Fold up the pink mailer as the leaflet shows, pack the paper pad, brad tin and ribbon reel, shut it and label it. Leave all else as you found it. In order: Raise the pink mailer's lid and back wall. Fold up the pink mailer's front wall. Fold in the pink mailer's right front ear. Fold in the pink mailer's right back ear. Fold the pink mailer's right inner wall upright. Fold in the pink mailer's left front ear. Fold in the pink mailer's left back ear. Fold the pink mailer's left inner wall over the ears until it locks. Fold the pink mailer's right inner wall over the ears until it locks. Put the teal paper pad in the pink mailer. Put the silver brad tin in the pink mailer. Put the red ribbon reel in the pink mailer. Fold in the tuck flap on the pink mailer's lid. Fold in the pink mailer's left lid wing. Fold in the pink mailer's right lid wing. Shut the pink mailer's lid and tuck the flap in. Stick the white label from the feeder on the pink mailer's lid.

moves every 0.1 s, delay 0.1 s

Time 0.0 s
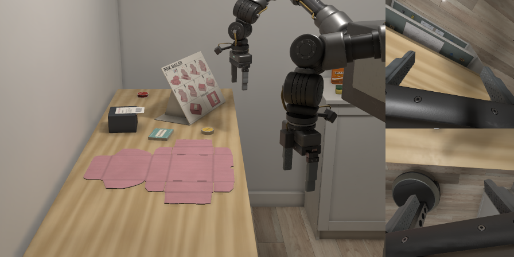C521 R544648759500600500474500596110e590551791 L561642535500600500526500404110e621558529

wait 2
R500500501
R500499502499500501500
R500499504499500502500
R500499506499499503500
R500499507498499503500e510502508
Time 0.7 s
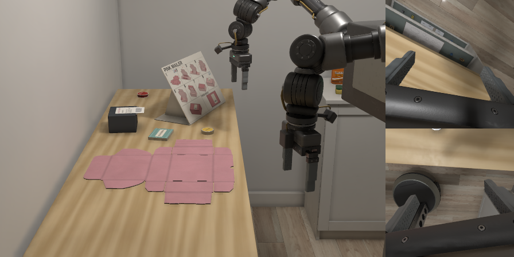C521 R544647761498600499473500596110e593552793 L561642535500600500527500404110e621558529

R500500507498499504500e512503509
R499500507498498505500e514505511
R499501508497498505500e515508513
R499501509496498505500e516510514
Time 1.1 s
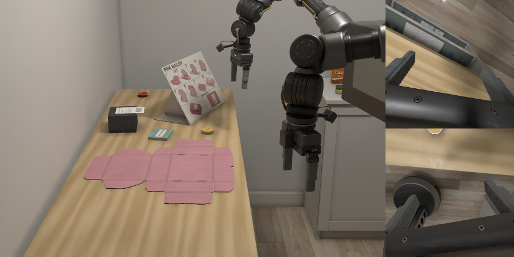C521 R544647763493600496471501596110e597553797 L561642535500600500527500404110e621558529

R499502508496497506500e518512515
R499504506496497507500e517515515
R498505504496496507500
R497506501495495507500
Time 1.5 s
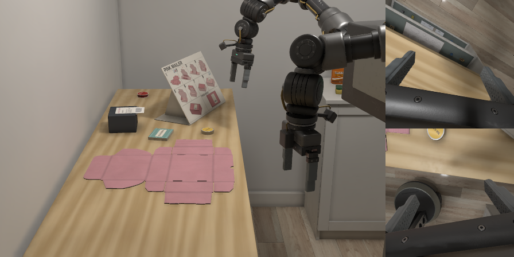C521 R543648767484598490467505594110e605559803 L561642535500600500526500404110e621558529

R496507498495495508500
R495508495495494509500e513526513
R493509491495493509500e511529513
R491509487495492509500e506532511
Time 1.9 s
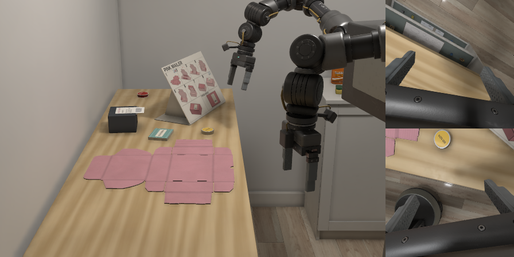C521 R541652765473594479458507590110e612572811 L561642535500600500527500404110e621558529

R490508482495491510500e504531509
R488508477495490511500e501532507
R487506473495489511500e497531504
R486504468496488511500e492531502
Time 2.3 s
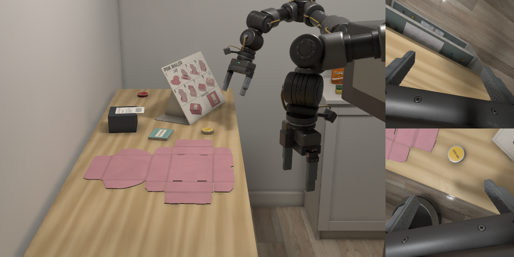C521 R537655759464588469446507584110e613582814 L561642535500600500526500404110e621558529

R485502464497488511500e486531500
R485500462498487511500e483527497
R487499460498487510500e481525494
R491500460499487508500e478521492 Le501500500
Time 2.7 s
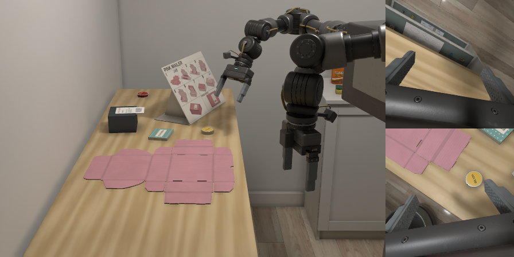C521 R531656743457580458430501572110e607595813 L561642535500600500526500404110e621558529

R495500460501487507500e475516490
R497498458502486507500e470510487
R500500462504486504500e470505486
R502500467505487503500e472501486
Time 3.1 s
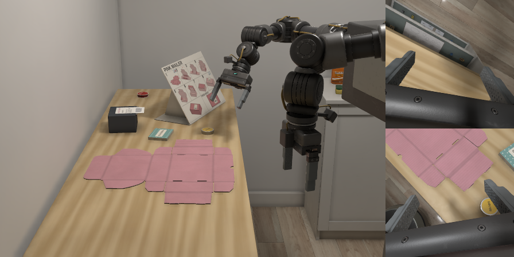C521 R528656726458575450418492557110e596603809 L561642535500600500527500404110e621558529

R503499470506488503500e472498484
R503498475508488504500e473493484
R503497478509488504500e473489482
R502496482510488504500e475485482 Le501500500
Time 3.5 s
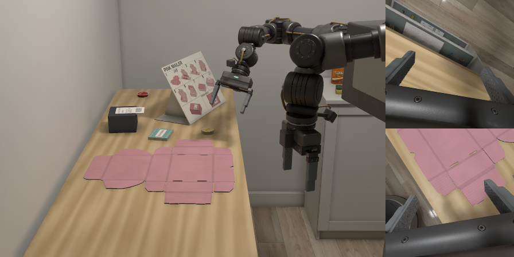C521 R529656713463578450410483539110e584602802 L561642535500600500527500404110e621557529

R500494486511489505500e478481482
R499493491511490505500e481477483
R499492494511491505500e484477485
R498492498512492506500e486476485
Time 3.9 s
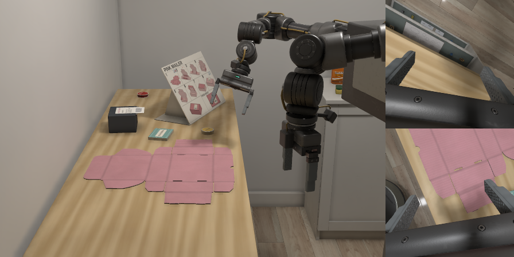C521 R529654707466584457406470518110e573591793 L561642535500600500527500404110e621558529

R497491501511493506500e490473486
R496490503511494506500e492474487
R496489505511495506500e493475486
R495489507511496505500e495475488
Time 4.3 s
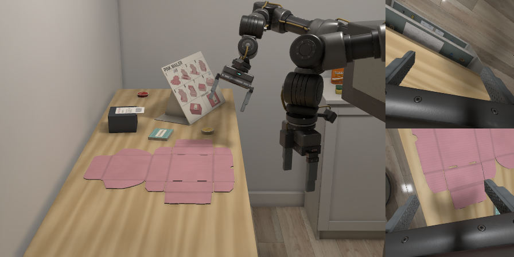C521 R528649707461587468408460503110e569580787 L561642535500600500527500404110e621557529

R495490509510497505500e497477489
R495490509509497505500e499480491
R496490508508497504500e500481492
R496491508507498504500e501483493
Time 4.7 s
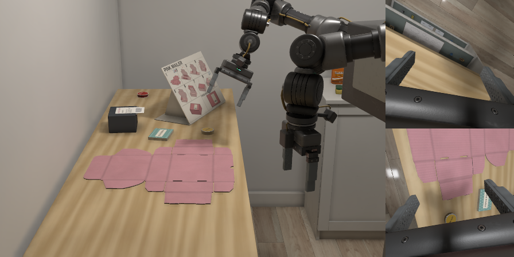C521 R526645710457587478411454493110e569573784 L561642535500600500527500404110e621557529

R497492507506499503500e500487493
R497493506505500503500e500489495
R497494505504500502500e500491495
R498496503e501494498
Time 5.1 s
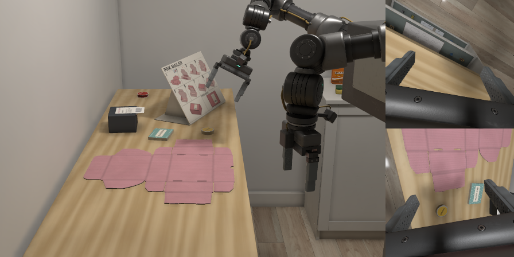C521 R524642714452587485414450486110e569566781 L561642535500600500527500404110e621557529

R500498502501500500500
hold
hold
hold
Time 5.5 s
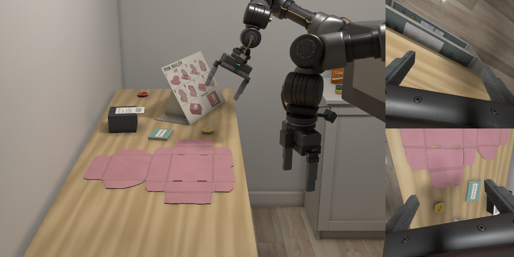C521 R524641714452587487414451485110e569565781 L561642535500600500527500404110e621557529

B500500498
B500500491
B500500479
B500500466
R500501503 L499499503 B500500454
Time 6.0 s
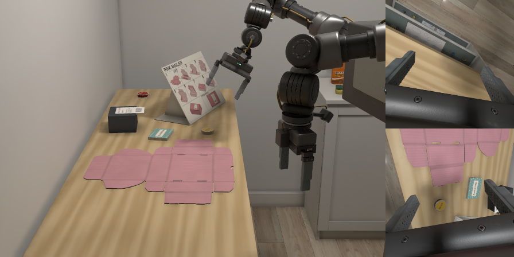C521 R526641720452587489414451489110e576565786 L556642539500600500523500403110e614557532

B500500445
B500500437
L500500500 B500500430
R501499500 L500500500 B500500426
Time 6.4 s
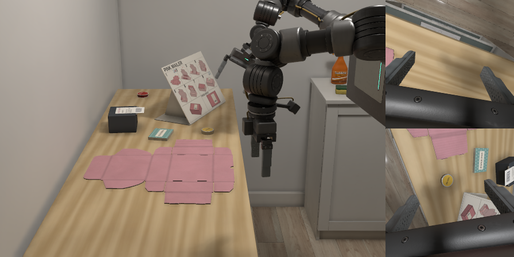C521 R536641742451587496413451502110e593566798 L539642558500600500508500400110e597557541

R501499501 B500500424
L500499501 B500500424
B500500425
B500500429
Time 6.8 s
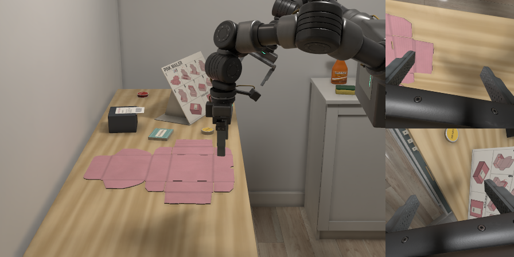C521 R557641771451587507416451521110e626566813 L518642591500600500485500401110e570557561

B500500436
R500500499 B500500444
B500500453
L500500498 B500500464
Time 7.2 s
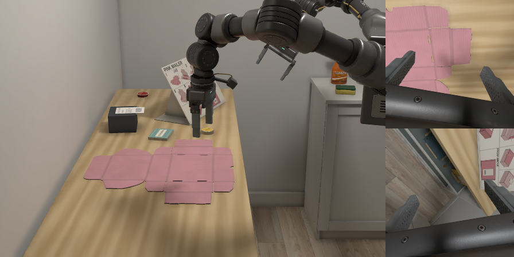C521 R580641791453587516422451538110e656566819 L506642623500600500466500406110e552557583

R499499499 B500500476
L500500498 B500500488
R498500498 L500500497 B505500498
B518500501
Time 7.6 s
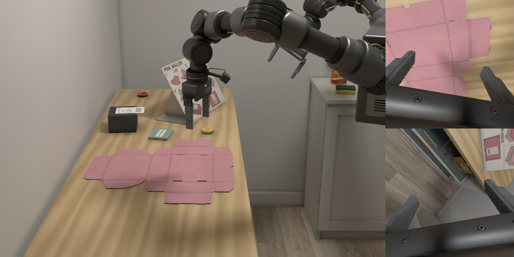C521 R590641798455587520425451544110e668566820 L503642636500600500459500409110e545557593

B534500501
B546500501
L495504504 B553500501
L498502502 B556500501
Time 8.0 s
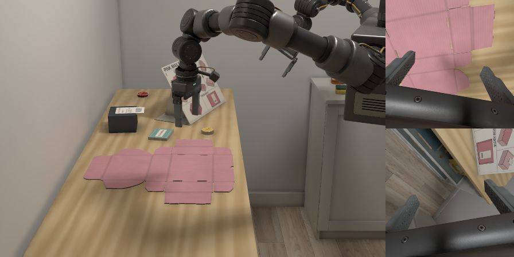C521 R575641804454587520425450544110e650566827 L489642642500600500459500409110e529557600

B553500501
B544500501
B531500501
B516500501
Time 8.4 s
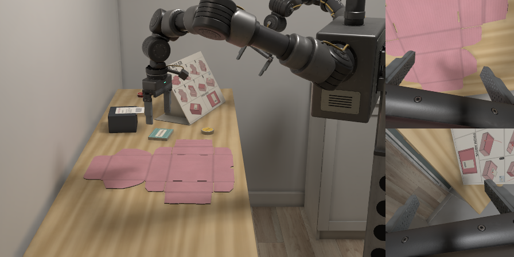C521 R556641812455587520425451543110e634566834 L471642650500600500459500409110e514557607

B504500505
B501500515
B504500529
R497500499 L498501498 B507500543
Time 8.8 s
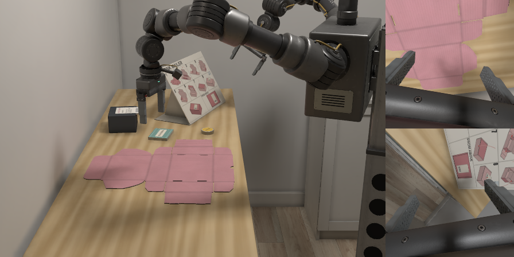C521 R551641812454587519424450542110e627566836 L468641648500600500461500408110e511557606

B510501555
R497500498501499500500 L498502498 B511501563
R500499498 B512501568
B512501573
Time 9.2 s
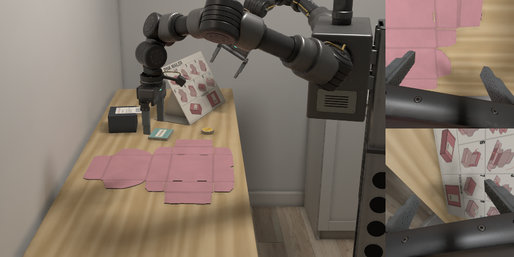C521 R527641798452587512418450529110e600566834 L471642623500600500476500403110e521557588

B512501574
B512501572
B512501567
B510501560
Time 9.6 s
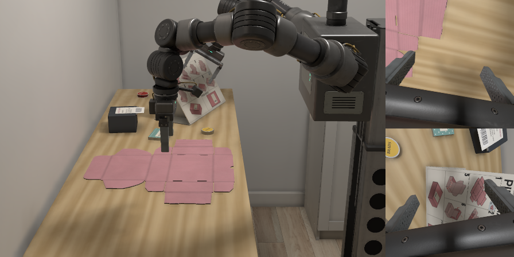C521 R499641773450586501414450510110e562566823 L484642590500600500498500400110e539557567

R502499500 B508501550
B506500538
R502499502 L501499502 B505500526
L499500502 B502500512
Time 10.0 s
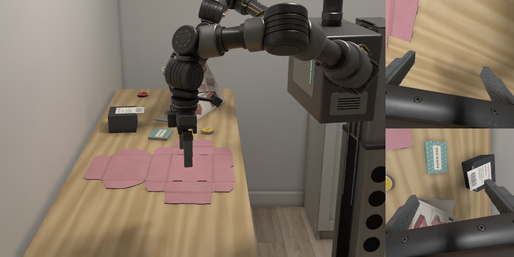C521 R483641751450587493413450496110e537565811 L496642568500600500513500401110e555557554

R500500503 L498500502
L500499502
hold
R500500499500501500500
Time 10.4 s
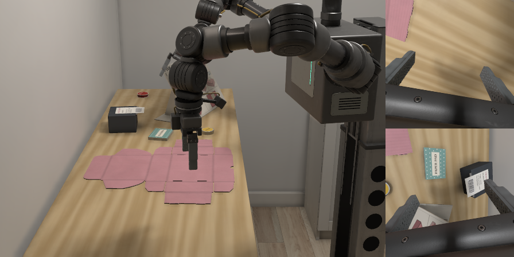C521 R481641749450586492414450494110e534566810 L498642566500600500515500401110e557558553

hold
hold
hold
R501500501
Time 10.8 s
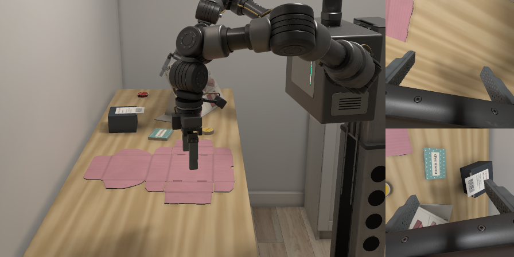C521 R481641749450587493414450495110e534566810 L498642566500600500515500401110e557558553

hold
R500500499500500500477 L500500502500500500484
R493503494500501499500 L502506523500506505500
R486506488500503498460 L505512552500512512470
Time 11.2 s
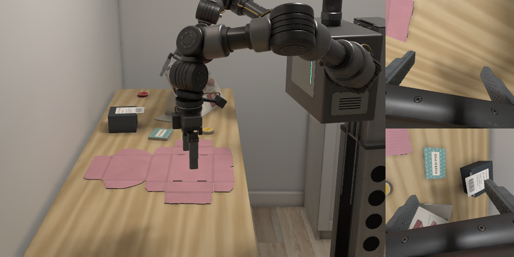C521 R481641749451587493413450495110e533565808 L498642568499600500514500401106e557558553

R482507484500504498460 L507515568500516516500e503504495
R481507483499505498460 L507515572501517517488e495503503
R480508483499505497466 L506514573503517516500e487505509
R479509483500505497460 L506514572503516516497e480507515
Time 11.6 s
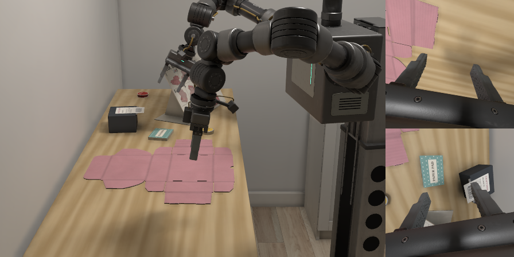C521 R474644743453588495412453501062e526565801 L500648592479598502494500400073e557559552

R476510480500505497472 L507516572504516516500e474510521
R473511477499506497467 L507516572505517516500e470514526
R467513471498507496500 L507519571506517516500e467521530
R461516466498509495500 L507523571507517516500e465531532
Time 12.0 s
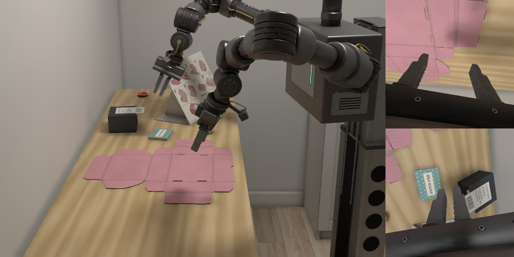C521 R462649733458591498410458510000e514567783 L503655627457589516467501406070e542565565

R456521462499510494500 L506530567507517515500
R454525460498511494500 L505536562508517514500
R456532461497511494500 L504535551508515512500
R460539464497511494500e485536429 L503528538506511510500
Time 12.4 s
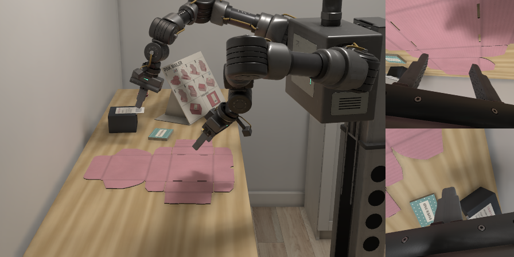C521 R443659716467594501409468525000e503577756 L506669655446576537445501417070e531590573

R468538471498510495500e492536433 L502517522504507506500
R476530480498507497500 L501506508502503503500
R487517490499504499500
R496506497
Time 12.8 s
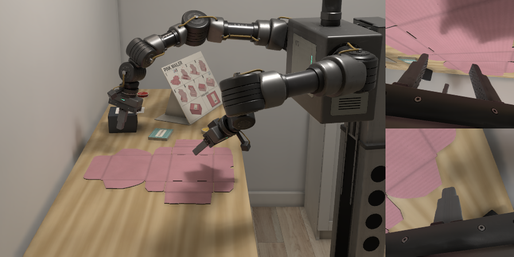C521 R431674705475597502410476537000e501591732 L507674663443569545438500421070e531602572

hold
hold
hold
hold
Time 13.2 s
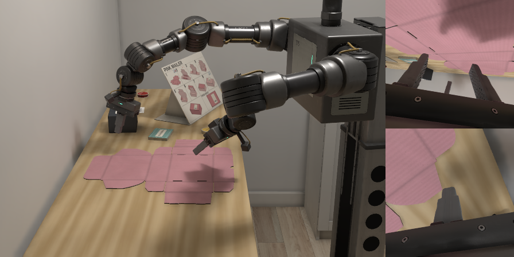C521 R431674705474597502411476538000e501591731 L507674663443569545438500422070e532602571

R498508500497500499500 L499513500e501512498
R496516500493500498500 L497526500
R494521500492500498500 L496532500
R494520498492500498500 L496530500
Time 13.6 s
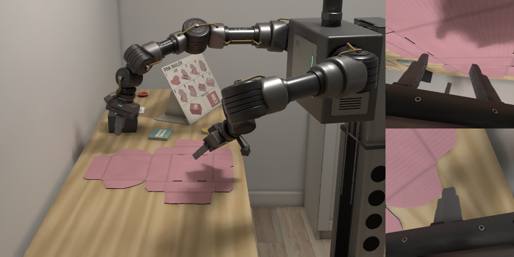C521 R430678705476597497410479539000e501594732 L506680663444569545438500422070e532607571

R495519498492499498500 L498523499
R496518498492499499500 L500517499
R497516499493500499500 L501513500
R497512500495500499500 L500512500e502507501
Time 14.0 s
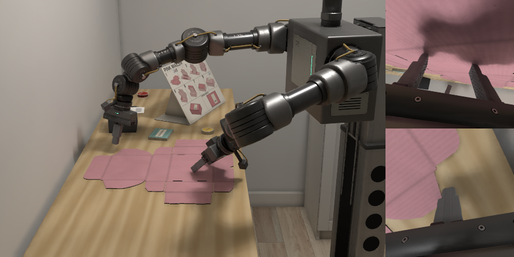C521 R428686704479597486410486540000e501603732 L505690663443569545438500422070e536619568

R497507500497499499500 Le500504503
L501513498
hold
hold
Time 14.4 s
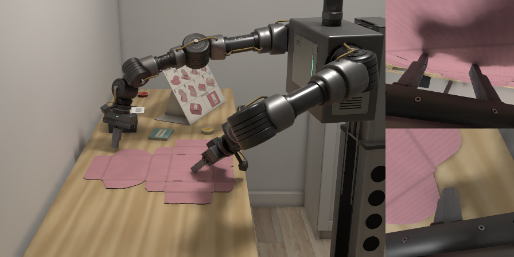C521 R427689704480596480409489540000e502607731 L505690663442567546438500421070e537621568

hold
hold
R498502499
R497502499
hold
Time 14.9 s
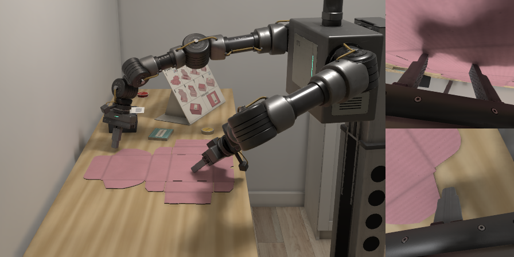C521 R427689704480596481409489540000e502607731 L505690663442567546438500421070e537621568

hold
hold
R500506499
R503510498500501500500
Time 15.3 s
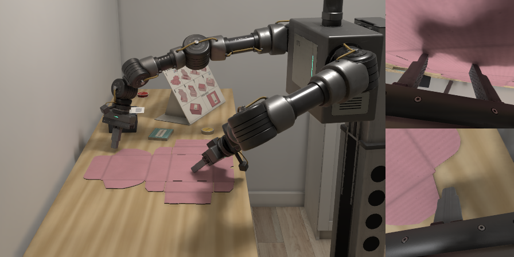C521 R427689704480596481409489540000e502608730 L505690663442567546438500421070e537621568

R506509497
R506504497
R504502497
hold
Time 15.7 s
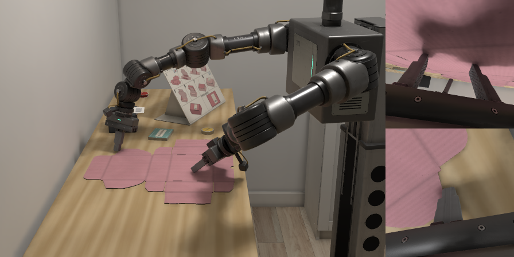C521 R429692703479596481410488541000e501607734 L505690663442567546438500421070e537621568

hold
R501498498
R502492498
R502484498500500500500
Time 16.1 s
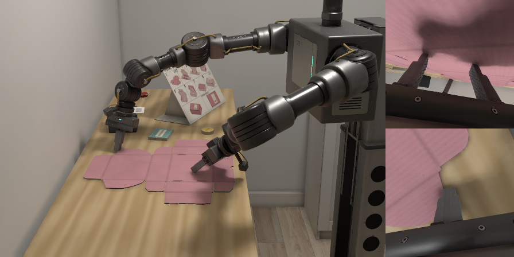C521 R429691703479596481410488541000e501606735 L505690663442567546438500421070e537621568

R504478498500500501500
R506473498501500502500
R509470498501501502500
R512468497501501503500e501471526 L501513498
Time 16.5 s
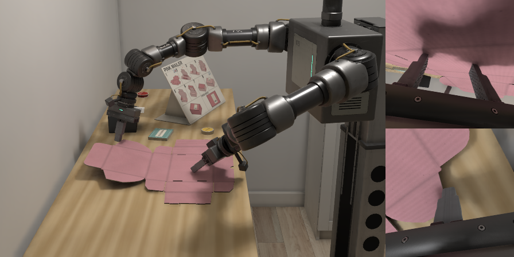C521 R431681703475595483410484542000e500599742 L505690663442567546438500421070e537621568

R515465498502501505500e503468526
R522462497502501505500
R522464498502502504500
R498485503500500499500
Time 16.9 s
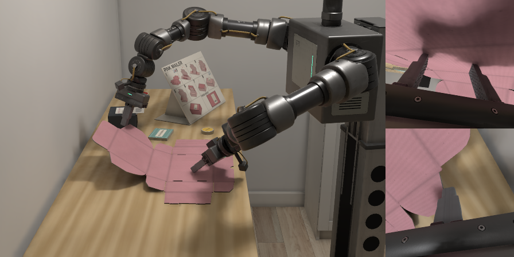C521 R439663702466593487414474543000e502583755 L505690663442567546438500421070e537621568

R472510508498498494500
R467529506497498492500
R478537500497498493500
R486539498497498494500e499531465
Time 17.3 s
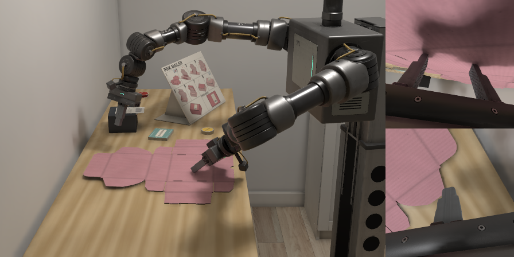C521 R430670705474595483411483542000e501588747 L504690663442567546438500421070e537621568

R488538498498499494500e502535455
R491527498498499496500e504532462
R494512497e503517482
hold
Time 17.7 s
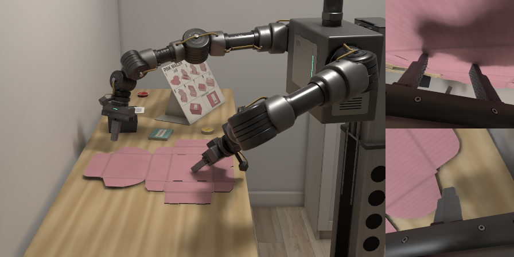C521 R427682704482596479409491540000e501603731 L505690663442567546438500421070e537621568

hold
R499504500
R500518499500500499500
R502532498500500498500
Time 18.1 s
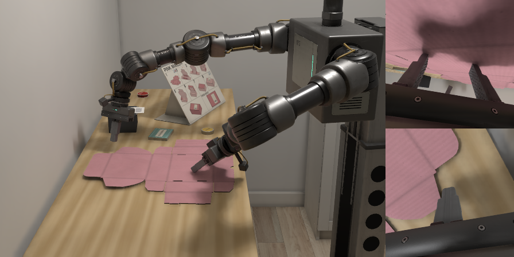C521 R427685704482596479409491541000e502606729 L505690663442567546438500421070e537621568

R506526497499500498500
R508508496499499498500
R506491497499498498500
R504480498
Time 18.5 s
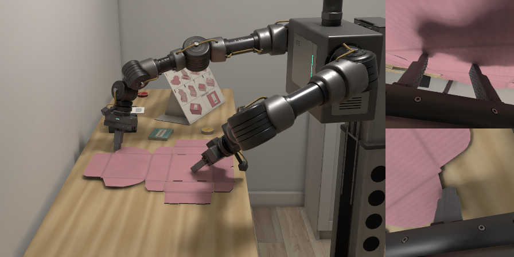C521 R429691703484596478408494540000e502609729 L505690663442567546438500421070e537621568

R509467498500499498500
R515454498
R520451497499497499500
R523457497499495498500
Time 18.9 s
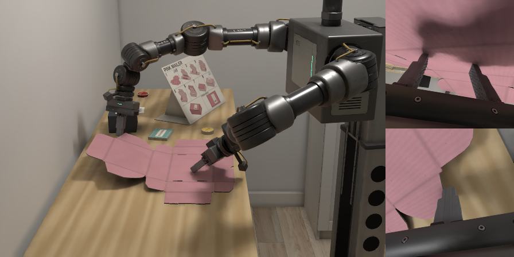C521 R433675703485596478408495539000e500597738 L504690663442567546438500421070e537621568

R528461497499492497500
R533464496499490497500
R539466496498489496500
R544470495498489495500
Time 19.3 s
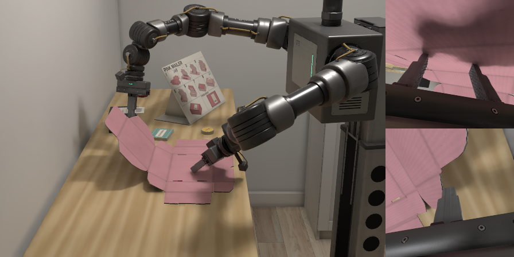C521 R446657702490596475404497528000e502583753 L505690663442567546438500421070e537621568

R550475495497488496500e510482534
R553481496495487498500e511488538
R555495500495488499500e512500543
R554508504495491500500e511510541
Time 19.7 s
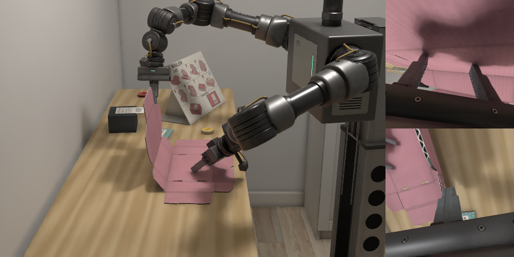C521 R471647701497595468400500509000e507576773 L505690663442567546438500421070e537621568

R553514503497495500500e509513533
R552516498e506510521
R548523493500499499500
R539530491
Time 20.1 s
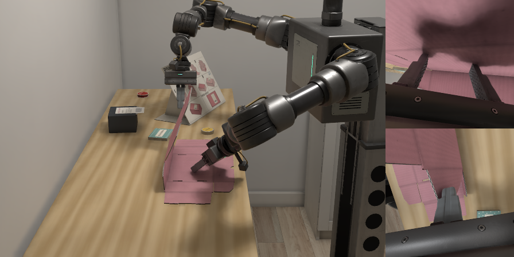C521 R491652701497594466400499505000e510579782 L505690663442567546438500421070e537621568

R523533490
R507533490
R496532489
R491529494
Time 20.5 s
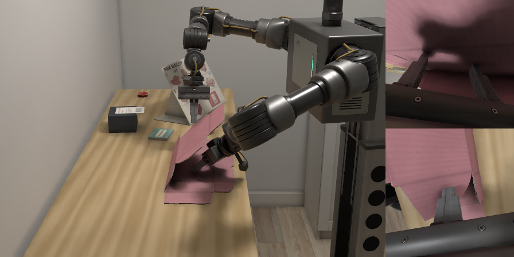C521 R499666697498594466400500504000e508588781 L505690663442567546438500421070e537621568

R489514521502500500500
R492499546503500500500e516493534
R516494544505500500500e515487529
R543498523507500499500e505491509 L500511500497502497495
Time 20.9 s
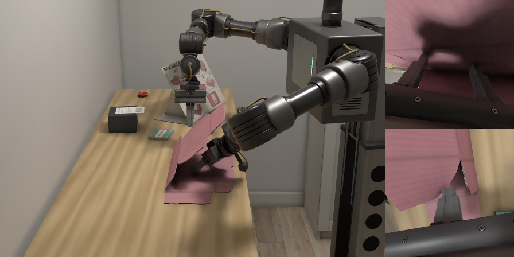C521 R497670708498595469400500504000e510591786 L505690663442567546438500421070e537621568

R556503496508500498500e491493482 L494502498492510495500
R557508475508499497500e480494452 L487492495485518492488
R552512462509499495500 L483489495481524491500
R548515455510499495500 L486491496478528490493
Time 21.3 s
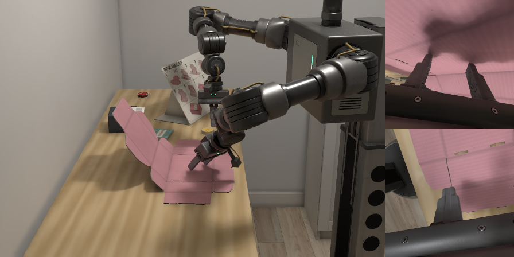C521 R520672705501598480400502504000e508588780 L501688662455577545425495434058e532610571

R541518448507500500500 L489494496478531490500
R532522444505500504500e496505400 L490496495478530490493
R521533447508500503500e506513404 L490498496478531490500
R511540457511500501500e513519419 L490502497480529491500
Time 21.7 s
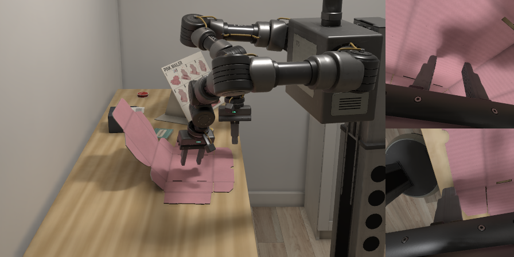C521 R536680682501600491400501504000e501589738 L496686661486594531403493476044e525592586

R505528475508500500500e511514451 L492509499485521493500
R501510492e504502484 L496516500491511496500
Re500501500 L500516501
R499501501 L500512500499501500500
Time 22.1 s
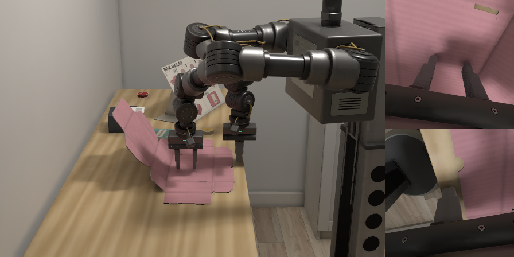C521 R538690673500600500400500504000e505594716 L493691660501599514400500504044e521589606

R497505500 L500509499
R494510500 L500512499
R490509500
R488504500
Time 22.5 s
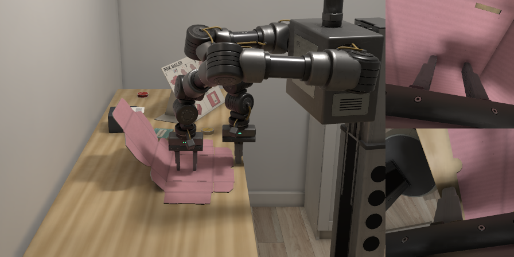C521 R537692674500600500400500504000e505596717 L493692660500599514400500504044e521590606

R490502500 L500512499
hold
hold
R494499500
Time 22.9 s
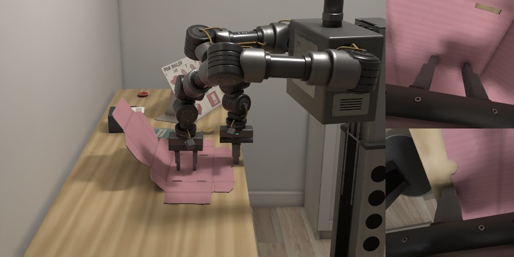C521 R536693673501600500400501504000e504597718 L493692660500599514400500504044e521590607

R493496499500501501500
R492491499
R492487499
R491485499
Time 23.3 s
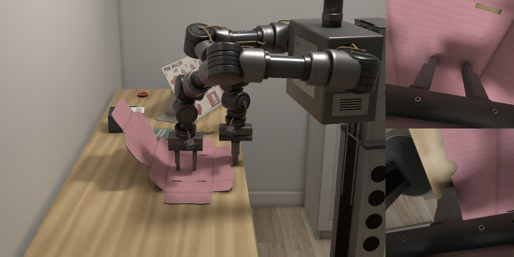C521 R535689674501600500400501504000e504594719 L493692660500599514400500504043e521590607

R489484499
R487484499
R488486499
R502496499e502493495
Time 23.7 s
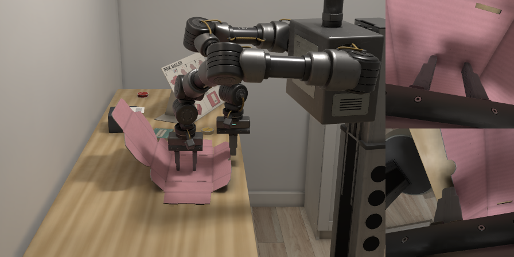C521 R533683674501600501400501504000e504590721 L493692660500599514400500504043e521590607

R517509498e502504487
R517523498e503517484
R506530499
R495521500
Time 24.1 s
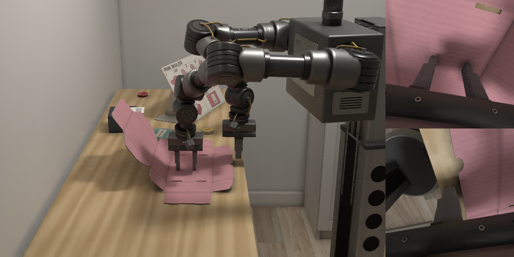C521 R538689673500600500400500505000e505592717 L493692660500599514400500504043e521589607

R488507501
R487492501500500502500
R489484500500500504500
R487480499500500506500
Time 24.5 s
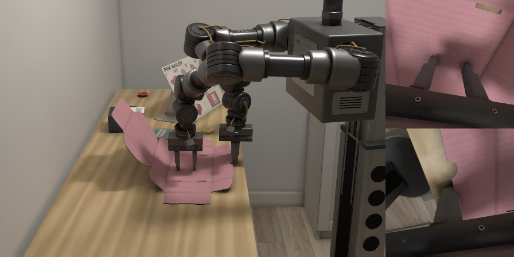C521 R534689674497600500400497505000e504593717 L493692660500599514400500504043e521589607

R483479500500500508500e505470494
R477481500500500511500e508464490
R473485500501500512500e508471490
R469491501501501512500e505483494
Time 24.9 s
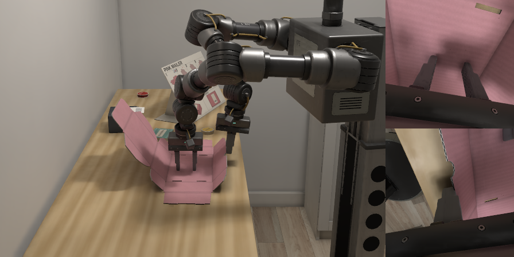C521 R528682674485599501401485504000e506583715 L493692660500599514400500504043e521589607

R467497501501501512500e504493493
R468502501501500512500e503498492
R471506501500500512500e503502491
R474511502500500511500
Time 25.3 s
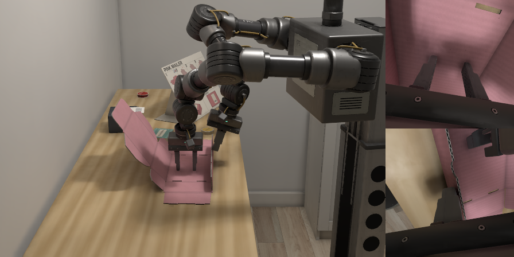C521 R516680674468595502405468504000e508579712 L493692660500599514400500504043e521589607

R482510503501500508500
R509492507500500496500
R538473516499500484500
R551476532497500478500
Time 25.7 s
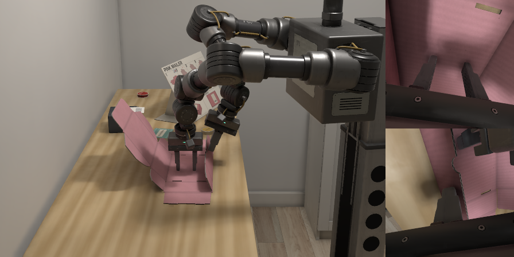C521 R516679676467594501406467504000e509579711 L493692660500599514400500504043e521589607

R549494545496500476500
R533514555498500476500
R514529557499499478500
R503537541498500488500
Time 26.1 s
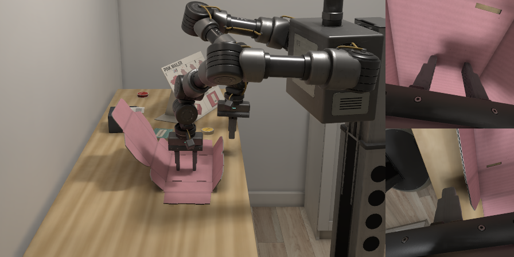C521 R534680699503600497400503504000e501584746 L493692660500599514400500504043e521589607

R498536519496500500500
R497523505
hold
hold
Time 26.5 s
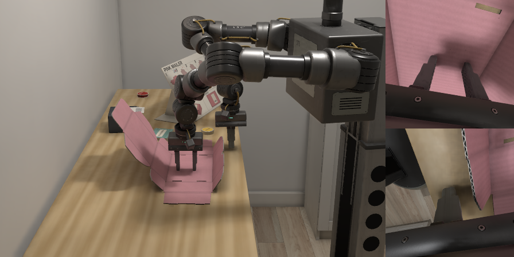C521 R533690704503600493400503504000e501594754 L493692660500599514400500504043e521589607

hold
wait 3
R498500499
hold
hold
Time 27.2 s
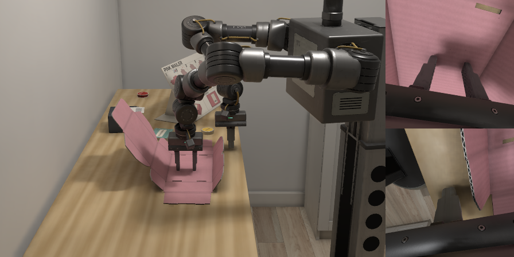C521 R533690704503600493400503504000e501594754 L493692660500599514400500504043e521589607

hold
R476498499497500502500
R455495498494500503500
R459492498491500502500
R475492496489500501500
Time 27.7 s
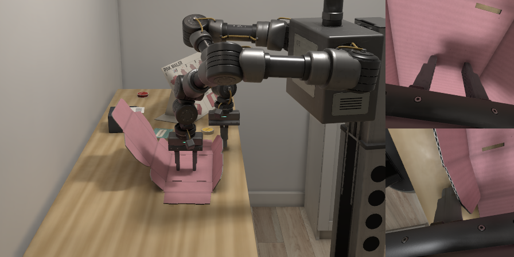C521 R522688703500599488400501504000e503593766 L493692660500599514400500504043e521589607

R482491492491500501500
R482492489495500501500
R481495484500500500500
R481499481505501499500
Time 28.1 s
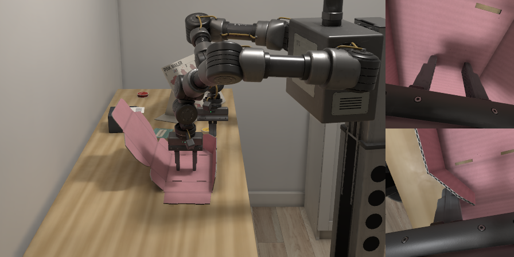C521 R515685701499597477400500504000e504593771 L493692660500599513400500504043e521589607

R482503480509500499500
R484506479511500500500
R489508478508500500500e495497456
R493509478e498502467
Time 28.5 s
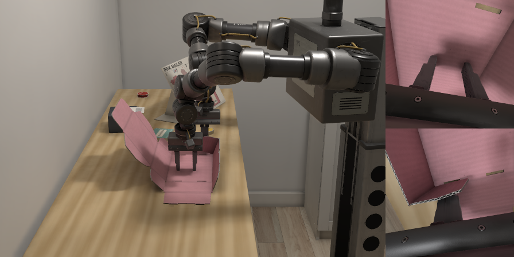C521 R508686691500599490400500504000e501591751 L493692660500599513400500504043e521589607

R499510480e499505477
R502509483e500507481
R491506491
R477503500
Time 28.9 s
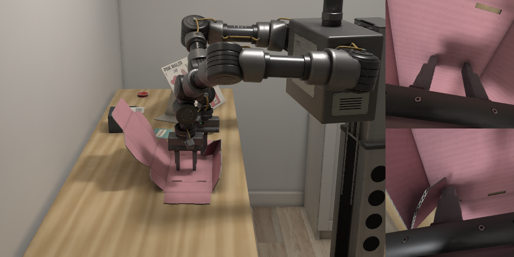C521 R508689684500600491400500504000e500592744 L493692660500599513400500504043e521589607

R472499504500501503500
R477493504500501506500
R488470504498501509500
R497447506495501510500e505461523
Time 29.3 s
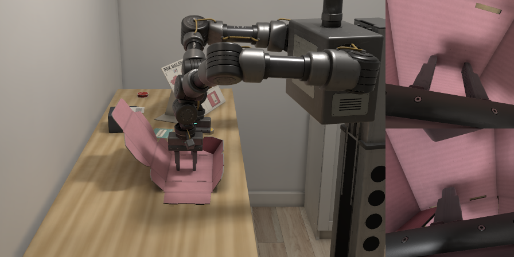C521 R498686685494599491400494505000e501588747 L493692660500599514400500504043e521589606

R498443519490501509500e510461548
R493453535485501507500e517476576
R485478549481500501500
R475500555479498497500
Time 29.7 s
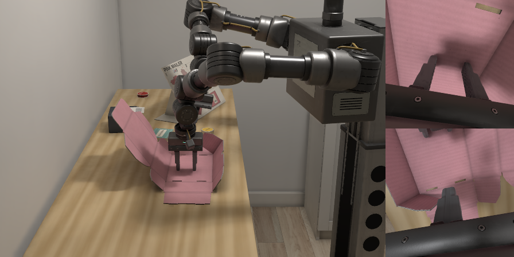C521 R497665693481596477402483508000e505578765 L493692660500599514400500504043e521590607

R463515551481497494500
R453522542483497493500
R446527529486496493500e509526518
R446534517489496494500
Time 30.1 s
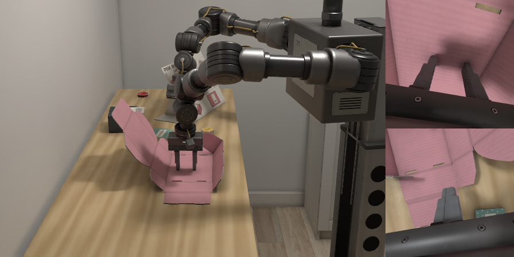C521 R483669714490587451401493508000e518592800 L493692660500599513400500504043e521589606

R462545496494497496500
R483553480497499498500
R510540477
R530522485
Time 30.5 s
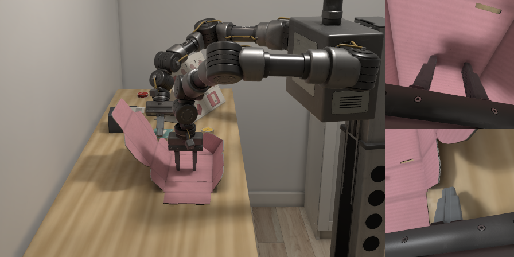C521 R467686715497581441400500504000e514604793 L493692660500599513400500504043e521589607

R530503492
R520492495e504493509
R512488489501504505500
R509487483501508511500
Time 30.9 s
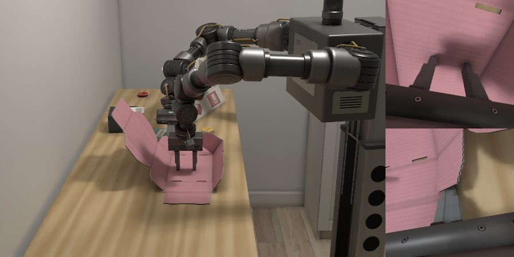C521 R479689711495581441400498506000e517606797 L493692660500599513400500504043e521589607

R507487478502509513500
R506491476505508511500
R506495474510505506500
R507499474515501501500
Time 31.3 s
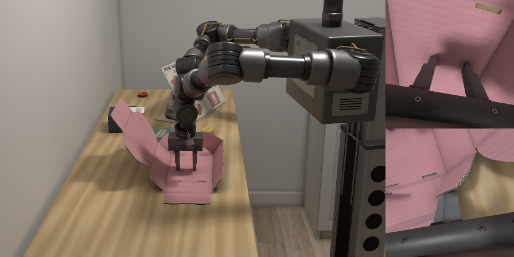C521 R482684703476581446403482516000e516605796 L493692660500599513400500504043e521590607

R507503475521498496500
R507506477526498493500
R505507478525499494500e478476415
R502508478520500496500e488483427
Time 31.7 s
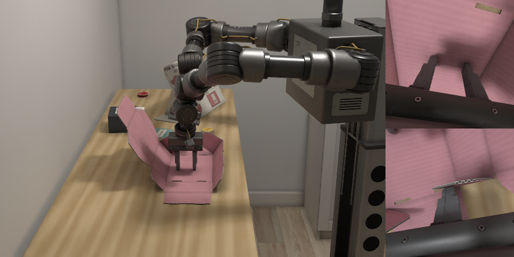C521 R486684693479593471402481510000e504597770 L493692660500599513400500504043e521589607

R497511481513500497500
R493512484508500499500
R493507491
R497504497
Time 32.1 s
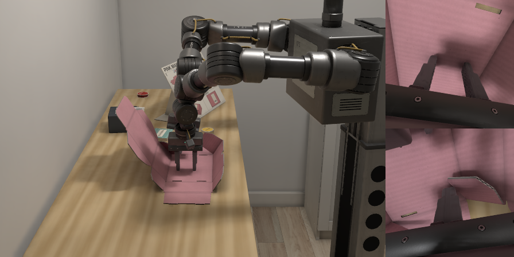C521 R486687685482598491402482506000e500593745 L493692660500599514400500504043e521590607

hold
R498501500
hold
hold
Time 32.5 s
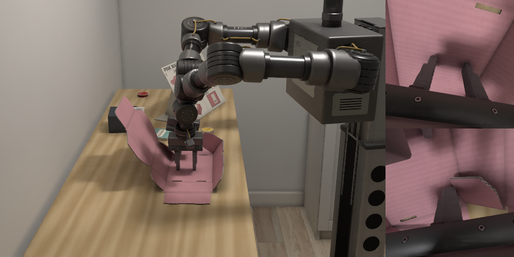C521 R485688684482598492402482506000e500594744 L493692660500599514400500504043e521590607

hold
R498502500
hold
R498502500500500499500
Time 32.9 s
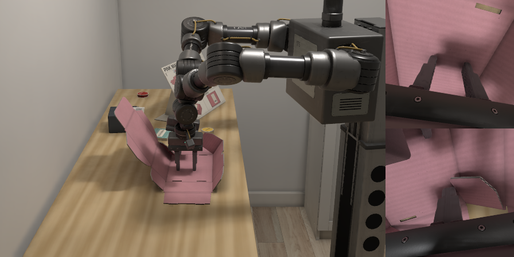C521 R485688684482598492402482506000e500594744 L493692660500599514400500504043e521589607

hold
hold
hold
R510501501
R521501502501500499500
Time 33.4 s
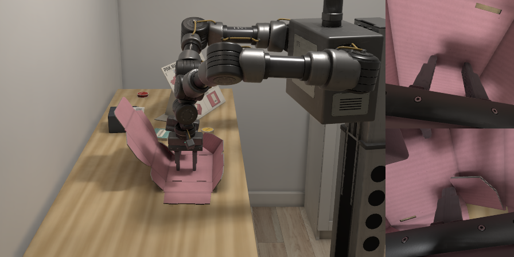C521 R486688684482598492402483506000e500594744 L493692660500599514400500504043e521589607

R524499501501499496500
R520494501500497494500
R510472503501488496500
R501451505503477501500e505456509
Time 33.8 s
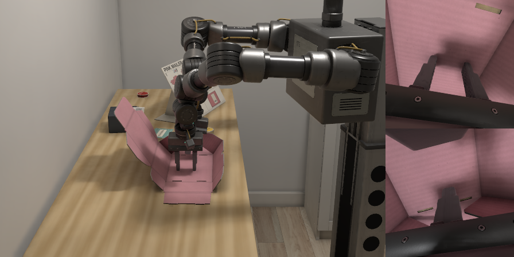C521 R495687685487599492401487504000e500593745 L493692660500599514400500504043e521590607

R499447512503470503500
R501457519504467501500
R501471528505465499500
R501485534506465497500
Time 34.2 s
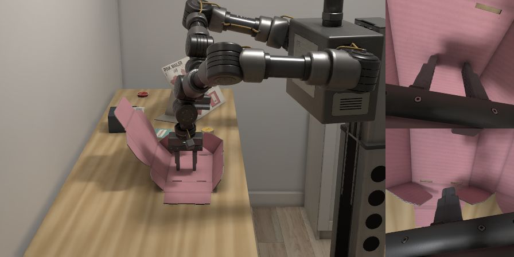C521 R496664691488599491411486457000e504574756 L493692660500599514400500504043e521589607

R502499540506466496500
R503509545506466496500
R503518549506465496500e506505532
R503524550505465497500e507507533
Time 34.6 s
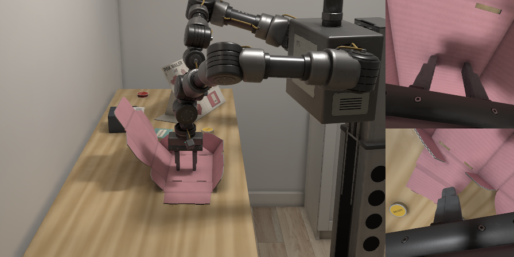C521 R498665709497600496443495418000e507573770 L493692660500599514400500504043e521589607

R502530551503466498500
R502536549502468499500
R500547536501477500500
R499553520500486500500
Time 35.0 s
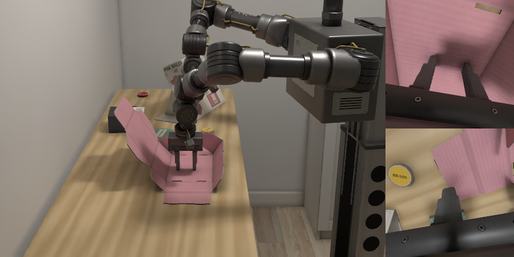C521 R500678731500600500488500401000e510583784 L493692660500599513400500504043e521589607

R499540506
R499521498e496511493
R498508492e495501489
R497503490500500500500e496502491
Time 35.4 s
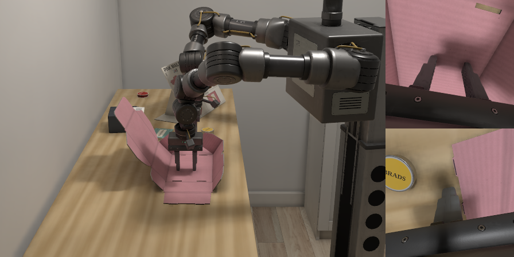C521 R500693733500600500496500400000e508590783 L493692660500599513400500504043e521589607

R498502492
hold
hold
hold
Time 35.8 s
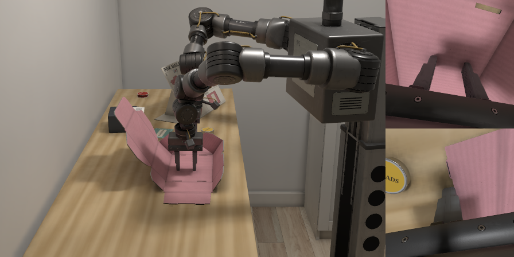C521 R500693731500600500496500400000e508590781 L493692660500599513400500504043e521589607

R497499496
R497496495
R497491494
R497486493
R497483491
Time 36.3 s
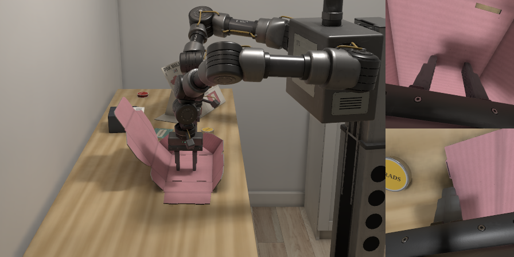C521 R500690731500600501496501400000e508589781 L493692660500599513400500504043e521589607

R497483489
R496484487
R496486485
R496487484
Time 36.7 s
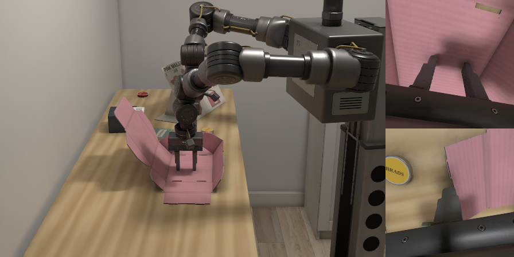C521 R499683728500600501496501400000e508584780 L493692660500599513400500504043e521589607

R497491486
R497499504
R498509522
R499518524e507509519
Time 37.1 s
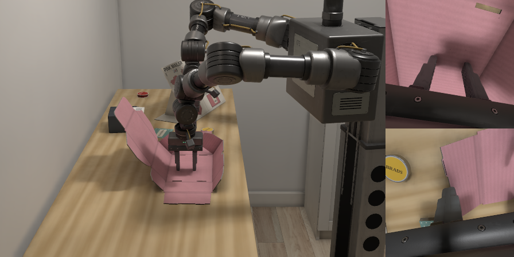C521 R499681730500600500496500400000e509583782 L493692660500599514400500504043e521589607

R499525515
R499526505
R499524500
R499515499
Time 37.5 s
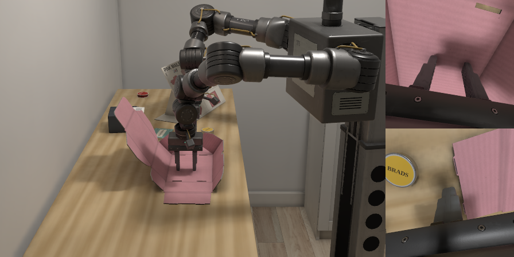C521 R499690734500600500496500400000e509588784 L493692660500599514400500504043e521589607

hold
hold
hold
R497501494
R497499489
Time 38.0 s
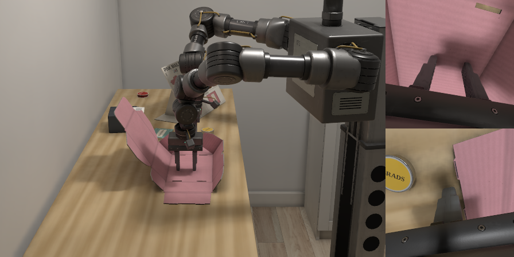C521 R500693734500600500496500400000e509590784 L493692660500599514400500504043e521589607

R497492487497499500500
R498485487494499500500
R498482485489500500500
R498483482485500500500
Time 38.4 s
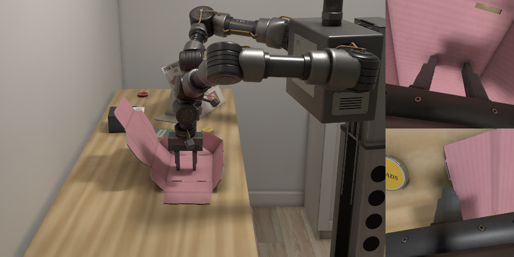C521 R499689730500600496496496400000e509589784 L493692660500599513400500504043e521589607

R497484480483500501500
R497484478482500501500
R497487477483500501500
R497491479486500501510
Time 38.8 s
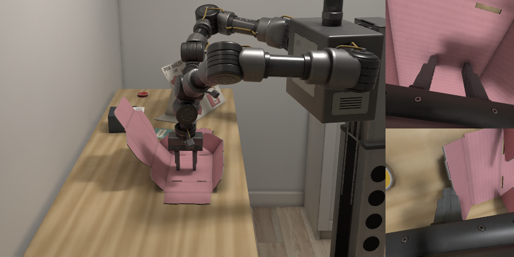C521 R499681723499596474496474404000e515589795 L493692660500599513400500504043e521589607

R497495479490501504509e503504504
R497497479496503507524
R495498479503504510500
R494499480510505513534
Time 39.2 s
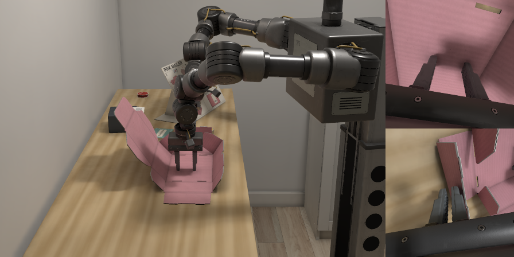C521 R498678714492592461497460408008e516590797 L493692660500599513400500504043e521589607

R492498482515506515500
R490496484518505516519
R488493485518503516500
R487491486516502514507
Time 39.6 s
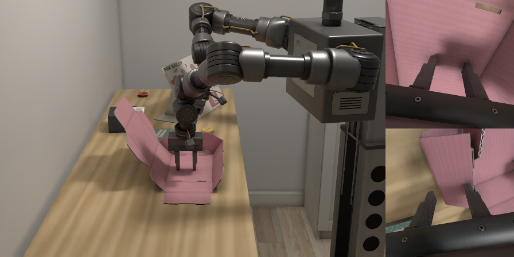C521 R495676706467593483497481402056e504581766 L493692660500599513400500504043e521589607

R488485489514502511500e497472433
R490481492512501508500e504468444
R493489493508501504500e505478462
R496501495503500501500e503492480
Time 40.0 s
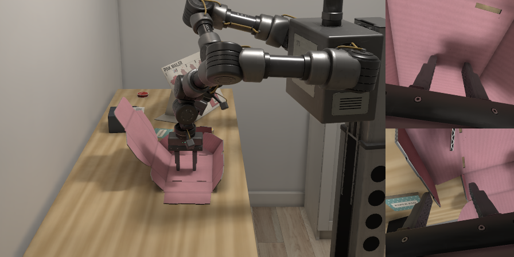C521 R492670702454589499496497400062e504572746 L493692660500599513400500504043e521589607

R497506498
hold
hold
hold
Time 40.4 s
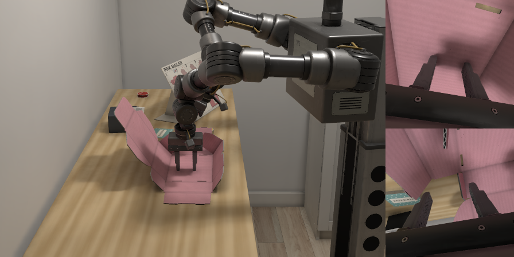C521 R491671701453588502496500400062e505570741 L493692660500599513400500504043e521589607

hold
hold
R501497517498500499489
R504494533495500498481e504493548
R506497537487499495500e510498579
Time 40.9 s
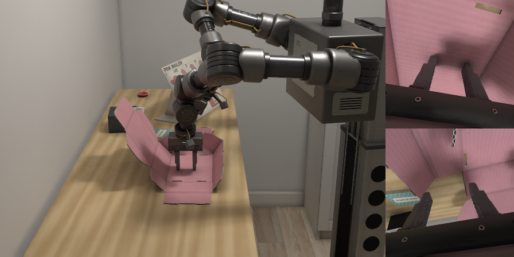C521 R492669705454589500496498400062e505570745 L493692660500599514400500504043e521589607

R507502532480497492482e519518605
R507506528476497490500e533533619
R507508524473497490500e549543614
R506512517474497491500
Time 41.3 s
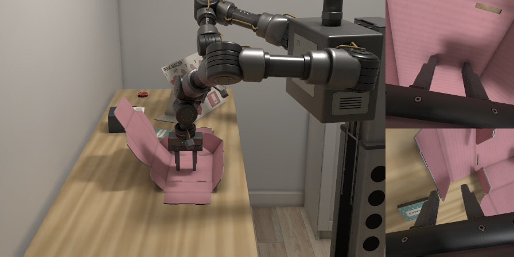C521 R496670719465589473497470405038e513575786 L493692660500599513400500504043e521589607

R503522505480498493500
R500528494488498496486
R498526488494499498500
R498519488498500499488
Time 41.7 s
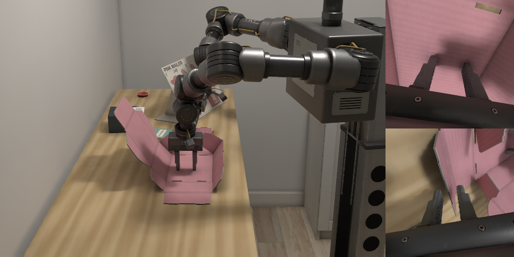C521 R498679720473582450497447415024e526593810 L493692660500599513400500504043e521589607

R499513492
R499508495500500500488
hold
R498502499
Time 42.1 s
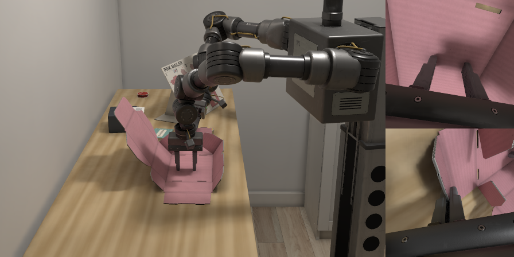C521 R498684717473582449497447416003e524598808 L493692660500599513400500504043e521589607

hold
R498500499501500500500
R498497498503500500500
R497493497505501501500
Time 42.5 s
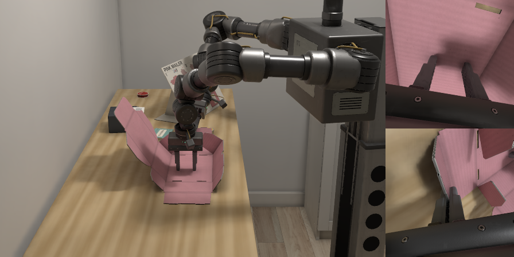C521 R498684717473583450497448415002e524597807 L493692660500599513400500504043e521589607

R497489495506501501500e488481484
R497487493508501502500
R496484491509501502500
R496483488510501503500
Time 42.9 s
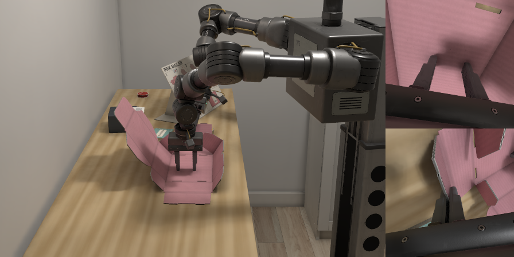C521 R498679715473588460496458409002e518589800 L493692660500599513400500504043e521589607

R495483486511501503500
R494483484511501503500
R494485481511501504500
R494487480511501504500
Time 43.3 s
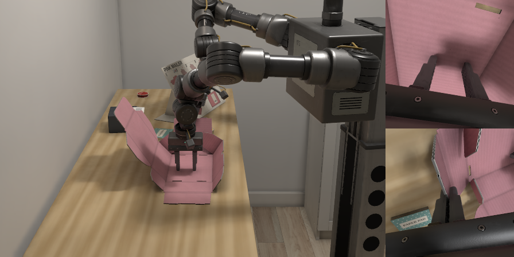C521 R497671710470593477496474403002e510576781 L493692660500599513400500504043e521589607

R493488478511500504500
R493491477511500504500e497477440
R493493477511500504500
R493496477510500503500
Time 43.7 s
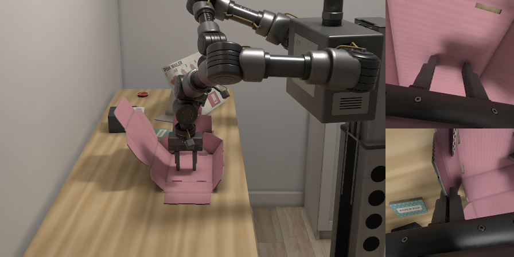C521 R496666702467594494496493400002e507564756 L493692660500599513400500504043e521589607

R493499479509500503500
R493501483507500503500
R493502488504500503500
R493503492502500502500
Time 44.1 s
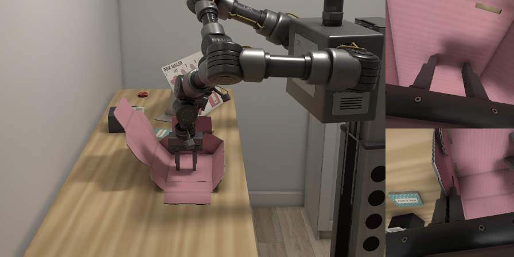C521 R496664694465593507496506400002e509561736 L493692660500599514400500504043e521589607

hold
hold
hold
R497502500500500500500
hold
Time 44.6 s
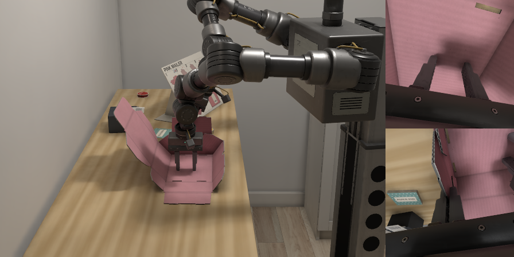C521 R496664693465593509496508400002e509560732 L493692660500599513400500504043e521589607

hold
hold
R498501500500500500500
hold
R498501499
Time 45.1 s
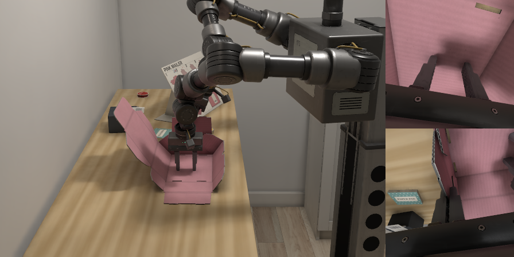C521 R496664694465593510496509400002e509560732 L493692660500599513400500504043e521589607

hold
R498501500500500500500
hold
hold
hold
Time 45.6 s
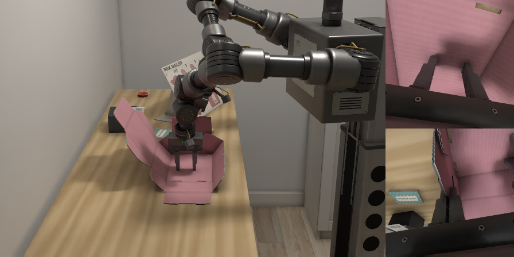C521 R496664694465593510496509400002e509560731 L493692660500599513400500504043e521589607

R498501499500500500520
hold
hold
hold
R499500500499500500517
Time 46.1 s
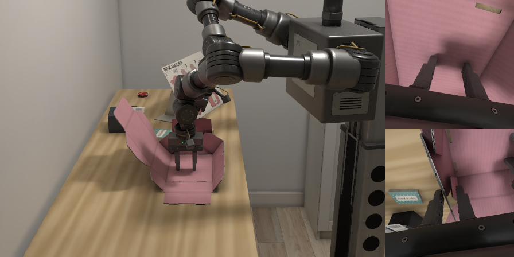C521 R496664694465593510496509401022e509560731 L493692660500599514400500504043e521589607

R500487504493505500500
R501470509487512498506
R499469504486522497500
R497482493487531495500
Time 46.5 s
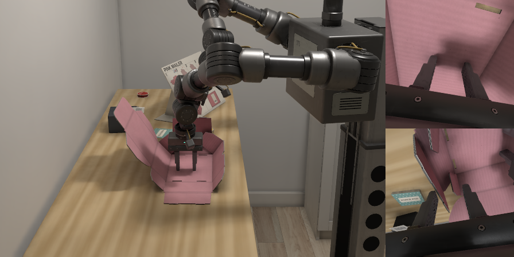C521 R497657695466594504488499401042e510556740 L493692660500599514400500504043e521589607

R495495482488536493500e500501497
R494503479489537492500 L501511499501500499480
R495508480489537492500 L504494494
R496510481489537492500 L508469486500500500468
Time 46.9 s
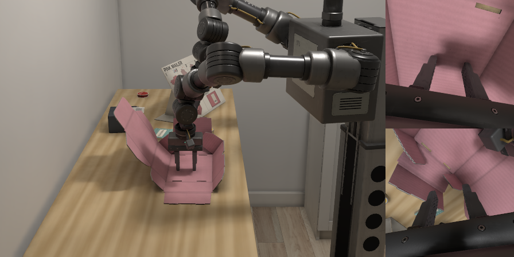C521 R496653690475597501441486421042e510556742 L493692660500599514400500504043e521589607

R496511480489537491500 L517453476500500501500
R499512479489536491500 L532456466499500500476e516460460
R499522479489536491500 L542466460498500500500
R497533478489536490500e488537499 L544473458
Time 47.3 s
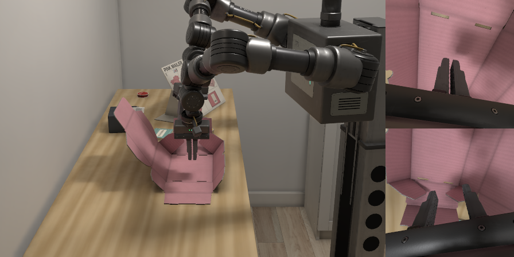C521 R494658682488599495407487467042e507564741 L501677650500599513400500504000e525576594

R496549482492526490500e488545496 L545486458499500499500
R498561487496511493500e490548491 L547499457
R500559493498502496500e494543489 L541520462499500499500
R501547496e497534491 L529541471498500500500
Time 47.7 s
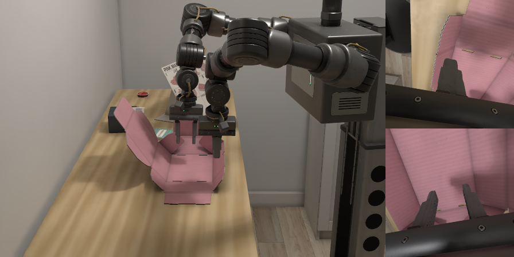C521 R493681673499599487400500505042e501587737 L522671630500599511400500504000e536571571

R500532499e498524496 L516548483
R499519501 L504541493
R500512501500500500500 L499527498
R500512501 L499512499
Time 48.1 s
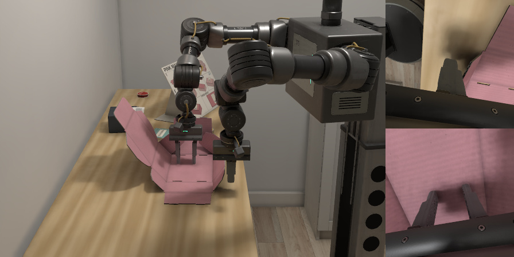C521 R493691673499599486400500504042e501593736 L528687624500600509400500504000e535582568

R500513501
hold
hold
hold
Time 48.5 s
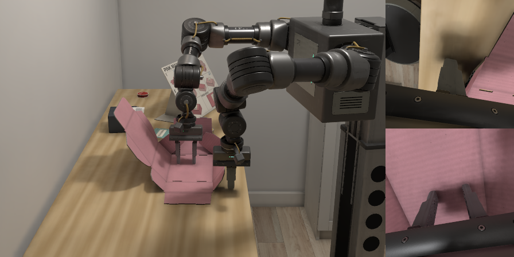C521 R493692673499599486400500504042e501594736 L528690624500600509400499504000e534585568

hold
L497500500
L496501500
hold
L498501500
hold
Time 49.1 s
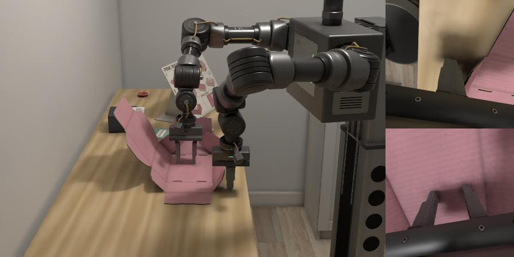C521 R493692673499599486400500504042e501594735 L528690624500600509400500504000e534585568

hold
L487499501
L470496503502500499500
L465493505506500499500
L474491506510500499500
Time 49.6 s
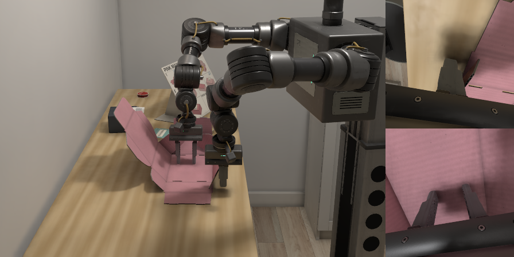C521 R493692673499599486400500504042e501594735 L520689625501599511400500504000e534584569

L481491507510500500500e508498488
L483491509507500500500
L483493515
L481496520497500500500
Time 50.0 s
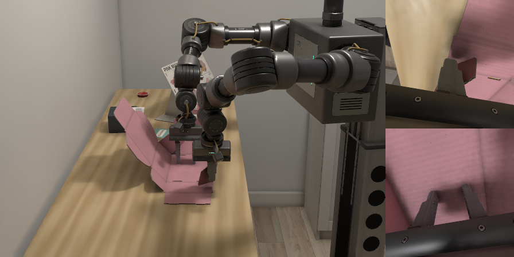C521 R493692673499599486400500504042e501594736 L512684629501597523400500504000e535584567

L482500521492500500500
L484504521489500501500
L489508522490500501500
L494509523
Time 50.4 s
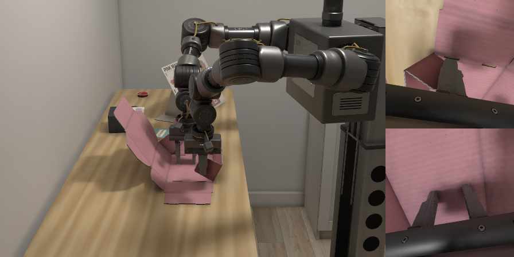C521 R493692673499599486400500504042e501594736 L506685638500600510400500504000e527582585

L499510521
L504510518e494506518
L497508511
L481504504
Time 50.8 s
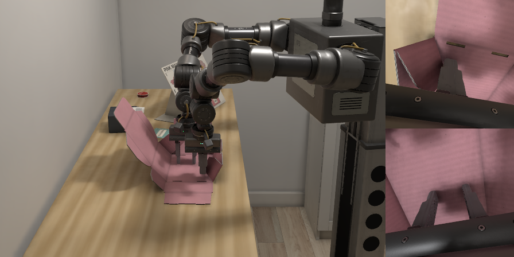C521 R493692673499599486400500504042e501594736 L507688646500600509400500504000e525584591

L473501499500500501500
L474498498500499504500
L483481497502499507500
L493455495505499510500e513467476
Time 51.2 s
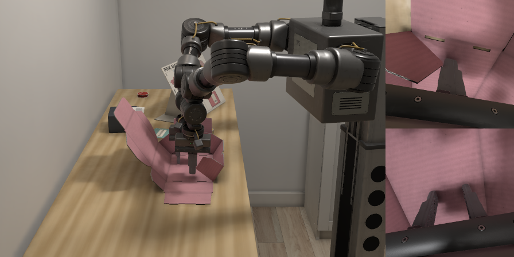C521 R493692673499599486400500504042e501594736 L498687646496600509400496503000e524585594

L496442485509499509500e523461457
L493447472514499506500e533473438
L484467458518499502500e537496429
L474492448520501497500e533519436
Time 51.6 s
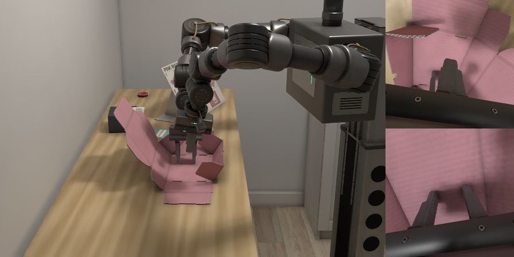C521 R493692673499599486400500504042e501594736 L495664637484596525401483500000e533572576

L463510449520502494500e518530461
L454520458517503492500
L451523471513504493500
L455524485510503494500
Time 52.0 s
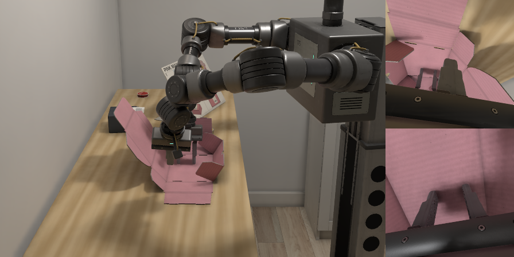C521 R493692673499599486400500504042e501594736 L477669616495585552400493501000e538586562

L459525492507502494500
L467533502505502495500
L480546519
L501548524501501499500
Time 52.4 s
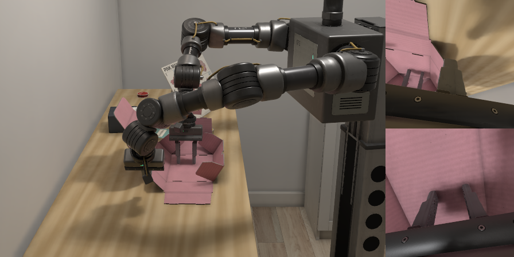C521 R493692673499599486400500504042e501594735 L464683617502581559400500504000e527601580

L522533516e508511483
L530512506
L524496502
L516490506500497503500
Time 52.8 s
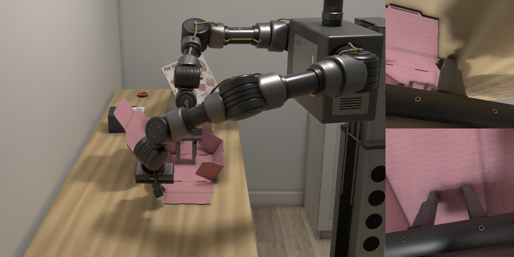C521 R493692673499599487400500504042e501594736 L474690621502581559400499504000e532602571

L511489512500493508500
L510488518499491512500
L508489521498491513500
L507492523495494509500
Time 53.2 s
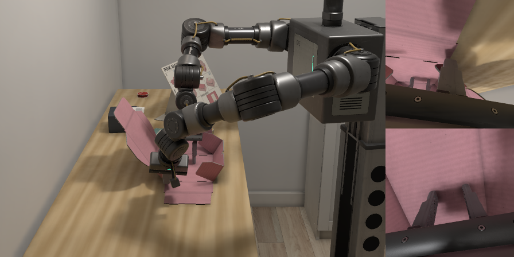C521 R493692673499599486400500504042e501594736 L479685626485581557401486494000e538600561

L508497524489497504500
L508501524482500500500
L510506523475502496500e469473553
L508508522474502495500e468472565
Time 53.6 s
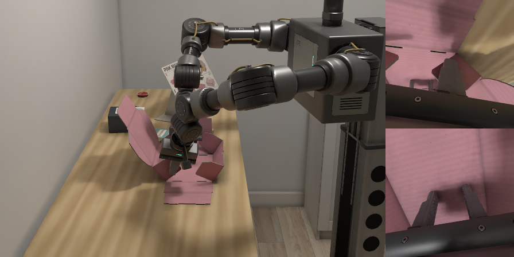C521 R493692673499599486400500504042e501594736 L483683636479589540402479495000e536595564

L505509521477502496500e474482563
L501510520484501498500e481495554
L495511518490500499500e487502542
L493510513e492505528
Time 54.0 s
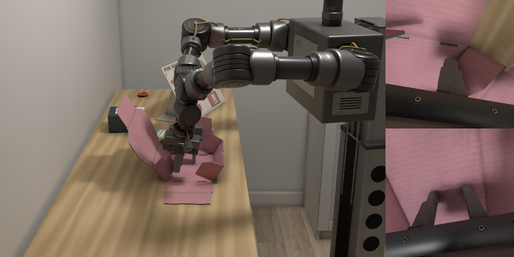C521 R493692673499599486400500504042e501594735 L485687646483598512402482502000e524588592

hold
L498503501500500500500
hold
hold
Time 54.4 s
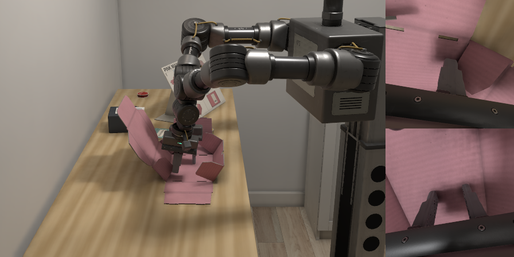C521 R493692673499599486400500504042e501594736 L484688648483598510402482502000e523588595

hold
hold
L497503499
hold
hold
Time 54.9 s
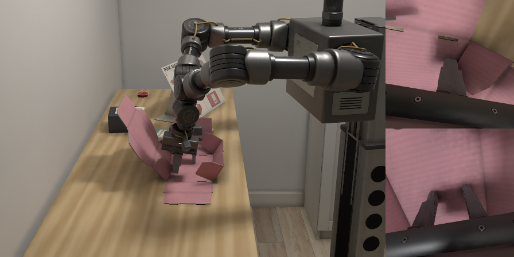C521 R493692673499599486400500504042e501594736 L484688648483598510402482502000e523588595

hold
L510502498499500500500
L521502496499500499500
L524500495499500495500
L520493496499503493500
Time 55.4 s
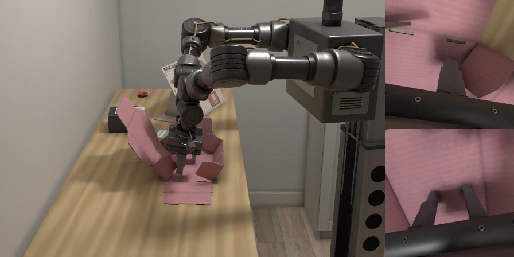C521 R493692673499599486400500504042e501594736 L489688647483598510402483502000e524588593

L510472496499513497500
L501451494498523501500e511456491
L498447488497530502500e514452490
L498457480496533501500e515461488
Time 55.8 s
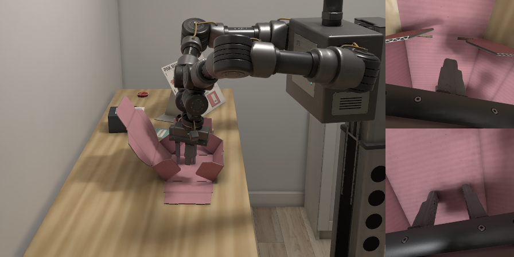C521 R493692673499599486400500504042e501594736 L495677645488599510403486520000e526578590

L497473471495534500500e514472486
L497486465494535498500e512481487
L498499459494535496500e509489488
L498509455494534496500e506501485
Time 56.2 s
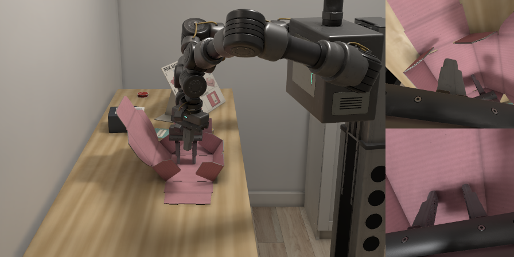C521 R493692673499599486400500504042e501594736 L495663631493600507430490571000e533564583

L498518452494535497500e504516477
L498524448495535498500e504527471
L497530447497534498500e506529469
L497536450498531499500e506534471
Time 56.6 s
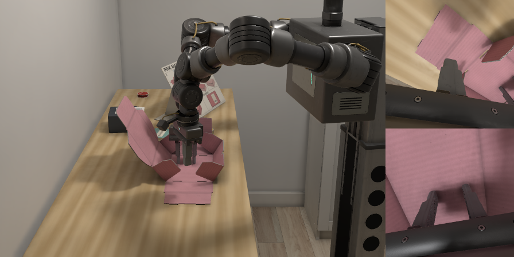C521 R493692673499599486400500504042e501594736 L495670610499600501474499597000e535573571

L497547464499523500500
L497554481499514500500
L497542494499507500500
L498521502
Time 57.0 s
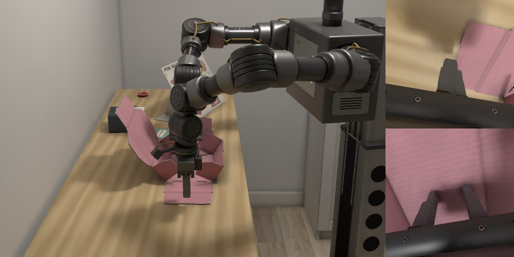C521 R493692673499599486400500504042e501594736 L495688597500600500502500600000e535585566

L499508507
L499504510
hold
hold
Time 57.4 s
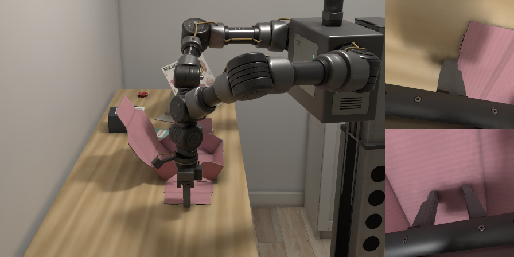C521 R493692673499599486400500504042e501594736 L495693599500600499504501600000e534588568

L498502504
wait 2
L498500505
L498497506
L498491506
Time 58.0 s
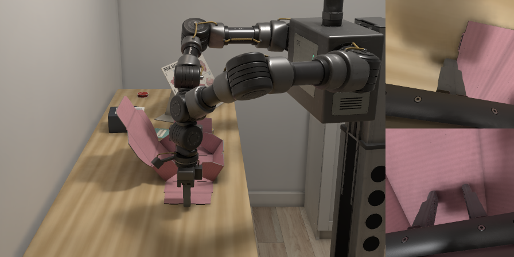C521 R493692673499599487400500504042e501594736 L495692599500600498504502600000e534588568

L498486508
L498484510
L498484511
L498485513
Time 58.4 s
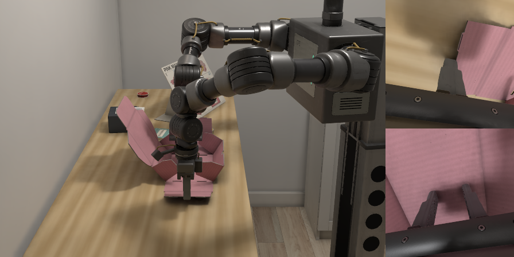C521 R493692673499599487400500504042e501594736 L495686600500600498504502600000e534585568

L498486515
L498488516
L498492513
L498500497
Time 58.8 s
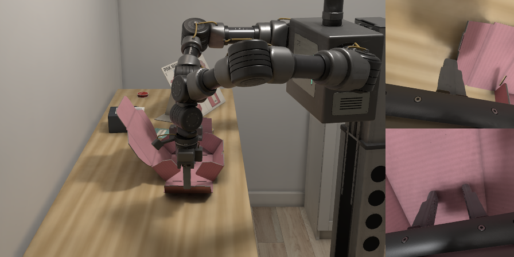C521 R493692673499599486400500504042e501594735 L495679604500600498504502600000e534580570

L497510479
L497519477
L497525485
L498527494e498516499
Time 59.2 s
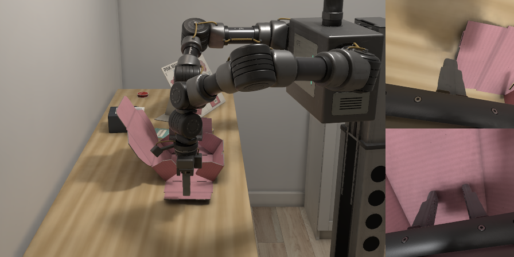C521 R493692673499599486400500504042e501594736 L494686597500600500504500600000e536585566

L498524499e497512502
L498515501
L498506501
hold
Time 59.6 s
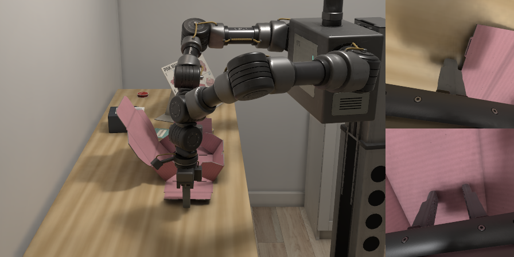C521 R493692673499599486400500504042e501594736 L494693597500600500504500600000e535588567

hold
hold
hold
L498501499
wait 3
L499501505
L499500510502500500500
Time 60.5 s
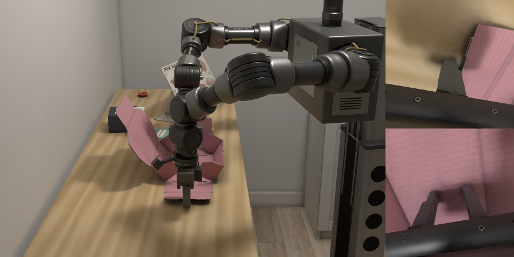C521 R493692673499599486400500504042e501594736 L494692597500600500504500600000e535588567

L498495512510500499500
L498489512520500499500
L499487516529500499500
L499489518535500498500
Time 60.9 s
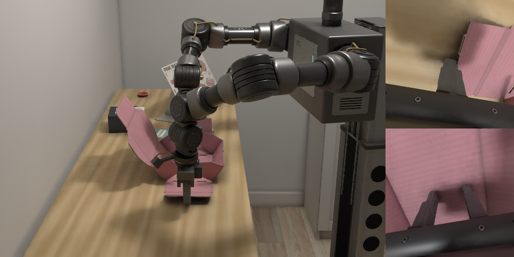C521 R493692673499599486400500504042e501594736 L495690600500599514503486599000e538589562

L499493521538501498500
L499499521536501499500
L498508518527500499500
L499516516516500499500
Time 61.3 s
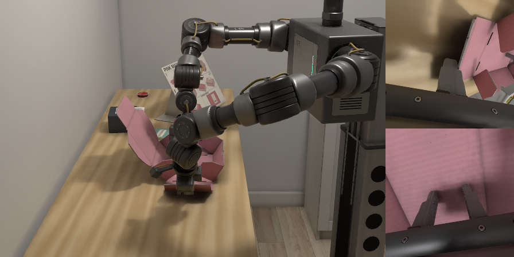C521 R493692673499599486400500504042e501594736 L495686608503579561503439579000e548600549

L499512516507500500500
L499506520501500499500
L500499524495501499500
R500513500 L500492527490501500510
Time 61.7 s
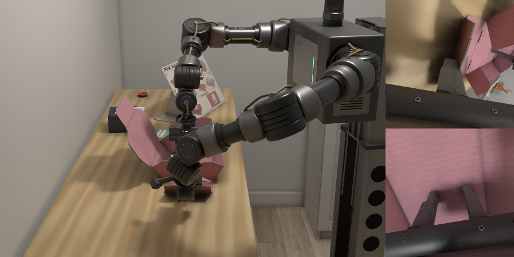C521 R493692673499599487400500504042e501594735 L495687610502570572502428570000e550606548

L499487527485499503508e489476507
L498486523481496506524e491472508
R500513499 L496485513479494511500e493470509
L494487510476494515536
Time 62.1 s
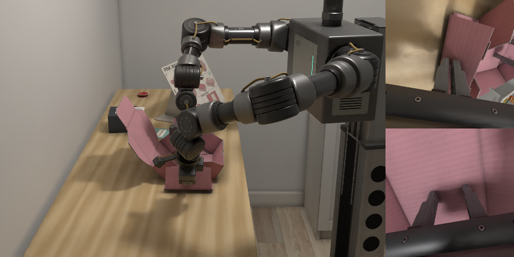C521 R493692673499599486400500504042e501594736 L495682619497583555503445583006e547597551

R500513499 L492490511476494517500
L490491513477494518529
L488492514481495517500
L486493514485497515508
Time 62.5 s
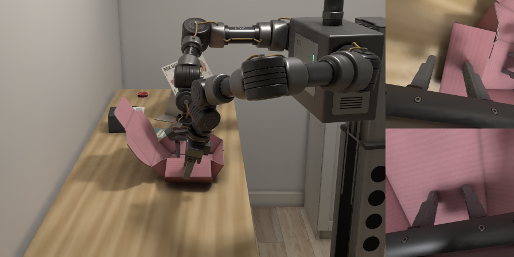C521 R493692673499599487400499505042e501594735 L493675624468593520504481598055e538584562

R501513499 L486488512487499512500
L488484510488499509500
L492492508492499505500
L496501506
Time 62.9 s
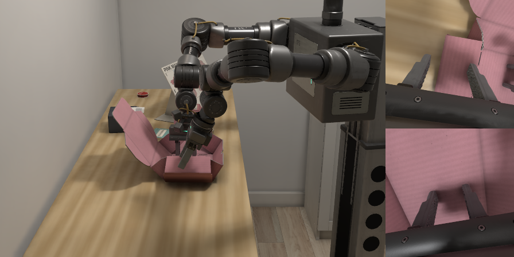C521 R493692673499599487400500505042e501594736 L490669629454589503504499600062e532578576

L497506502
L497505499
hold
hold
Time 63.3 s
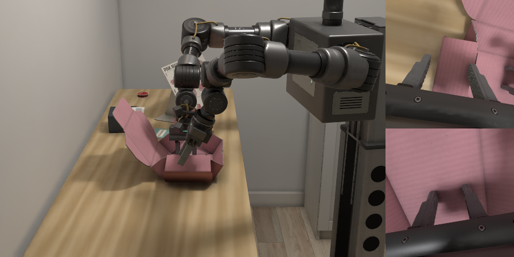C521 R493692673499599487400500505042e501594736 L490670631453588503504499600062e531578576

L497509498514500499508
L497513498530501498510e535537431
L497515495536500498500
L497515497535500499500
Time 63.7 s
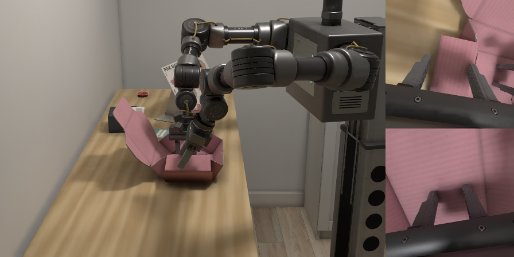C521 R493692673499599486400500505042e501594736 L490672631455586522504478597064e538585562

L497512502533500499500
L497510505531500499491
L497505505527500499500
L497500504523499499487
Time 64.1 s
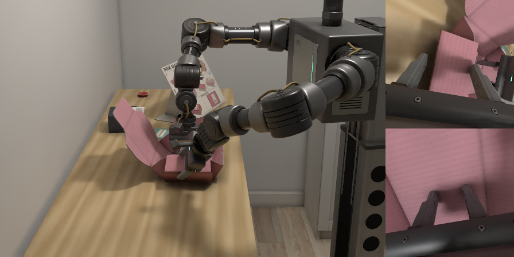C521 R493692673499599487400500505042e501594736 L489676632457563564504430571072e557610542

L497496505517499499500
L497495507512500499491
L497496510509500500500e500506501
L496498510508500500490
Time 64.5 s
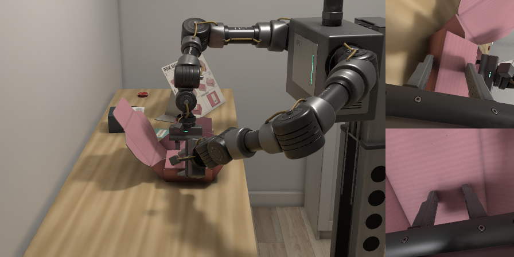C521 R493692673499599487400500505042e501594736 L489674634457547577502415553051e560615541

L497501510509500499500
L498503509508500499494
L499505506503500500500
L498505502498500500500
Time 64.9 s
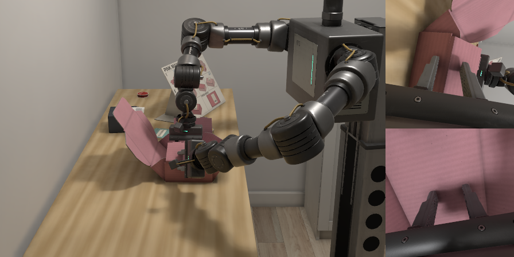C521 R493692673499599487400500505042e501594736 L489674638457539582502410544036e560619542

L498505500497500500500
hold
hold
R502490502499499500504
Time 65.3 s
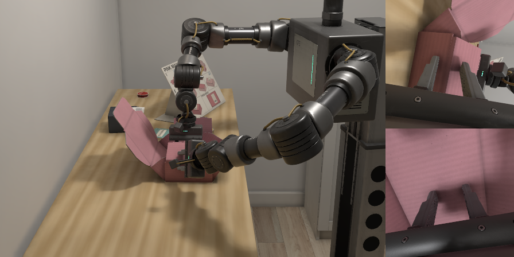C521 R493692673499599487400500505042e501594736 L489674638457540581503411545036e560619542

R504468506499500500525
R503455512e502466521
R505457517499501501529e504466523
R504468519498501502500
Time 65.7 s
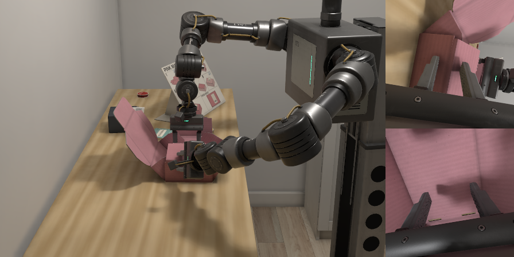C521 R494681676499599486400500505067e501586741 L488675638457540581502411545036e560619542

R502476521498501501525
R501482529499501501500
R502487537499501501500
R503496537
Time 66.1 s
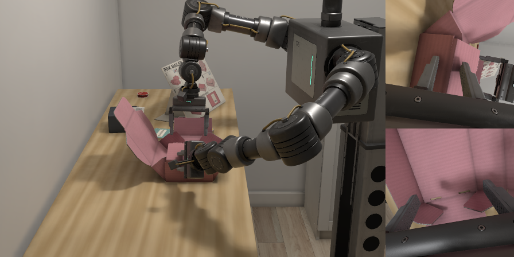C521 R495668688496599483400497507106e504576758 L488675638457540581503411545036e560619542

R502503531
R501505518
hold
hold
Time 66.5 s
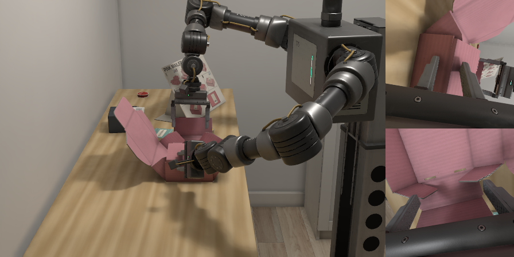C521 R496668698495598483400497507106e505577767 L488675638457540581503411545036e560619542

hold
hold
hold
R500500501
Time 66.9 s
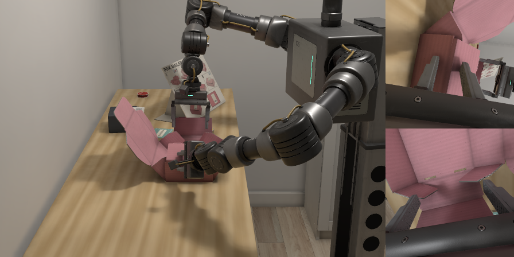C521 R496668698496598483400497507106e505577767 L488675638457540581503411545036e560619542

R501500501
hold
hold
R500500500
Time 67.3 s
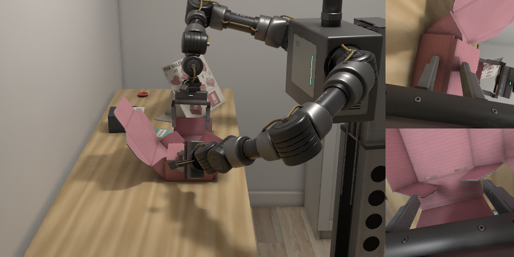C521 R496668699496598483400497507106e505577767 L488675638457540581503411545036e560619542

hold
R500502500500497500500e500498498
R501507500500492501500e499500498
R501510500500491502500
R501511500500495501500
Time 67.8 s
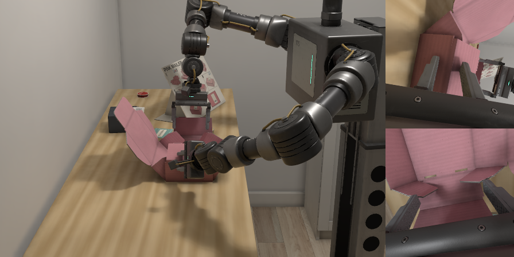C521 R497670698496598483400496500106e505577766 L488675638457540581503411545036e560619542

R500509499500499501483
R500506498
R501507497500500500467
R501507496
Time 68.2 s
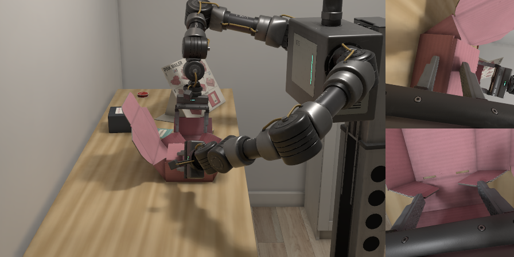C521 R497673698495598482400494497082e505579766 L488675638457540581503411545036e560619542

R501507495500500500476 L500501500
R501509495
R501509495500501500479
R502510496
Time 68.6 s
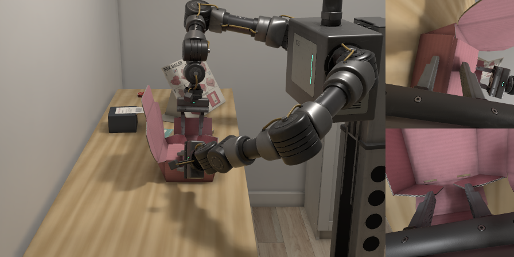C521 R497675696494598482400494497043e504580764 L489675638457540581502411546036e560619542

R501509496500502500482
R502511496500502499500
R501510495500503497494
R502511496500505494500
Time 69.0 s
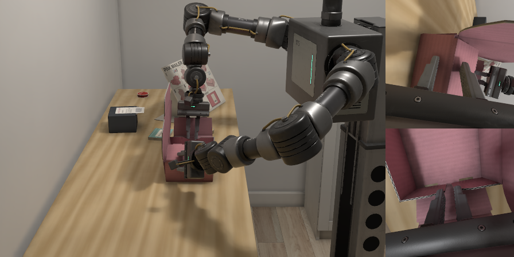C521 R498678694495598482400495501012e503583761 L489675638457540581502411546036e560619542

R501510497501504495500
R501509499501502497500
hold
hold
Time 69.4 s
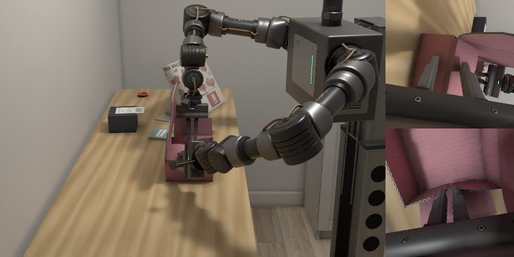C521 R498679693499598482400499504010e503584761 L489675638457540581502411546036e560619542

L501502506485500500506
L503503511470500501500
L504505512461500502500
L504509509459500501500e451451543
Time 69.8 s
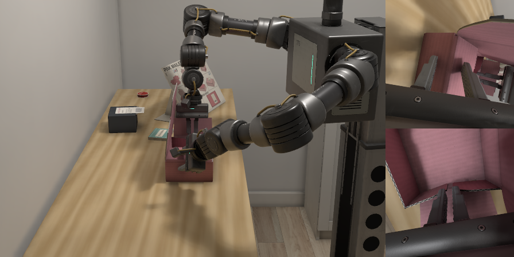C521 R498679692499598482400499504011e503585761 L490676641456565562503432573042e550608548

L502512505459500501500
L500514503462500502492
L497515500466500502494
L494516497469500501488
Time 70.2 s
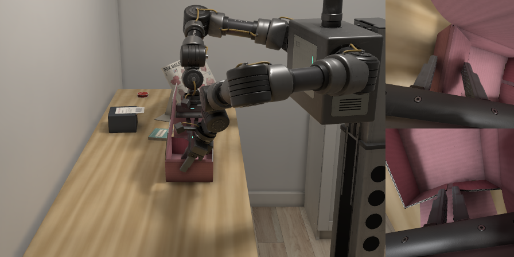C521 R498679692499598482400499504011e503585761 L491680642454585524505475597038e534594567

L492516496473500501500
L492513494478500501464
L494507494
L497504497498499500500
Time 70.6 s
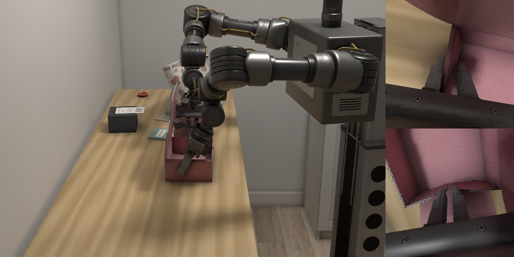C521 R498678693498598482400499504011e503585761 L488685640452588494506510599016e523589594

L498504498503499499500
L498503498506499499500
L497503498507499500500
L497503497507499500500e504503484
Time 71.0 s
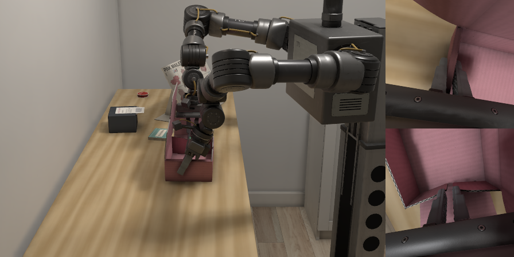C521 R498678693498598482400499504012e503585761 L489685640453588502506501600010e525590589

L497502498504499500500
hold
hold
hold
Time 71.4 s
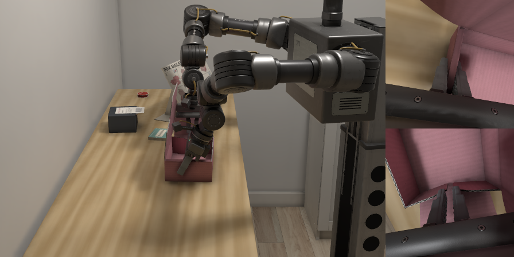C521 R498679693499598482400499504012e503585761 L488685640453588504505498600009e526590585

hold
hold
hold
hold
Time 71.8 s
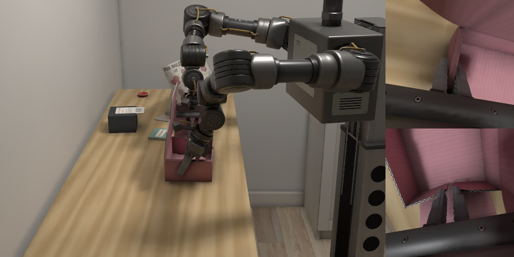C521 R498679693499598482400499504012e503585761 L488685640453588504505498600009e526590586

L494505498496500508506
L491507497490500515500
L492511498492499512500
L495514498495499505506
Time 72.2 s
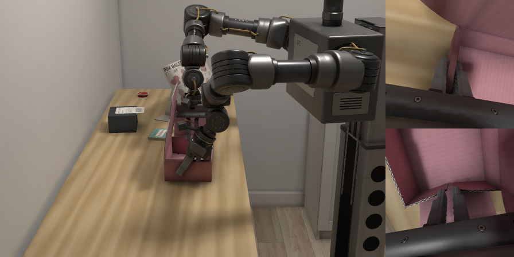C521 R498678693498598482400499504012e503585761 L487685640442582499506506600012e524591590

L496516498
L496517498498498501506
L496517499
hold
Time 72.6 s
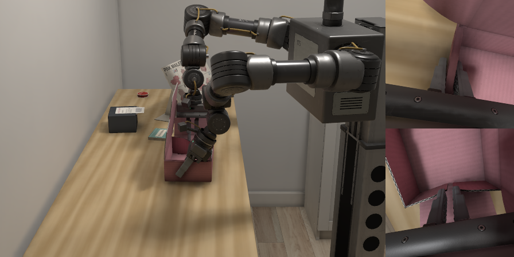C521 R498678693498598482400499505012e502585760 L487687639443582497505507600013e524592592

hold
hold
R504484502501500502500 L494513501503500502490
R508461504502498506512e507464502 L492512503507501502500
R508451509507489509500e511450495 L492511503505501504500
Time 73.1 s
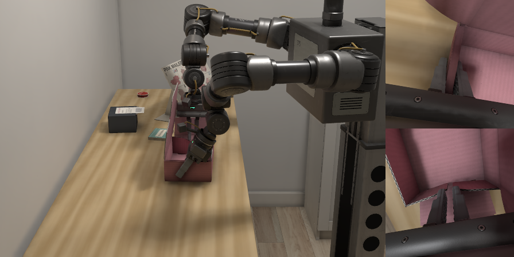C521 R500673694495598483400496504013e504578761 L487687640444583501506503600011e525593588

R506455517512478510521
R501469525513470511500 L495510500501500505495
R497484531512465511514 L495510500501500505495
R495496534507464513500 L495510501500500505495
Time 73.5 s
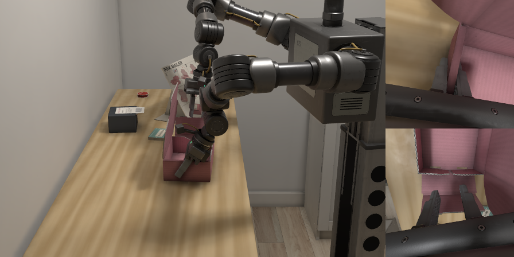C521 R502657700484598493405483475034e508564761 L486687640445583503506500600009e525593587

R495502534500463515504
R495507533494464511500
R494512531490465507504e530538589
R492517523486470510500e539551587
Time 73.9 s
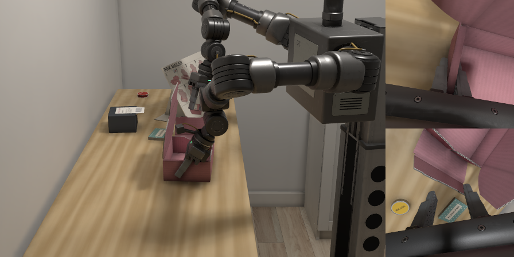C521 R501657714471594482436467430045e513568782 L486687640445583503507500600009e525593587

R492520515482476516500 L495510500
R492521510480481520500
R490524505480489522500
R488527500481497522500
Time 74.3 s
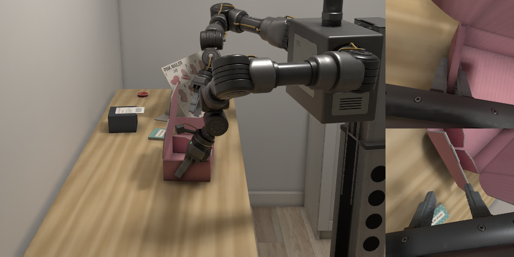C521 R499665722466579449475440424049e533592816 L486687641445583503507500600009e525593587

R488528495482501520500
R489522481484501513500
R491515465486501506500e482532482
R493507459488500502500
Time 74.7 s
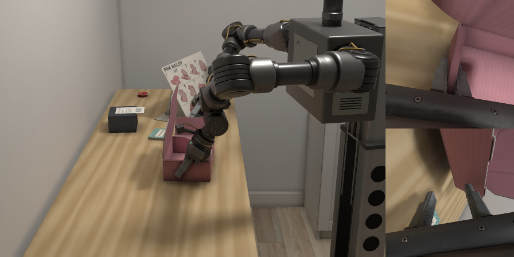C521 R495675720449552432495419441049e544613824 L486687641445583503507500600009e525593586

R495503462491500501497
R497497464494499500500
R497494463498498499500
R498494461501497499500 L498510511
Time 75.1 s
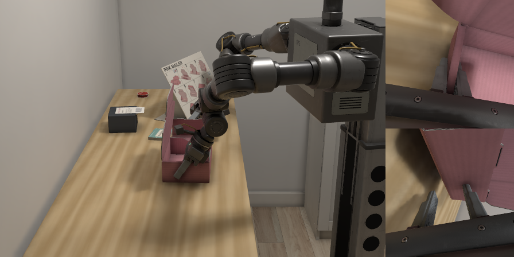C521 R493676710445541427496412453043e539621817 L486687638444583502505501600010e526593584

R498501497500500500500 L498502497500500500500 B500500500
R499504501
R496503498502499500496 L498502501498499502495
R499500497501499499500 L499502504500500502495
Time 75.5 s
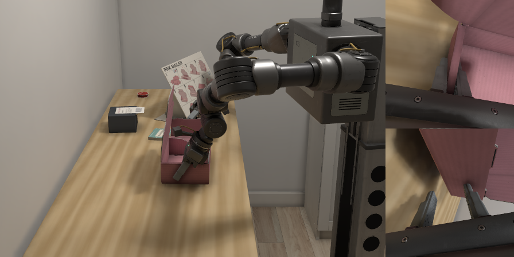C521 R492675709444540428496411454046e539622818 L485688636446584503505500600009e526593583

L499502502501500501495
hold
R500501498501499500508 L500502501501500501506
R499504502501497499500 L501503502500500496500
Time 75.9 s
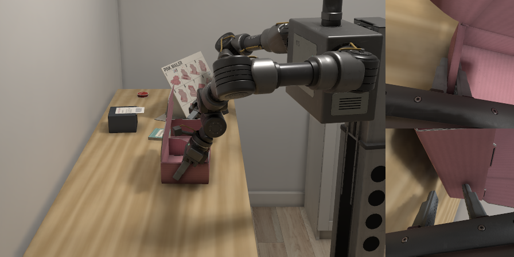C521 R492675708444541428495412454042e538621817 L485688636446584502505500600009e526593583

R498507507502495499500 L502505502500500490500
R498506507501495499500 L503506501500500485500
L503505500500500484500
L503504500499500484500
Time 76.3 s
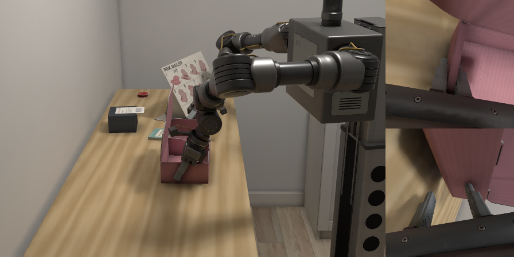C521 R491677711449542425497412452050e539620818 L486689636459591502505500600010e526591585

L503504500499500484500
L503503500500500489500
L501502500500500495500
hold
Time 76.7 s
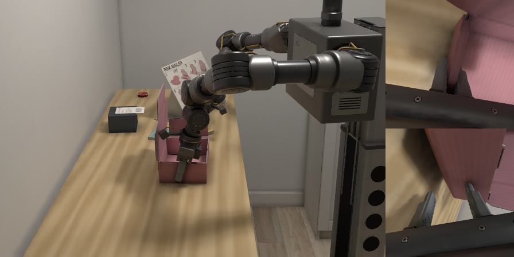C521 R491677711449543425497412452050e539620818 L487689637475597501506500600010e525591587

hold
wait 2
R499500499
R499500498
hold
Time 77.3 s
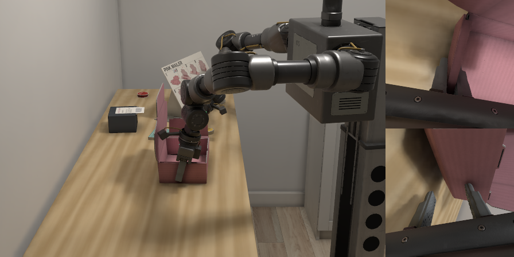C521 R491677710449543425497412452050e539620818 L487689637475597501506500600009e525591587

hold
R500501500
R500501500500500500497 L500501500500500499490
R499501498
R499500495499500500500
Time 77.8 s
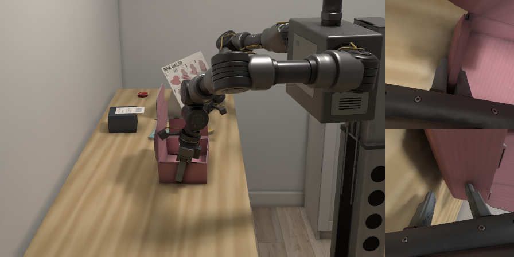C521 R491677710449542425497412452047e539620818 L487689637475597501506500600009e525591587

R498500494498500500500
R498500494498500500500
R498501494498500500500
R498501494498501500500
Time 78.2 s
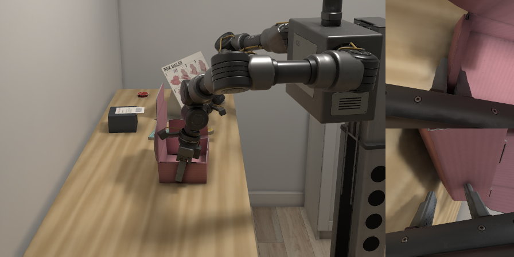C521 R490677707449540424497411455047e538622817 L487689637476597501506500600009e525591588

R498500494498501500500
R498500494498500500500e495502495
R498501494498500500500e495502495
R498500494497500500500e497504496
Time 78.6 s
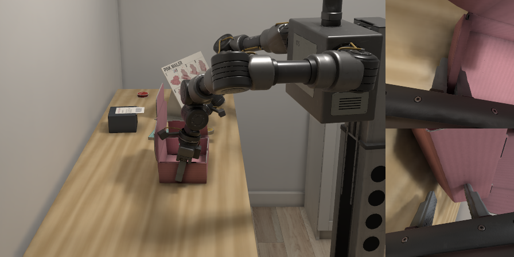C521 R489677705449538423497409458047e537623815 L487689637476597501505500600009e525591588

R499500494e498505496
R499501494498500500500e497504496
R498500494
R498500494501500500500
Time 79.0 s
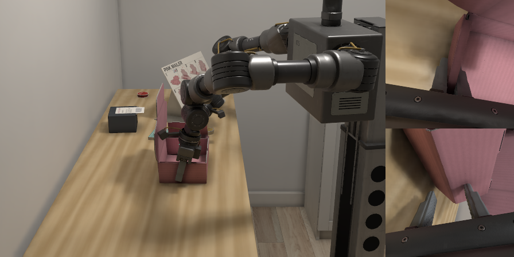C521 R489677703449535421497408461047e535624813 L487689637475597501505500600009e525591587

R498499494503500500500
R499499494503500500500
R499499494502500500500
R500499494502500500500
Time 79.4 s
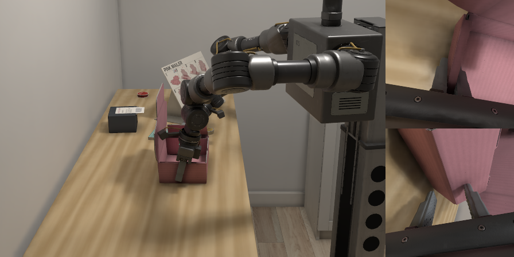C521 R489676701449537423497409458047e533624812 L487689637475597501505500600009e525591588

R499498495502500500500
R499498495502500500500
R499498494502500500497
R500499494502500500500
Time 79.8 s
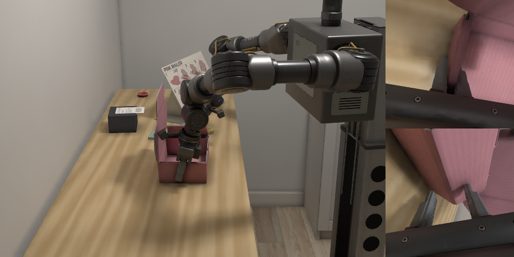C521 R488675698449539424497410456047e531623810 L487689637475597501506500600009e525591587

R499499494502500500500
R499499495503500499500
R499499495503500499500
R499499495502500500500
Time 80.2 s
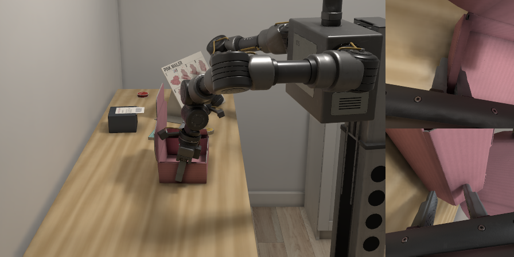C521 R488674696449542425497412453044e529623808 L487689637475597501506500600009e525591587

R499500494502500500493
R499500494501500500500
R499501494
R499501494499500500500
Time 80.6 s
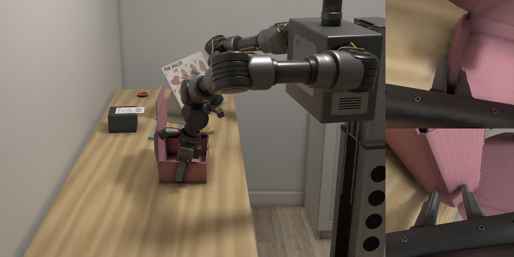C521 R488674694449543426497413451037e527622806 L487689637475597501506500600009e525591587

hold
R500501498
hold
hold
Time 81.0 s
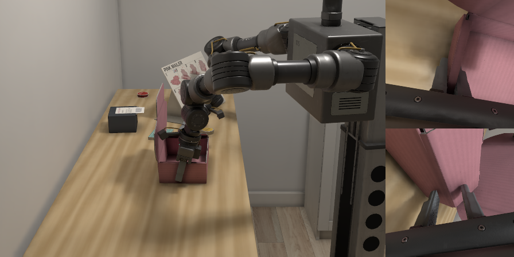C521 R488674693449543426497412452038e526623805 L487689637475597501506500600009e525591587

R501502496514499498505
R502504493527499497500e462455466
R502506492534499498500e449437441
R502509494537500498500
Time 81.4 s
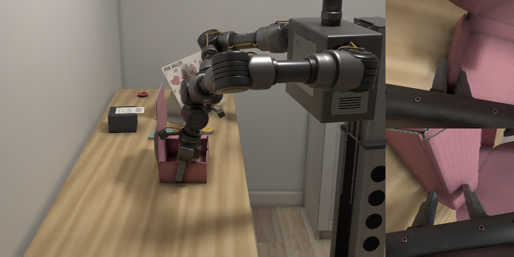C521 R489676690451565441496431427043e513608792 L487689637475597501505500600009e525591588

R500511497538500498500
R497512499538501499493 L500501499
R496513502536501499500
R495514504534501499489e500480407
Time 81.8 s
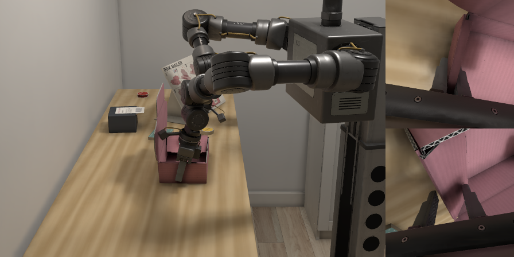C521 R489680689453585477495471404036e502589759 L487690637475597501506500600009e525591588

R493515507529501499500e505493427
R492513508524501499470
R495509509515501499500
R497505507
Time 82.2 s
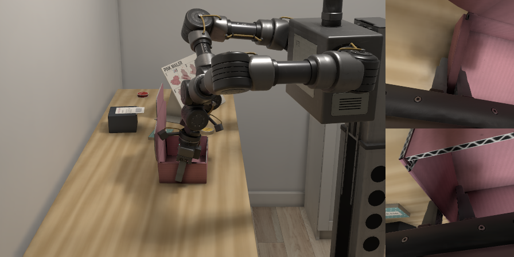C521 R487685691454588511495510401016e503584726 L487690636475597501505500600009e525591587

R498504505499501500500
R498503504495501500500
R498503504493501501500
R498503505493501501500
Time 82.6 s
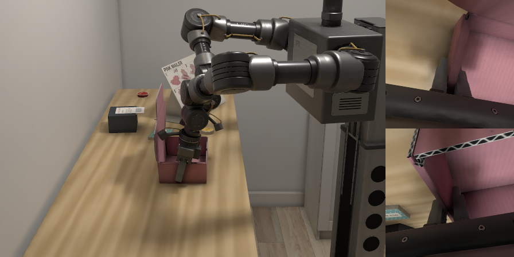C521 R487685691454589504495502400010e502585731 L487690636475597501505500600009e525591587

R498502504495501501500
hold
hold
hold
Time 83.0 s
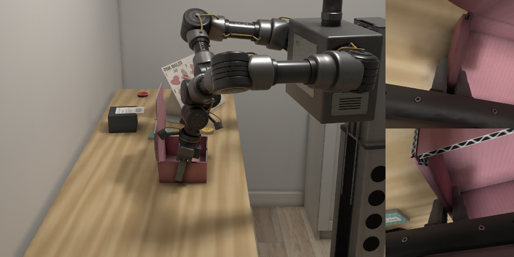C521 R487685692454589500495498400009e502585736 L487689637476597501505500600009e525591588

hold
hold
hold
R495505503506501508506
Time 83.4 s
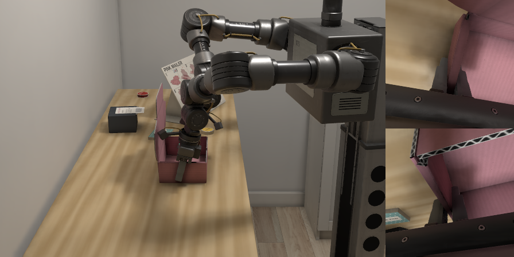C521 R487685692454589501495498400009e502585735 L487689637476597501505500600009e525591588

R492507504512501514500
R493510503511501511500
R495513503506501504506
R497515503
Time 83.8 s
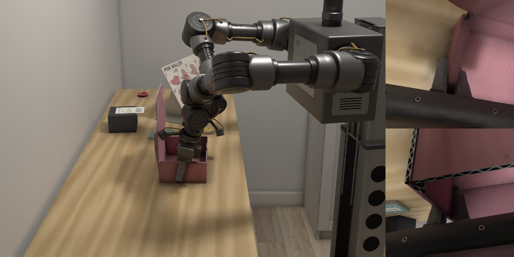C521 R485686692443582508496507400012e503587725 L487690637476597501505500600009e525591588

R497517503503502502506
hold
R496514503502501503506
hold
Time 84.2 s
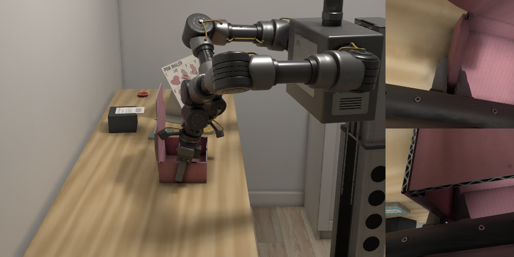C521 R486687692444583509495508400013e503588724 L487690637476597501505500600009e525591588

R496512503
hold
hold
R499503502502501504513e505497481 L500500499500501503519
R503492502502501504514e508482477 L500497499500501508523
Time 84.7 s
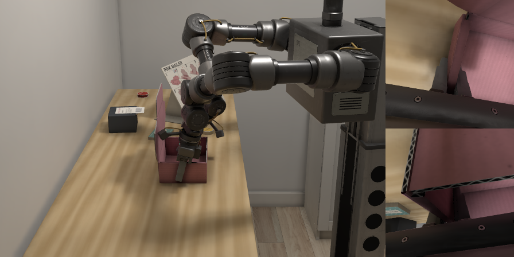C521 R486687692445583509495508400019e503588724 L487689637475597501504500600009e525591588

R510468501e513461477 L501483498500501517500
R517447503501504502520e519441482 L503463498501501523512
R519445516499514497500e517442502 L509446497501501516500e510462489
R517455531497525493525e510454524 L513439493500500506509e514451488
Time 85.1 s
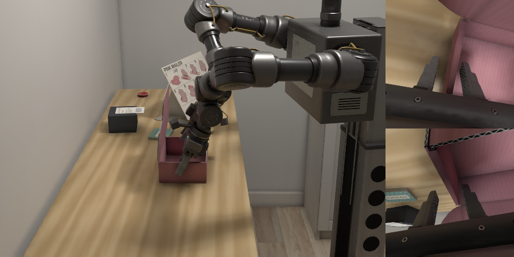C521 R490672694444582513490509401046e508572717 L488679636453588502505500600036e527587583

R510473542495532490500e501472541 L515443481e522453477
R502487547493536488521e496486553 L518450467500499499510e531459464
R496496547491537489500e494496560 L521457456502493499500e537466459
R491500545490537491517 L523460450503486499509e539469461
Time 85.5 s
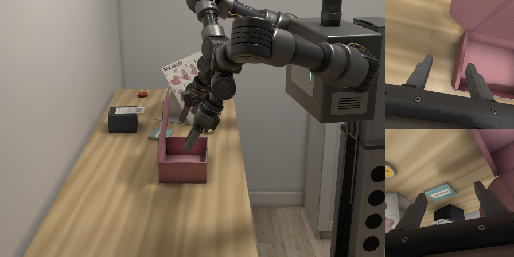C521 R493662712467590527446506416082e510559733 L496655626450587502504500600056e536567574

R485504543490536492500 L523465448504477498500e538473468
R477508541489536493511 L521470448506469498508e536477474
R470513536488536495500 L517476451507464497500e530481480
R466517530487535497504 L514481454508462497507e526481487
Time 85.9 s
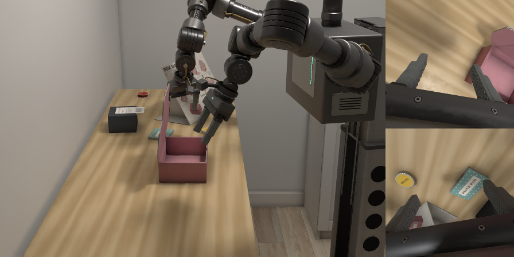C521 R486664730492597523410503456106e509562759 L505641604452587491468492594073e553555559

R465523524487536499500 L514483454508461497500e525483490
R467526519488534501500e499539532 L514483456507462498507e526480494
R473524514489529502500e499538526 L514483456507462498500e526482494
R480520510492522502500 L514483459507463498504e524490490
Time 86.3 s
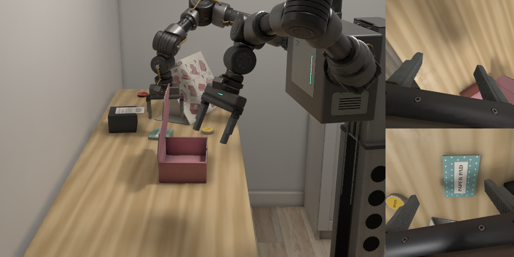C521 R470675741502600503401501511110e508579777 L512632582466591477418484555087e567546553

R489511504496512502500 L512486465507469498500e519496490
R497503500 L509490472505477498500e514495495
L505495484502487499500e507494500
R500500500
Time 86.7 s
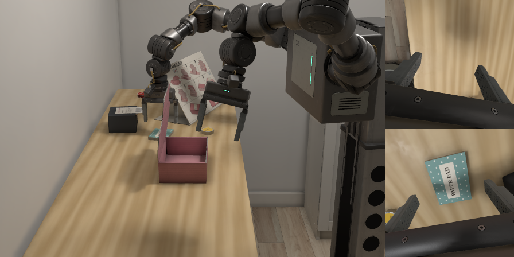C521 R467678742501600500402501521110e508582779 L516628570477594474404482522091e574544550

hold
hold
hold
hold
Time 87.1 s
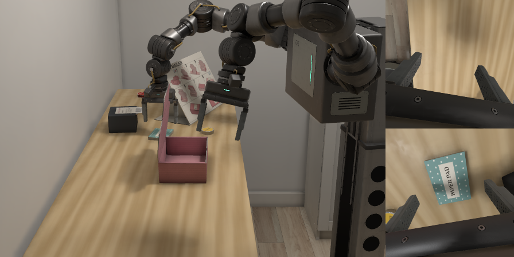C521 R467678742500600500402500521110e508582779 L516628571477594473404483522091e574544550

R501499499 L501500499
R501499499 L502499500
hold
hold
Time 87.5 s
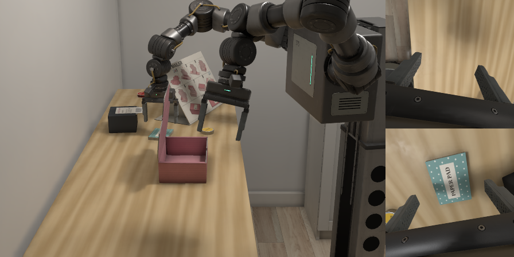C521 R467678742500600500402500521110e508582779 L516627571477594473404483522091e574544550

hold
R500510501
R500521502
R499526502
R499525502
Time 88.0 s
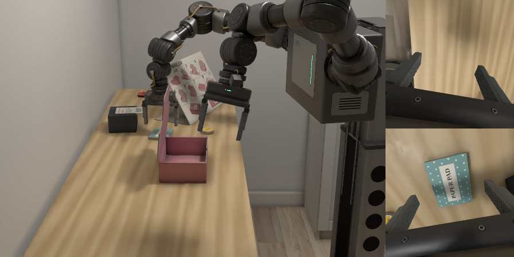C521 R467682742500600500402500521110e508585779 L516627571477594473404483522091e574544550

R500521501
R501515501
R501508500
hold
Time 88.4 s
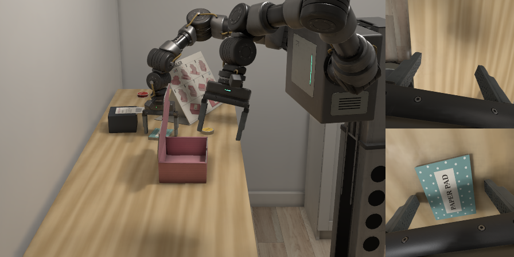C521 R467691742500600500402500521110e507591778 L516628571477594473404483522091e574544550

hold
R500500500500500500495
hold
hold
R501500500500500500495
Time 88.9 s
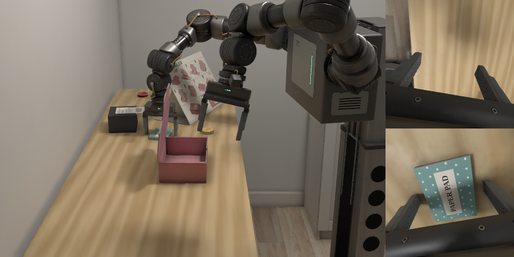C521 R467692742500600500402500521105e507592778 L516628571477594473404483522091e574544550

hold
R500500500500500500495
hold
R500500500500500500495
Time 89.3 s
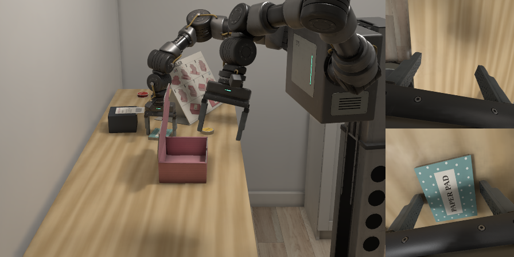C521 R467692742500600500402500521095e507592778 L516627571477594473404483522091e574544550

hold
R500499500500500500495
hold
R500500500500500500495
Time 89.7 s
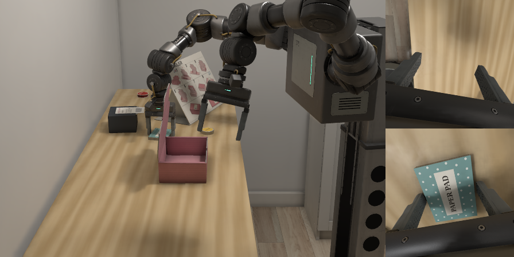C521 R467692742500600500402500521085e507592778 L516628571477594473404483522091e574544550

hold
R500500500500500500495
hold
R500500500500500500495
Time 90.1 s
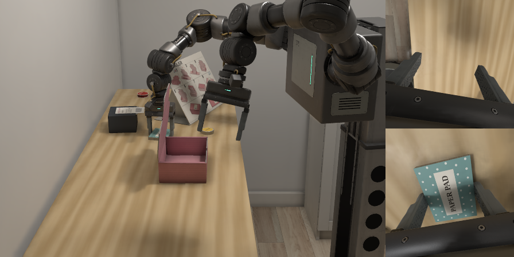C521 R467692742500600500402500521076e507592778 L516627571477594473404483522091e574544550

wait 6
R500500501
hold
hold
hold
R507478495
R516457488e506469506
R528454478
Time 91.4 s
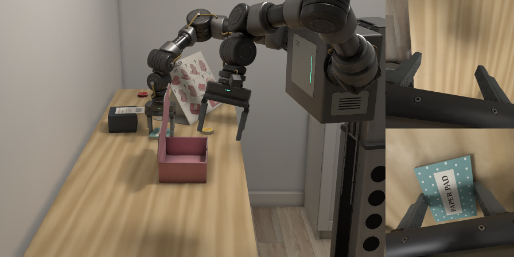C521 R469686741500600500402500521075e508585780 L516628571477594473404483522091e574544550

R539466469
R542477461
R541485456 L500500500
R537490453e492491472
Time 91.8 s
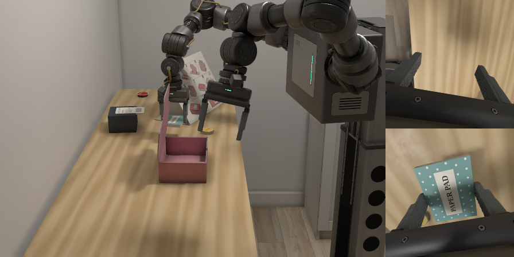C521 R485673727500600500402500521075e508578776 L516627571477594473404483522091e574544550

R534492449e490493463
R530493445499499499500e490494456
R525495444499498499500e492495450
R519496442500496500500
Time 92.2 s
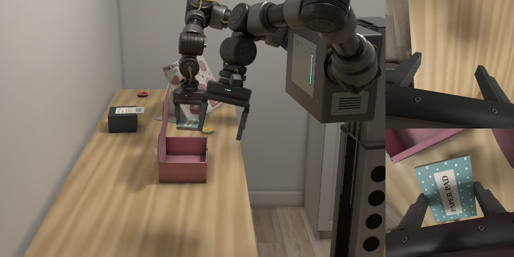C521 R497670708500600500402500521075e505576763 L516627571477594473404483522091e574543550

R513498440500495500500
R507499440500495500500
R501499440499496500500
R493500440499495500500e508501442
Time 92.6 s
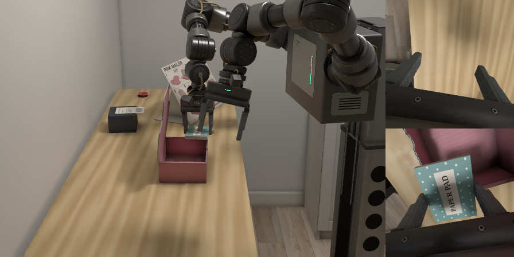C521 R503669683501600500401501514075e503576739 L516627571477594473404483522091e574544550

R484502444500495500500
R473510452500495501500
R468521463499496501500
R476538480499497501500
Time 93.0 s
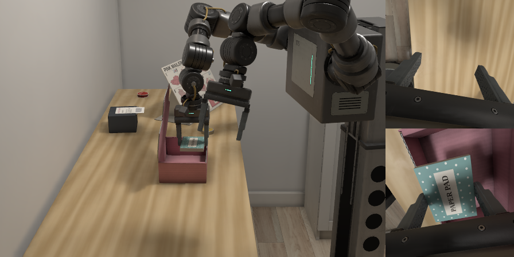C521 R496672657501600500400501506075e509581710 L517628570477594473404483522091e574544550

R489550494
R497541501
R500524502
R500511502
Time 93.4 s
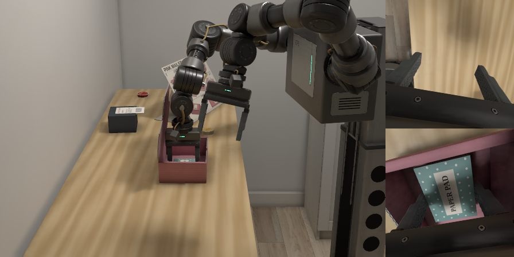C521 R491688653501600500400501505075e509592706 L516628571477594473404483522091e574544550

R500507501
hold
hold
hold
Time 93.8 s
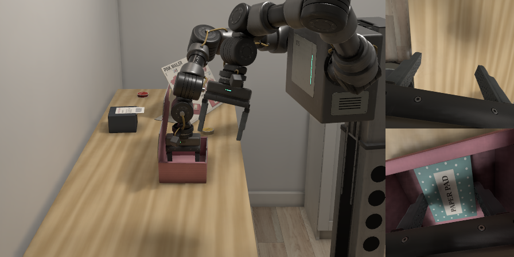C521 R491691653500600500400500505075e509595706 L516627571477594473404483522091e574544550

hold
R500500501500500500510
R500500501500500500509
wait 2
R500500500
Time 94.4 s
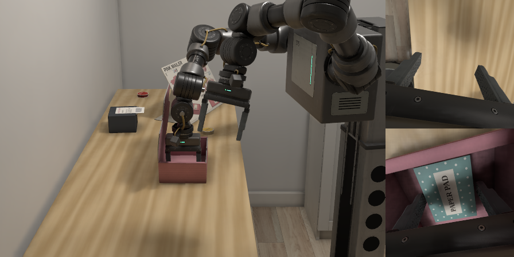C521 R491691653500600500400500505084e509595706 L516627571477594473404483522091e574544550

hold
R500485500
R501459500e500468506
R507443507e499455515
R519443518e497455528
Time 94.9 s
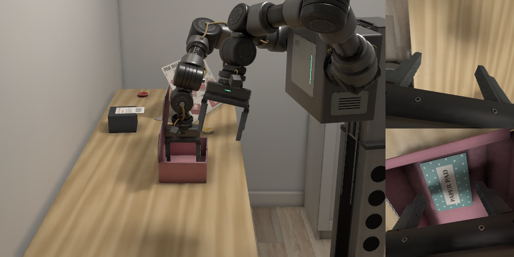C521 R491680653500600500400500505084e509589707 L516628570477594473404483522091e574544550

R530456530
R539472539
R543483545
R545487549
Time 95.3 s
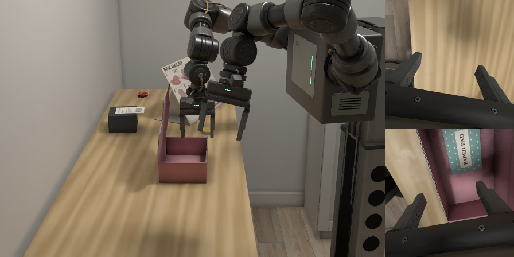C521 R507663670500600499400500505084e506572727 L516627571477594473404483522091e574544550

R539492552e497489545
R530498557e498493549
R517505562e499501554
R502512564501499498500e501509558
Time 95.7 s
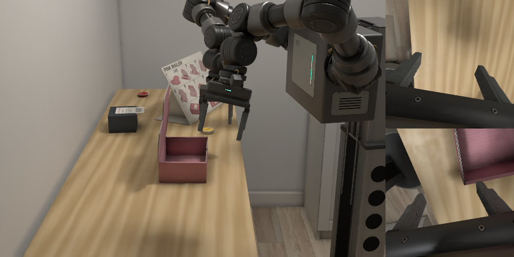C521 R520661690499600499400499504084e505569742 L517627570477594473404483522091e574544550

R490517564502498498503e505510557
R482520561504497499500e508504550
R477519559507492500500e509502538
R476517558512486501500
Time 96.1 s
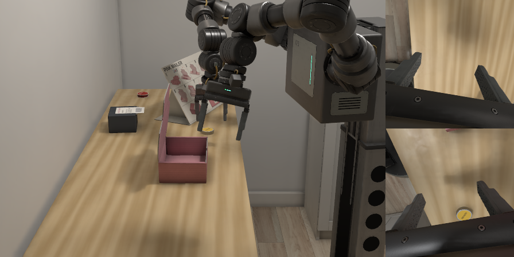C521 R514668717501600503400501500087e507572766 L516627571477594473404483522091e574544550

R482516559518480503500e500503504
R492514560522475505500e498493485
R504511552523476503500e494495474
R516509536520483499500e491499464
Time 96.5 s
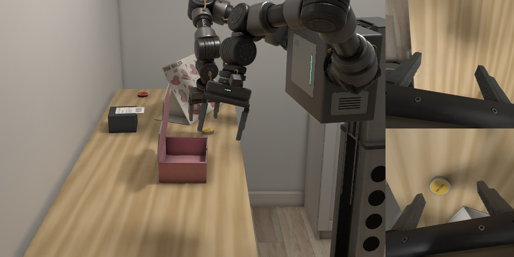C521 R508675742492596528405500470087e508572771 L516628571477594473404483522091e574544550

R518506521515489497500e492499463
R510503509e496498477
Re499499492
hold
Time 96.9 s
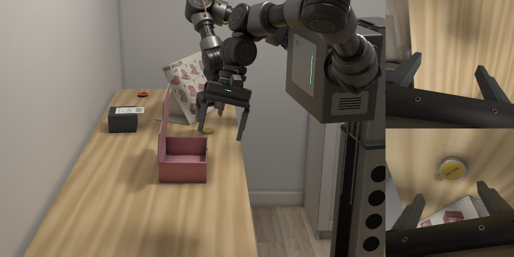C521 R514677750489590543410509458087e505571759 L516628570477594473404483522091e574544550

hold
R499510499499499502500
R497520498498498505500
R497526498498497505500
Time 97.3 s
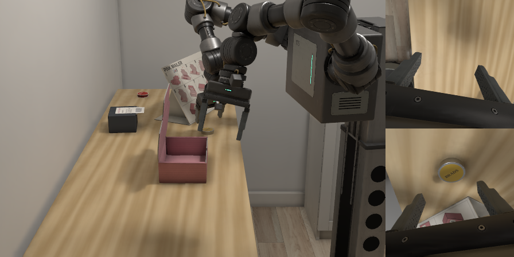C521 R514680750487590542410507457087e505572758 L516627571477594473404483522091e574544550

R498525499498497505500
R499521500
R500515500
hold
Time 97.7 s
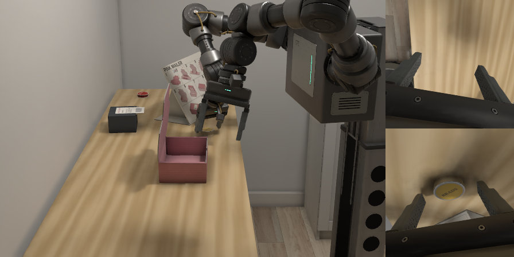C521 R512690750481590539411501454087e502583756 L516627571477594473404483522091e574544550

R501502500
R500500500
R500500500500500500495
hold
R500500500500500500495
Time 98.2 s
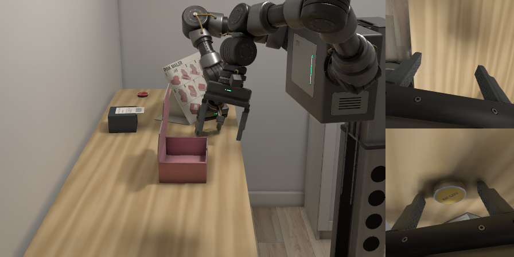C521 R513691749481590539411501454087e502585756 L516627571477594473404483522091e574544550

R500500500500500500495
hold
R500500500500500500495
hold
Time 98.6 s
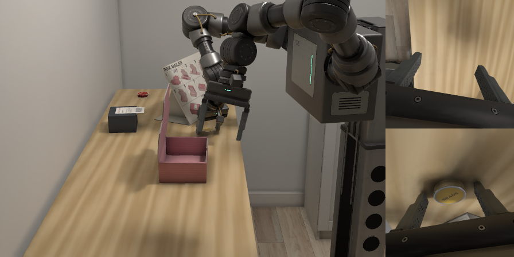C521 R513691749481590539411501454077e502585756 L516627571477594473404483522091e574544550

R501500500500500500495
hold
R500499500500500500495
hold
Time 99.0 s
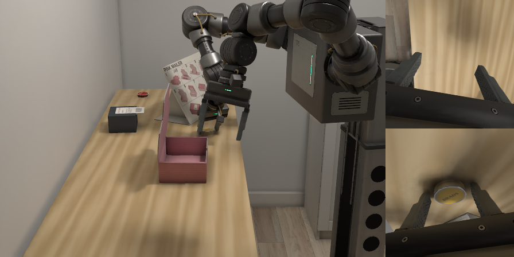C521 R513691749481590539411501454063e502585756 L516627571477594473404483522091e574544550

R500500501500500500495
hold
R500500500500500500495
hold
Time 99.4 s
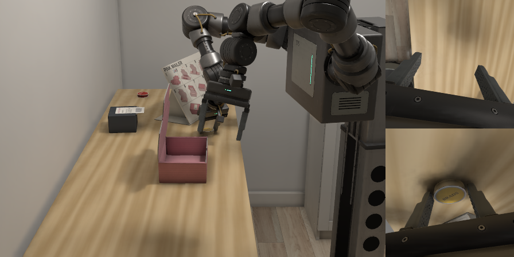C521 R513691750481590539411501454057e502585756 L516627571477594473404483522091e574544550

R500500500500500500495
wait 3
R500500500500500500495
hold
hold
R496480490500499500500
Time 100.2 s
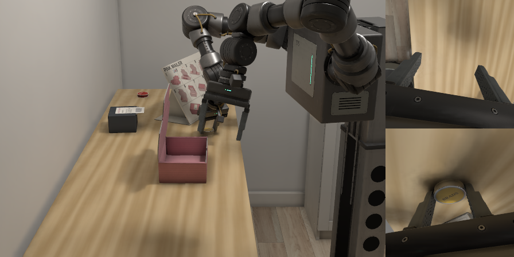C521 R513691749481590539411501454050e502585756 L516627571477594473404483522091e574544550

R491462478500498500500
R486463463500497500500e506462475
R483473453500496500500e506473464
R480478447500495500500e506479461
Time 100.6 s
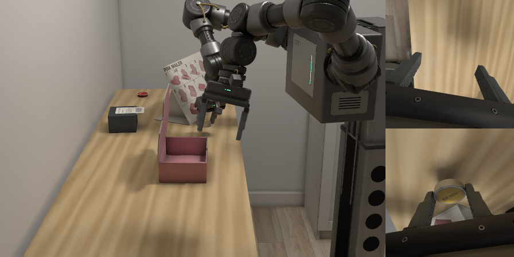C521 R508678738479590538413501451050e504571746 L517627571477594473404483522091e574544550

R479480447500495500500e507481463
R480481448500494500500e512477457
R482483447499494501500e514480456
R484486445499494501500e512490459
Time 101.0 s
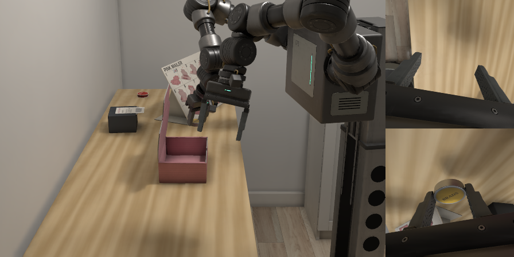C521 R501671718477590537416502445050e507564732 L516628571477594473404483522091e574544550

R485491443500494500500e511499459
R487497443500494500500e512504457
R487503445500494501500
R486514452499494501500
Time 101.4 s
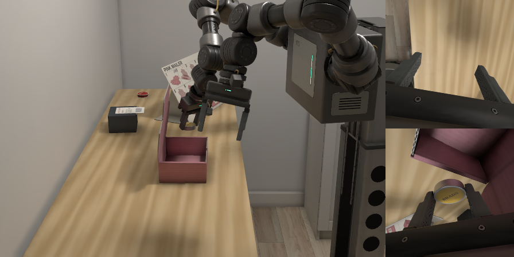C521 R494666693474590535421501438050e513563714 L516628571477594473404483522091e574544550

R484528464499495500500e501533473
R482543482
R482550497500499501500
R488540502e493538498
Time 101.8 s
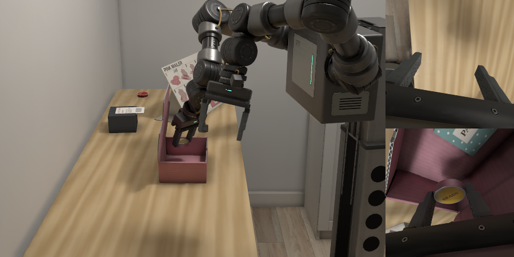C521 R487680677472590533425502433050e514581700 L516628570477594473404483522091e574544550

R496523502e495523502
R500511502e498510501
R501506501
R500503501
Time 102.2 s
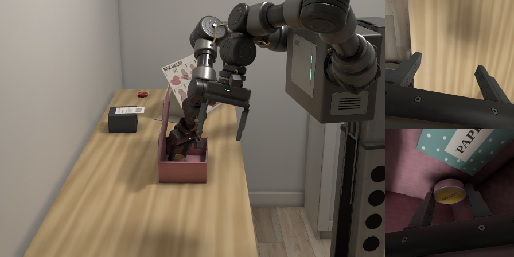C521 R485689678471590533426501433050e513587700 L516628571477594473404483522091e574544550

hold
hold
hold
R500500500500500500511
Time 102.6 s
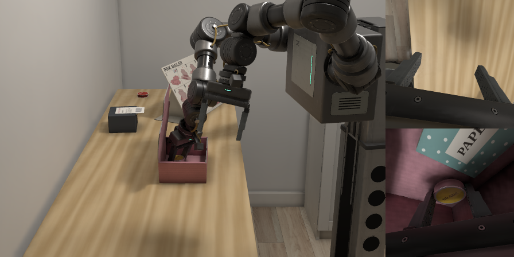C521 R485690678471590533426501433050e513587700 L516628571477594473404483522091e574544550

hold
hold
hold
R502496500
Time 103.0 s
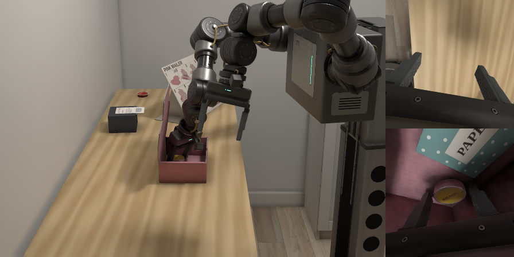C521 R485690678471590533426501433061e513588699 L516628571477594473404483522091e574544550

R507477500
R513455500498501500504
R519446502492505498500
R523448504485510495508e493454547
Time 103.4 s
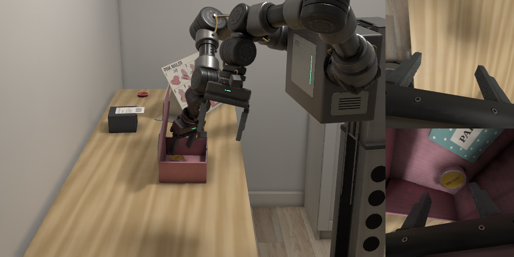C521 R490675678473592529424498435065e512575706 L516628570477594473404483522091e574544550

R523456507478515492500
R522465508473518491507
R521472508470519490500
R520477507471519490505
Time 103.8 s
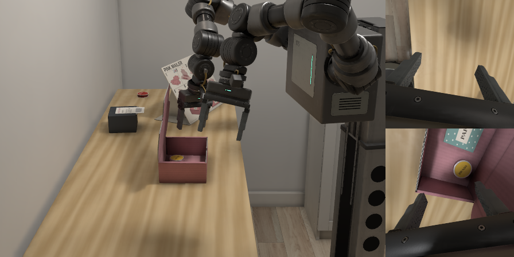C521 R498660680485599503412488454080e508564728 L516628571477594473404483522091e574544550

R517482506475516492500
R513487504481512494500
R507493502490507496500
Re501500509
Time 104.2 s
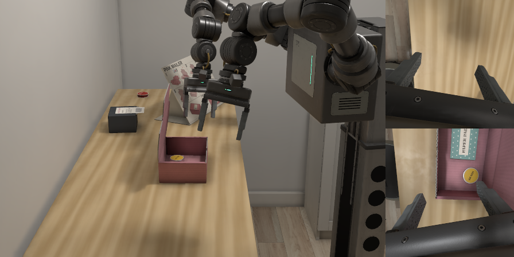C521 R505653683493596472403486478085e507568758 L516627571477594473404483522091e574544550

hold
hold
hold
B499500495
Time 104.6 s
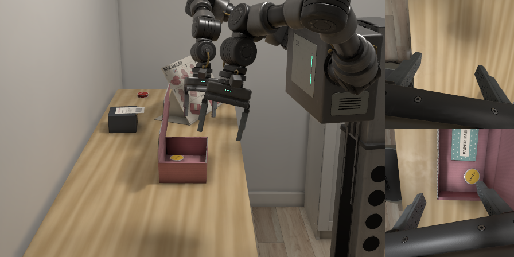C521 R505653682493596472403487479085e507568760 L516628570477594473404483522091e574544550

B496500487
B493500477
L500499501 B490500468
R501499502 B488500459
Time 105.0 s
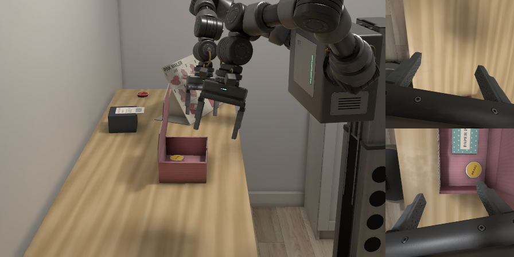C521 R507653688492596472402487484085e511568765 L513628576476594475405483526091e571544552

L500499502 B486501451
B483501444
R500500501 B481501438
L501499501 B480501433
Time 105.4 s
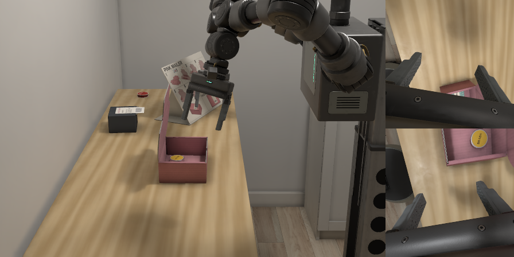C521 R517653710487596474401487502085e537568785 L503628598472594479411483543091e555544565

B478501427
B477502424
R501500501500501500500 L501500501500501500500 B476502421
B476502420
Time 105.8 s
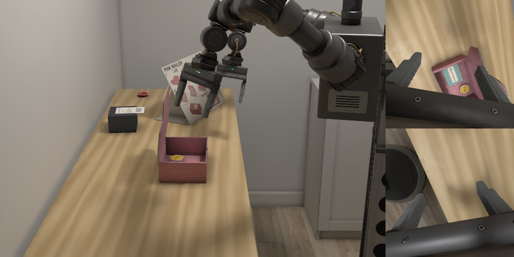C521 R533653731482596477403487522085e563568799 L497627624468594485422483560091e543544579

B476502420
B476502420
B476502422
B477502425
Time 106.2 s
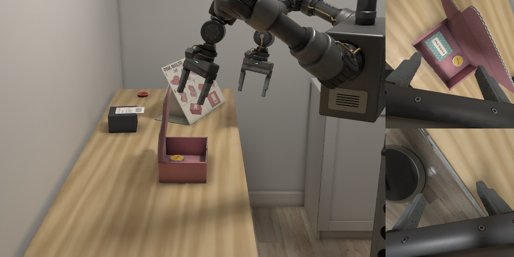C521 R558653752477596482412487545085e604568810 L497628657465594494439483578091e531544602

L500499499 B479502429
B480502434
R499500499 B481501440
B483501446
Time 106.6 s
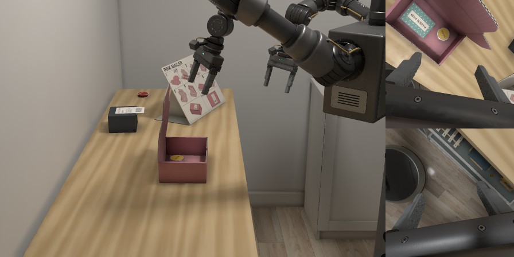C521 R586653765474596488425487565085e649568811 L505627688465594502459483590091e524544629

L500500498 B486501453
B488501460
R499500500 B491501470
B494501478
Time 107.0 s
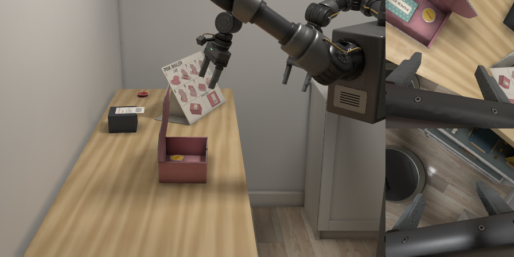C521 R601653769472596491432487573085e666568808 L511627701465594506470483594091e523544639

R498500499500499500500 L499501499 B497501487
L499501498500499500500 B500501494
B507501493
L499500500 B517500485
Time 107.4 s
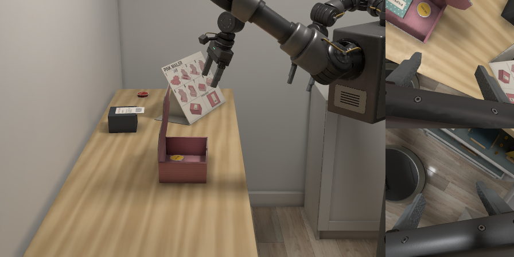C521 R604652770472596492434487574085e673568806 L513627704465594507472483594091e523544644

B527500473
L499501506 B537499463
R500502504 B545499456
R501501503 L500501504 B552498450
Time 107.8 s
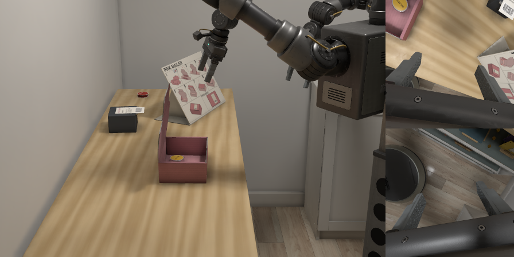C521 R604652784472596494440487579085e675568814 L508627726466594510479482596091e516544661

B557497445
B563496440
B567496439
L501500503 B569496438
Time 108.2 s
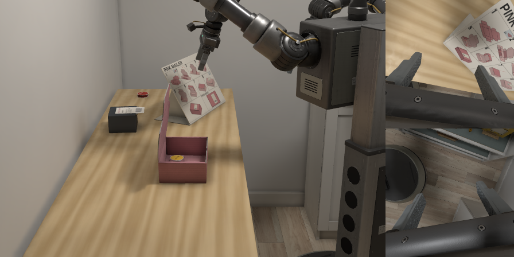C521 R611652817471596500456487589085e687568835 L505627778468594516497482598091e500544718

R501501502 B568496438
B567495438
B564496442
B560496448
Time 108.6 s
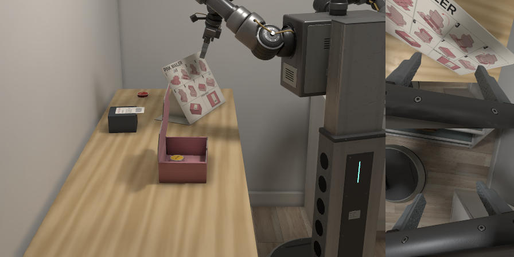C521 R622653846471596504471487595085e698568848 L511628825472594520513483598091e496544759

B556497452
B548497459
B541498466
R500499498 L500499497 B532498473
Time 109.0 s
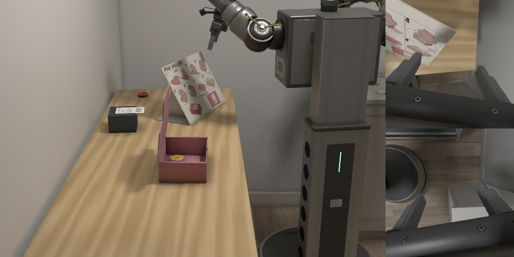C521 R636653871472596508485488598085e713568863 L523628867475594524528483595091e499544810

B523498481
B512499491
R498498497 L498499496
R498498497
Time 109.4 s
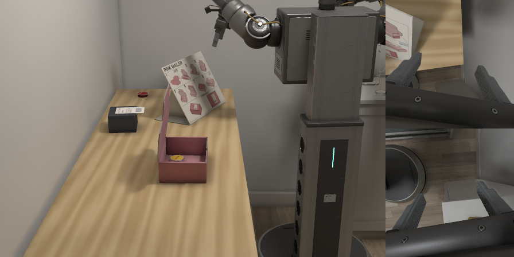C521 R640653877472596509489488599085e717568866 L527628877475594525531483593091e501544821

hold
L501499500
hold
hold
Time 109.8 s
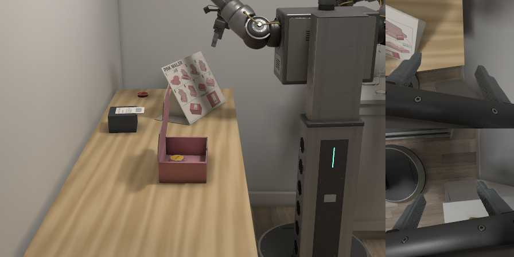C521 R639653876473596509489487599085e716568867 L526627876476594526531483593091e500544820

hold
hold
hold
hold
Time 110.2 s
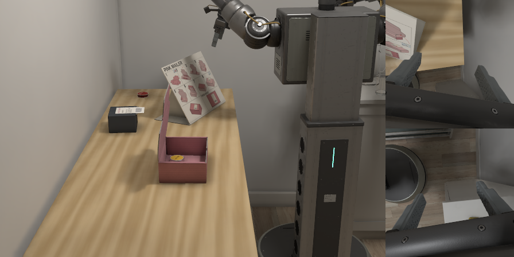C521 R639652876473596509489487599085e717568867 L526627876476594526531483593091e500544821

L474496504499500500500 B500500500
L446492506497500499500
L434492506497499498500e473515475
L433493506497499498500e480512480
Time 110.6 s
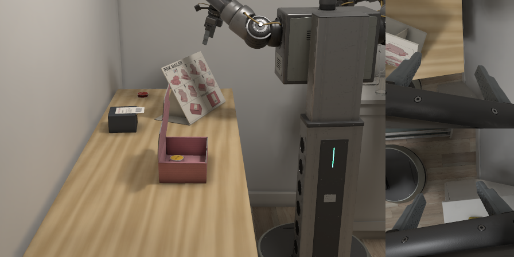C521 R639653876473596509489487599085e717568867 L508625878477595522531485594091e492548813

L436497505497500499500e484513485
L437502503496500500500e486514490
L438511501496499500500e488516495
L438519498496499499500e490517499
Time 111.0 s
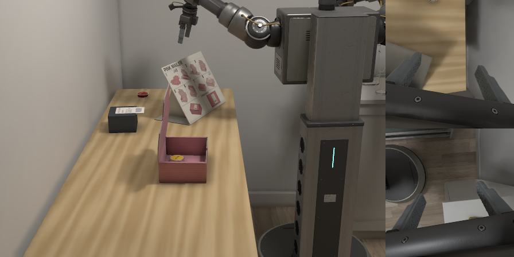C521 R639653876473596509489487599085e717568867 L485625879479596517530489595091e487553809

L439527495496500499500e491519501
L442532494496500499500
L447536493497499500500
L450540492497499500500e490534509
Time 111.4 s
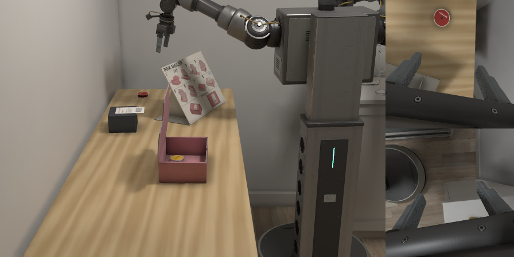C521 R639653876473596509489487599085e717568867 L456639877482598511529495596091e482564811

L455545493497500500500e491541512
L460552493497500499500e494543514
L467556493e496541514
L474557494499499500500e499540513
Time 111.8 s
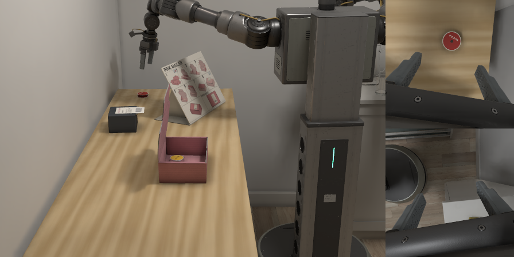C521 R639653876473596509489487599085e717568867 L439661873484598506529499596091e479581817

L482548496e502537513
L488536498499500501500e502529511
L494521499e501518506
Le499507501
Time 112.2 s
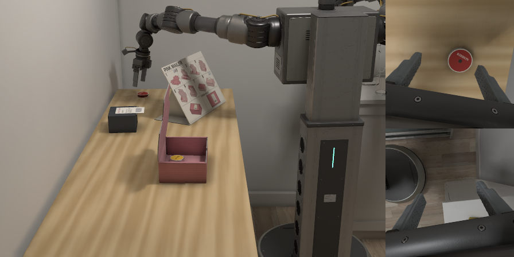C521 R639652876473596509489487599085e717568867 L433676872483598504528501596091e480592821

hold
hold
hold
hold
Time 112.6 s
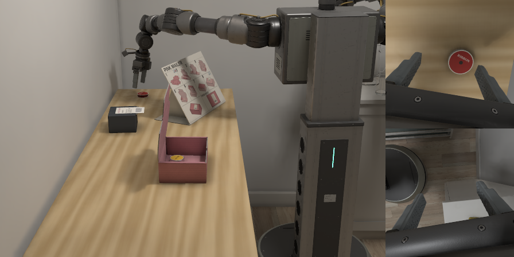C521 R639653876473596509489487599085e717568867 L433677872483598505528500596091e480594821

L501500501
hold
hold
hold
L506508509500501500500
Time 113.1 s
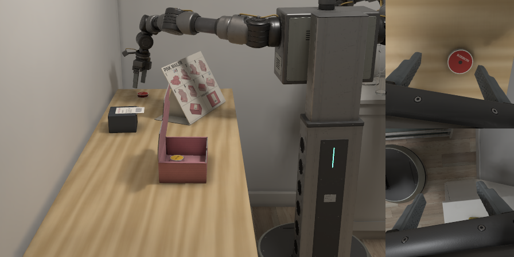C521 R639653876473596509489487599085e717568867 L433677872483598505528500596091e480594821

L510517516500502500500
L509524516500502500500
L506527511
L503524506
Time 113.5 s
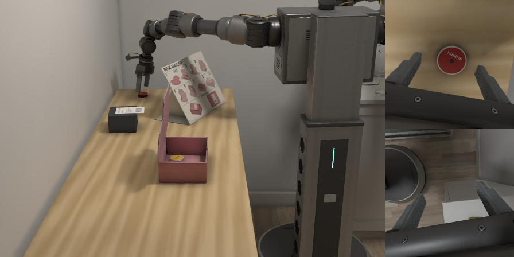C521 R639653877473596509489487599085e717568867 L437687878483598505530501595091e485600828

L501518501
L500509499
L500503500500501500500
L500500500
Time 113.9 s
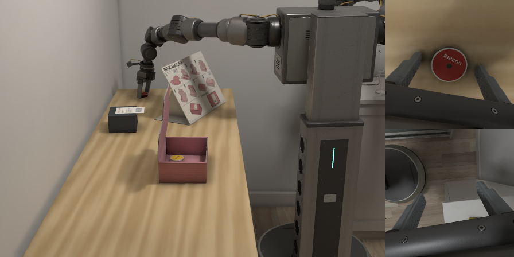C521 R639653876473596509489487599085e717568867 L437692878483598505530500595091e486603829

L500499500500500500495
hold
L500500499500500500495
L500500499500500500495
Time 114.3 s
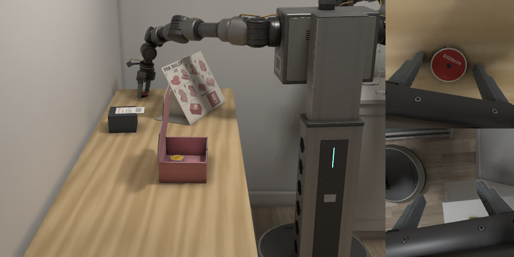C521 R639653876473596509489487599085e717568867 L437691879483598505531500595085e486604829

hold
L500499500500500500495
hold
L501500500500500500495
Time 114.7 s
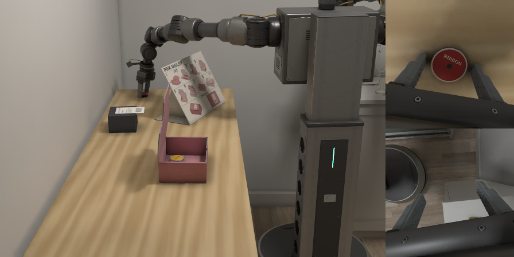C521 R639653876473596509489487599085e717568867 L437691878483598505531500595076e486604829

hold
L500500500500500500495
hold
L500500500500500500495
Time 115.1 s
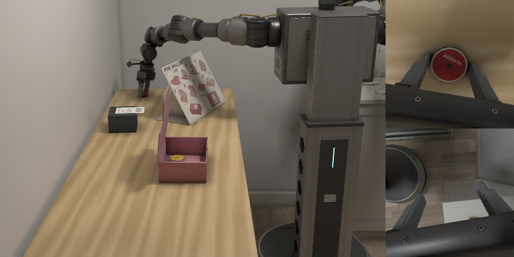C521 R639653876473596509489487599085e717568867 L437692878483598505531500595066e486604829

hold
L500499500500500500495
hold
L500500500500500500495
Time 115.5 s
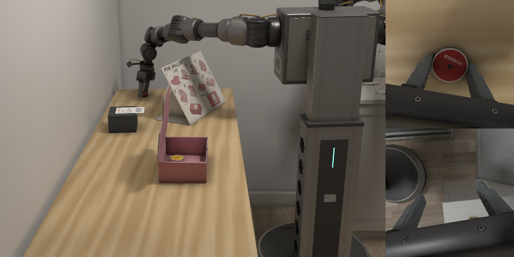C521 R639653876473596509489487599085e717568867 L437691879483598505531500595056e486604829

hold
L501500500500500500495
hold
hold
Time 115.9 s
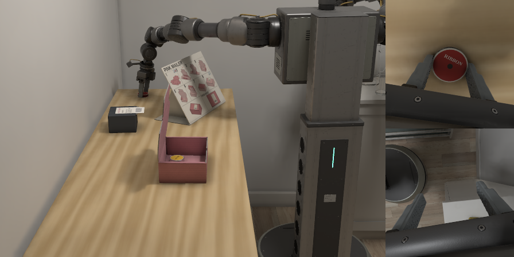C521 R639653876473596509489487599085e717568867 L437692879483598505531500595055e486604829

hold
hold
L500499499
hold
L500499499
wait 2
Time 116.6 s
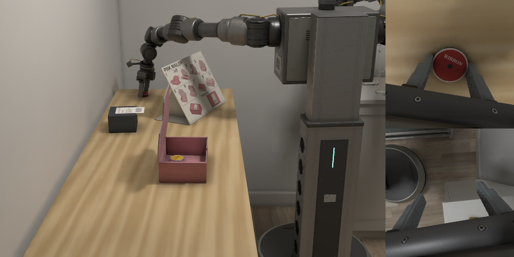C521 R639653876473596509489487599085e717568867 L437691878483598505531500595055e486603829

hold
L509474502500502500500
L521450504500505500500
L537446507500509500500e487461478
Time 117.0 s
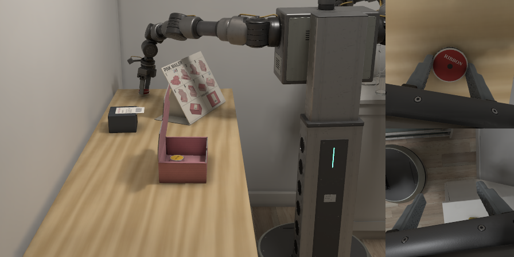C521 R639653877473596509489487599085e717568867 L441681879483598506534500594055e482596824

L549454509500513500500e492468483
L554460511500515500500e496474488
L555462512500516499500e500476494
L555462512499516499500e506473501
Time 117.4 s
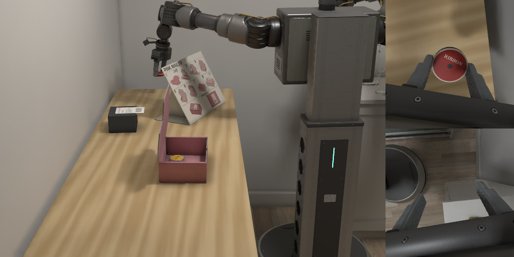C521 R639653876473596509489487599085e717568867 L460665883484598509550500586055e480586819

L556462511499516499500e510469505
L557463509500516500500e512468506
L559464509500517500500e515466507
L560469505499517499500e516470508
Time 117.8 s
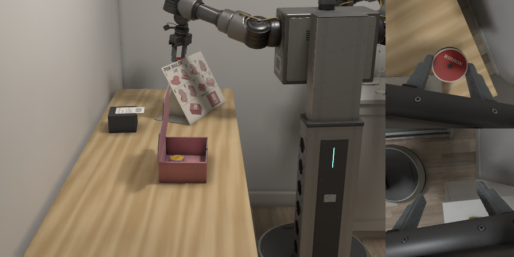C521 R639653876473596509489487599085e717568867 L487647888487598513572500570055e485570821

L562474500499517499500e517471507
L564481494499518499500e516474506
L565488489499518499500e514480506
L567495484500518499500e513486508
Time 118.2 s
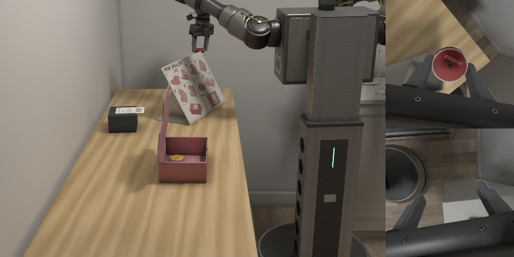C521 R639653876473596509489487599085e717568867 L510639887490598515586501552055e490561823

L566500480500518499500
L565503479499518499500
L565504478499518499500
L565503478499518499500e527488520
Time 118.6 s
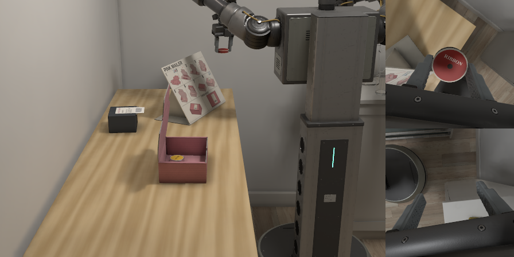C521 R639653876473596509489487599085e716568867 L538639879495598517596501527055e496556827

L566503478500518499500e533486522
L566503478500518499500e538487524
L564503478499517499500
L554503482499515499500
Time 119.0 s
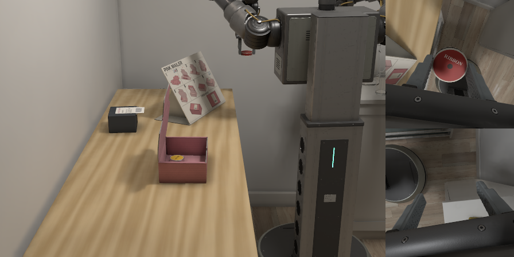C521 R639653876473596509489487599085e716568867 L565640870499598518600501501055e510550836

L540503487499511499500
L523502492499506499500
hold
hold
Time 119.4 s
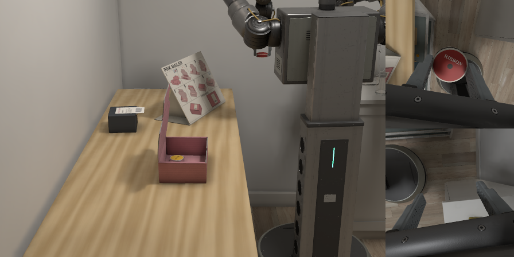C521 R639653876473596509489487599085e717568867 L579641865502598517599500488055e522548843

hold
hold
B494500505
B484500515
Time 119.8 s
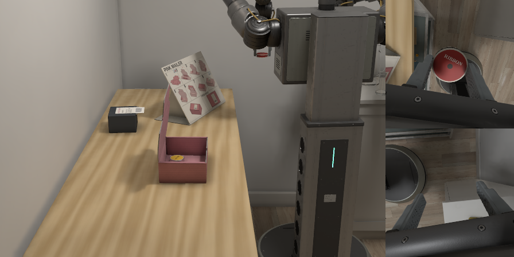C521 R639653876473596509489487599085e717568867 L579641865502599517599500488055e522548844

B472499527
R498497495 B462499536
L498498495 B453498543
L500499497501500500500 B445498551
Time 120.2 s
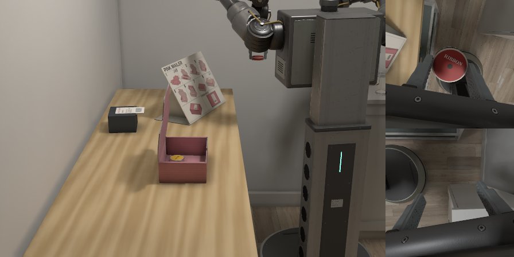C521 R630653864472596507480488597085e709568862 L571641847501599517600500497055e517548825

B440497556
R500500500 L501499499 B435497560
B434496561
R500499498 B435496560
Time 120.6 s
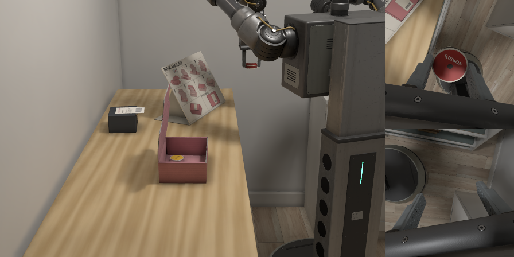C521 R615653836471596502464487592085e694568848 L560641809498598517599500514055e511548780

B438497557
B442497552
B449497548
B458498539
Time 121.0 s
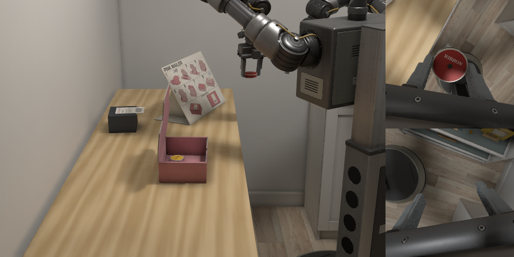C521 R606652806471596497448487585085e681568832 L557641770495598517595500531055e513548732

R500500501 B468499528
R500501503 L499501503499500500500 B479499518
R501502504 L500501504 B490499510
L500501504 B499499507
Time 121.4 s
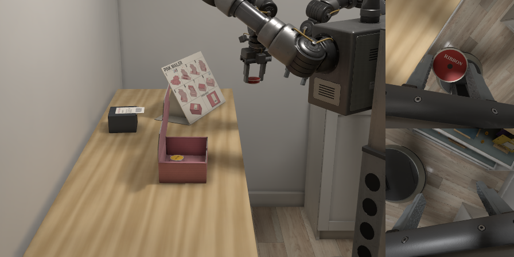C521 R604652791472596495442487580085e676568822 L557641751493598516592500538055e518548706

B505499514
B508500526
B511500537
R498499498 B514500547
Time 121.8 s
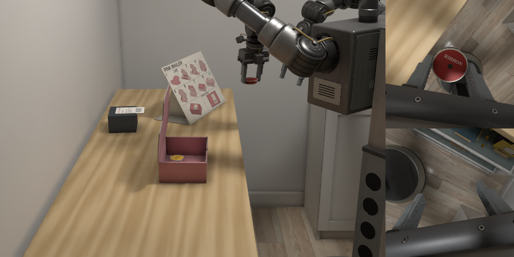C521 R598653792472596493438487578085e670568824 L553641750492599515590500543055e517548703

L499500498 B516500555
B518501564
R499500500 B521501570
B523501575
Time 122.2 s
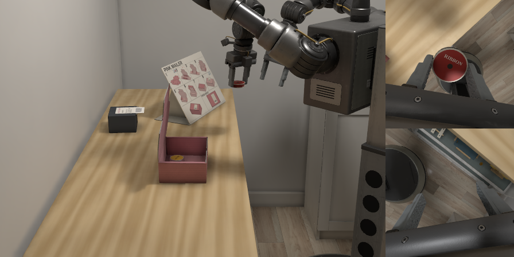C521 R573653786474596488424487564085e635568832 L537641736490598514580500559055e510548681

B523501579
B524502583
B524502584
B524502583
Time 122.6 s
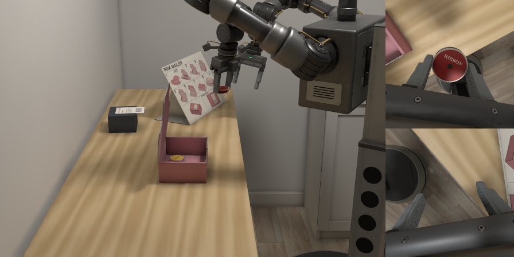C521 R548653774477596483413487547085e606568833 L524641719487599511567500574055e508548663

R500500499 L500500499 B524502580
B523502576
B521502570
B519501564
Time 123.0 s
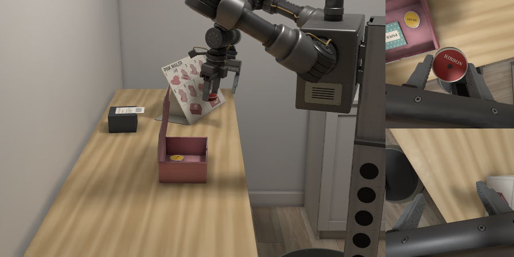C521 R524653756481596478404487526085e566568826 L513641696485599508548500588055e511548638

L501499500 B517501555
B514501546
B511501536
R501499502 B508501525
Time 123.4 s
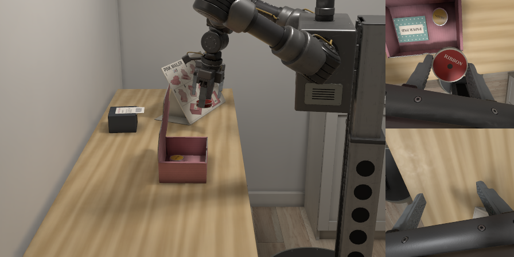C521 R509653739485596475401487510085e535568813 L508641678484599506532500595055e517548618

L501499501 B505500514
R502500502 L501499502
hold
hold
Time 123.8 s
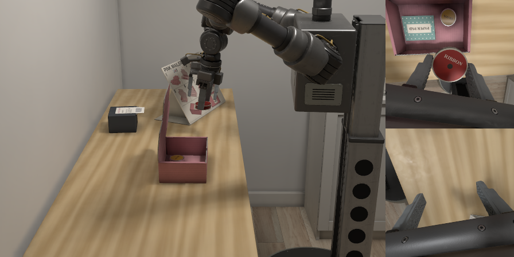C521 R507653737486596475401487507085e531568811 L508641676484599505530500595055e518548616

R500499500 L500500500
hold
hold
R500500500
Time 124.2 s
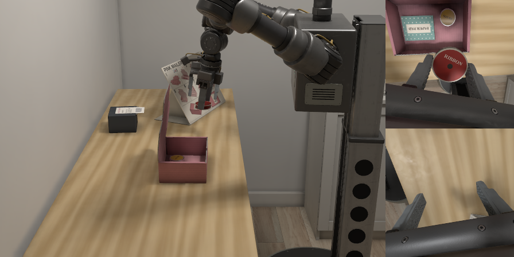C521 R507653737486596475401487507085e531568811 L508641676484599505530500595055e518548616

hold
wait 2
L496522501
L491544502
L489553502500501500500
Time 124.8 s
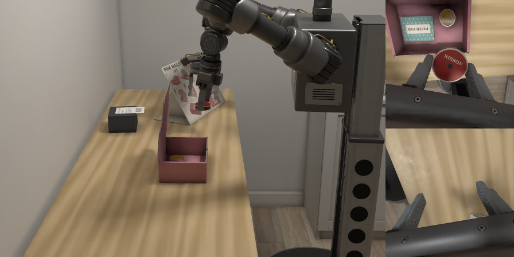C521 R508652737486596475401487507085e531568811 L507644676484599505530500595055e516551617

L489552502e480539509
L491552502e483538511
L493552502
L494551502
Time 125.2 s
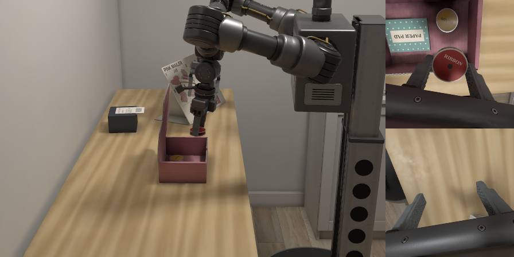C521 R507653737486596475401487507085e531568811 L503668677484599505531500595055e507568622

L494550501
L496537500
L498521500
L500510500
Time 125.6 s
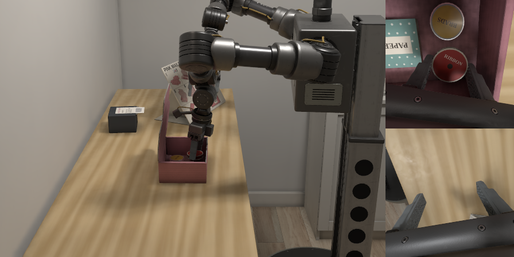C521 R507653737486596475401487507085e531568811 L500688677484599505531500595055e503585624

L500505500
L500502500
L500501500
hold
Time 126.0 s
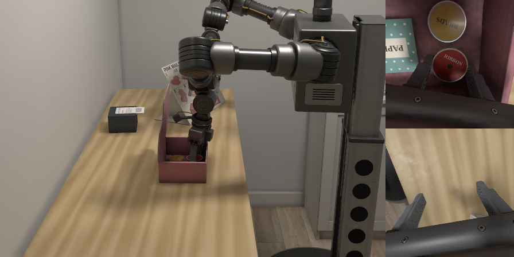C521 R508653737486596475401487507085e531568811 L500691677484599505531500595055e502588624

hold
L500500500500500500510
L500500500500500500509
hold
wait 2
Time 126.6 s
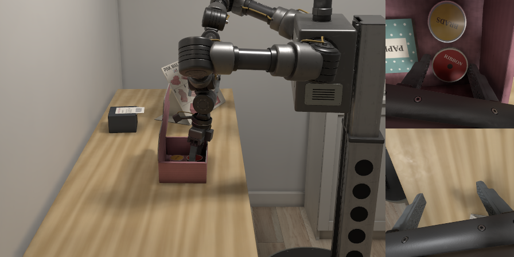C521 R508653737486596475401487507085e531568811 L500691677483598505531500595064e502588624

hold
L503485500
L506458499500499499500e506465495
L511443492500492496497e512451489
L516447483500480491500e516455480
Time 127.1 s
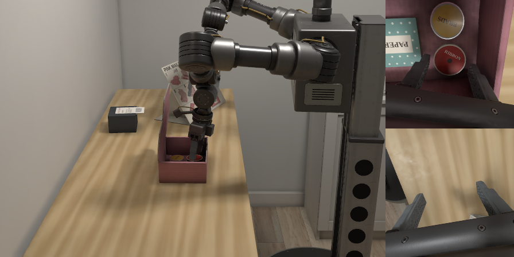C521 R507653737486596475401487507085e531568811 L501683677484599505530500595064e503581623

L518460476500470487496
L515474472501466485500
L511483469502465484496
L506486468504464485500
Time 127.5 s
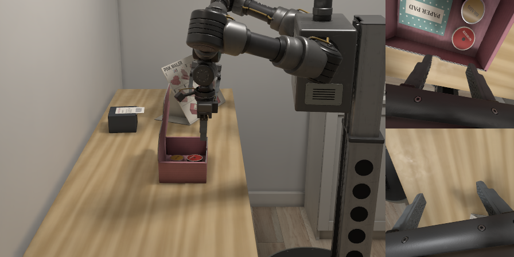C521 R508652737486596475401487507085e531568811 L508665668499600503492497600058e510568612

L501487466507464486497e527506445
L497487464509465487500
R496502488499500499495 L493486463511466487497
R489507466496499497500 L490485463513467487500
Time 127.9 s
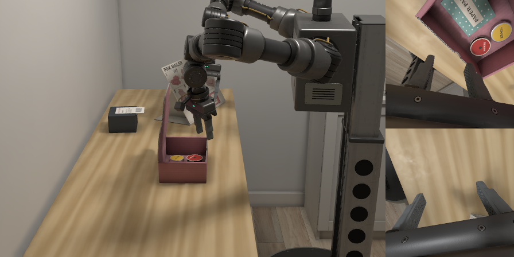C521 R508652737486596475401487507085e531568811 L509659654515597517442495581051e522570588

R484512449494499496494 L486482463517469487497
R485515445493499496500 L483479465520471487500
R487517445493499496500e483521461 L482474469524474487500
R489518446493499496500e485523460 L482469474528478488500
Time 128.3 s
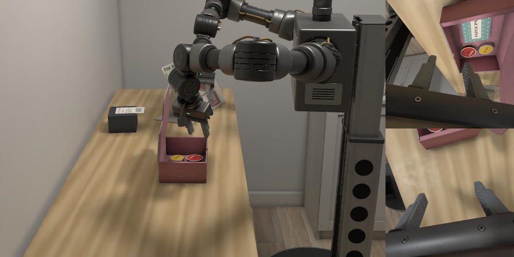C521 R502657718491594467400493507079e524575799 L503651638518586548410495544045e541580567

R490517452494499497500e488523463 L480465478531482489500
R492514462495499498500e492519471 L478463482534486491500
R495510475496500498500e496511482 L477468488533490494500
R498504490e499504494 L476478495528494499500
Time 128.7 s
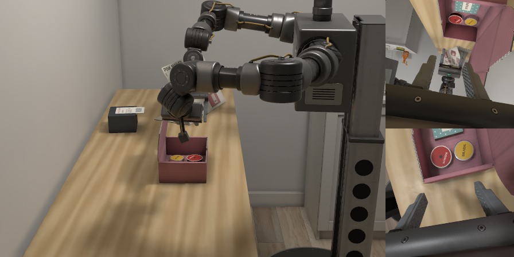C521 R498664698497591460400499505079e519584783 L495636627511552585401498515045e553589558

Re500500499 L476484501525496502500
L475489505523498503500
L473496508521500505500
L475502510518501507500
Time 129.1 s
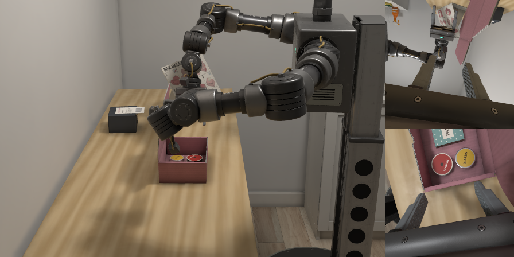C521 R497665695498591458400500506079e519585781 L484629626505516599400493507045e554599557

L486503508510500504500
L496502505
L501499503501500501500
hold
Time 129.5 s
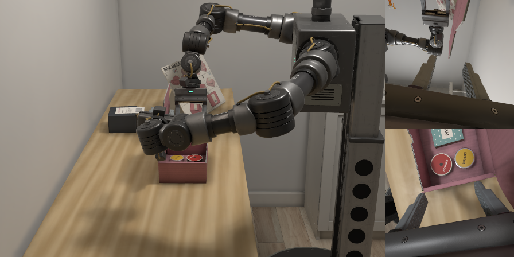C521 R497665695498591458400500506079e518585781 L477629628505501600401487505045e549609560

hold
hold
hold
L500500502
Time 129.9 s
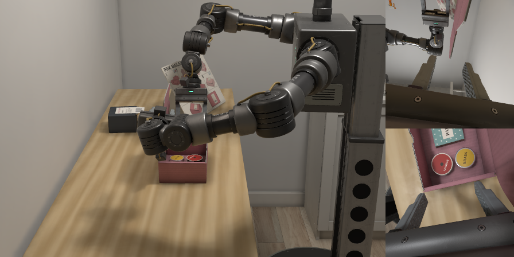C521 R497665695498591458400500506079e519585781 L477629628506500600401486506045e549609560

hold
hold
hold
R500508498 L501499515500499500500
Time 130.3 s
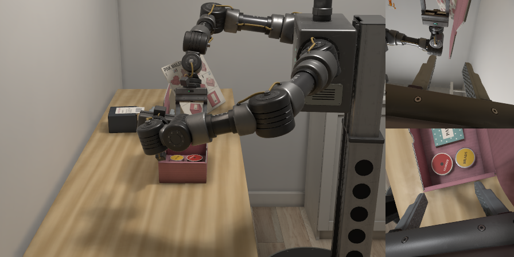C521 R497665695498591458400500506079e519585781 L477629628506500600401486506045e548609561

R500515497500499500500 L503499530500499500487
R499518497 L503500535e494498503
R498517497 L502500532500500500467e493498504
R500515498 L501499523
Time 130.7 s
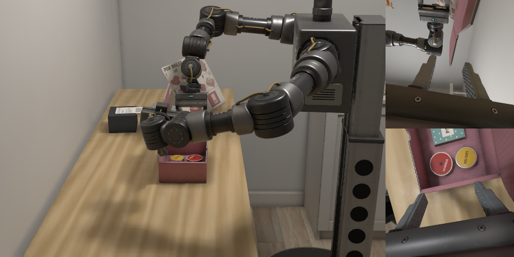C521 R497670694498591458400500505079e518588779 L478629638505500600401486505043e547609561

R500512499 L501500513500500500472
R501511500 L501500506
R501509500 L501500502500500502500
R501510501 L503501501501500509500
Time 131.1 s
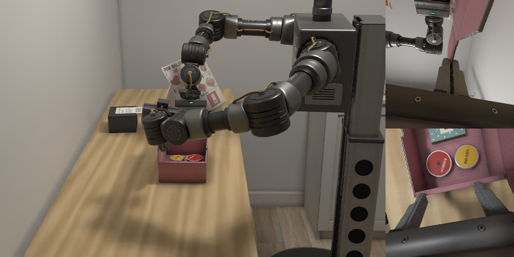C521 R497675694498590457400500505079e518592779 L479629645505500600401485505002e545609562

L505502501501500519500
L508504500502500531500
L510507500503500540500
L511510500503500546500
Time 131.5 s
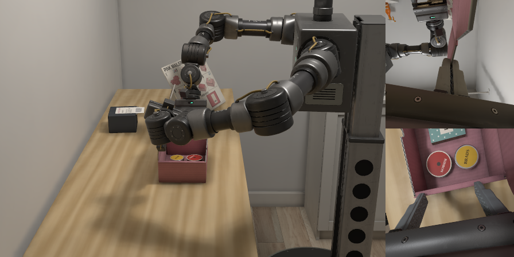C521 R497675694498590456400500505079e518593779 L481630645505500600408460505002e547608561

L510513500503500550500
L507515501503500551500
L504516501503499551500
L502518502503499551500e495498502
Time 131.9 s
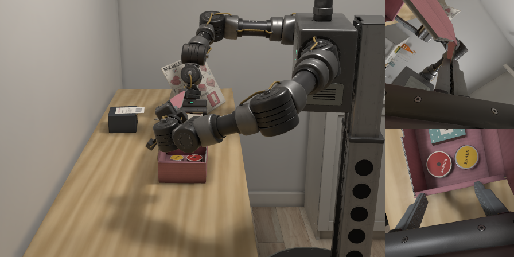C521 R497675693498590456400500505079e518593779 L486635645505500600456410502002e549608560

L499518501502500551500
L495518502502500551500
L492517502502500550500
L490515502503500547500
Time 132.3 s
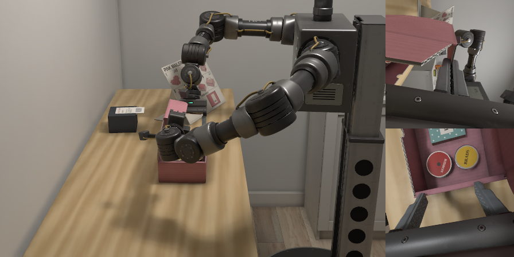C521 R497675694498590456400500505079e518593779 L487642645505500600529404498002e546608561

L489512502502500542500
L490509502502499535500
L492506502502500525510
L499500501500500500506
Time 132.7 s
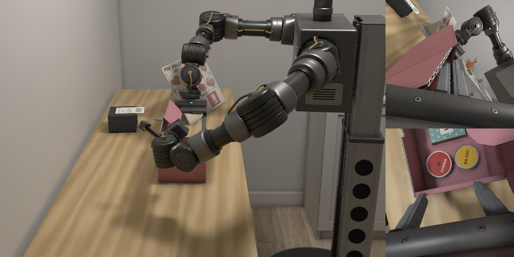C521 R497675694498590456400500505079e518593779 L483647645505500600582443496002e541611565

L505494501499500473514
L508489499498499457500
L508488497497500451522
L505486491497500450500e514494491
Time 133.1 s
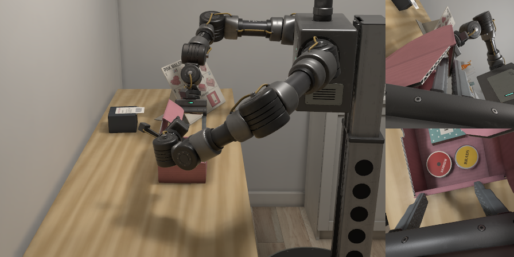C521 R497675694498590456400500505079e518593779 L485645645505500600559420497016e544610563

L502485485497500452506e513494492
L498485474498500455500e513496492
L495487465498500460500
L494494457497498471500
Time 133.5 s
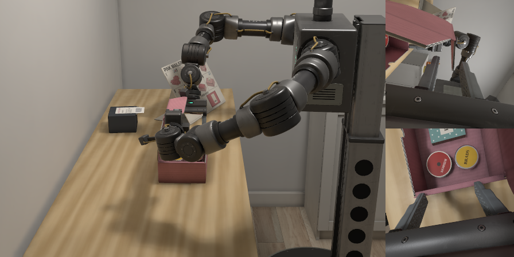C521 R497675694498590456400500505079e518593779 L487638639505500600493400500034e550608559

L493501457494496482500
L490505467490492481500
L488508481486489476503
L489510491483487473500
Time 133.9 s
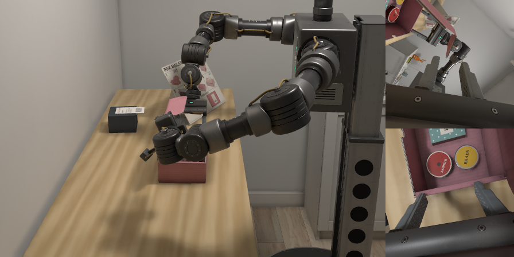C521 R497675693498590456400500505079e518593779 L484638621497511599452413508034e557602556

L489510495483487472504
L489510496483487472500
L489510498483488472500
L490510500482488472500
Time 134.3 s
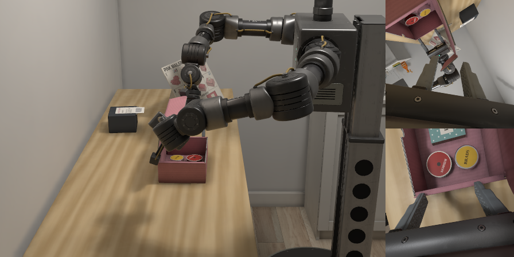C521 R497675694498590456400500505079e518593779 L480641619488534593423438513038e557597556

L490510502481487473500
L490512505478487477500e477475514
L492513508474488482500e474474519
L495511509475492491500e480480515
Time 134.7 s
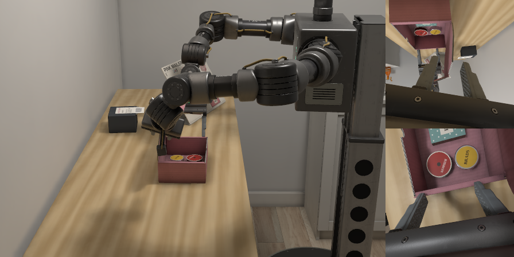C521 R497675693498590456400500505079e518593779 L476645619491563577403476508038e548588560

L497510509480496498500e487485511
L498506505489498500500
L499503501496499500500
hold
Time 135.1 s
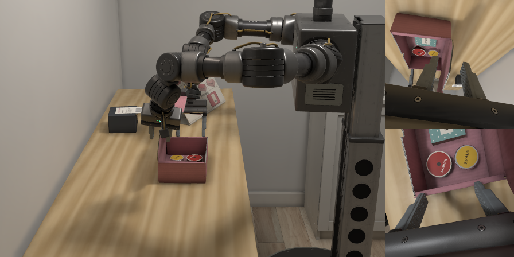C521 R497675694498590456400500505079e518593779 L475649623490583555401485505038e542582565

L499501500
hold
hold
L498501500
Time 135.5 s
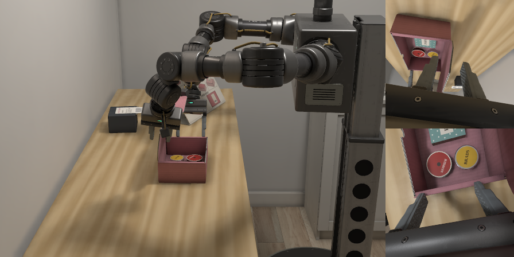C521 R497675693498590456400500505079e518593779 L475649623490583555401485504038e542582565

hold
hold
hold
L499507511500501502492
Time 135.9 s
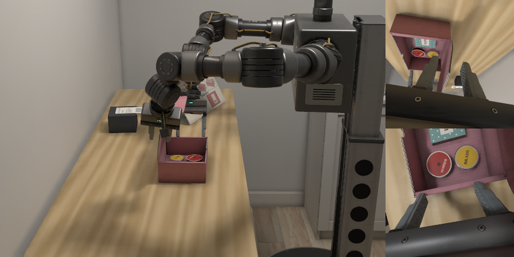C521 R497675693498590456400500505079e518593779 L475649623490583555401485505038e542582565

L499512522500501503474
L499511522500501502500
L498508516500500501480
L498504508
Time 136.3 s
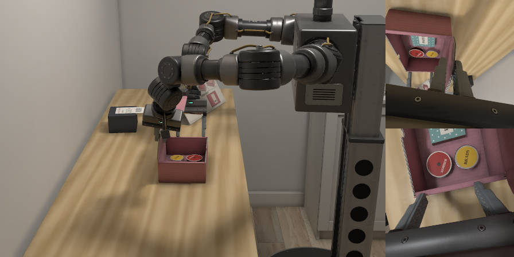C521 R497675694498590456400500505079e518593779 L475653630488583555402482506006e540583566

L499502503501500500500
hold
L500502503501499500500
L502503503502491500500
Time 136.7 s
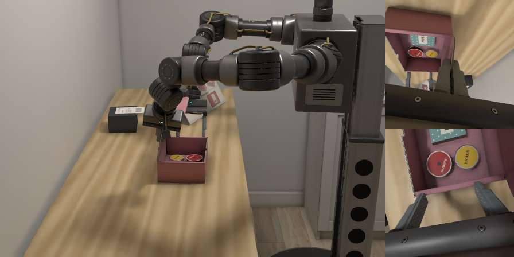C521 R497675694497590456400500506079e518593779 L475653631487583555402481504002e540584566

L505504503504480499500
L509505504507467499500
L512505506508458499500e531513481
L512505509509454498500
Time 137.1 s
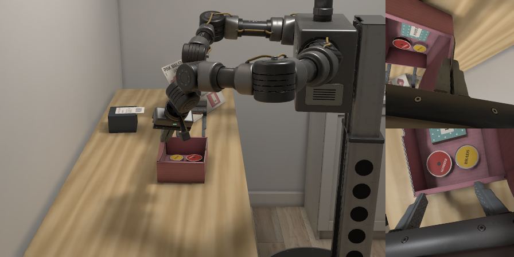C521 R497675694497590457400500506079e518593780 L478654631467579552407482468002e548589560

L510504510509457498512
L503503506504483499500
L497501500500511499528
L495500492503526503500
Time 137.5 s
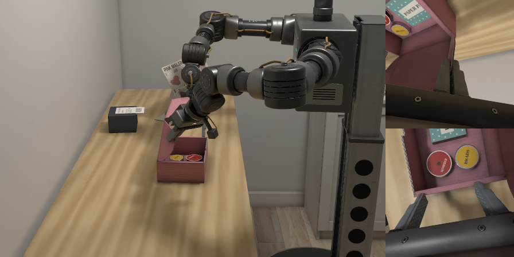C521 R497675694497590456400499506079e518593779 L481654634449575543425486435018e555592557

L497498484509531508526
L499496474515530510500
L498496469518527510513
L490502478517528508500
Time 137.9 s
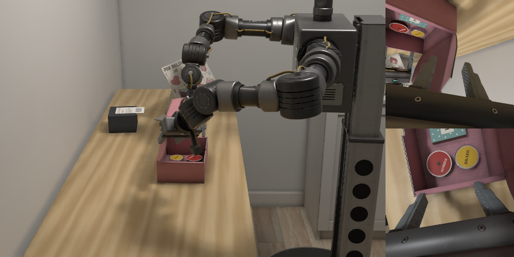C521 R497675694497590456400499506079e518593780 L480653626463561570408484465050e563596553

L480510489515532506500
L475512497512531505500
L476507505507520503500
L480500513
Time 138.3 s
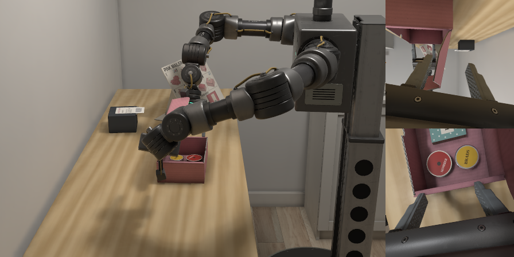C521 R497675694497590456400499506079e518593780 L472656621494542590402479503056e546598561

L490498521
L501500527e500499501
L511503527e507499495
L517504523e511501492
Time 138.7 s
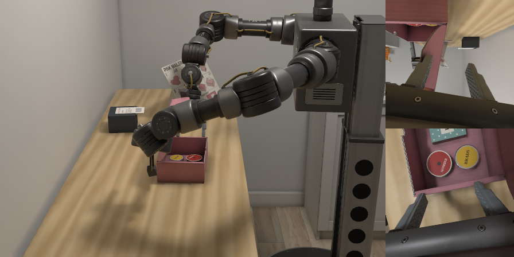C521 R497675694497590456400499506079e518593779 L471656632496542591403478506056e540598565

L517504521e510503493
L513504521501500500497e506502497
L508503520
L504501520500500499492
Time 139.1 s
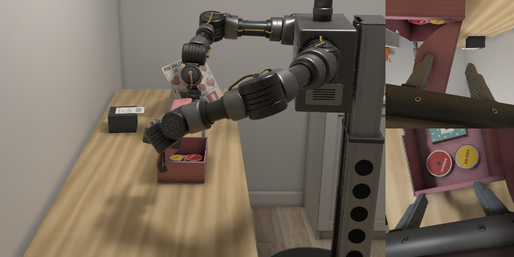C521 R497675694497590457400499505079e518593779 L477657639496541591403478506053e542599563

L501501519
L499501517500500500484
L498501514
L497501512500500500490
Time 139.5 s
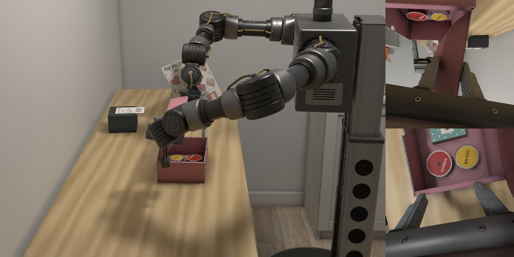C521 R497675694497590456400499505079e518593779 L478657647496542591403478506032e541600564

L496500510500500500486
L496500508500499500484
L496500506
L497501504
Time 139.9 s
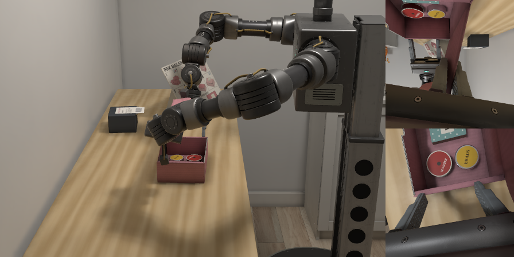C521 R497675694497590457400499505079e518593780 L477656651496542591403478506010e539600566

hold
L499502502500500500516
L502503501
L506503500501500500538
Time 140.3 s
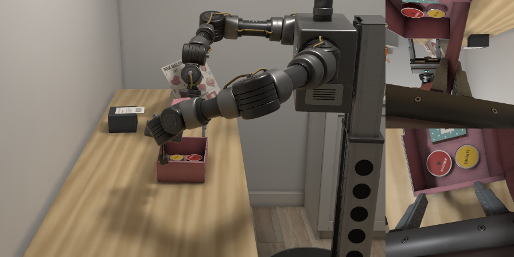C521 R497675694497590457400499505079e518593779 L477656651496542591403478506009e539600566

L509504498
L510504496500499499539
L510504497
L510503498500500500532
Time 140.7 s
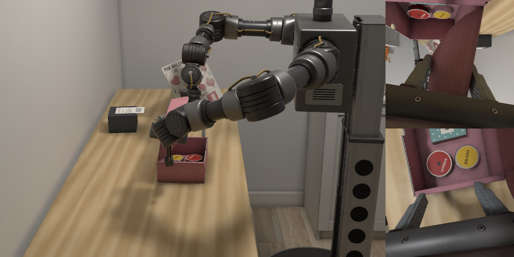C521 R497675694497590456400499505079e518593779 L481658650496541591403478506065e541601564

L509503499
L507503499
hold
hold
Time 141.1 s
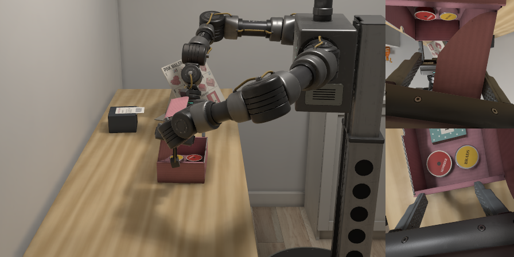C521 R497675694497590456400499505079e518593779 L485658650496541591403478506090e544601562

L499501500
hold
R501506502501499499494 L498501496
R499490512499500499500 L496500475
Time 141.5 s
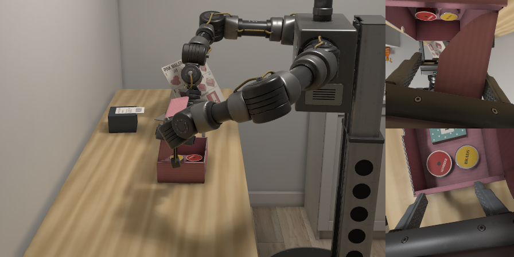C521 R497675694497590456400499505079e518593779 L485658650496541591403478506090e545601562

R496471524495500499481 L496499454498500499497
R490458533488500500500 L504500456490499498500
R487460538481500502485 L513503471481498496496
R481462536479500505500e522506565 L516508491472497493500e499477500
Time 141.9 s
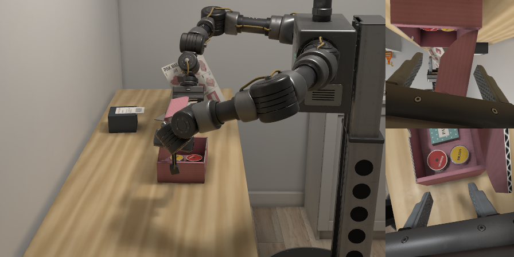C521 R493661706496582442400499506047e522590802 L486659632496553585402482507083e551597558

R475463529481499508493e520503549 L515513503466497491495e484472510
R472470510493499511500 L513515507464497491500e470471521
R473481493506501512500 L512516505465497492500
R483493485515502508500 L508517503478498496500
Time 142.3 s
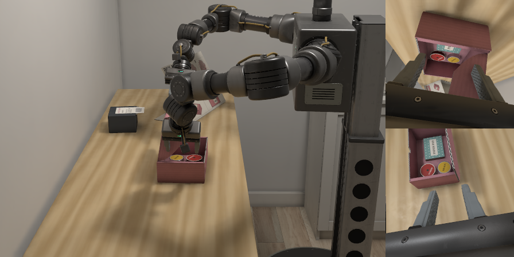C521 R483649713487572431401488506040e527589813 L492664635501584554400497507078e545588563

R493503487517503503500 L504518502492500499500
R499505493512503501500 L502518502
L500517504
L500514504
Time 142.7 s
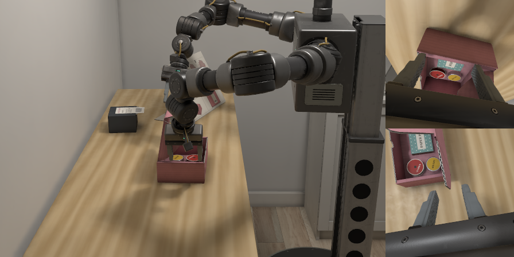C521 R480649708481583447402481506040e523580800 L493672635503590543400500506078e537586568

L500512503
L500511500
L500512498
L500513498
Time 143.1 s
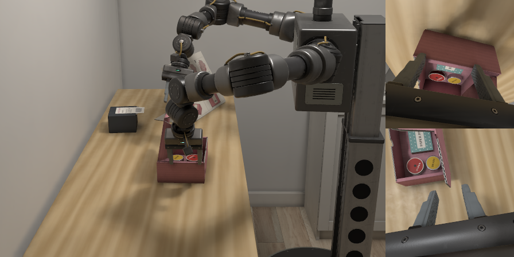C521 R481649709481582447402481506040e523580799 L493675636503590543400500506078e536588569

hold
hold
R497501499
R497502497500500500490
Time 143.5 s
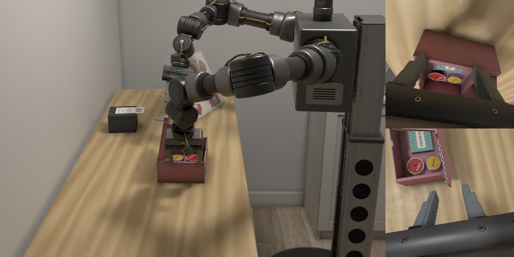C521 R481649709481582447402481506040e523580799 L493675636503590544400500506078e536589569

R498506488500500502500
R498511479500501504472
R496511478
R495509483501501501460
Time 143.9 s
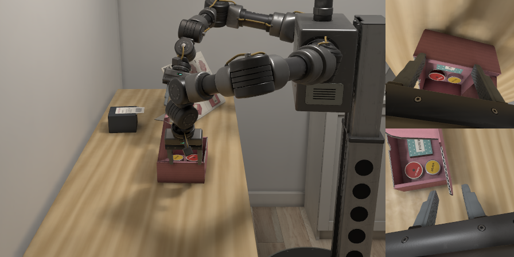C521 R481652704477581447403478507040e522582796 L493675636503590544400500506078e536589569

R496505491
R498503497500500500500
L500513499
R498501500500501500500
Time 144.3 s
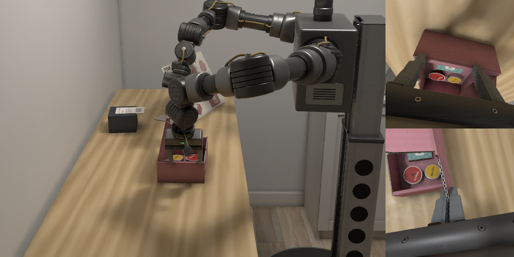C521 R480653700477582447403477507002e521583792 L493675636503590544400500506078e536589569

R500502500498510500500
R503503499495521500500e501503506
R507504496493533500500
R509505494491541500500
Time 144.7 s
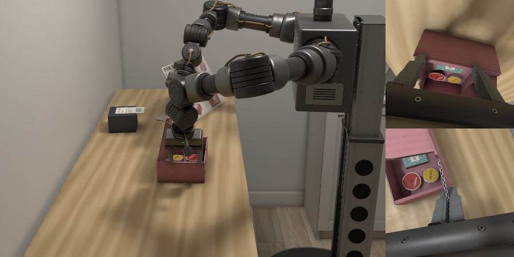C521 R482654700465579449407477529002e521584793 L493675636503590544400500506078e536589569

R509505492490542500500
R507504490491541500512
hold
R496502498501497499528
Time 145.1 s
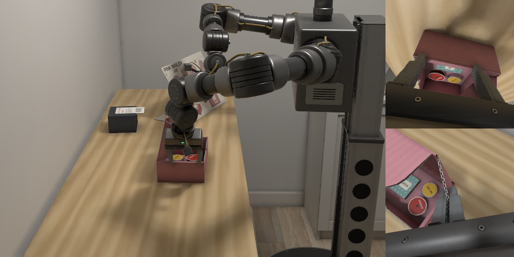C521 R486654697438572467440484579003e518585780 L493675637503590544400500506077e535589569

R495502507501479501500
R498499514496470507519
R502497520490469511500
R504495527485471513512
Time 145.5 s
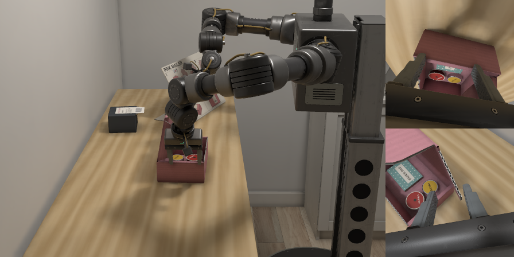C521 R486654703448565444418481554044e523596803 L493675637503590544400500506077e536589569

R496499525484470511500
R483505517486467509500
R474510509488465509500e507521507
R474507501492474506500
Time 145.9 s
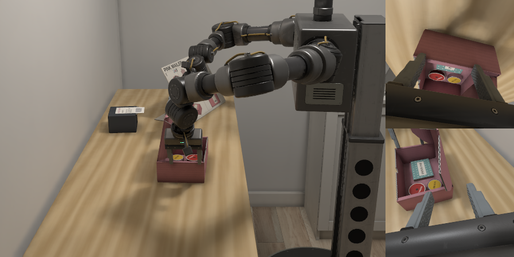C521 R482655711470546417405477521056e532609822 L493675637503590544400500506077e535589569

R476500493
R484497482499498501500
R494499473
R504504471
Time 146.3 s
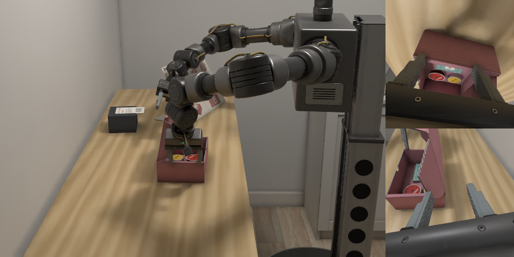C521 R475655707483541410404473507056e529611816 L493675637503590544400500506077e535589569

R511506471 L501513498498500500500
R513507473
R511507475500501499497
R506505477e494502486
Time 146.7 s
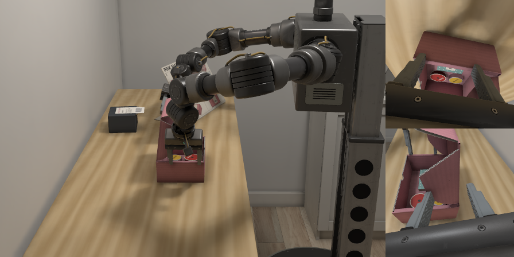C521 R480656696482541410404473507056e527614810 L493675637502590544400499506077e536589569

R501503478500500500495
R498501480
R498502479500500500483
R498503479
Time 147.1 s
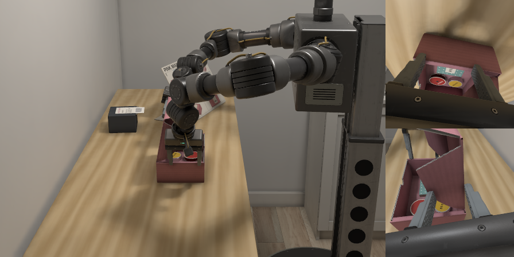C521 R480656689481540410404473508042e525614805 L493675635501590543400499505077e536589568

R498504479501498499483
R498502482
R500503483500498499489
R500504484
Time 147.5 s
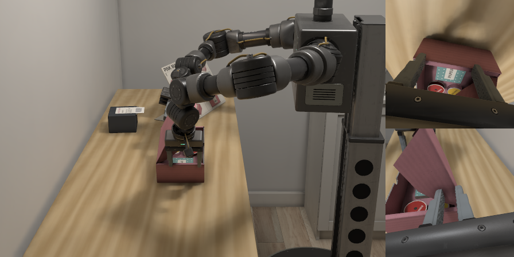C521 R478656685480540411404472509014e523615800 L493675633501591541400499505077e537589568

R503505483
hold
R504505484501497498515
R507506485
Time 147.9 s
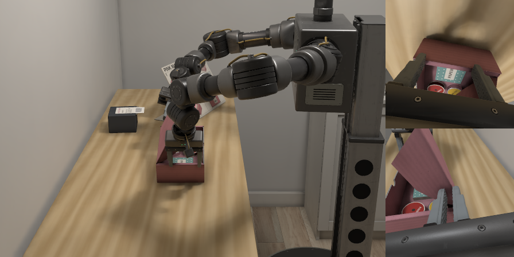C521 R477655684480540411404473510014e523615799 L493675633500591542400499504077e537589567

R511507486501497499533
R513507488
R514508489500497499525
R516509489
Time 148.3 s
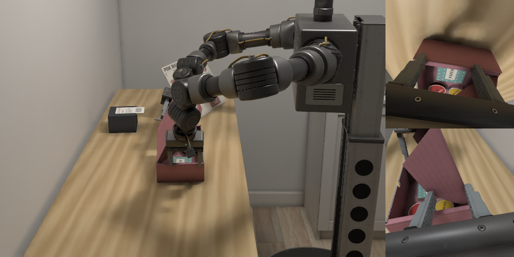C521 R481656684479540411404473510057e523615800 L493675634499590543400498502077e538590567

R514508490501496499526
R511506495501497499500
R509504497
R505503498
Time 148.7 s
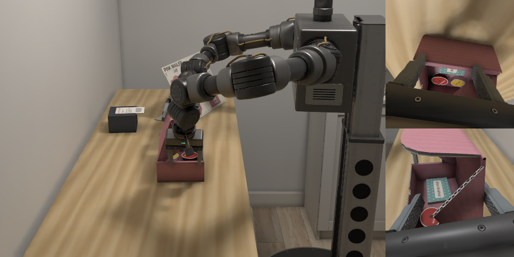C521 R486658681481541411404473508091e523617800 L493675636500590543400497505077e537589568

hold
R501502499
hold
hold
R495502509500497499500 L501507497
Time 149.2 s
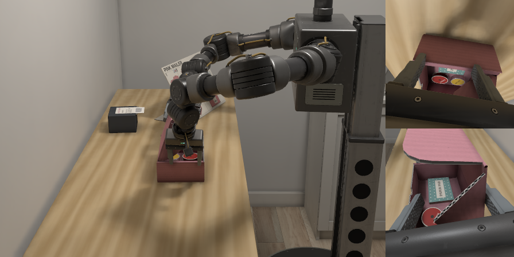C521 R487659681482541410404473507091e524618800 L493675637500590544400497507077e536589568

R488501522500494499495e502489512 L500500497498499497513
R487500537500495500500e506487523 L497495500499497497500
R495499546500497500478e511493531 L494492504499495498500
R497499545e513496531 L495494505499496500500
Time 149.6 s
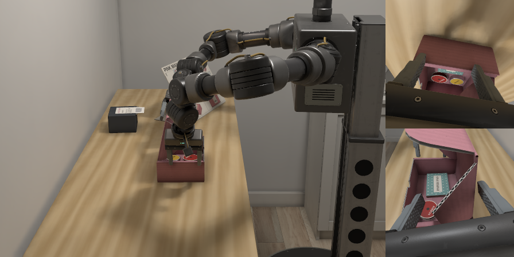C521 R483659692488541410403474501079e526614809 L492674636502590543400500504087e536588569

R494498536500500500476 L497498505
R489498519 L498501502500499500500
R487497504 L499502499
R491498498
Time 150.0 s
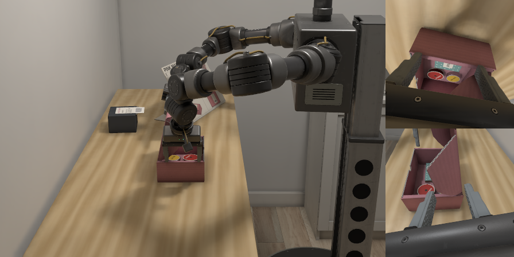C521 R481658705488541409403474501048e529613815 L491673638500591542400500501090e535588570

R496499499
hold
hold
hold
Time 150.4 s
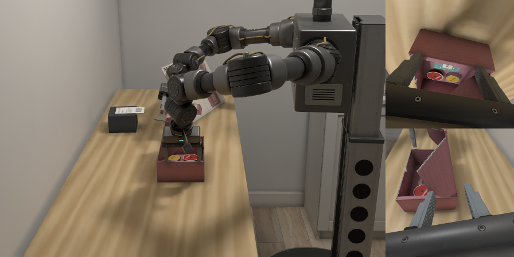C521 R478657704488541410403474501048e528612814 L491673637500591542400500501090e535588570

hold
hold
R501501500 L501500499
hold
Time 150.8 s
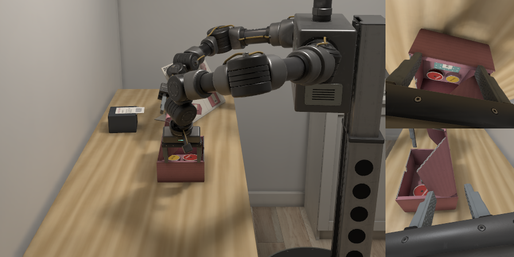C521 R478657704488541410403474501048e528612814 L491674637500591542400500501090e535588569

R500501500
hold
hold
R498499497500500498496 L500505501
R496497494500501496492 L501509502e496501504
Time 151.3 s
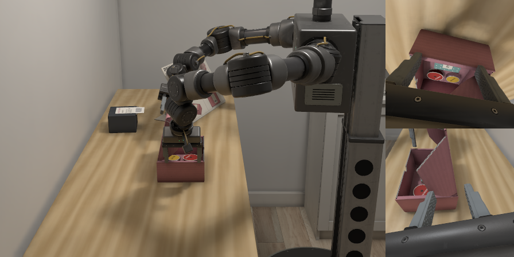C521 R478658704489541410403475501048e528612814 L491674637500591542400500501090e535588569

R496498491 L500512501
R497500489 L500514500
R500502483
R501502479
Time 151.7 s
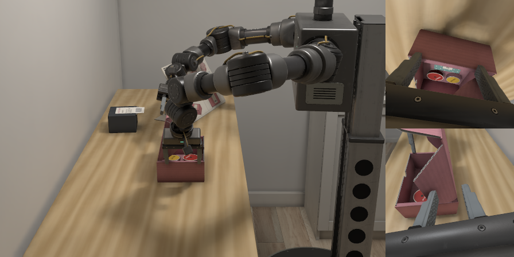C521 R478656700489541410403477501040e526612810 L491675638500590543400500501090e534588570

R502502479
R502502480
R501502482500500500497
R500502484500500500491
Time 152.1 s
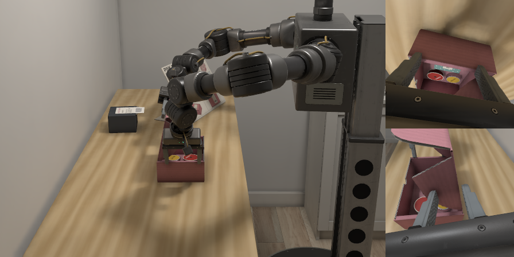C521 R479657691489541410403477501040e524614804 L491675638500590543400500501090e534588570

R498501485
R496501485500500499488
R495500485
R495500486500500500490
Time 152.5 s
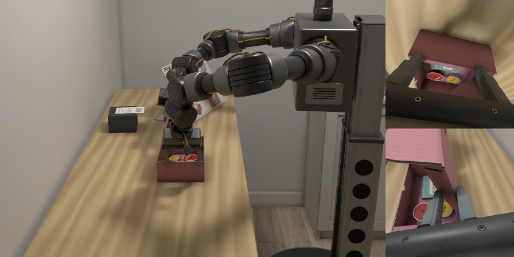C521 R479657686489541410403478501023e523614800 L491675638500590543400500501090e534588570

R493500489
R493500491500500500493
R494500492
R495501493 L500514500
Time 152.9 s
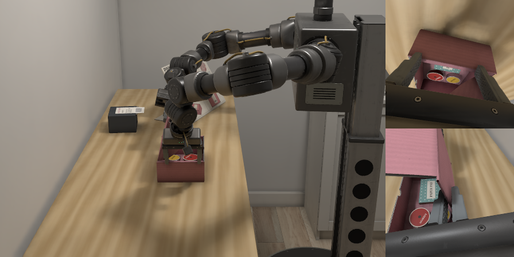C521 R477656683489542410403477501008e522614795 L491675638500590543400500501090e534588570

R496502493
R497503493500500499500
R497503494e498499495
Re499498497
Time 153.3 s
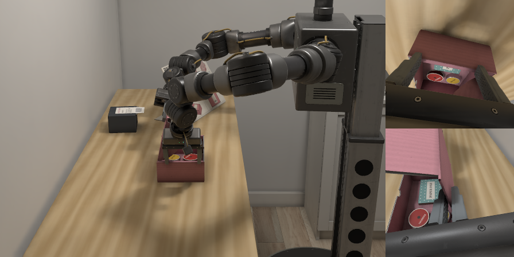C521 R476656682490541410403477501008e521614794 L491675637500590543400500501090e534588570

hold
hold
R501504496500501500519
R505505497500501500540
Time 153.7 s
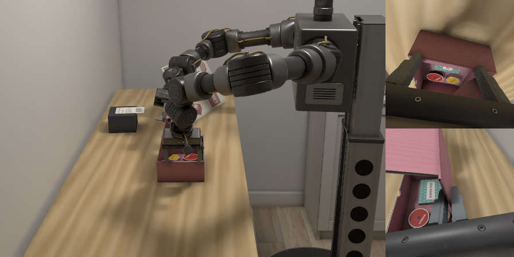C521 R476656682489541410403477501008e521613794 L491675637500590543400500501090e535588570

R509506497500500499500
R509505500500500499540
R509504501500500499532
R508504500500500500538
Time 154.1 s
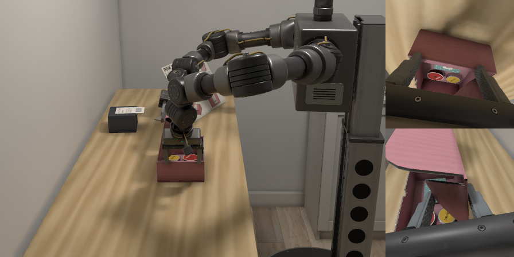C521 R482658682490541410403478501066e522615797 L491675638500590544400500501090e535588570

R508504499
R507504499
R503502500
hold
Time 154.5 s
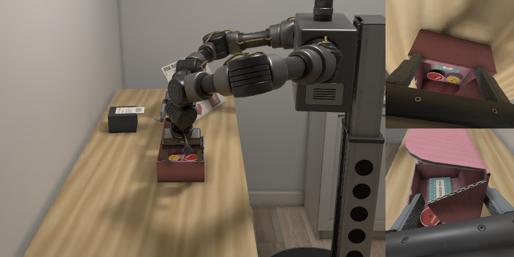C521 R485658682489541410403477501090e523616798 L491675638500590544400500501090e535588570

hold
hold
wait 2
R496503500
R495503500
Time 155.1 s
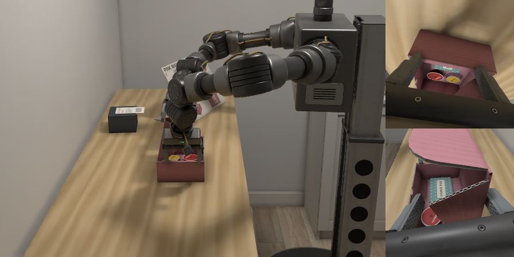C521 R485658682489541410403477501090e523616798 L491675638500590544400500501090e535588570

hold
hold
R503490499505501487516
R509481499509501476520
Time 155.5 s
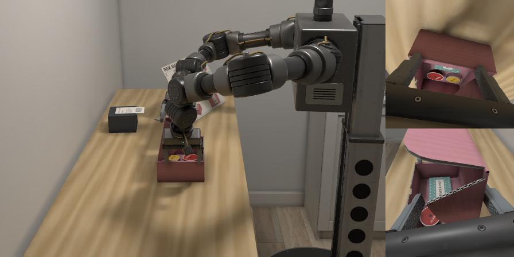C521 R485657682492544411401484501090e522614797 L491675638500590543400500501090e535588570

R514487499507501482500e496478496
R519501499e501494505
R518508500
R514509500
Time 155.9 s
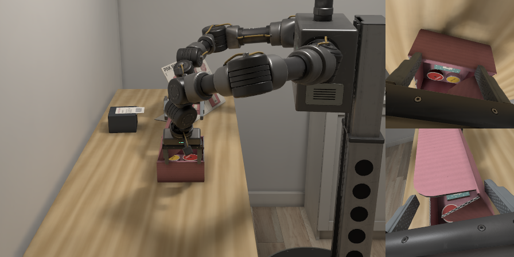C521 R492654682498550414400500502110e521608797 L491675638500590544400500501090e535589570

R512511499
R512512499
R508510499
hold
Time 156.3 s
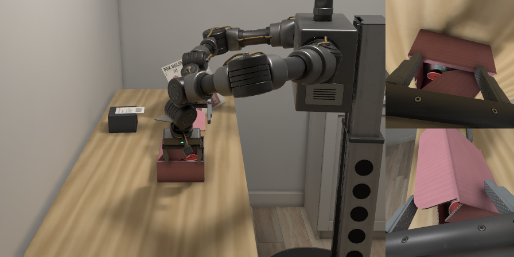C521 R498658682498550414400499502110e522612799 L491675638500590544400500501090e535589570

hold
hold
R502507499
R505511499500500499484
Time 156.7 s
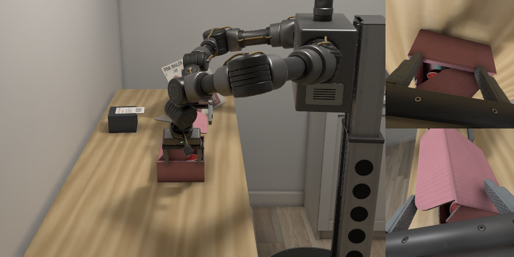C521 R498658682498550413400499501110e522612799 L491675638500590544400500501090e535589570

R502513499500500502500
R495512500501500507468
R494512500501499509500
R494512499501499510490
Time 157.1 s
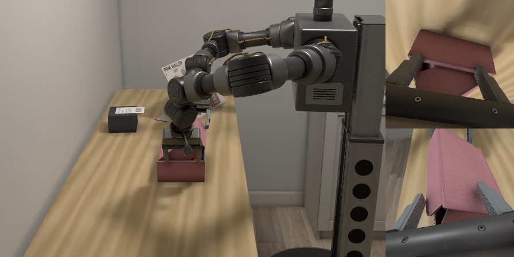C521 R499662682494550414401490501080e523615800 L491675638501590543400501501090e534588570

R491508499501500512487 L500514499
R491507499500501512487e501503501
R495507499500500507500
hold
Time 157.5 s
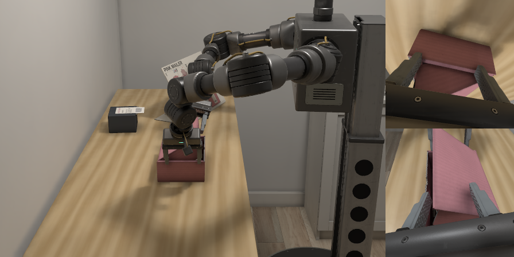C521 R497665682486548413404473501064e524617801 L491675638501590544400501501090e534589570

R497506499
R498508499
R499508499501501496500
R499507500501501492503
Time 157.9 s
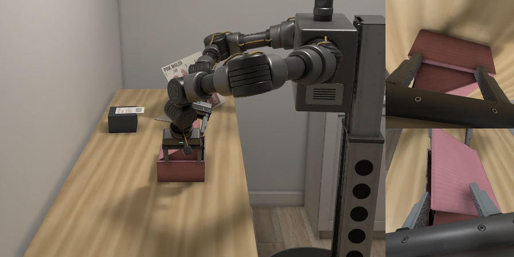C521 R498666682486548413404473501065e524618801 L491675638501590544400500501090e534589570

R500507500500500487500
R501507500500500484513
R502509499501500484500
R504511499501500487508
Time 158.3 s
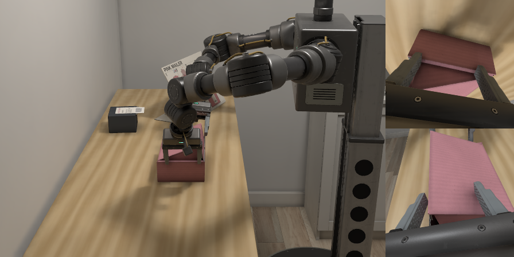C521 R499667682494549413401490501078e524619800 L491675638501590544400500501090e534589570

R505512499500500492500
R504512500500500496504
R502511500
R501510499
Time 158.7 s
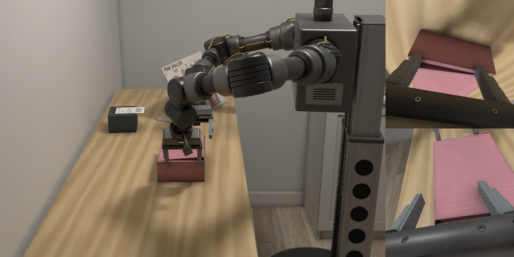C521 R501671682499550413400499501090e524621799 L491675638501590544400500501090e534589570

R500509499
hold
hold
R502482515506497501493e496472509 L502497500498500501477
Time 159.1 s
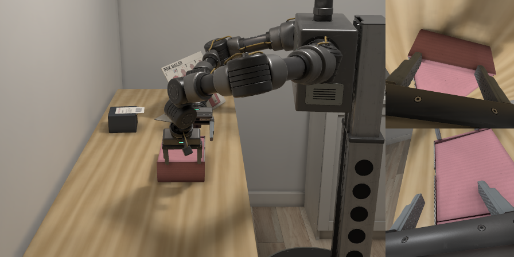C521 R502673682499550413400499501090e525623799 L491675638501590544400500501090e534589570

R508462532512493504476e496445521 L503482502498500502460
R515459546518489508500e497427522 L498475516500503507460
R523469555524485510470 L496479532501506512468
R525473559527483511500 L490487550502509517500e483494515
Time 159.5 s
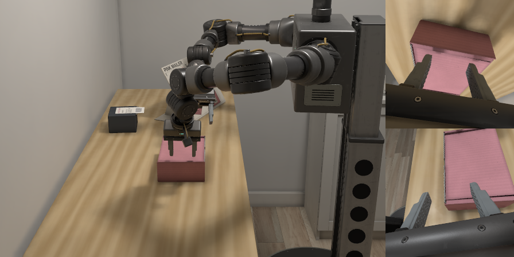C521 R507661696503566425401492488060e524604806 L491668642497590543400494504052e535586569

R523475559528483511481 L484492561504511521493e475497524
R522476559529483512500 L481497566505511522500e471503529
R522477559528483512489 L482498568506510522497
R520479549524486509500 L483498569506509522500
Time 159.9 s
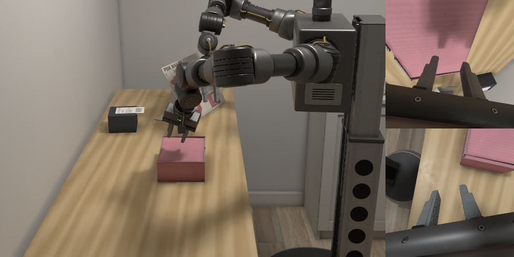C521 R518648725503593463411485457024e531566808 L483665672475582551410461519034e522586582

R515485537518490506500 L482499568507508522500
R507492521510494504500 L480501568508507521500e473524538
L479502567508505520500e475526541
L478503568508504520500e478533544
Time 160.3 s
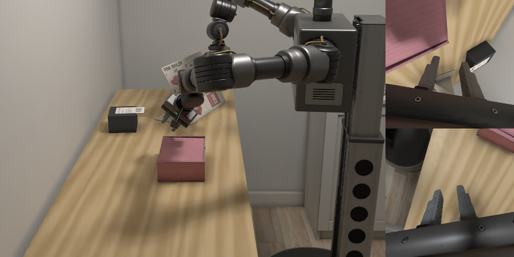C521 R522644735499598479417488446024e534556807 L475665701458566562429434522034e511595599

R500500500 L478503567509503519497e482539545
L477504565510501518500e486542547
L475504566511500517500e490544550
L473507564511499516500e495545553
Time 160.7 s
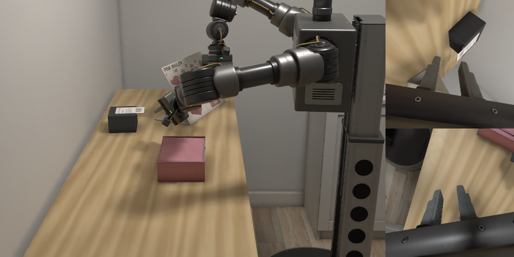C521 R522644735499598479417488446024e534556807 L467666726447547570447417515031e505607614

L472507562511498515500e499543558
L477507552510498512500e503536553
L483505538508498509500
L490503520
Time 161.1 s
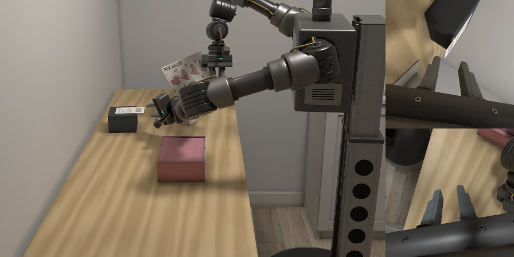C521 R522644735499598479417488446024e534556807 L455669752438524575464407500031e504626641

L496501505501499502500
hold
hold
hold
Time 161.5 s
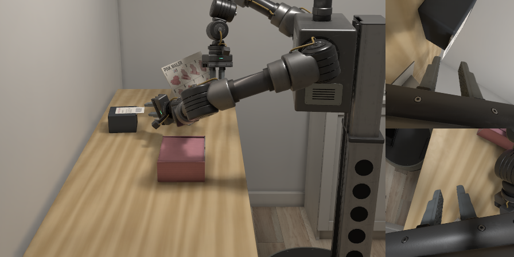C521 R522644734499598479417488446024e534556807 L454669754437522574466406499031e505628643

hold
R501499500
R503499500 L500500501
R503499500
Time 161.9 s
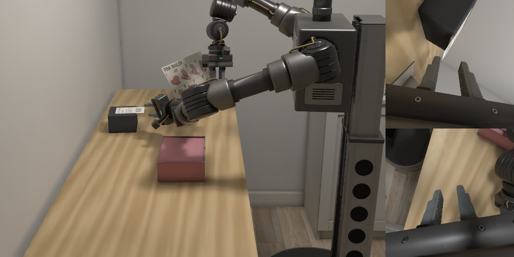C521 R522644735499598479417488446024e534556807 L454669754437522574466406499031e505628643

hold
hold
L495502506500499500511
L489504513
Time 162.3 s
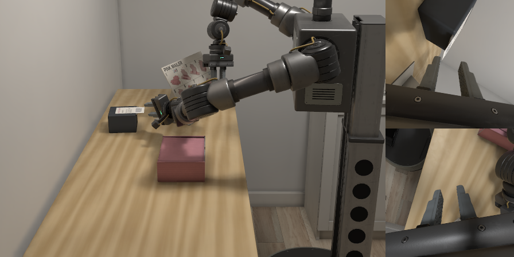C521 R523644735499598479417488446024e535556807 L453669755436522574466406499031e505628645

L487505516
L488505515
L490504512
L492502508
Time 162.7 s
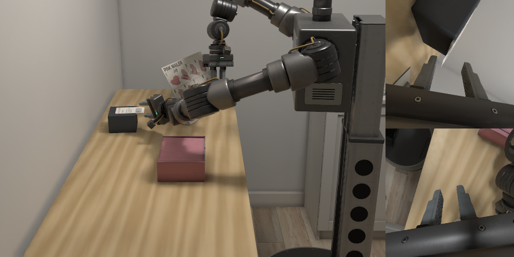C521 R522644735499598479417488446024e535556807 L449671761436522574466406499042e506630651

L496501504
hold
hold
L500499500500500500460
L500499500500500500460
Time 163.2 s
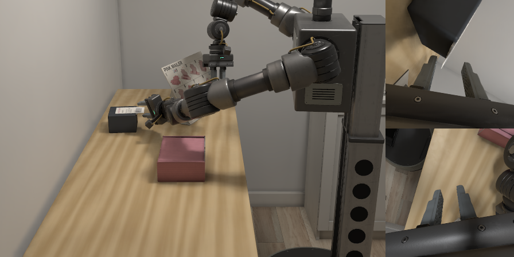C521 R522644735499598479417488446024e535556807 L447672763436522574466406499042e506630655

L500500500500500500460
L500500500500500500461
hold
hold
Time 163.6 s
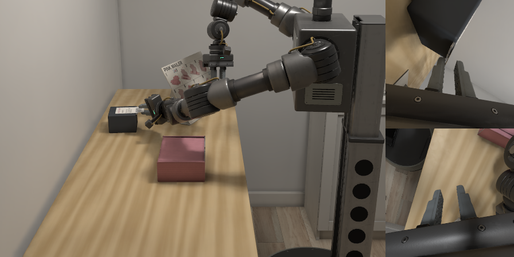C521 R522644735499598479417488446024e535556807 L447671763436522574466406499003e506630655

hold
hold
L507479500e494485493
L515459498e489473485
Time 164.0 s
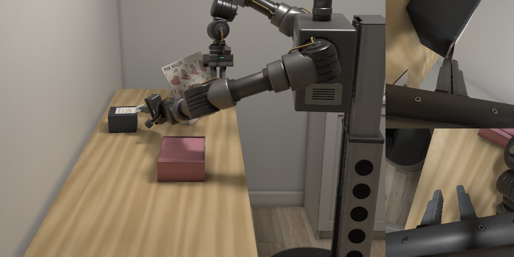C521 R522644735499598479417488446024e535556807 L447671763436522574466406499000e506630655

L521456486e489472472
L524468473e492478464
L524483461500501500500
L523496454
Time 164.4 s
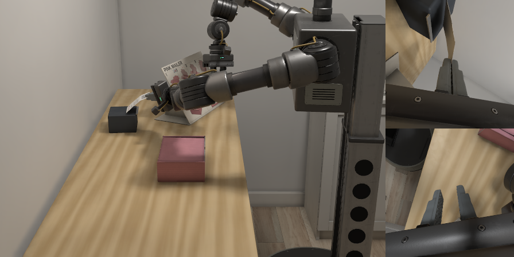C521 R523644735499598479417488446024e535556807 L456655755436522574466406499000e502619639

L523502451501502500500
L523503451e508500451
L523503451
L523502452500501500500
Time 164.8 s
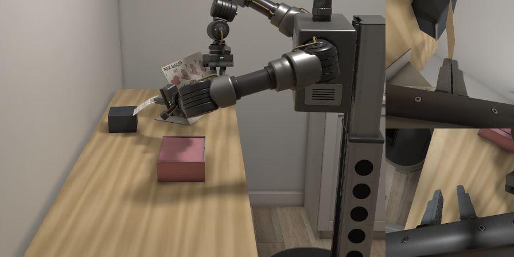C521 R522644735499598479417488446024e535556807 L465655737438522575466406499000e504619623

L523503451500502500500
L523503451e521502452
L523503451e524500452
R498501498501498501500 L524503451500501500500e527499453
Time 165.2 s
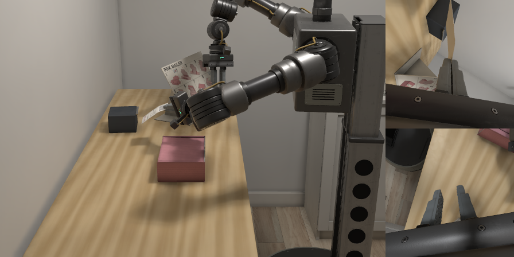C521 R522644735499598479417488446024e535556807 L477656713439522576465406500000e515620597

R487504486503486506500 L524503452500502500500e531498453
R475507472506473512500 L523503451e535498454
R469509464507467515500 L522503450501501501500e538496455
R467509462507467516500 L523503450501502500500
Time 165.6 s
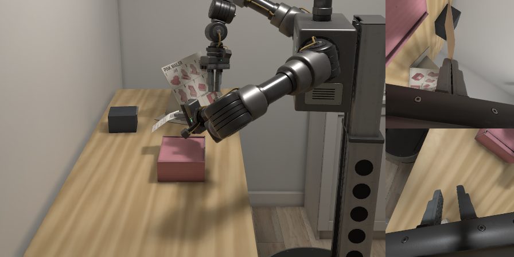C521 R515646727493598484436483425024e530555792 L487657692440523577465406501000e529618577

R468509464507467517500 L524503452
R468509466507466517500e494500454 L524504455
R469509466507466516500e496503459 L520504464500501501500
R468509465507466516500e497505463 L515504473
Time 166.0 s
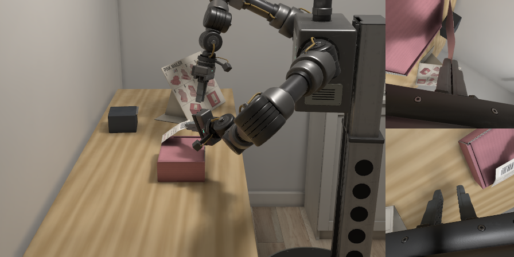C521 R503650713479597487478482404024e527556777 L496659674441522578465406501000e544615564

R467510464506466517500e498508466 L507503485500501500500
R468509466506468516500e498509470
R474508472505473513500e498509477
R480505479504479510500
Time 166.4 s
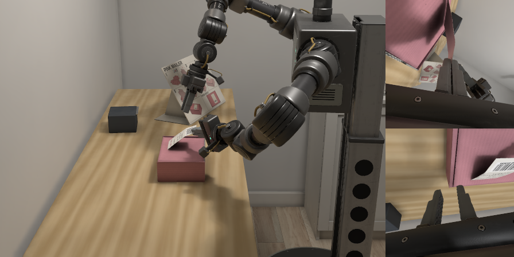C521 R490654697465592483529493405024e526559762 L500660666442522579466406501000e552613559

R489503489502488506500
R497501496
hold
hold
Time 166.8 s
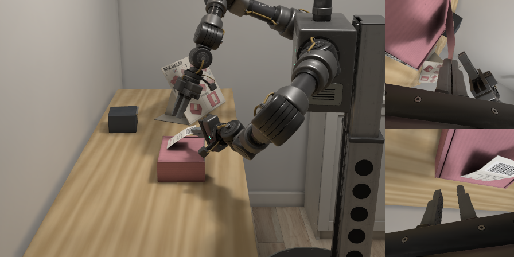C521 R484656691460589479548501412024e526561757 L500660667442522579466406501000e552613559

hold
hold
R496504490500494500500 L501504500
R493508480500487500500 L501509500
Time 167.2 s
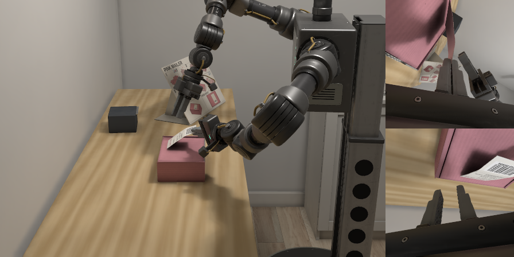C521 R484656692460589479548500412024e526561757 L500660667442522579466406501000e552613559

R492511475499484500500 L500511499
R492511475499484500500 L500511499500499500500
R493512476500486500500 L500511500
R494513478500488501500e495523489 L500510500e501509501
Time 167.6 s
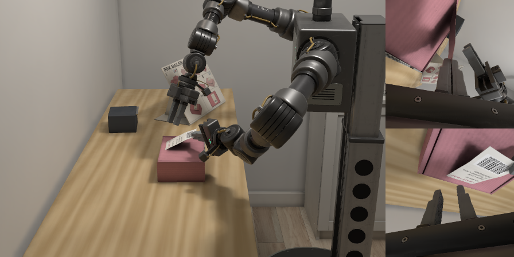C521 R481660682466589470565500424024e524567753 L500664666442522578466406501000e551615560

R496517480500492501500e495526490 L501508500
R497519483499496500500e496525489 L500507500
R499518486500498500500e497524491
R500514491
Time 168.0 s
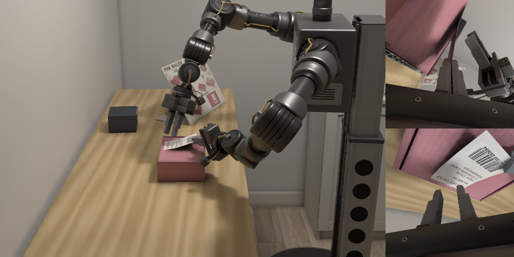C521 R479667673470589466574500433024e522577748 L500668666441522578466406501000e551618561

R501512495 L500500501
R500511499 L499501501
R500511501
R500509501e498510503 L499500500
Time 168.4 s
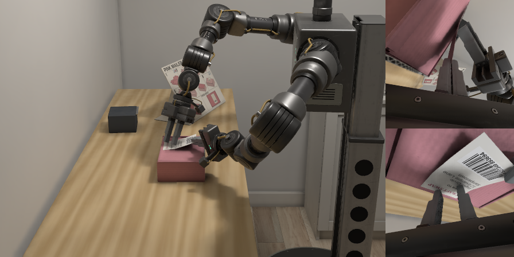C521 R479673670470589466575500434024e522584746 L500668666442522578466406501000e550619561

R500507501500500500500
hold
hold
L500498500500500500510
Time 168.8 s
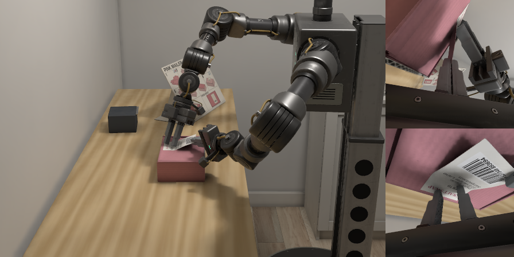C521 R479673670469589465575500434024e521585746 L499668667441522578466406501000e550619561

L500496500
hold
L500499498
L505497488
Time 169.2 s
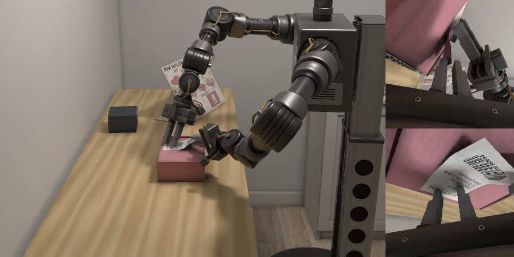C521 R479673670469589466575501434024e521585746 L500667666441522578466406501010e551618561

L511494476
L509491465500501499500
L503490459500502498513
R499500500 L494487459499505494500
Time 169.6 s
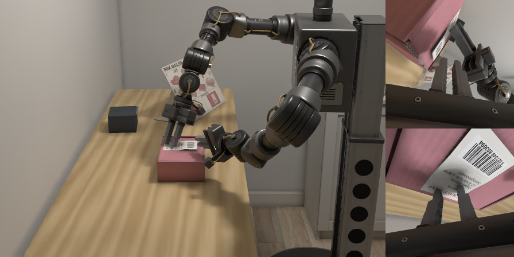C521 R479674670469589466575501434024e521585746 L503664655442522579465406501010e561613555

R502494499 L487483461497509489527
R514492498 L484480464497512485500
R526495500 L483478465496513484516
R522502500 L482477465496513483500
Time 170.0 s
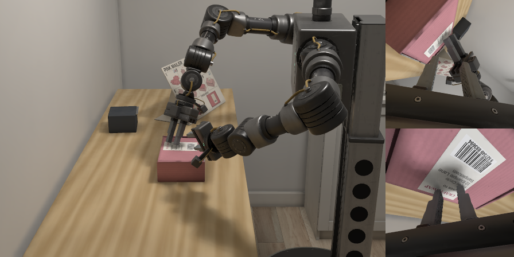C521 R483672670470589466575500434024e522583747 L498657638458533585451414510044e575603550

R509508500e498509502 L482478466496513483509
R501511500 L484482472497511486500
R499509500 L487486480498508489500
L493492490499505494500
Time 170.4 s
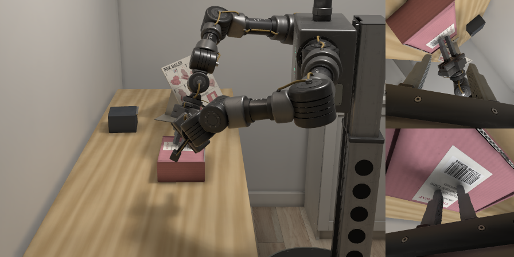C521 R487674670469589466575500434024e521585748 L492648625481544588436427523060e570600551

hold
R500500500
R503493500
R517491499
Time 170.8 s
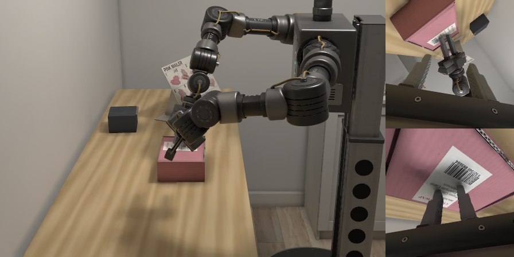C521 R487673670469589466575501434024e521584748 L491647623486545588434429525060e567599552

R531495500
R525502500
R511508500
R502512500
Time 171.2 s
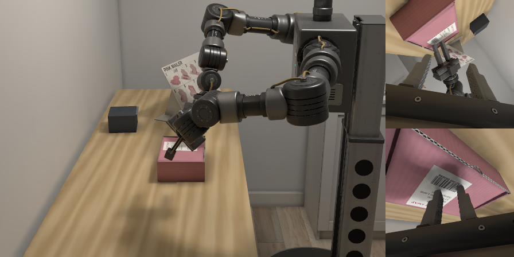C521 R497673670469589466575501434024e521583748 L491647623486545588434429526060e566599552

R500510500
R500507500
R500506500
R500497500
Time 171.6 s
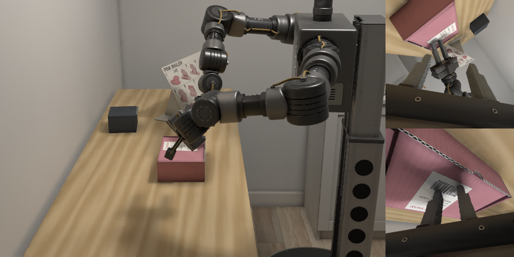C521 R497674670469589466575501434025e521584748 L491647623486545588434429526060e566599552

R500485502500501498504
R501469512499508496500
R505462526498516494514
R508469534497525491500e501476526
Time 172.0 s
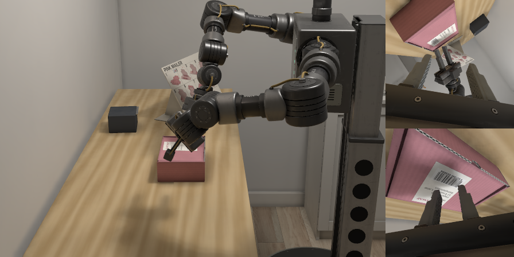C521 R497663675470590468566496425038e521576754 L491647623486545588434429525060e566599552

R509481538496531488508e500484525
R508486539496534486500
R508486538496535486509
R509486539496535487500
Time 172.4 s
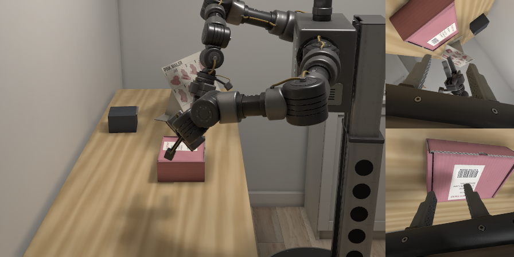C521 R501657689473593475529483406053e521572762 L491647623486545588434429526060e566599552

R509486540496535487509
R509487540496535486500
R509487538496534486505
R507489532497529489500e505493527
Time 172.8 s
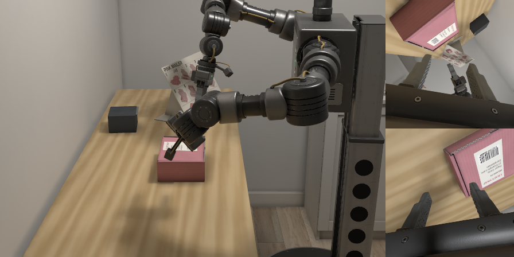C521 R505650708481597482468476408070e522569779 L491647623486545588434429526060e566599552

R505492524498522492500e506489519
R504496512499512495500e504492509
hold
hold
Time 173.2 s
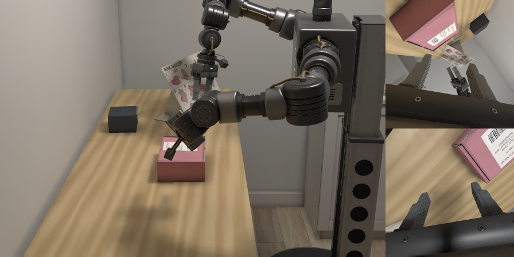C521 R506648714485597483448478417070e523566785 L491647623486545588434429526060e566599552

R499500500
hold
hold
hold
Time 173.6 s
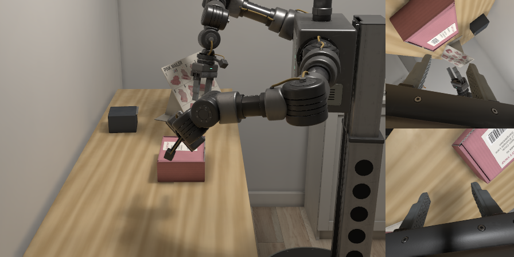C521 R506648714485597483448478417070e523566785 L491647623486545588434429526060e566599552

hold
hold
hold
hold
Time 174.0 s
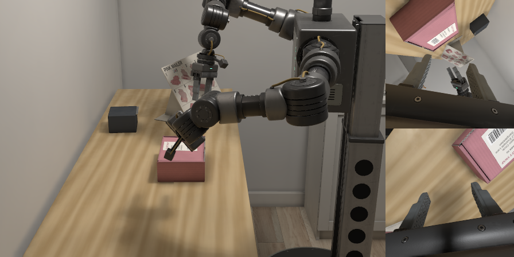C521 R506648714485597483448478417070e523566785 L491647623486545588434429526060e566599552

hold
hold
hold
hold
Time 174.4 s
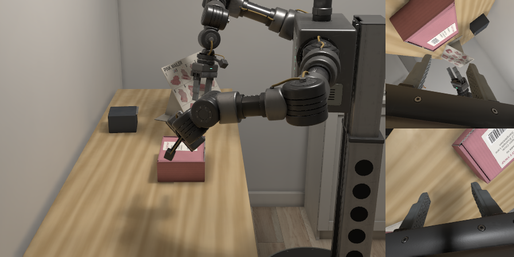C521 R506648714485597483448478417070e523566785 L491647623486545588434429526060e566599552

done
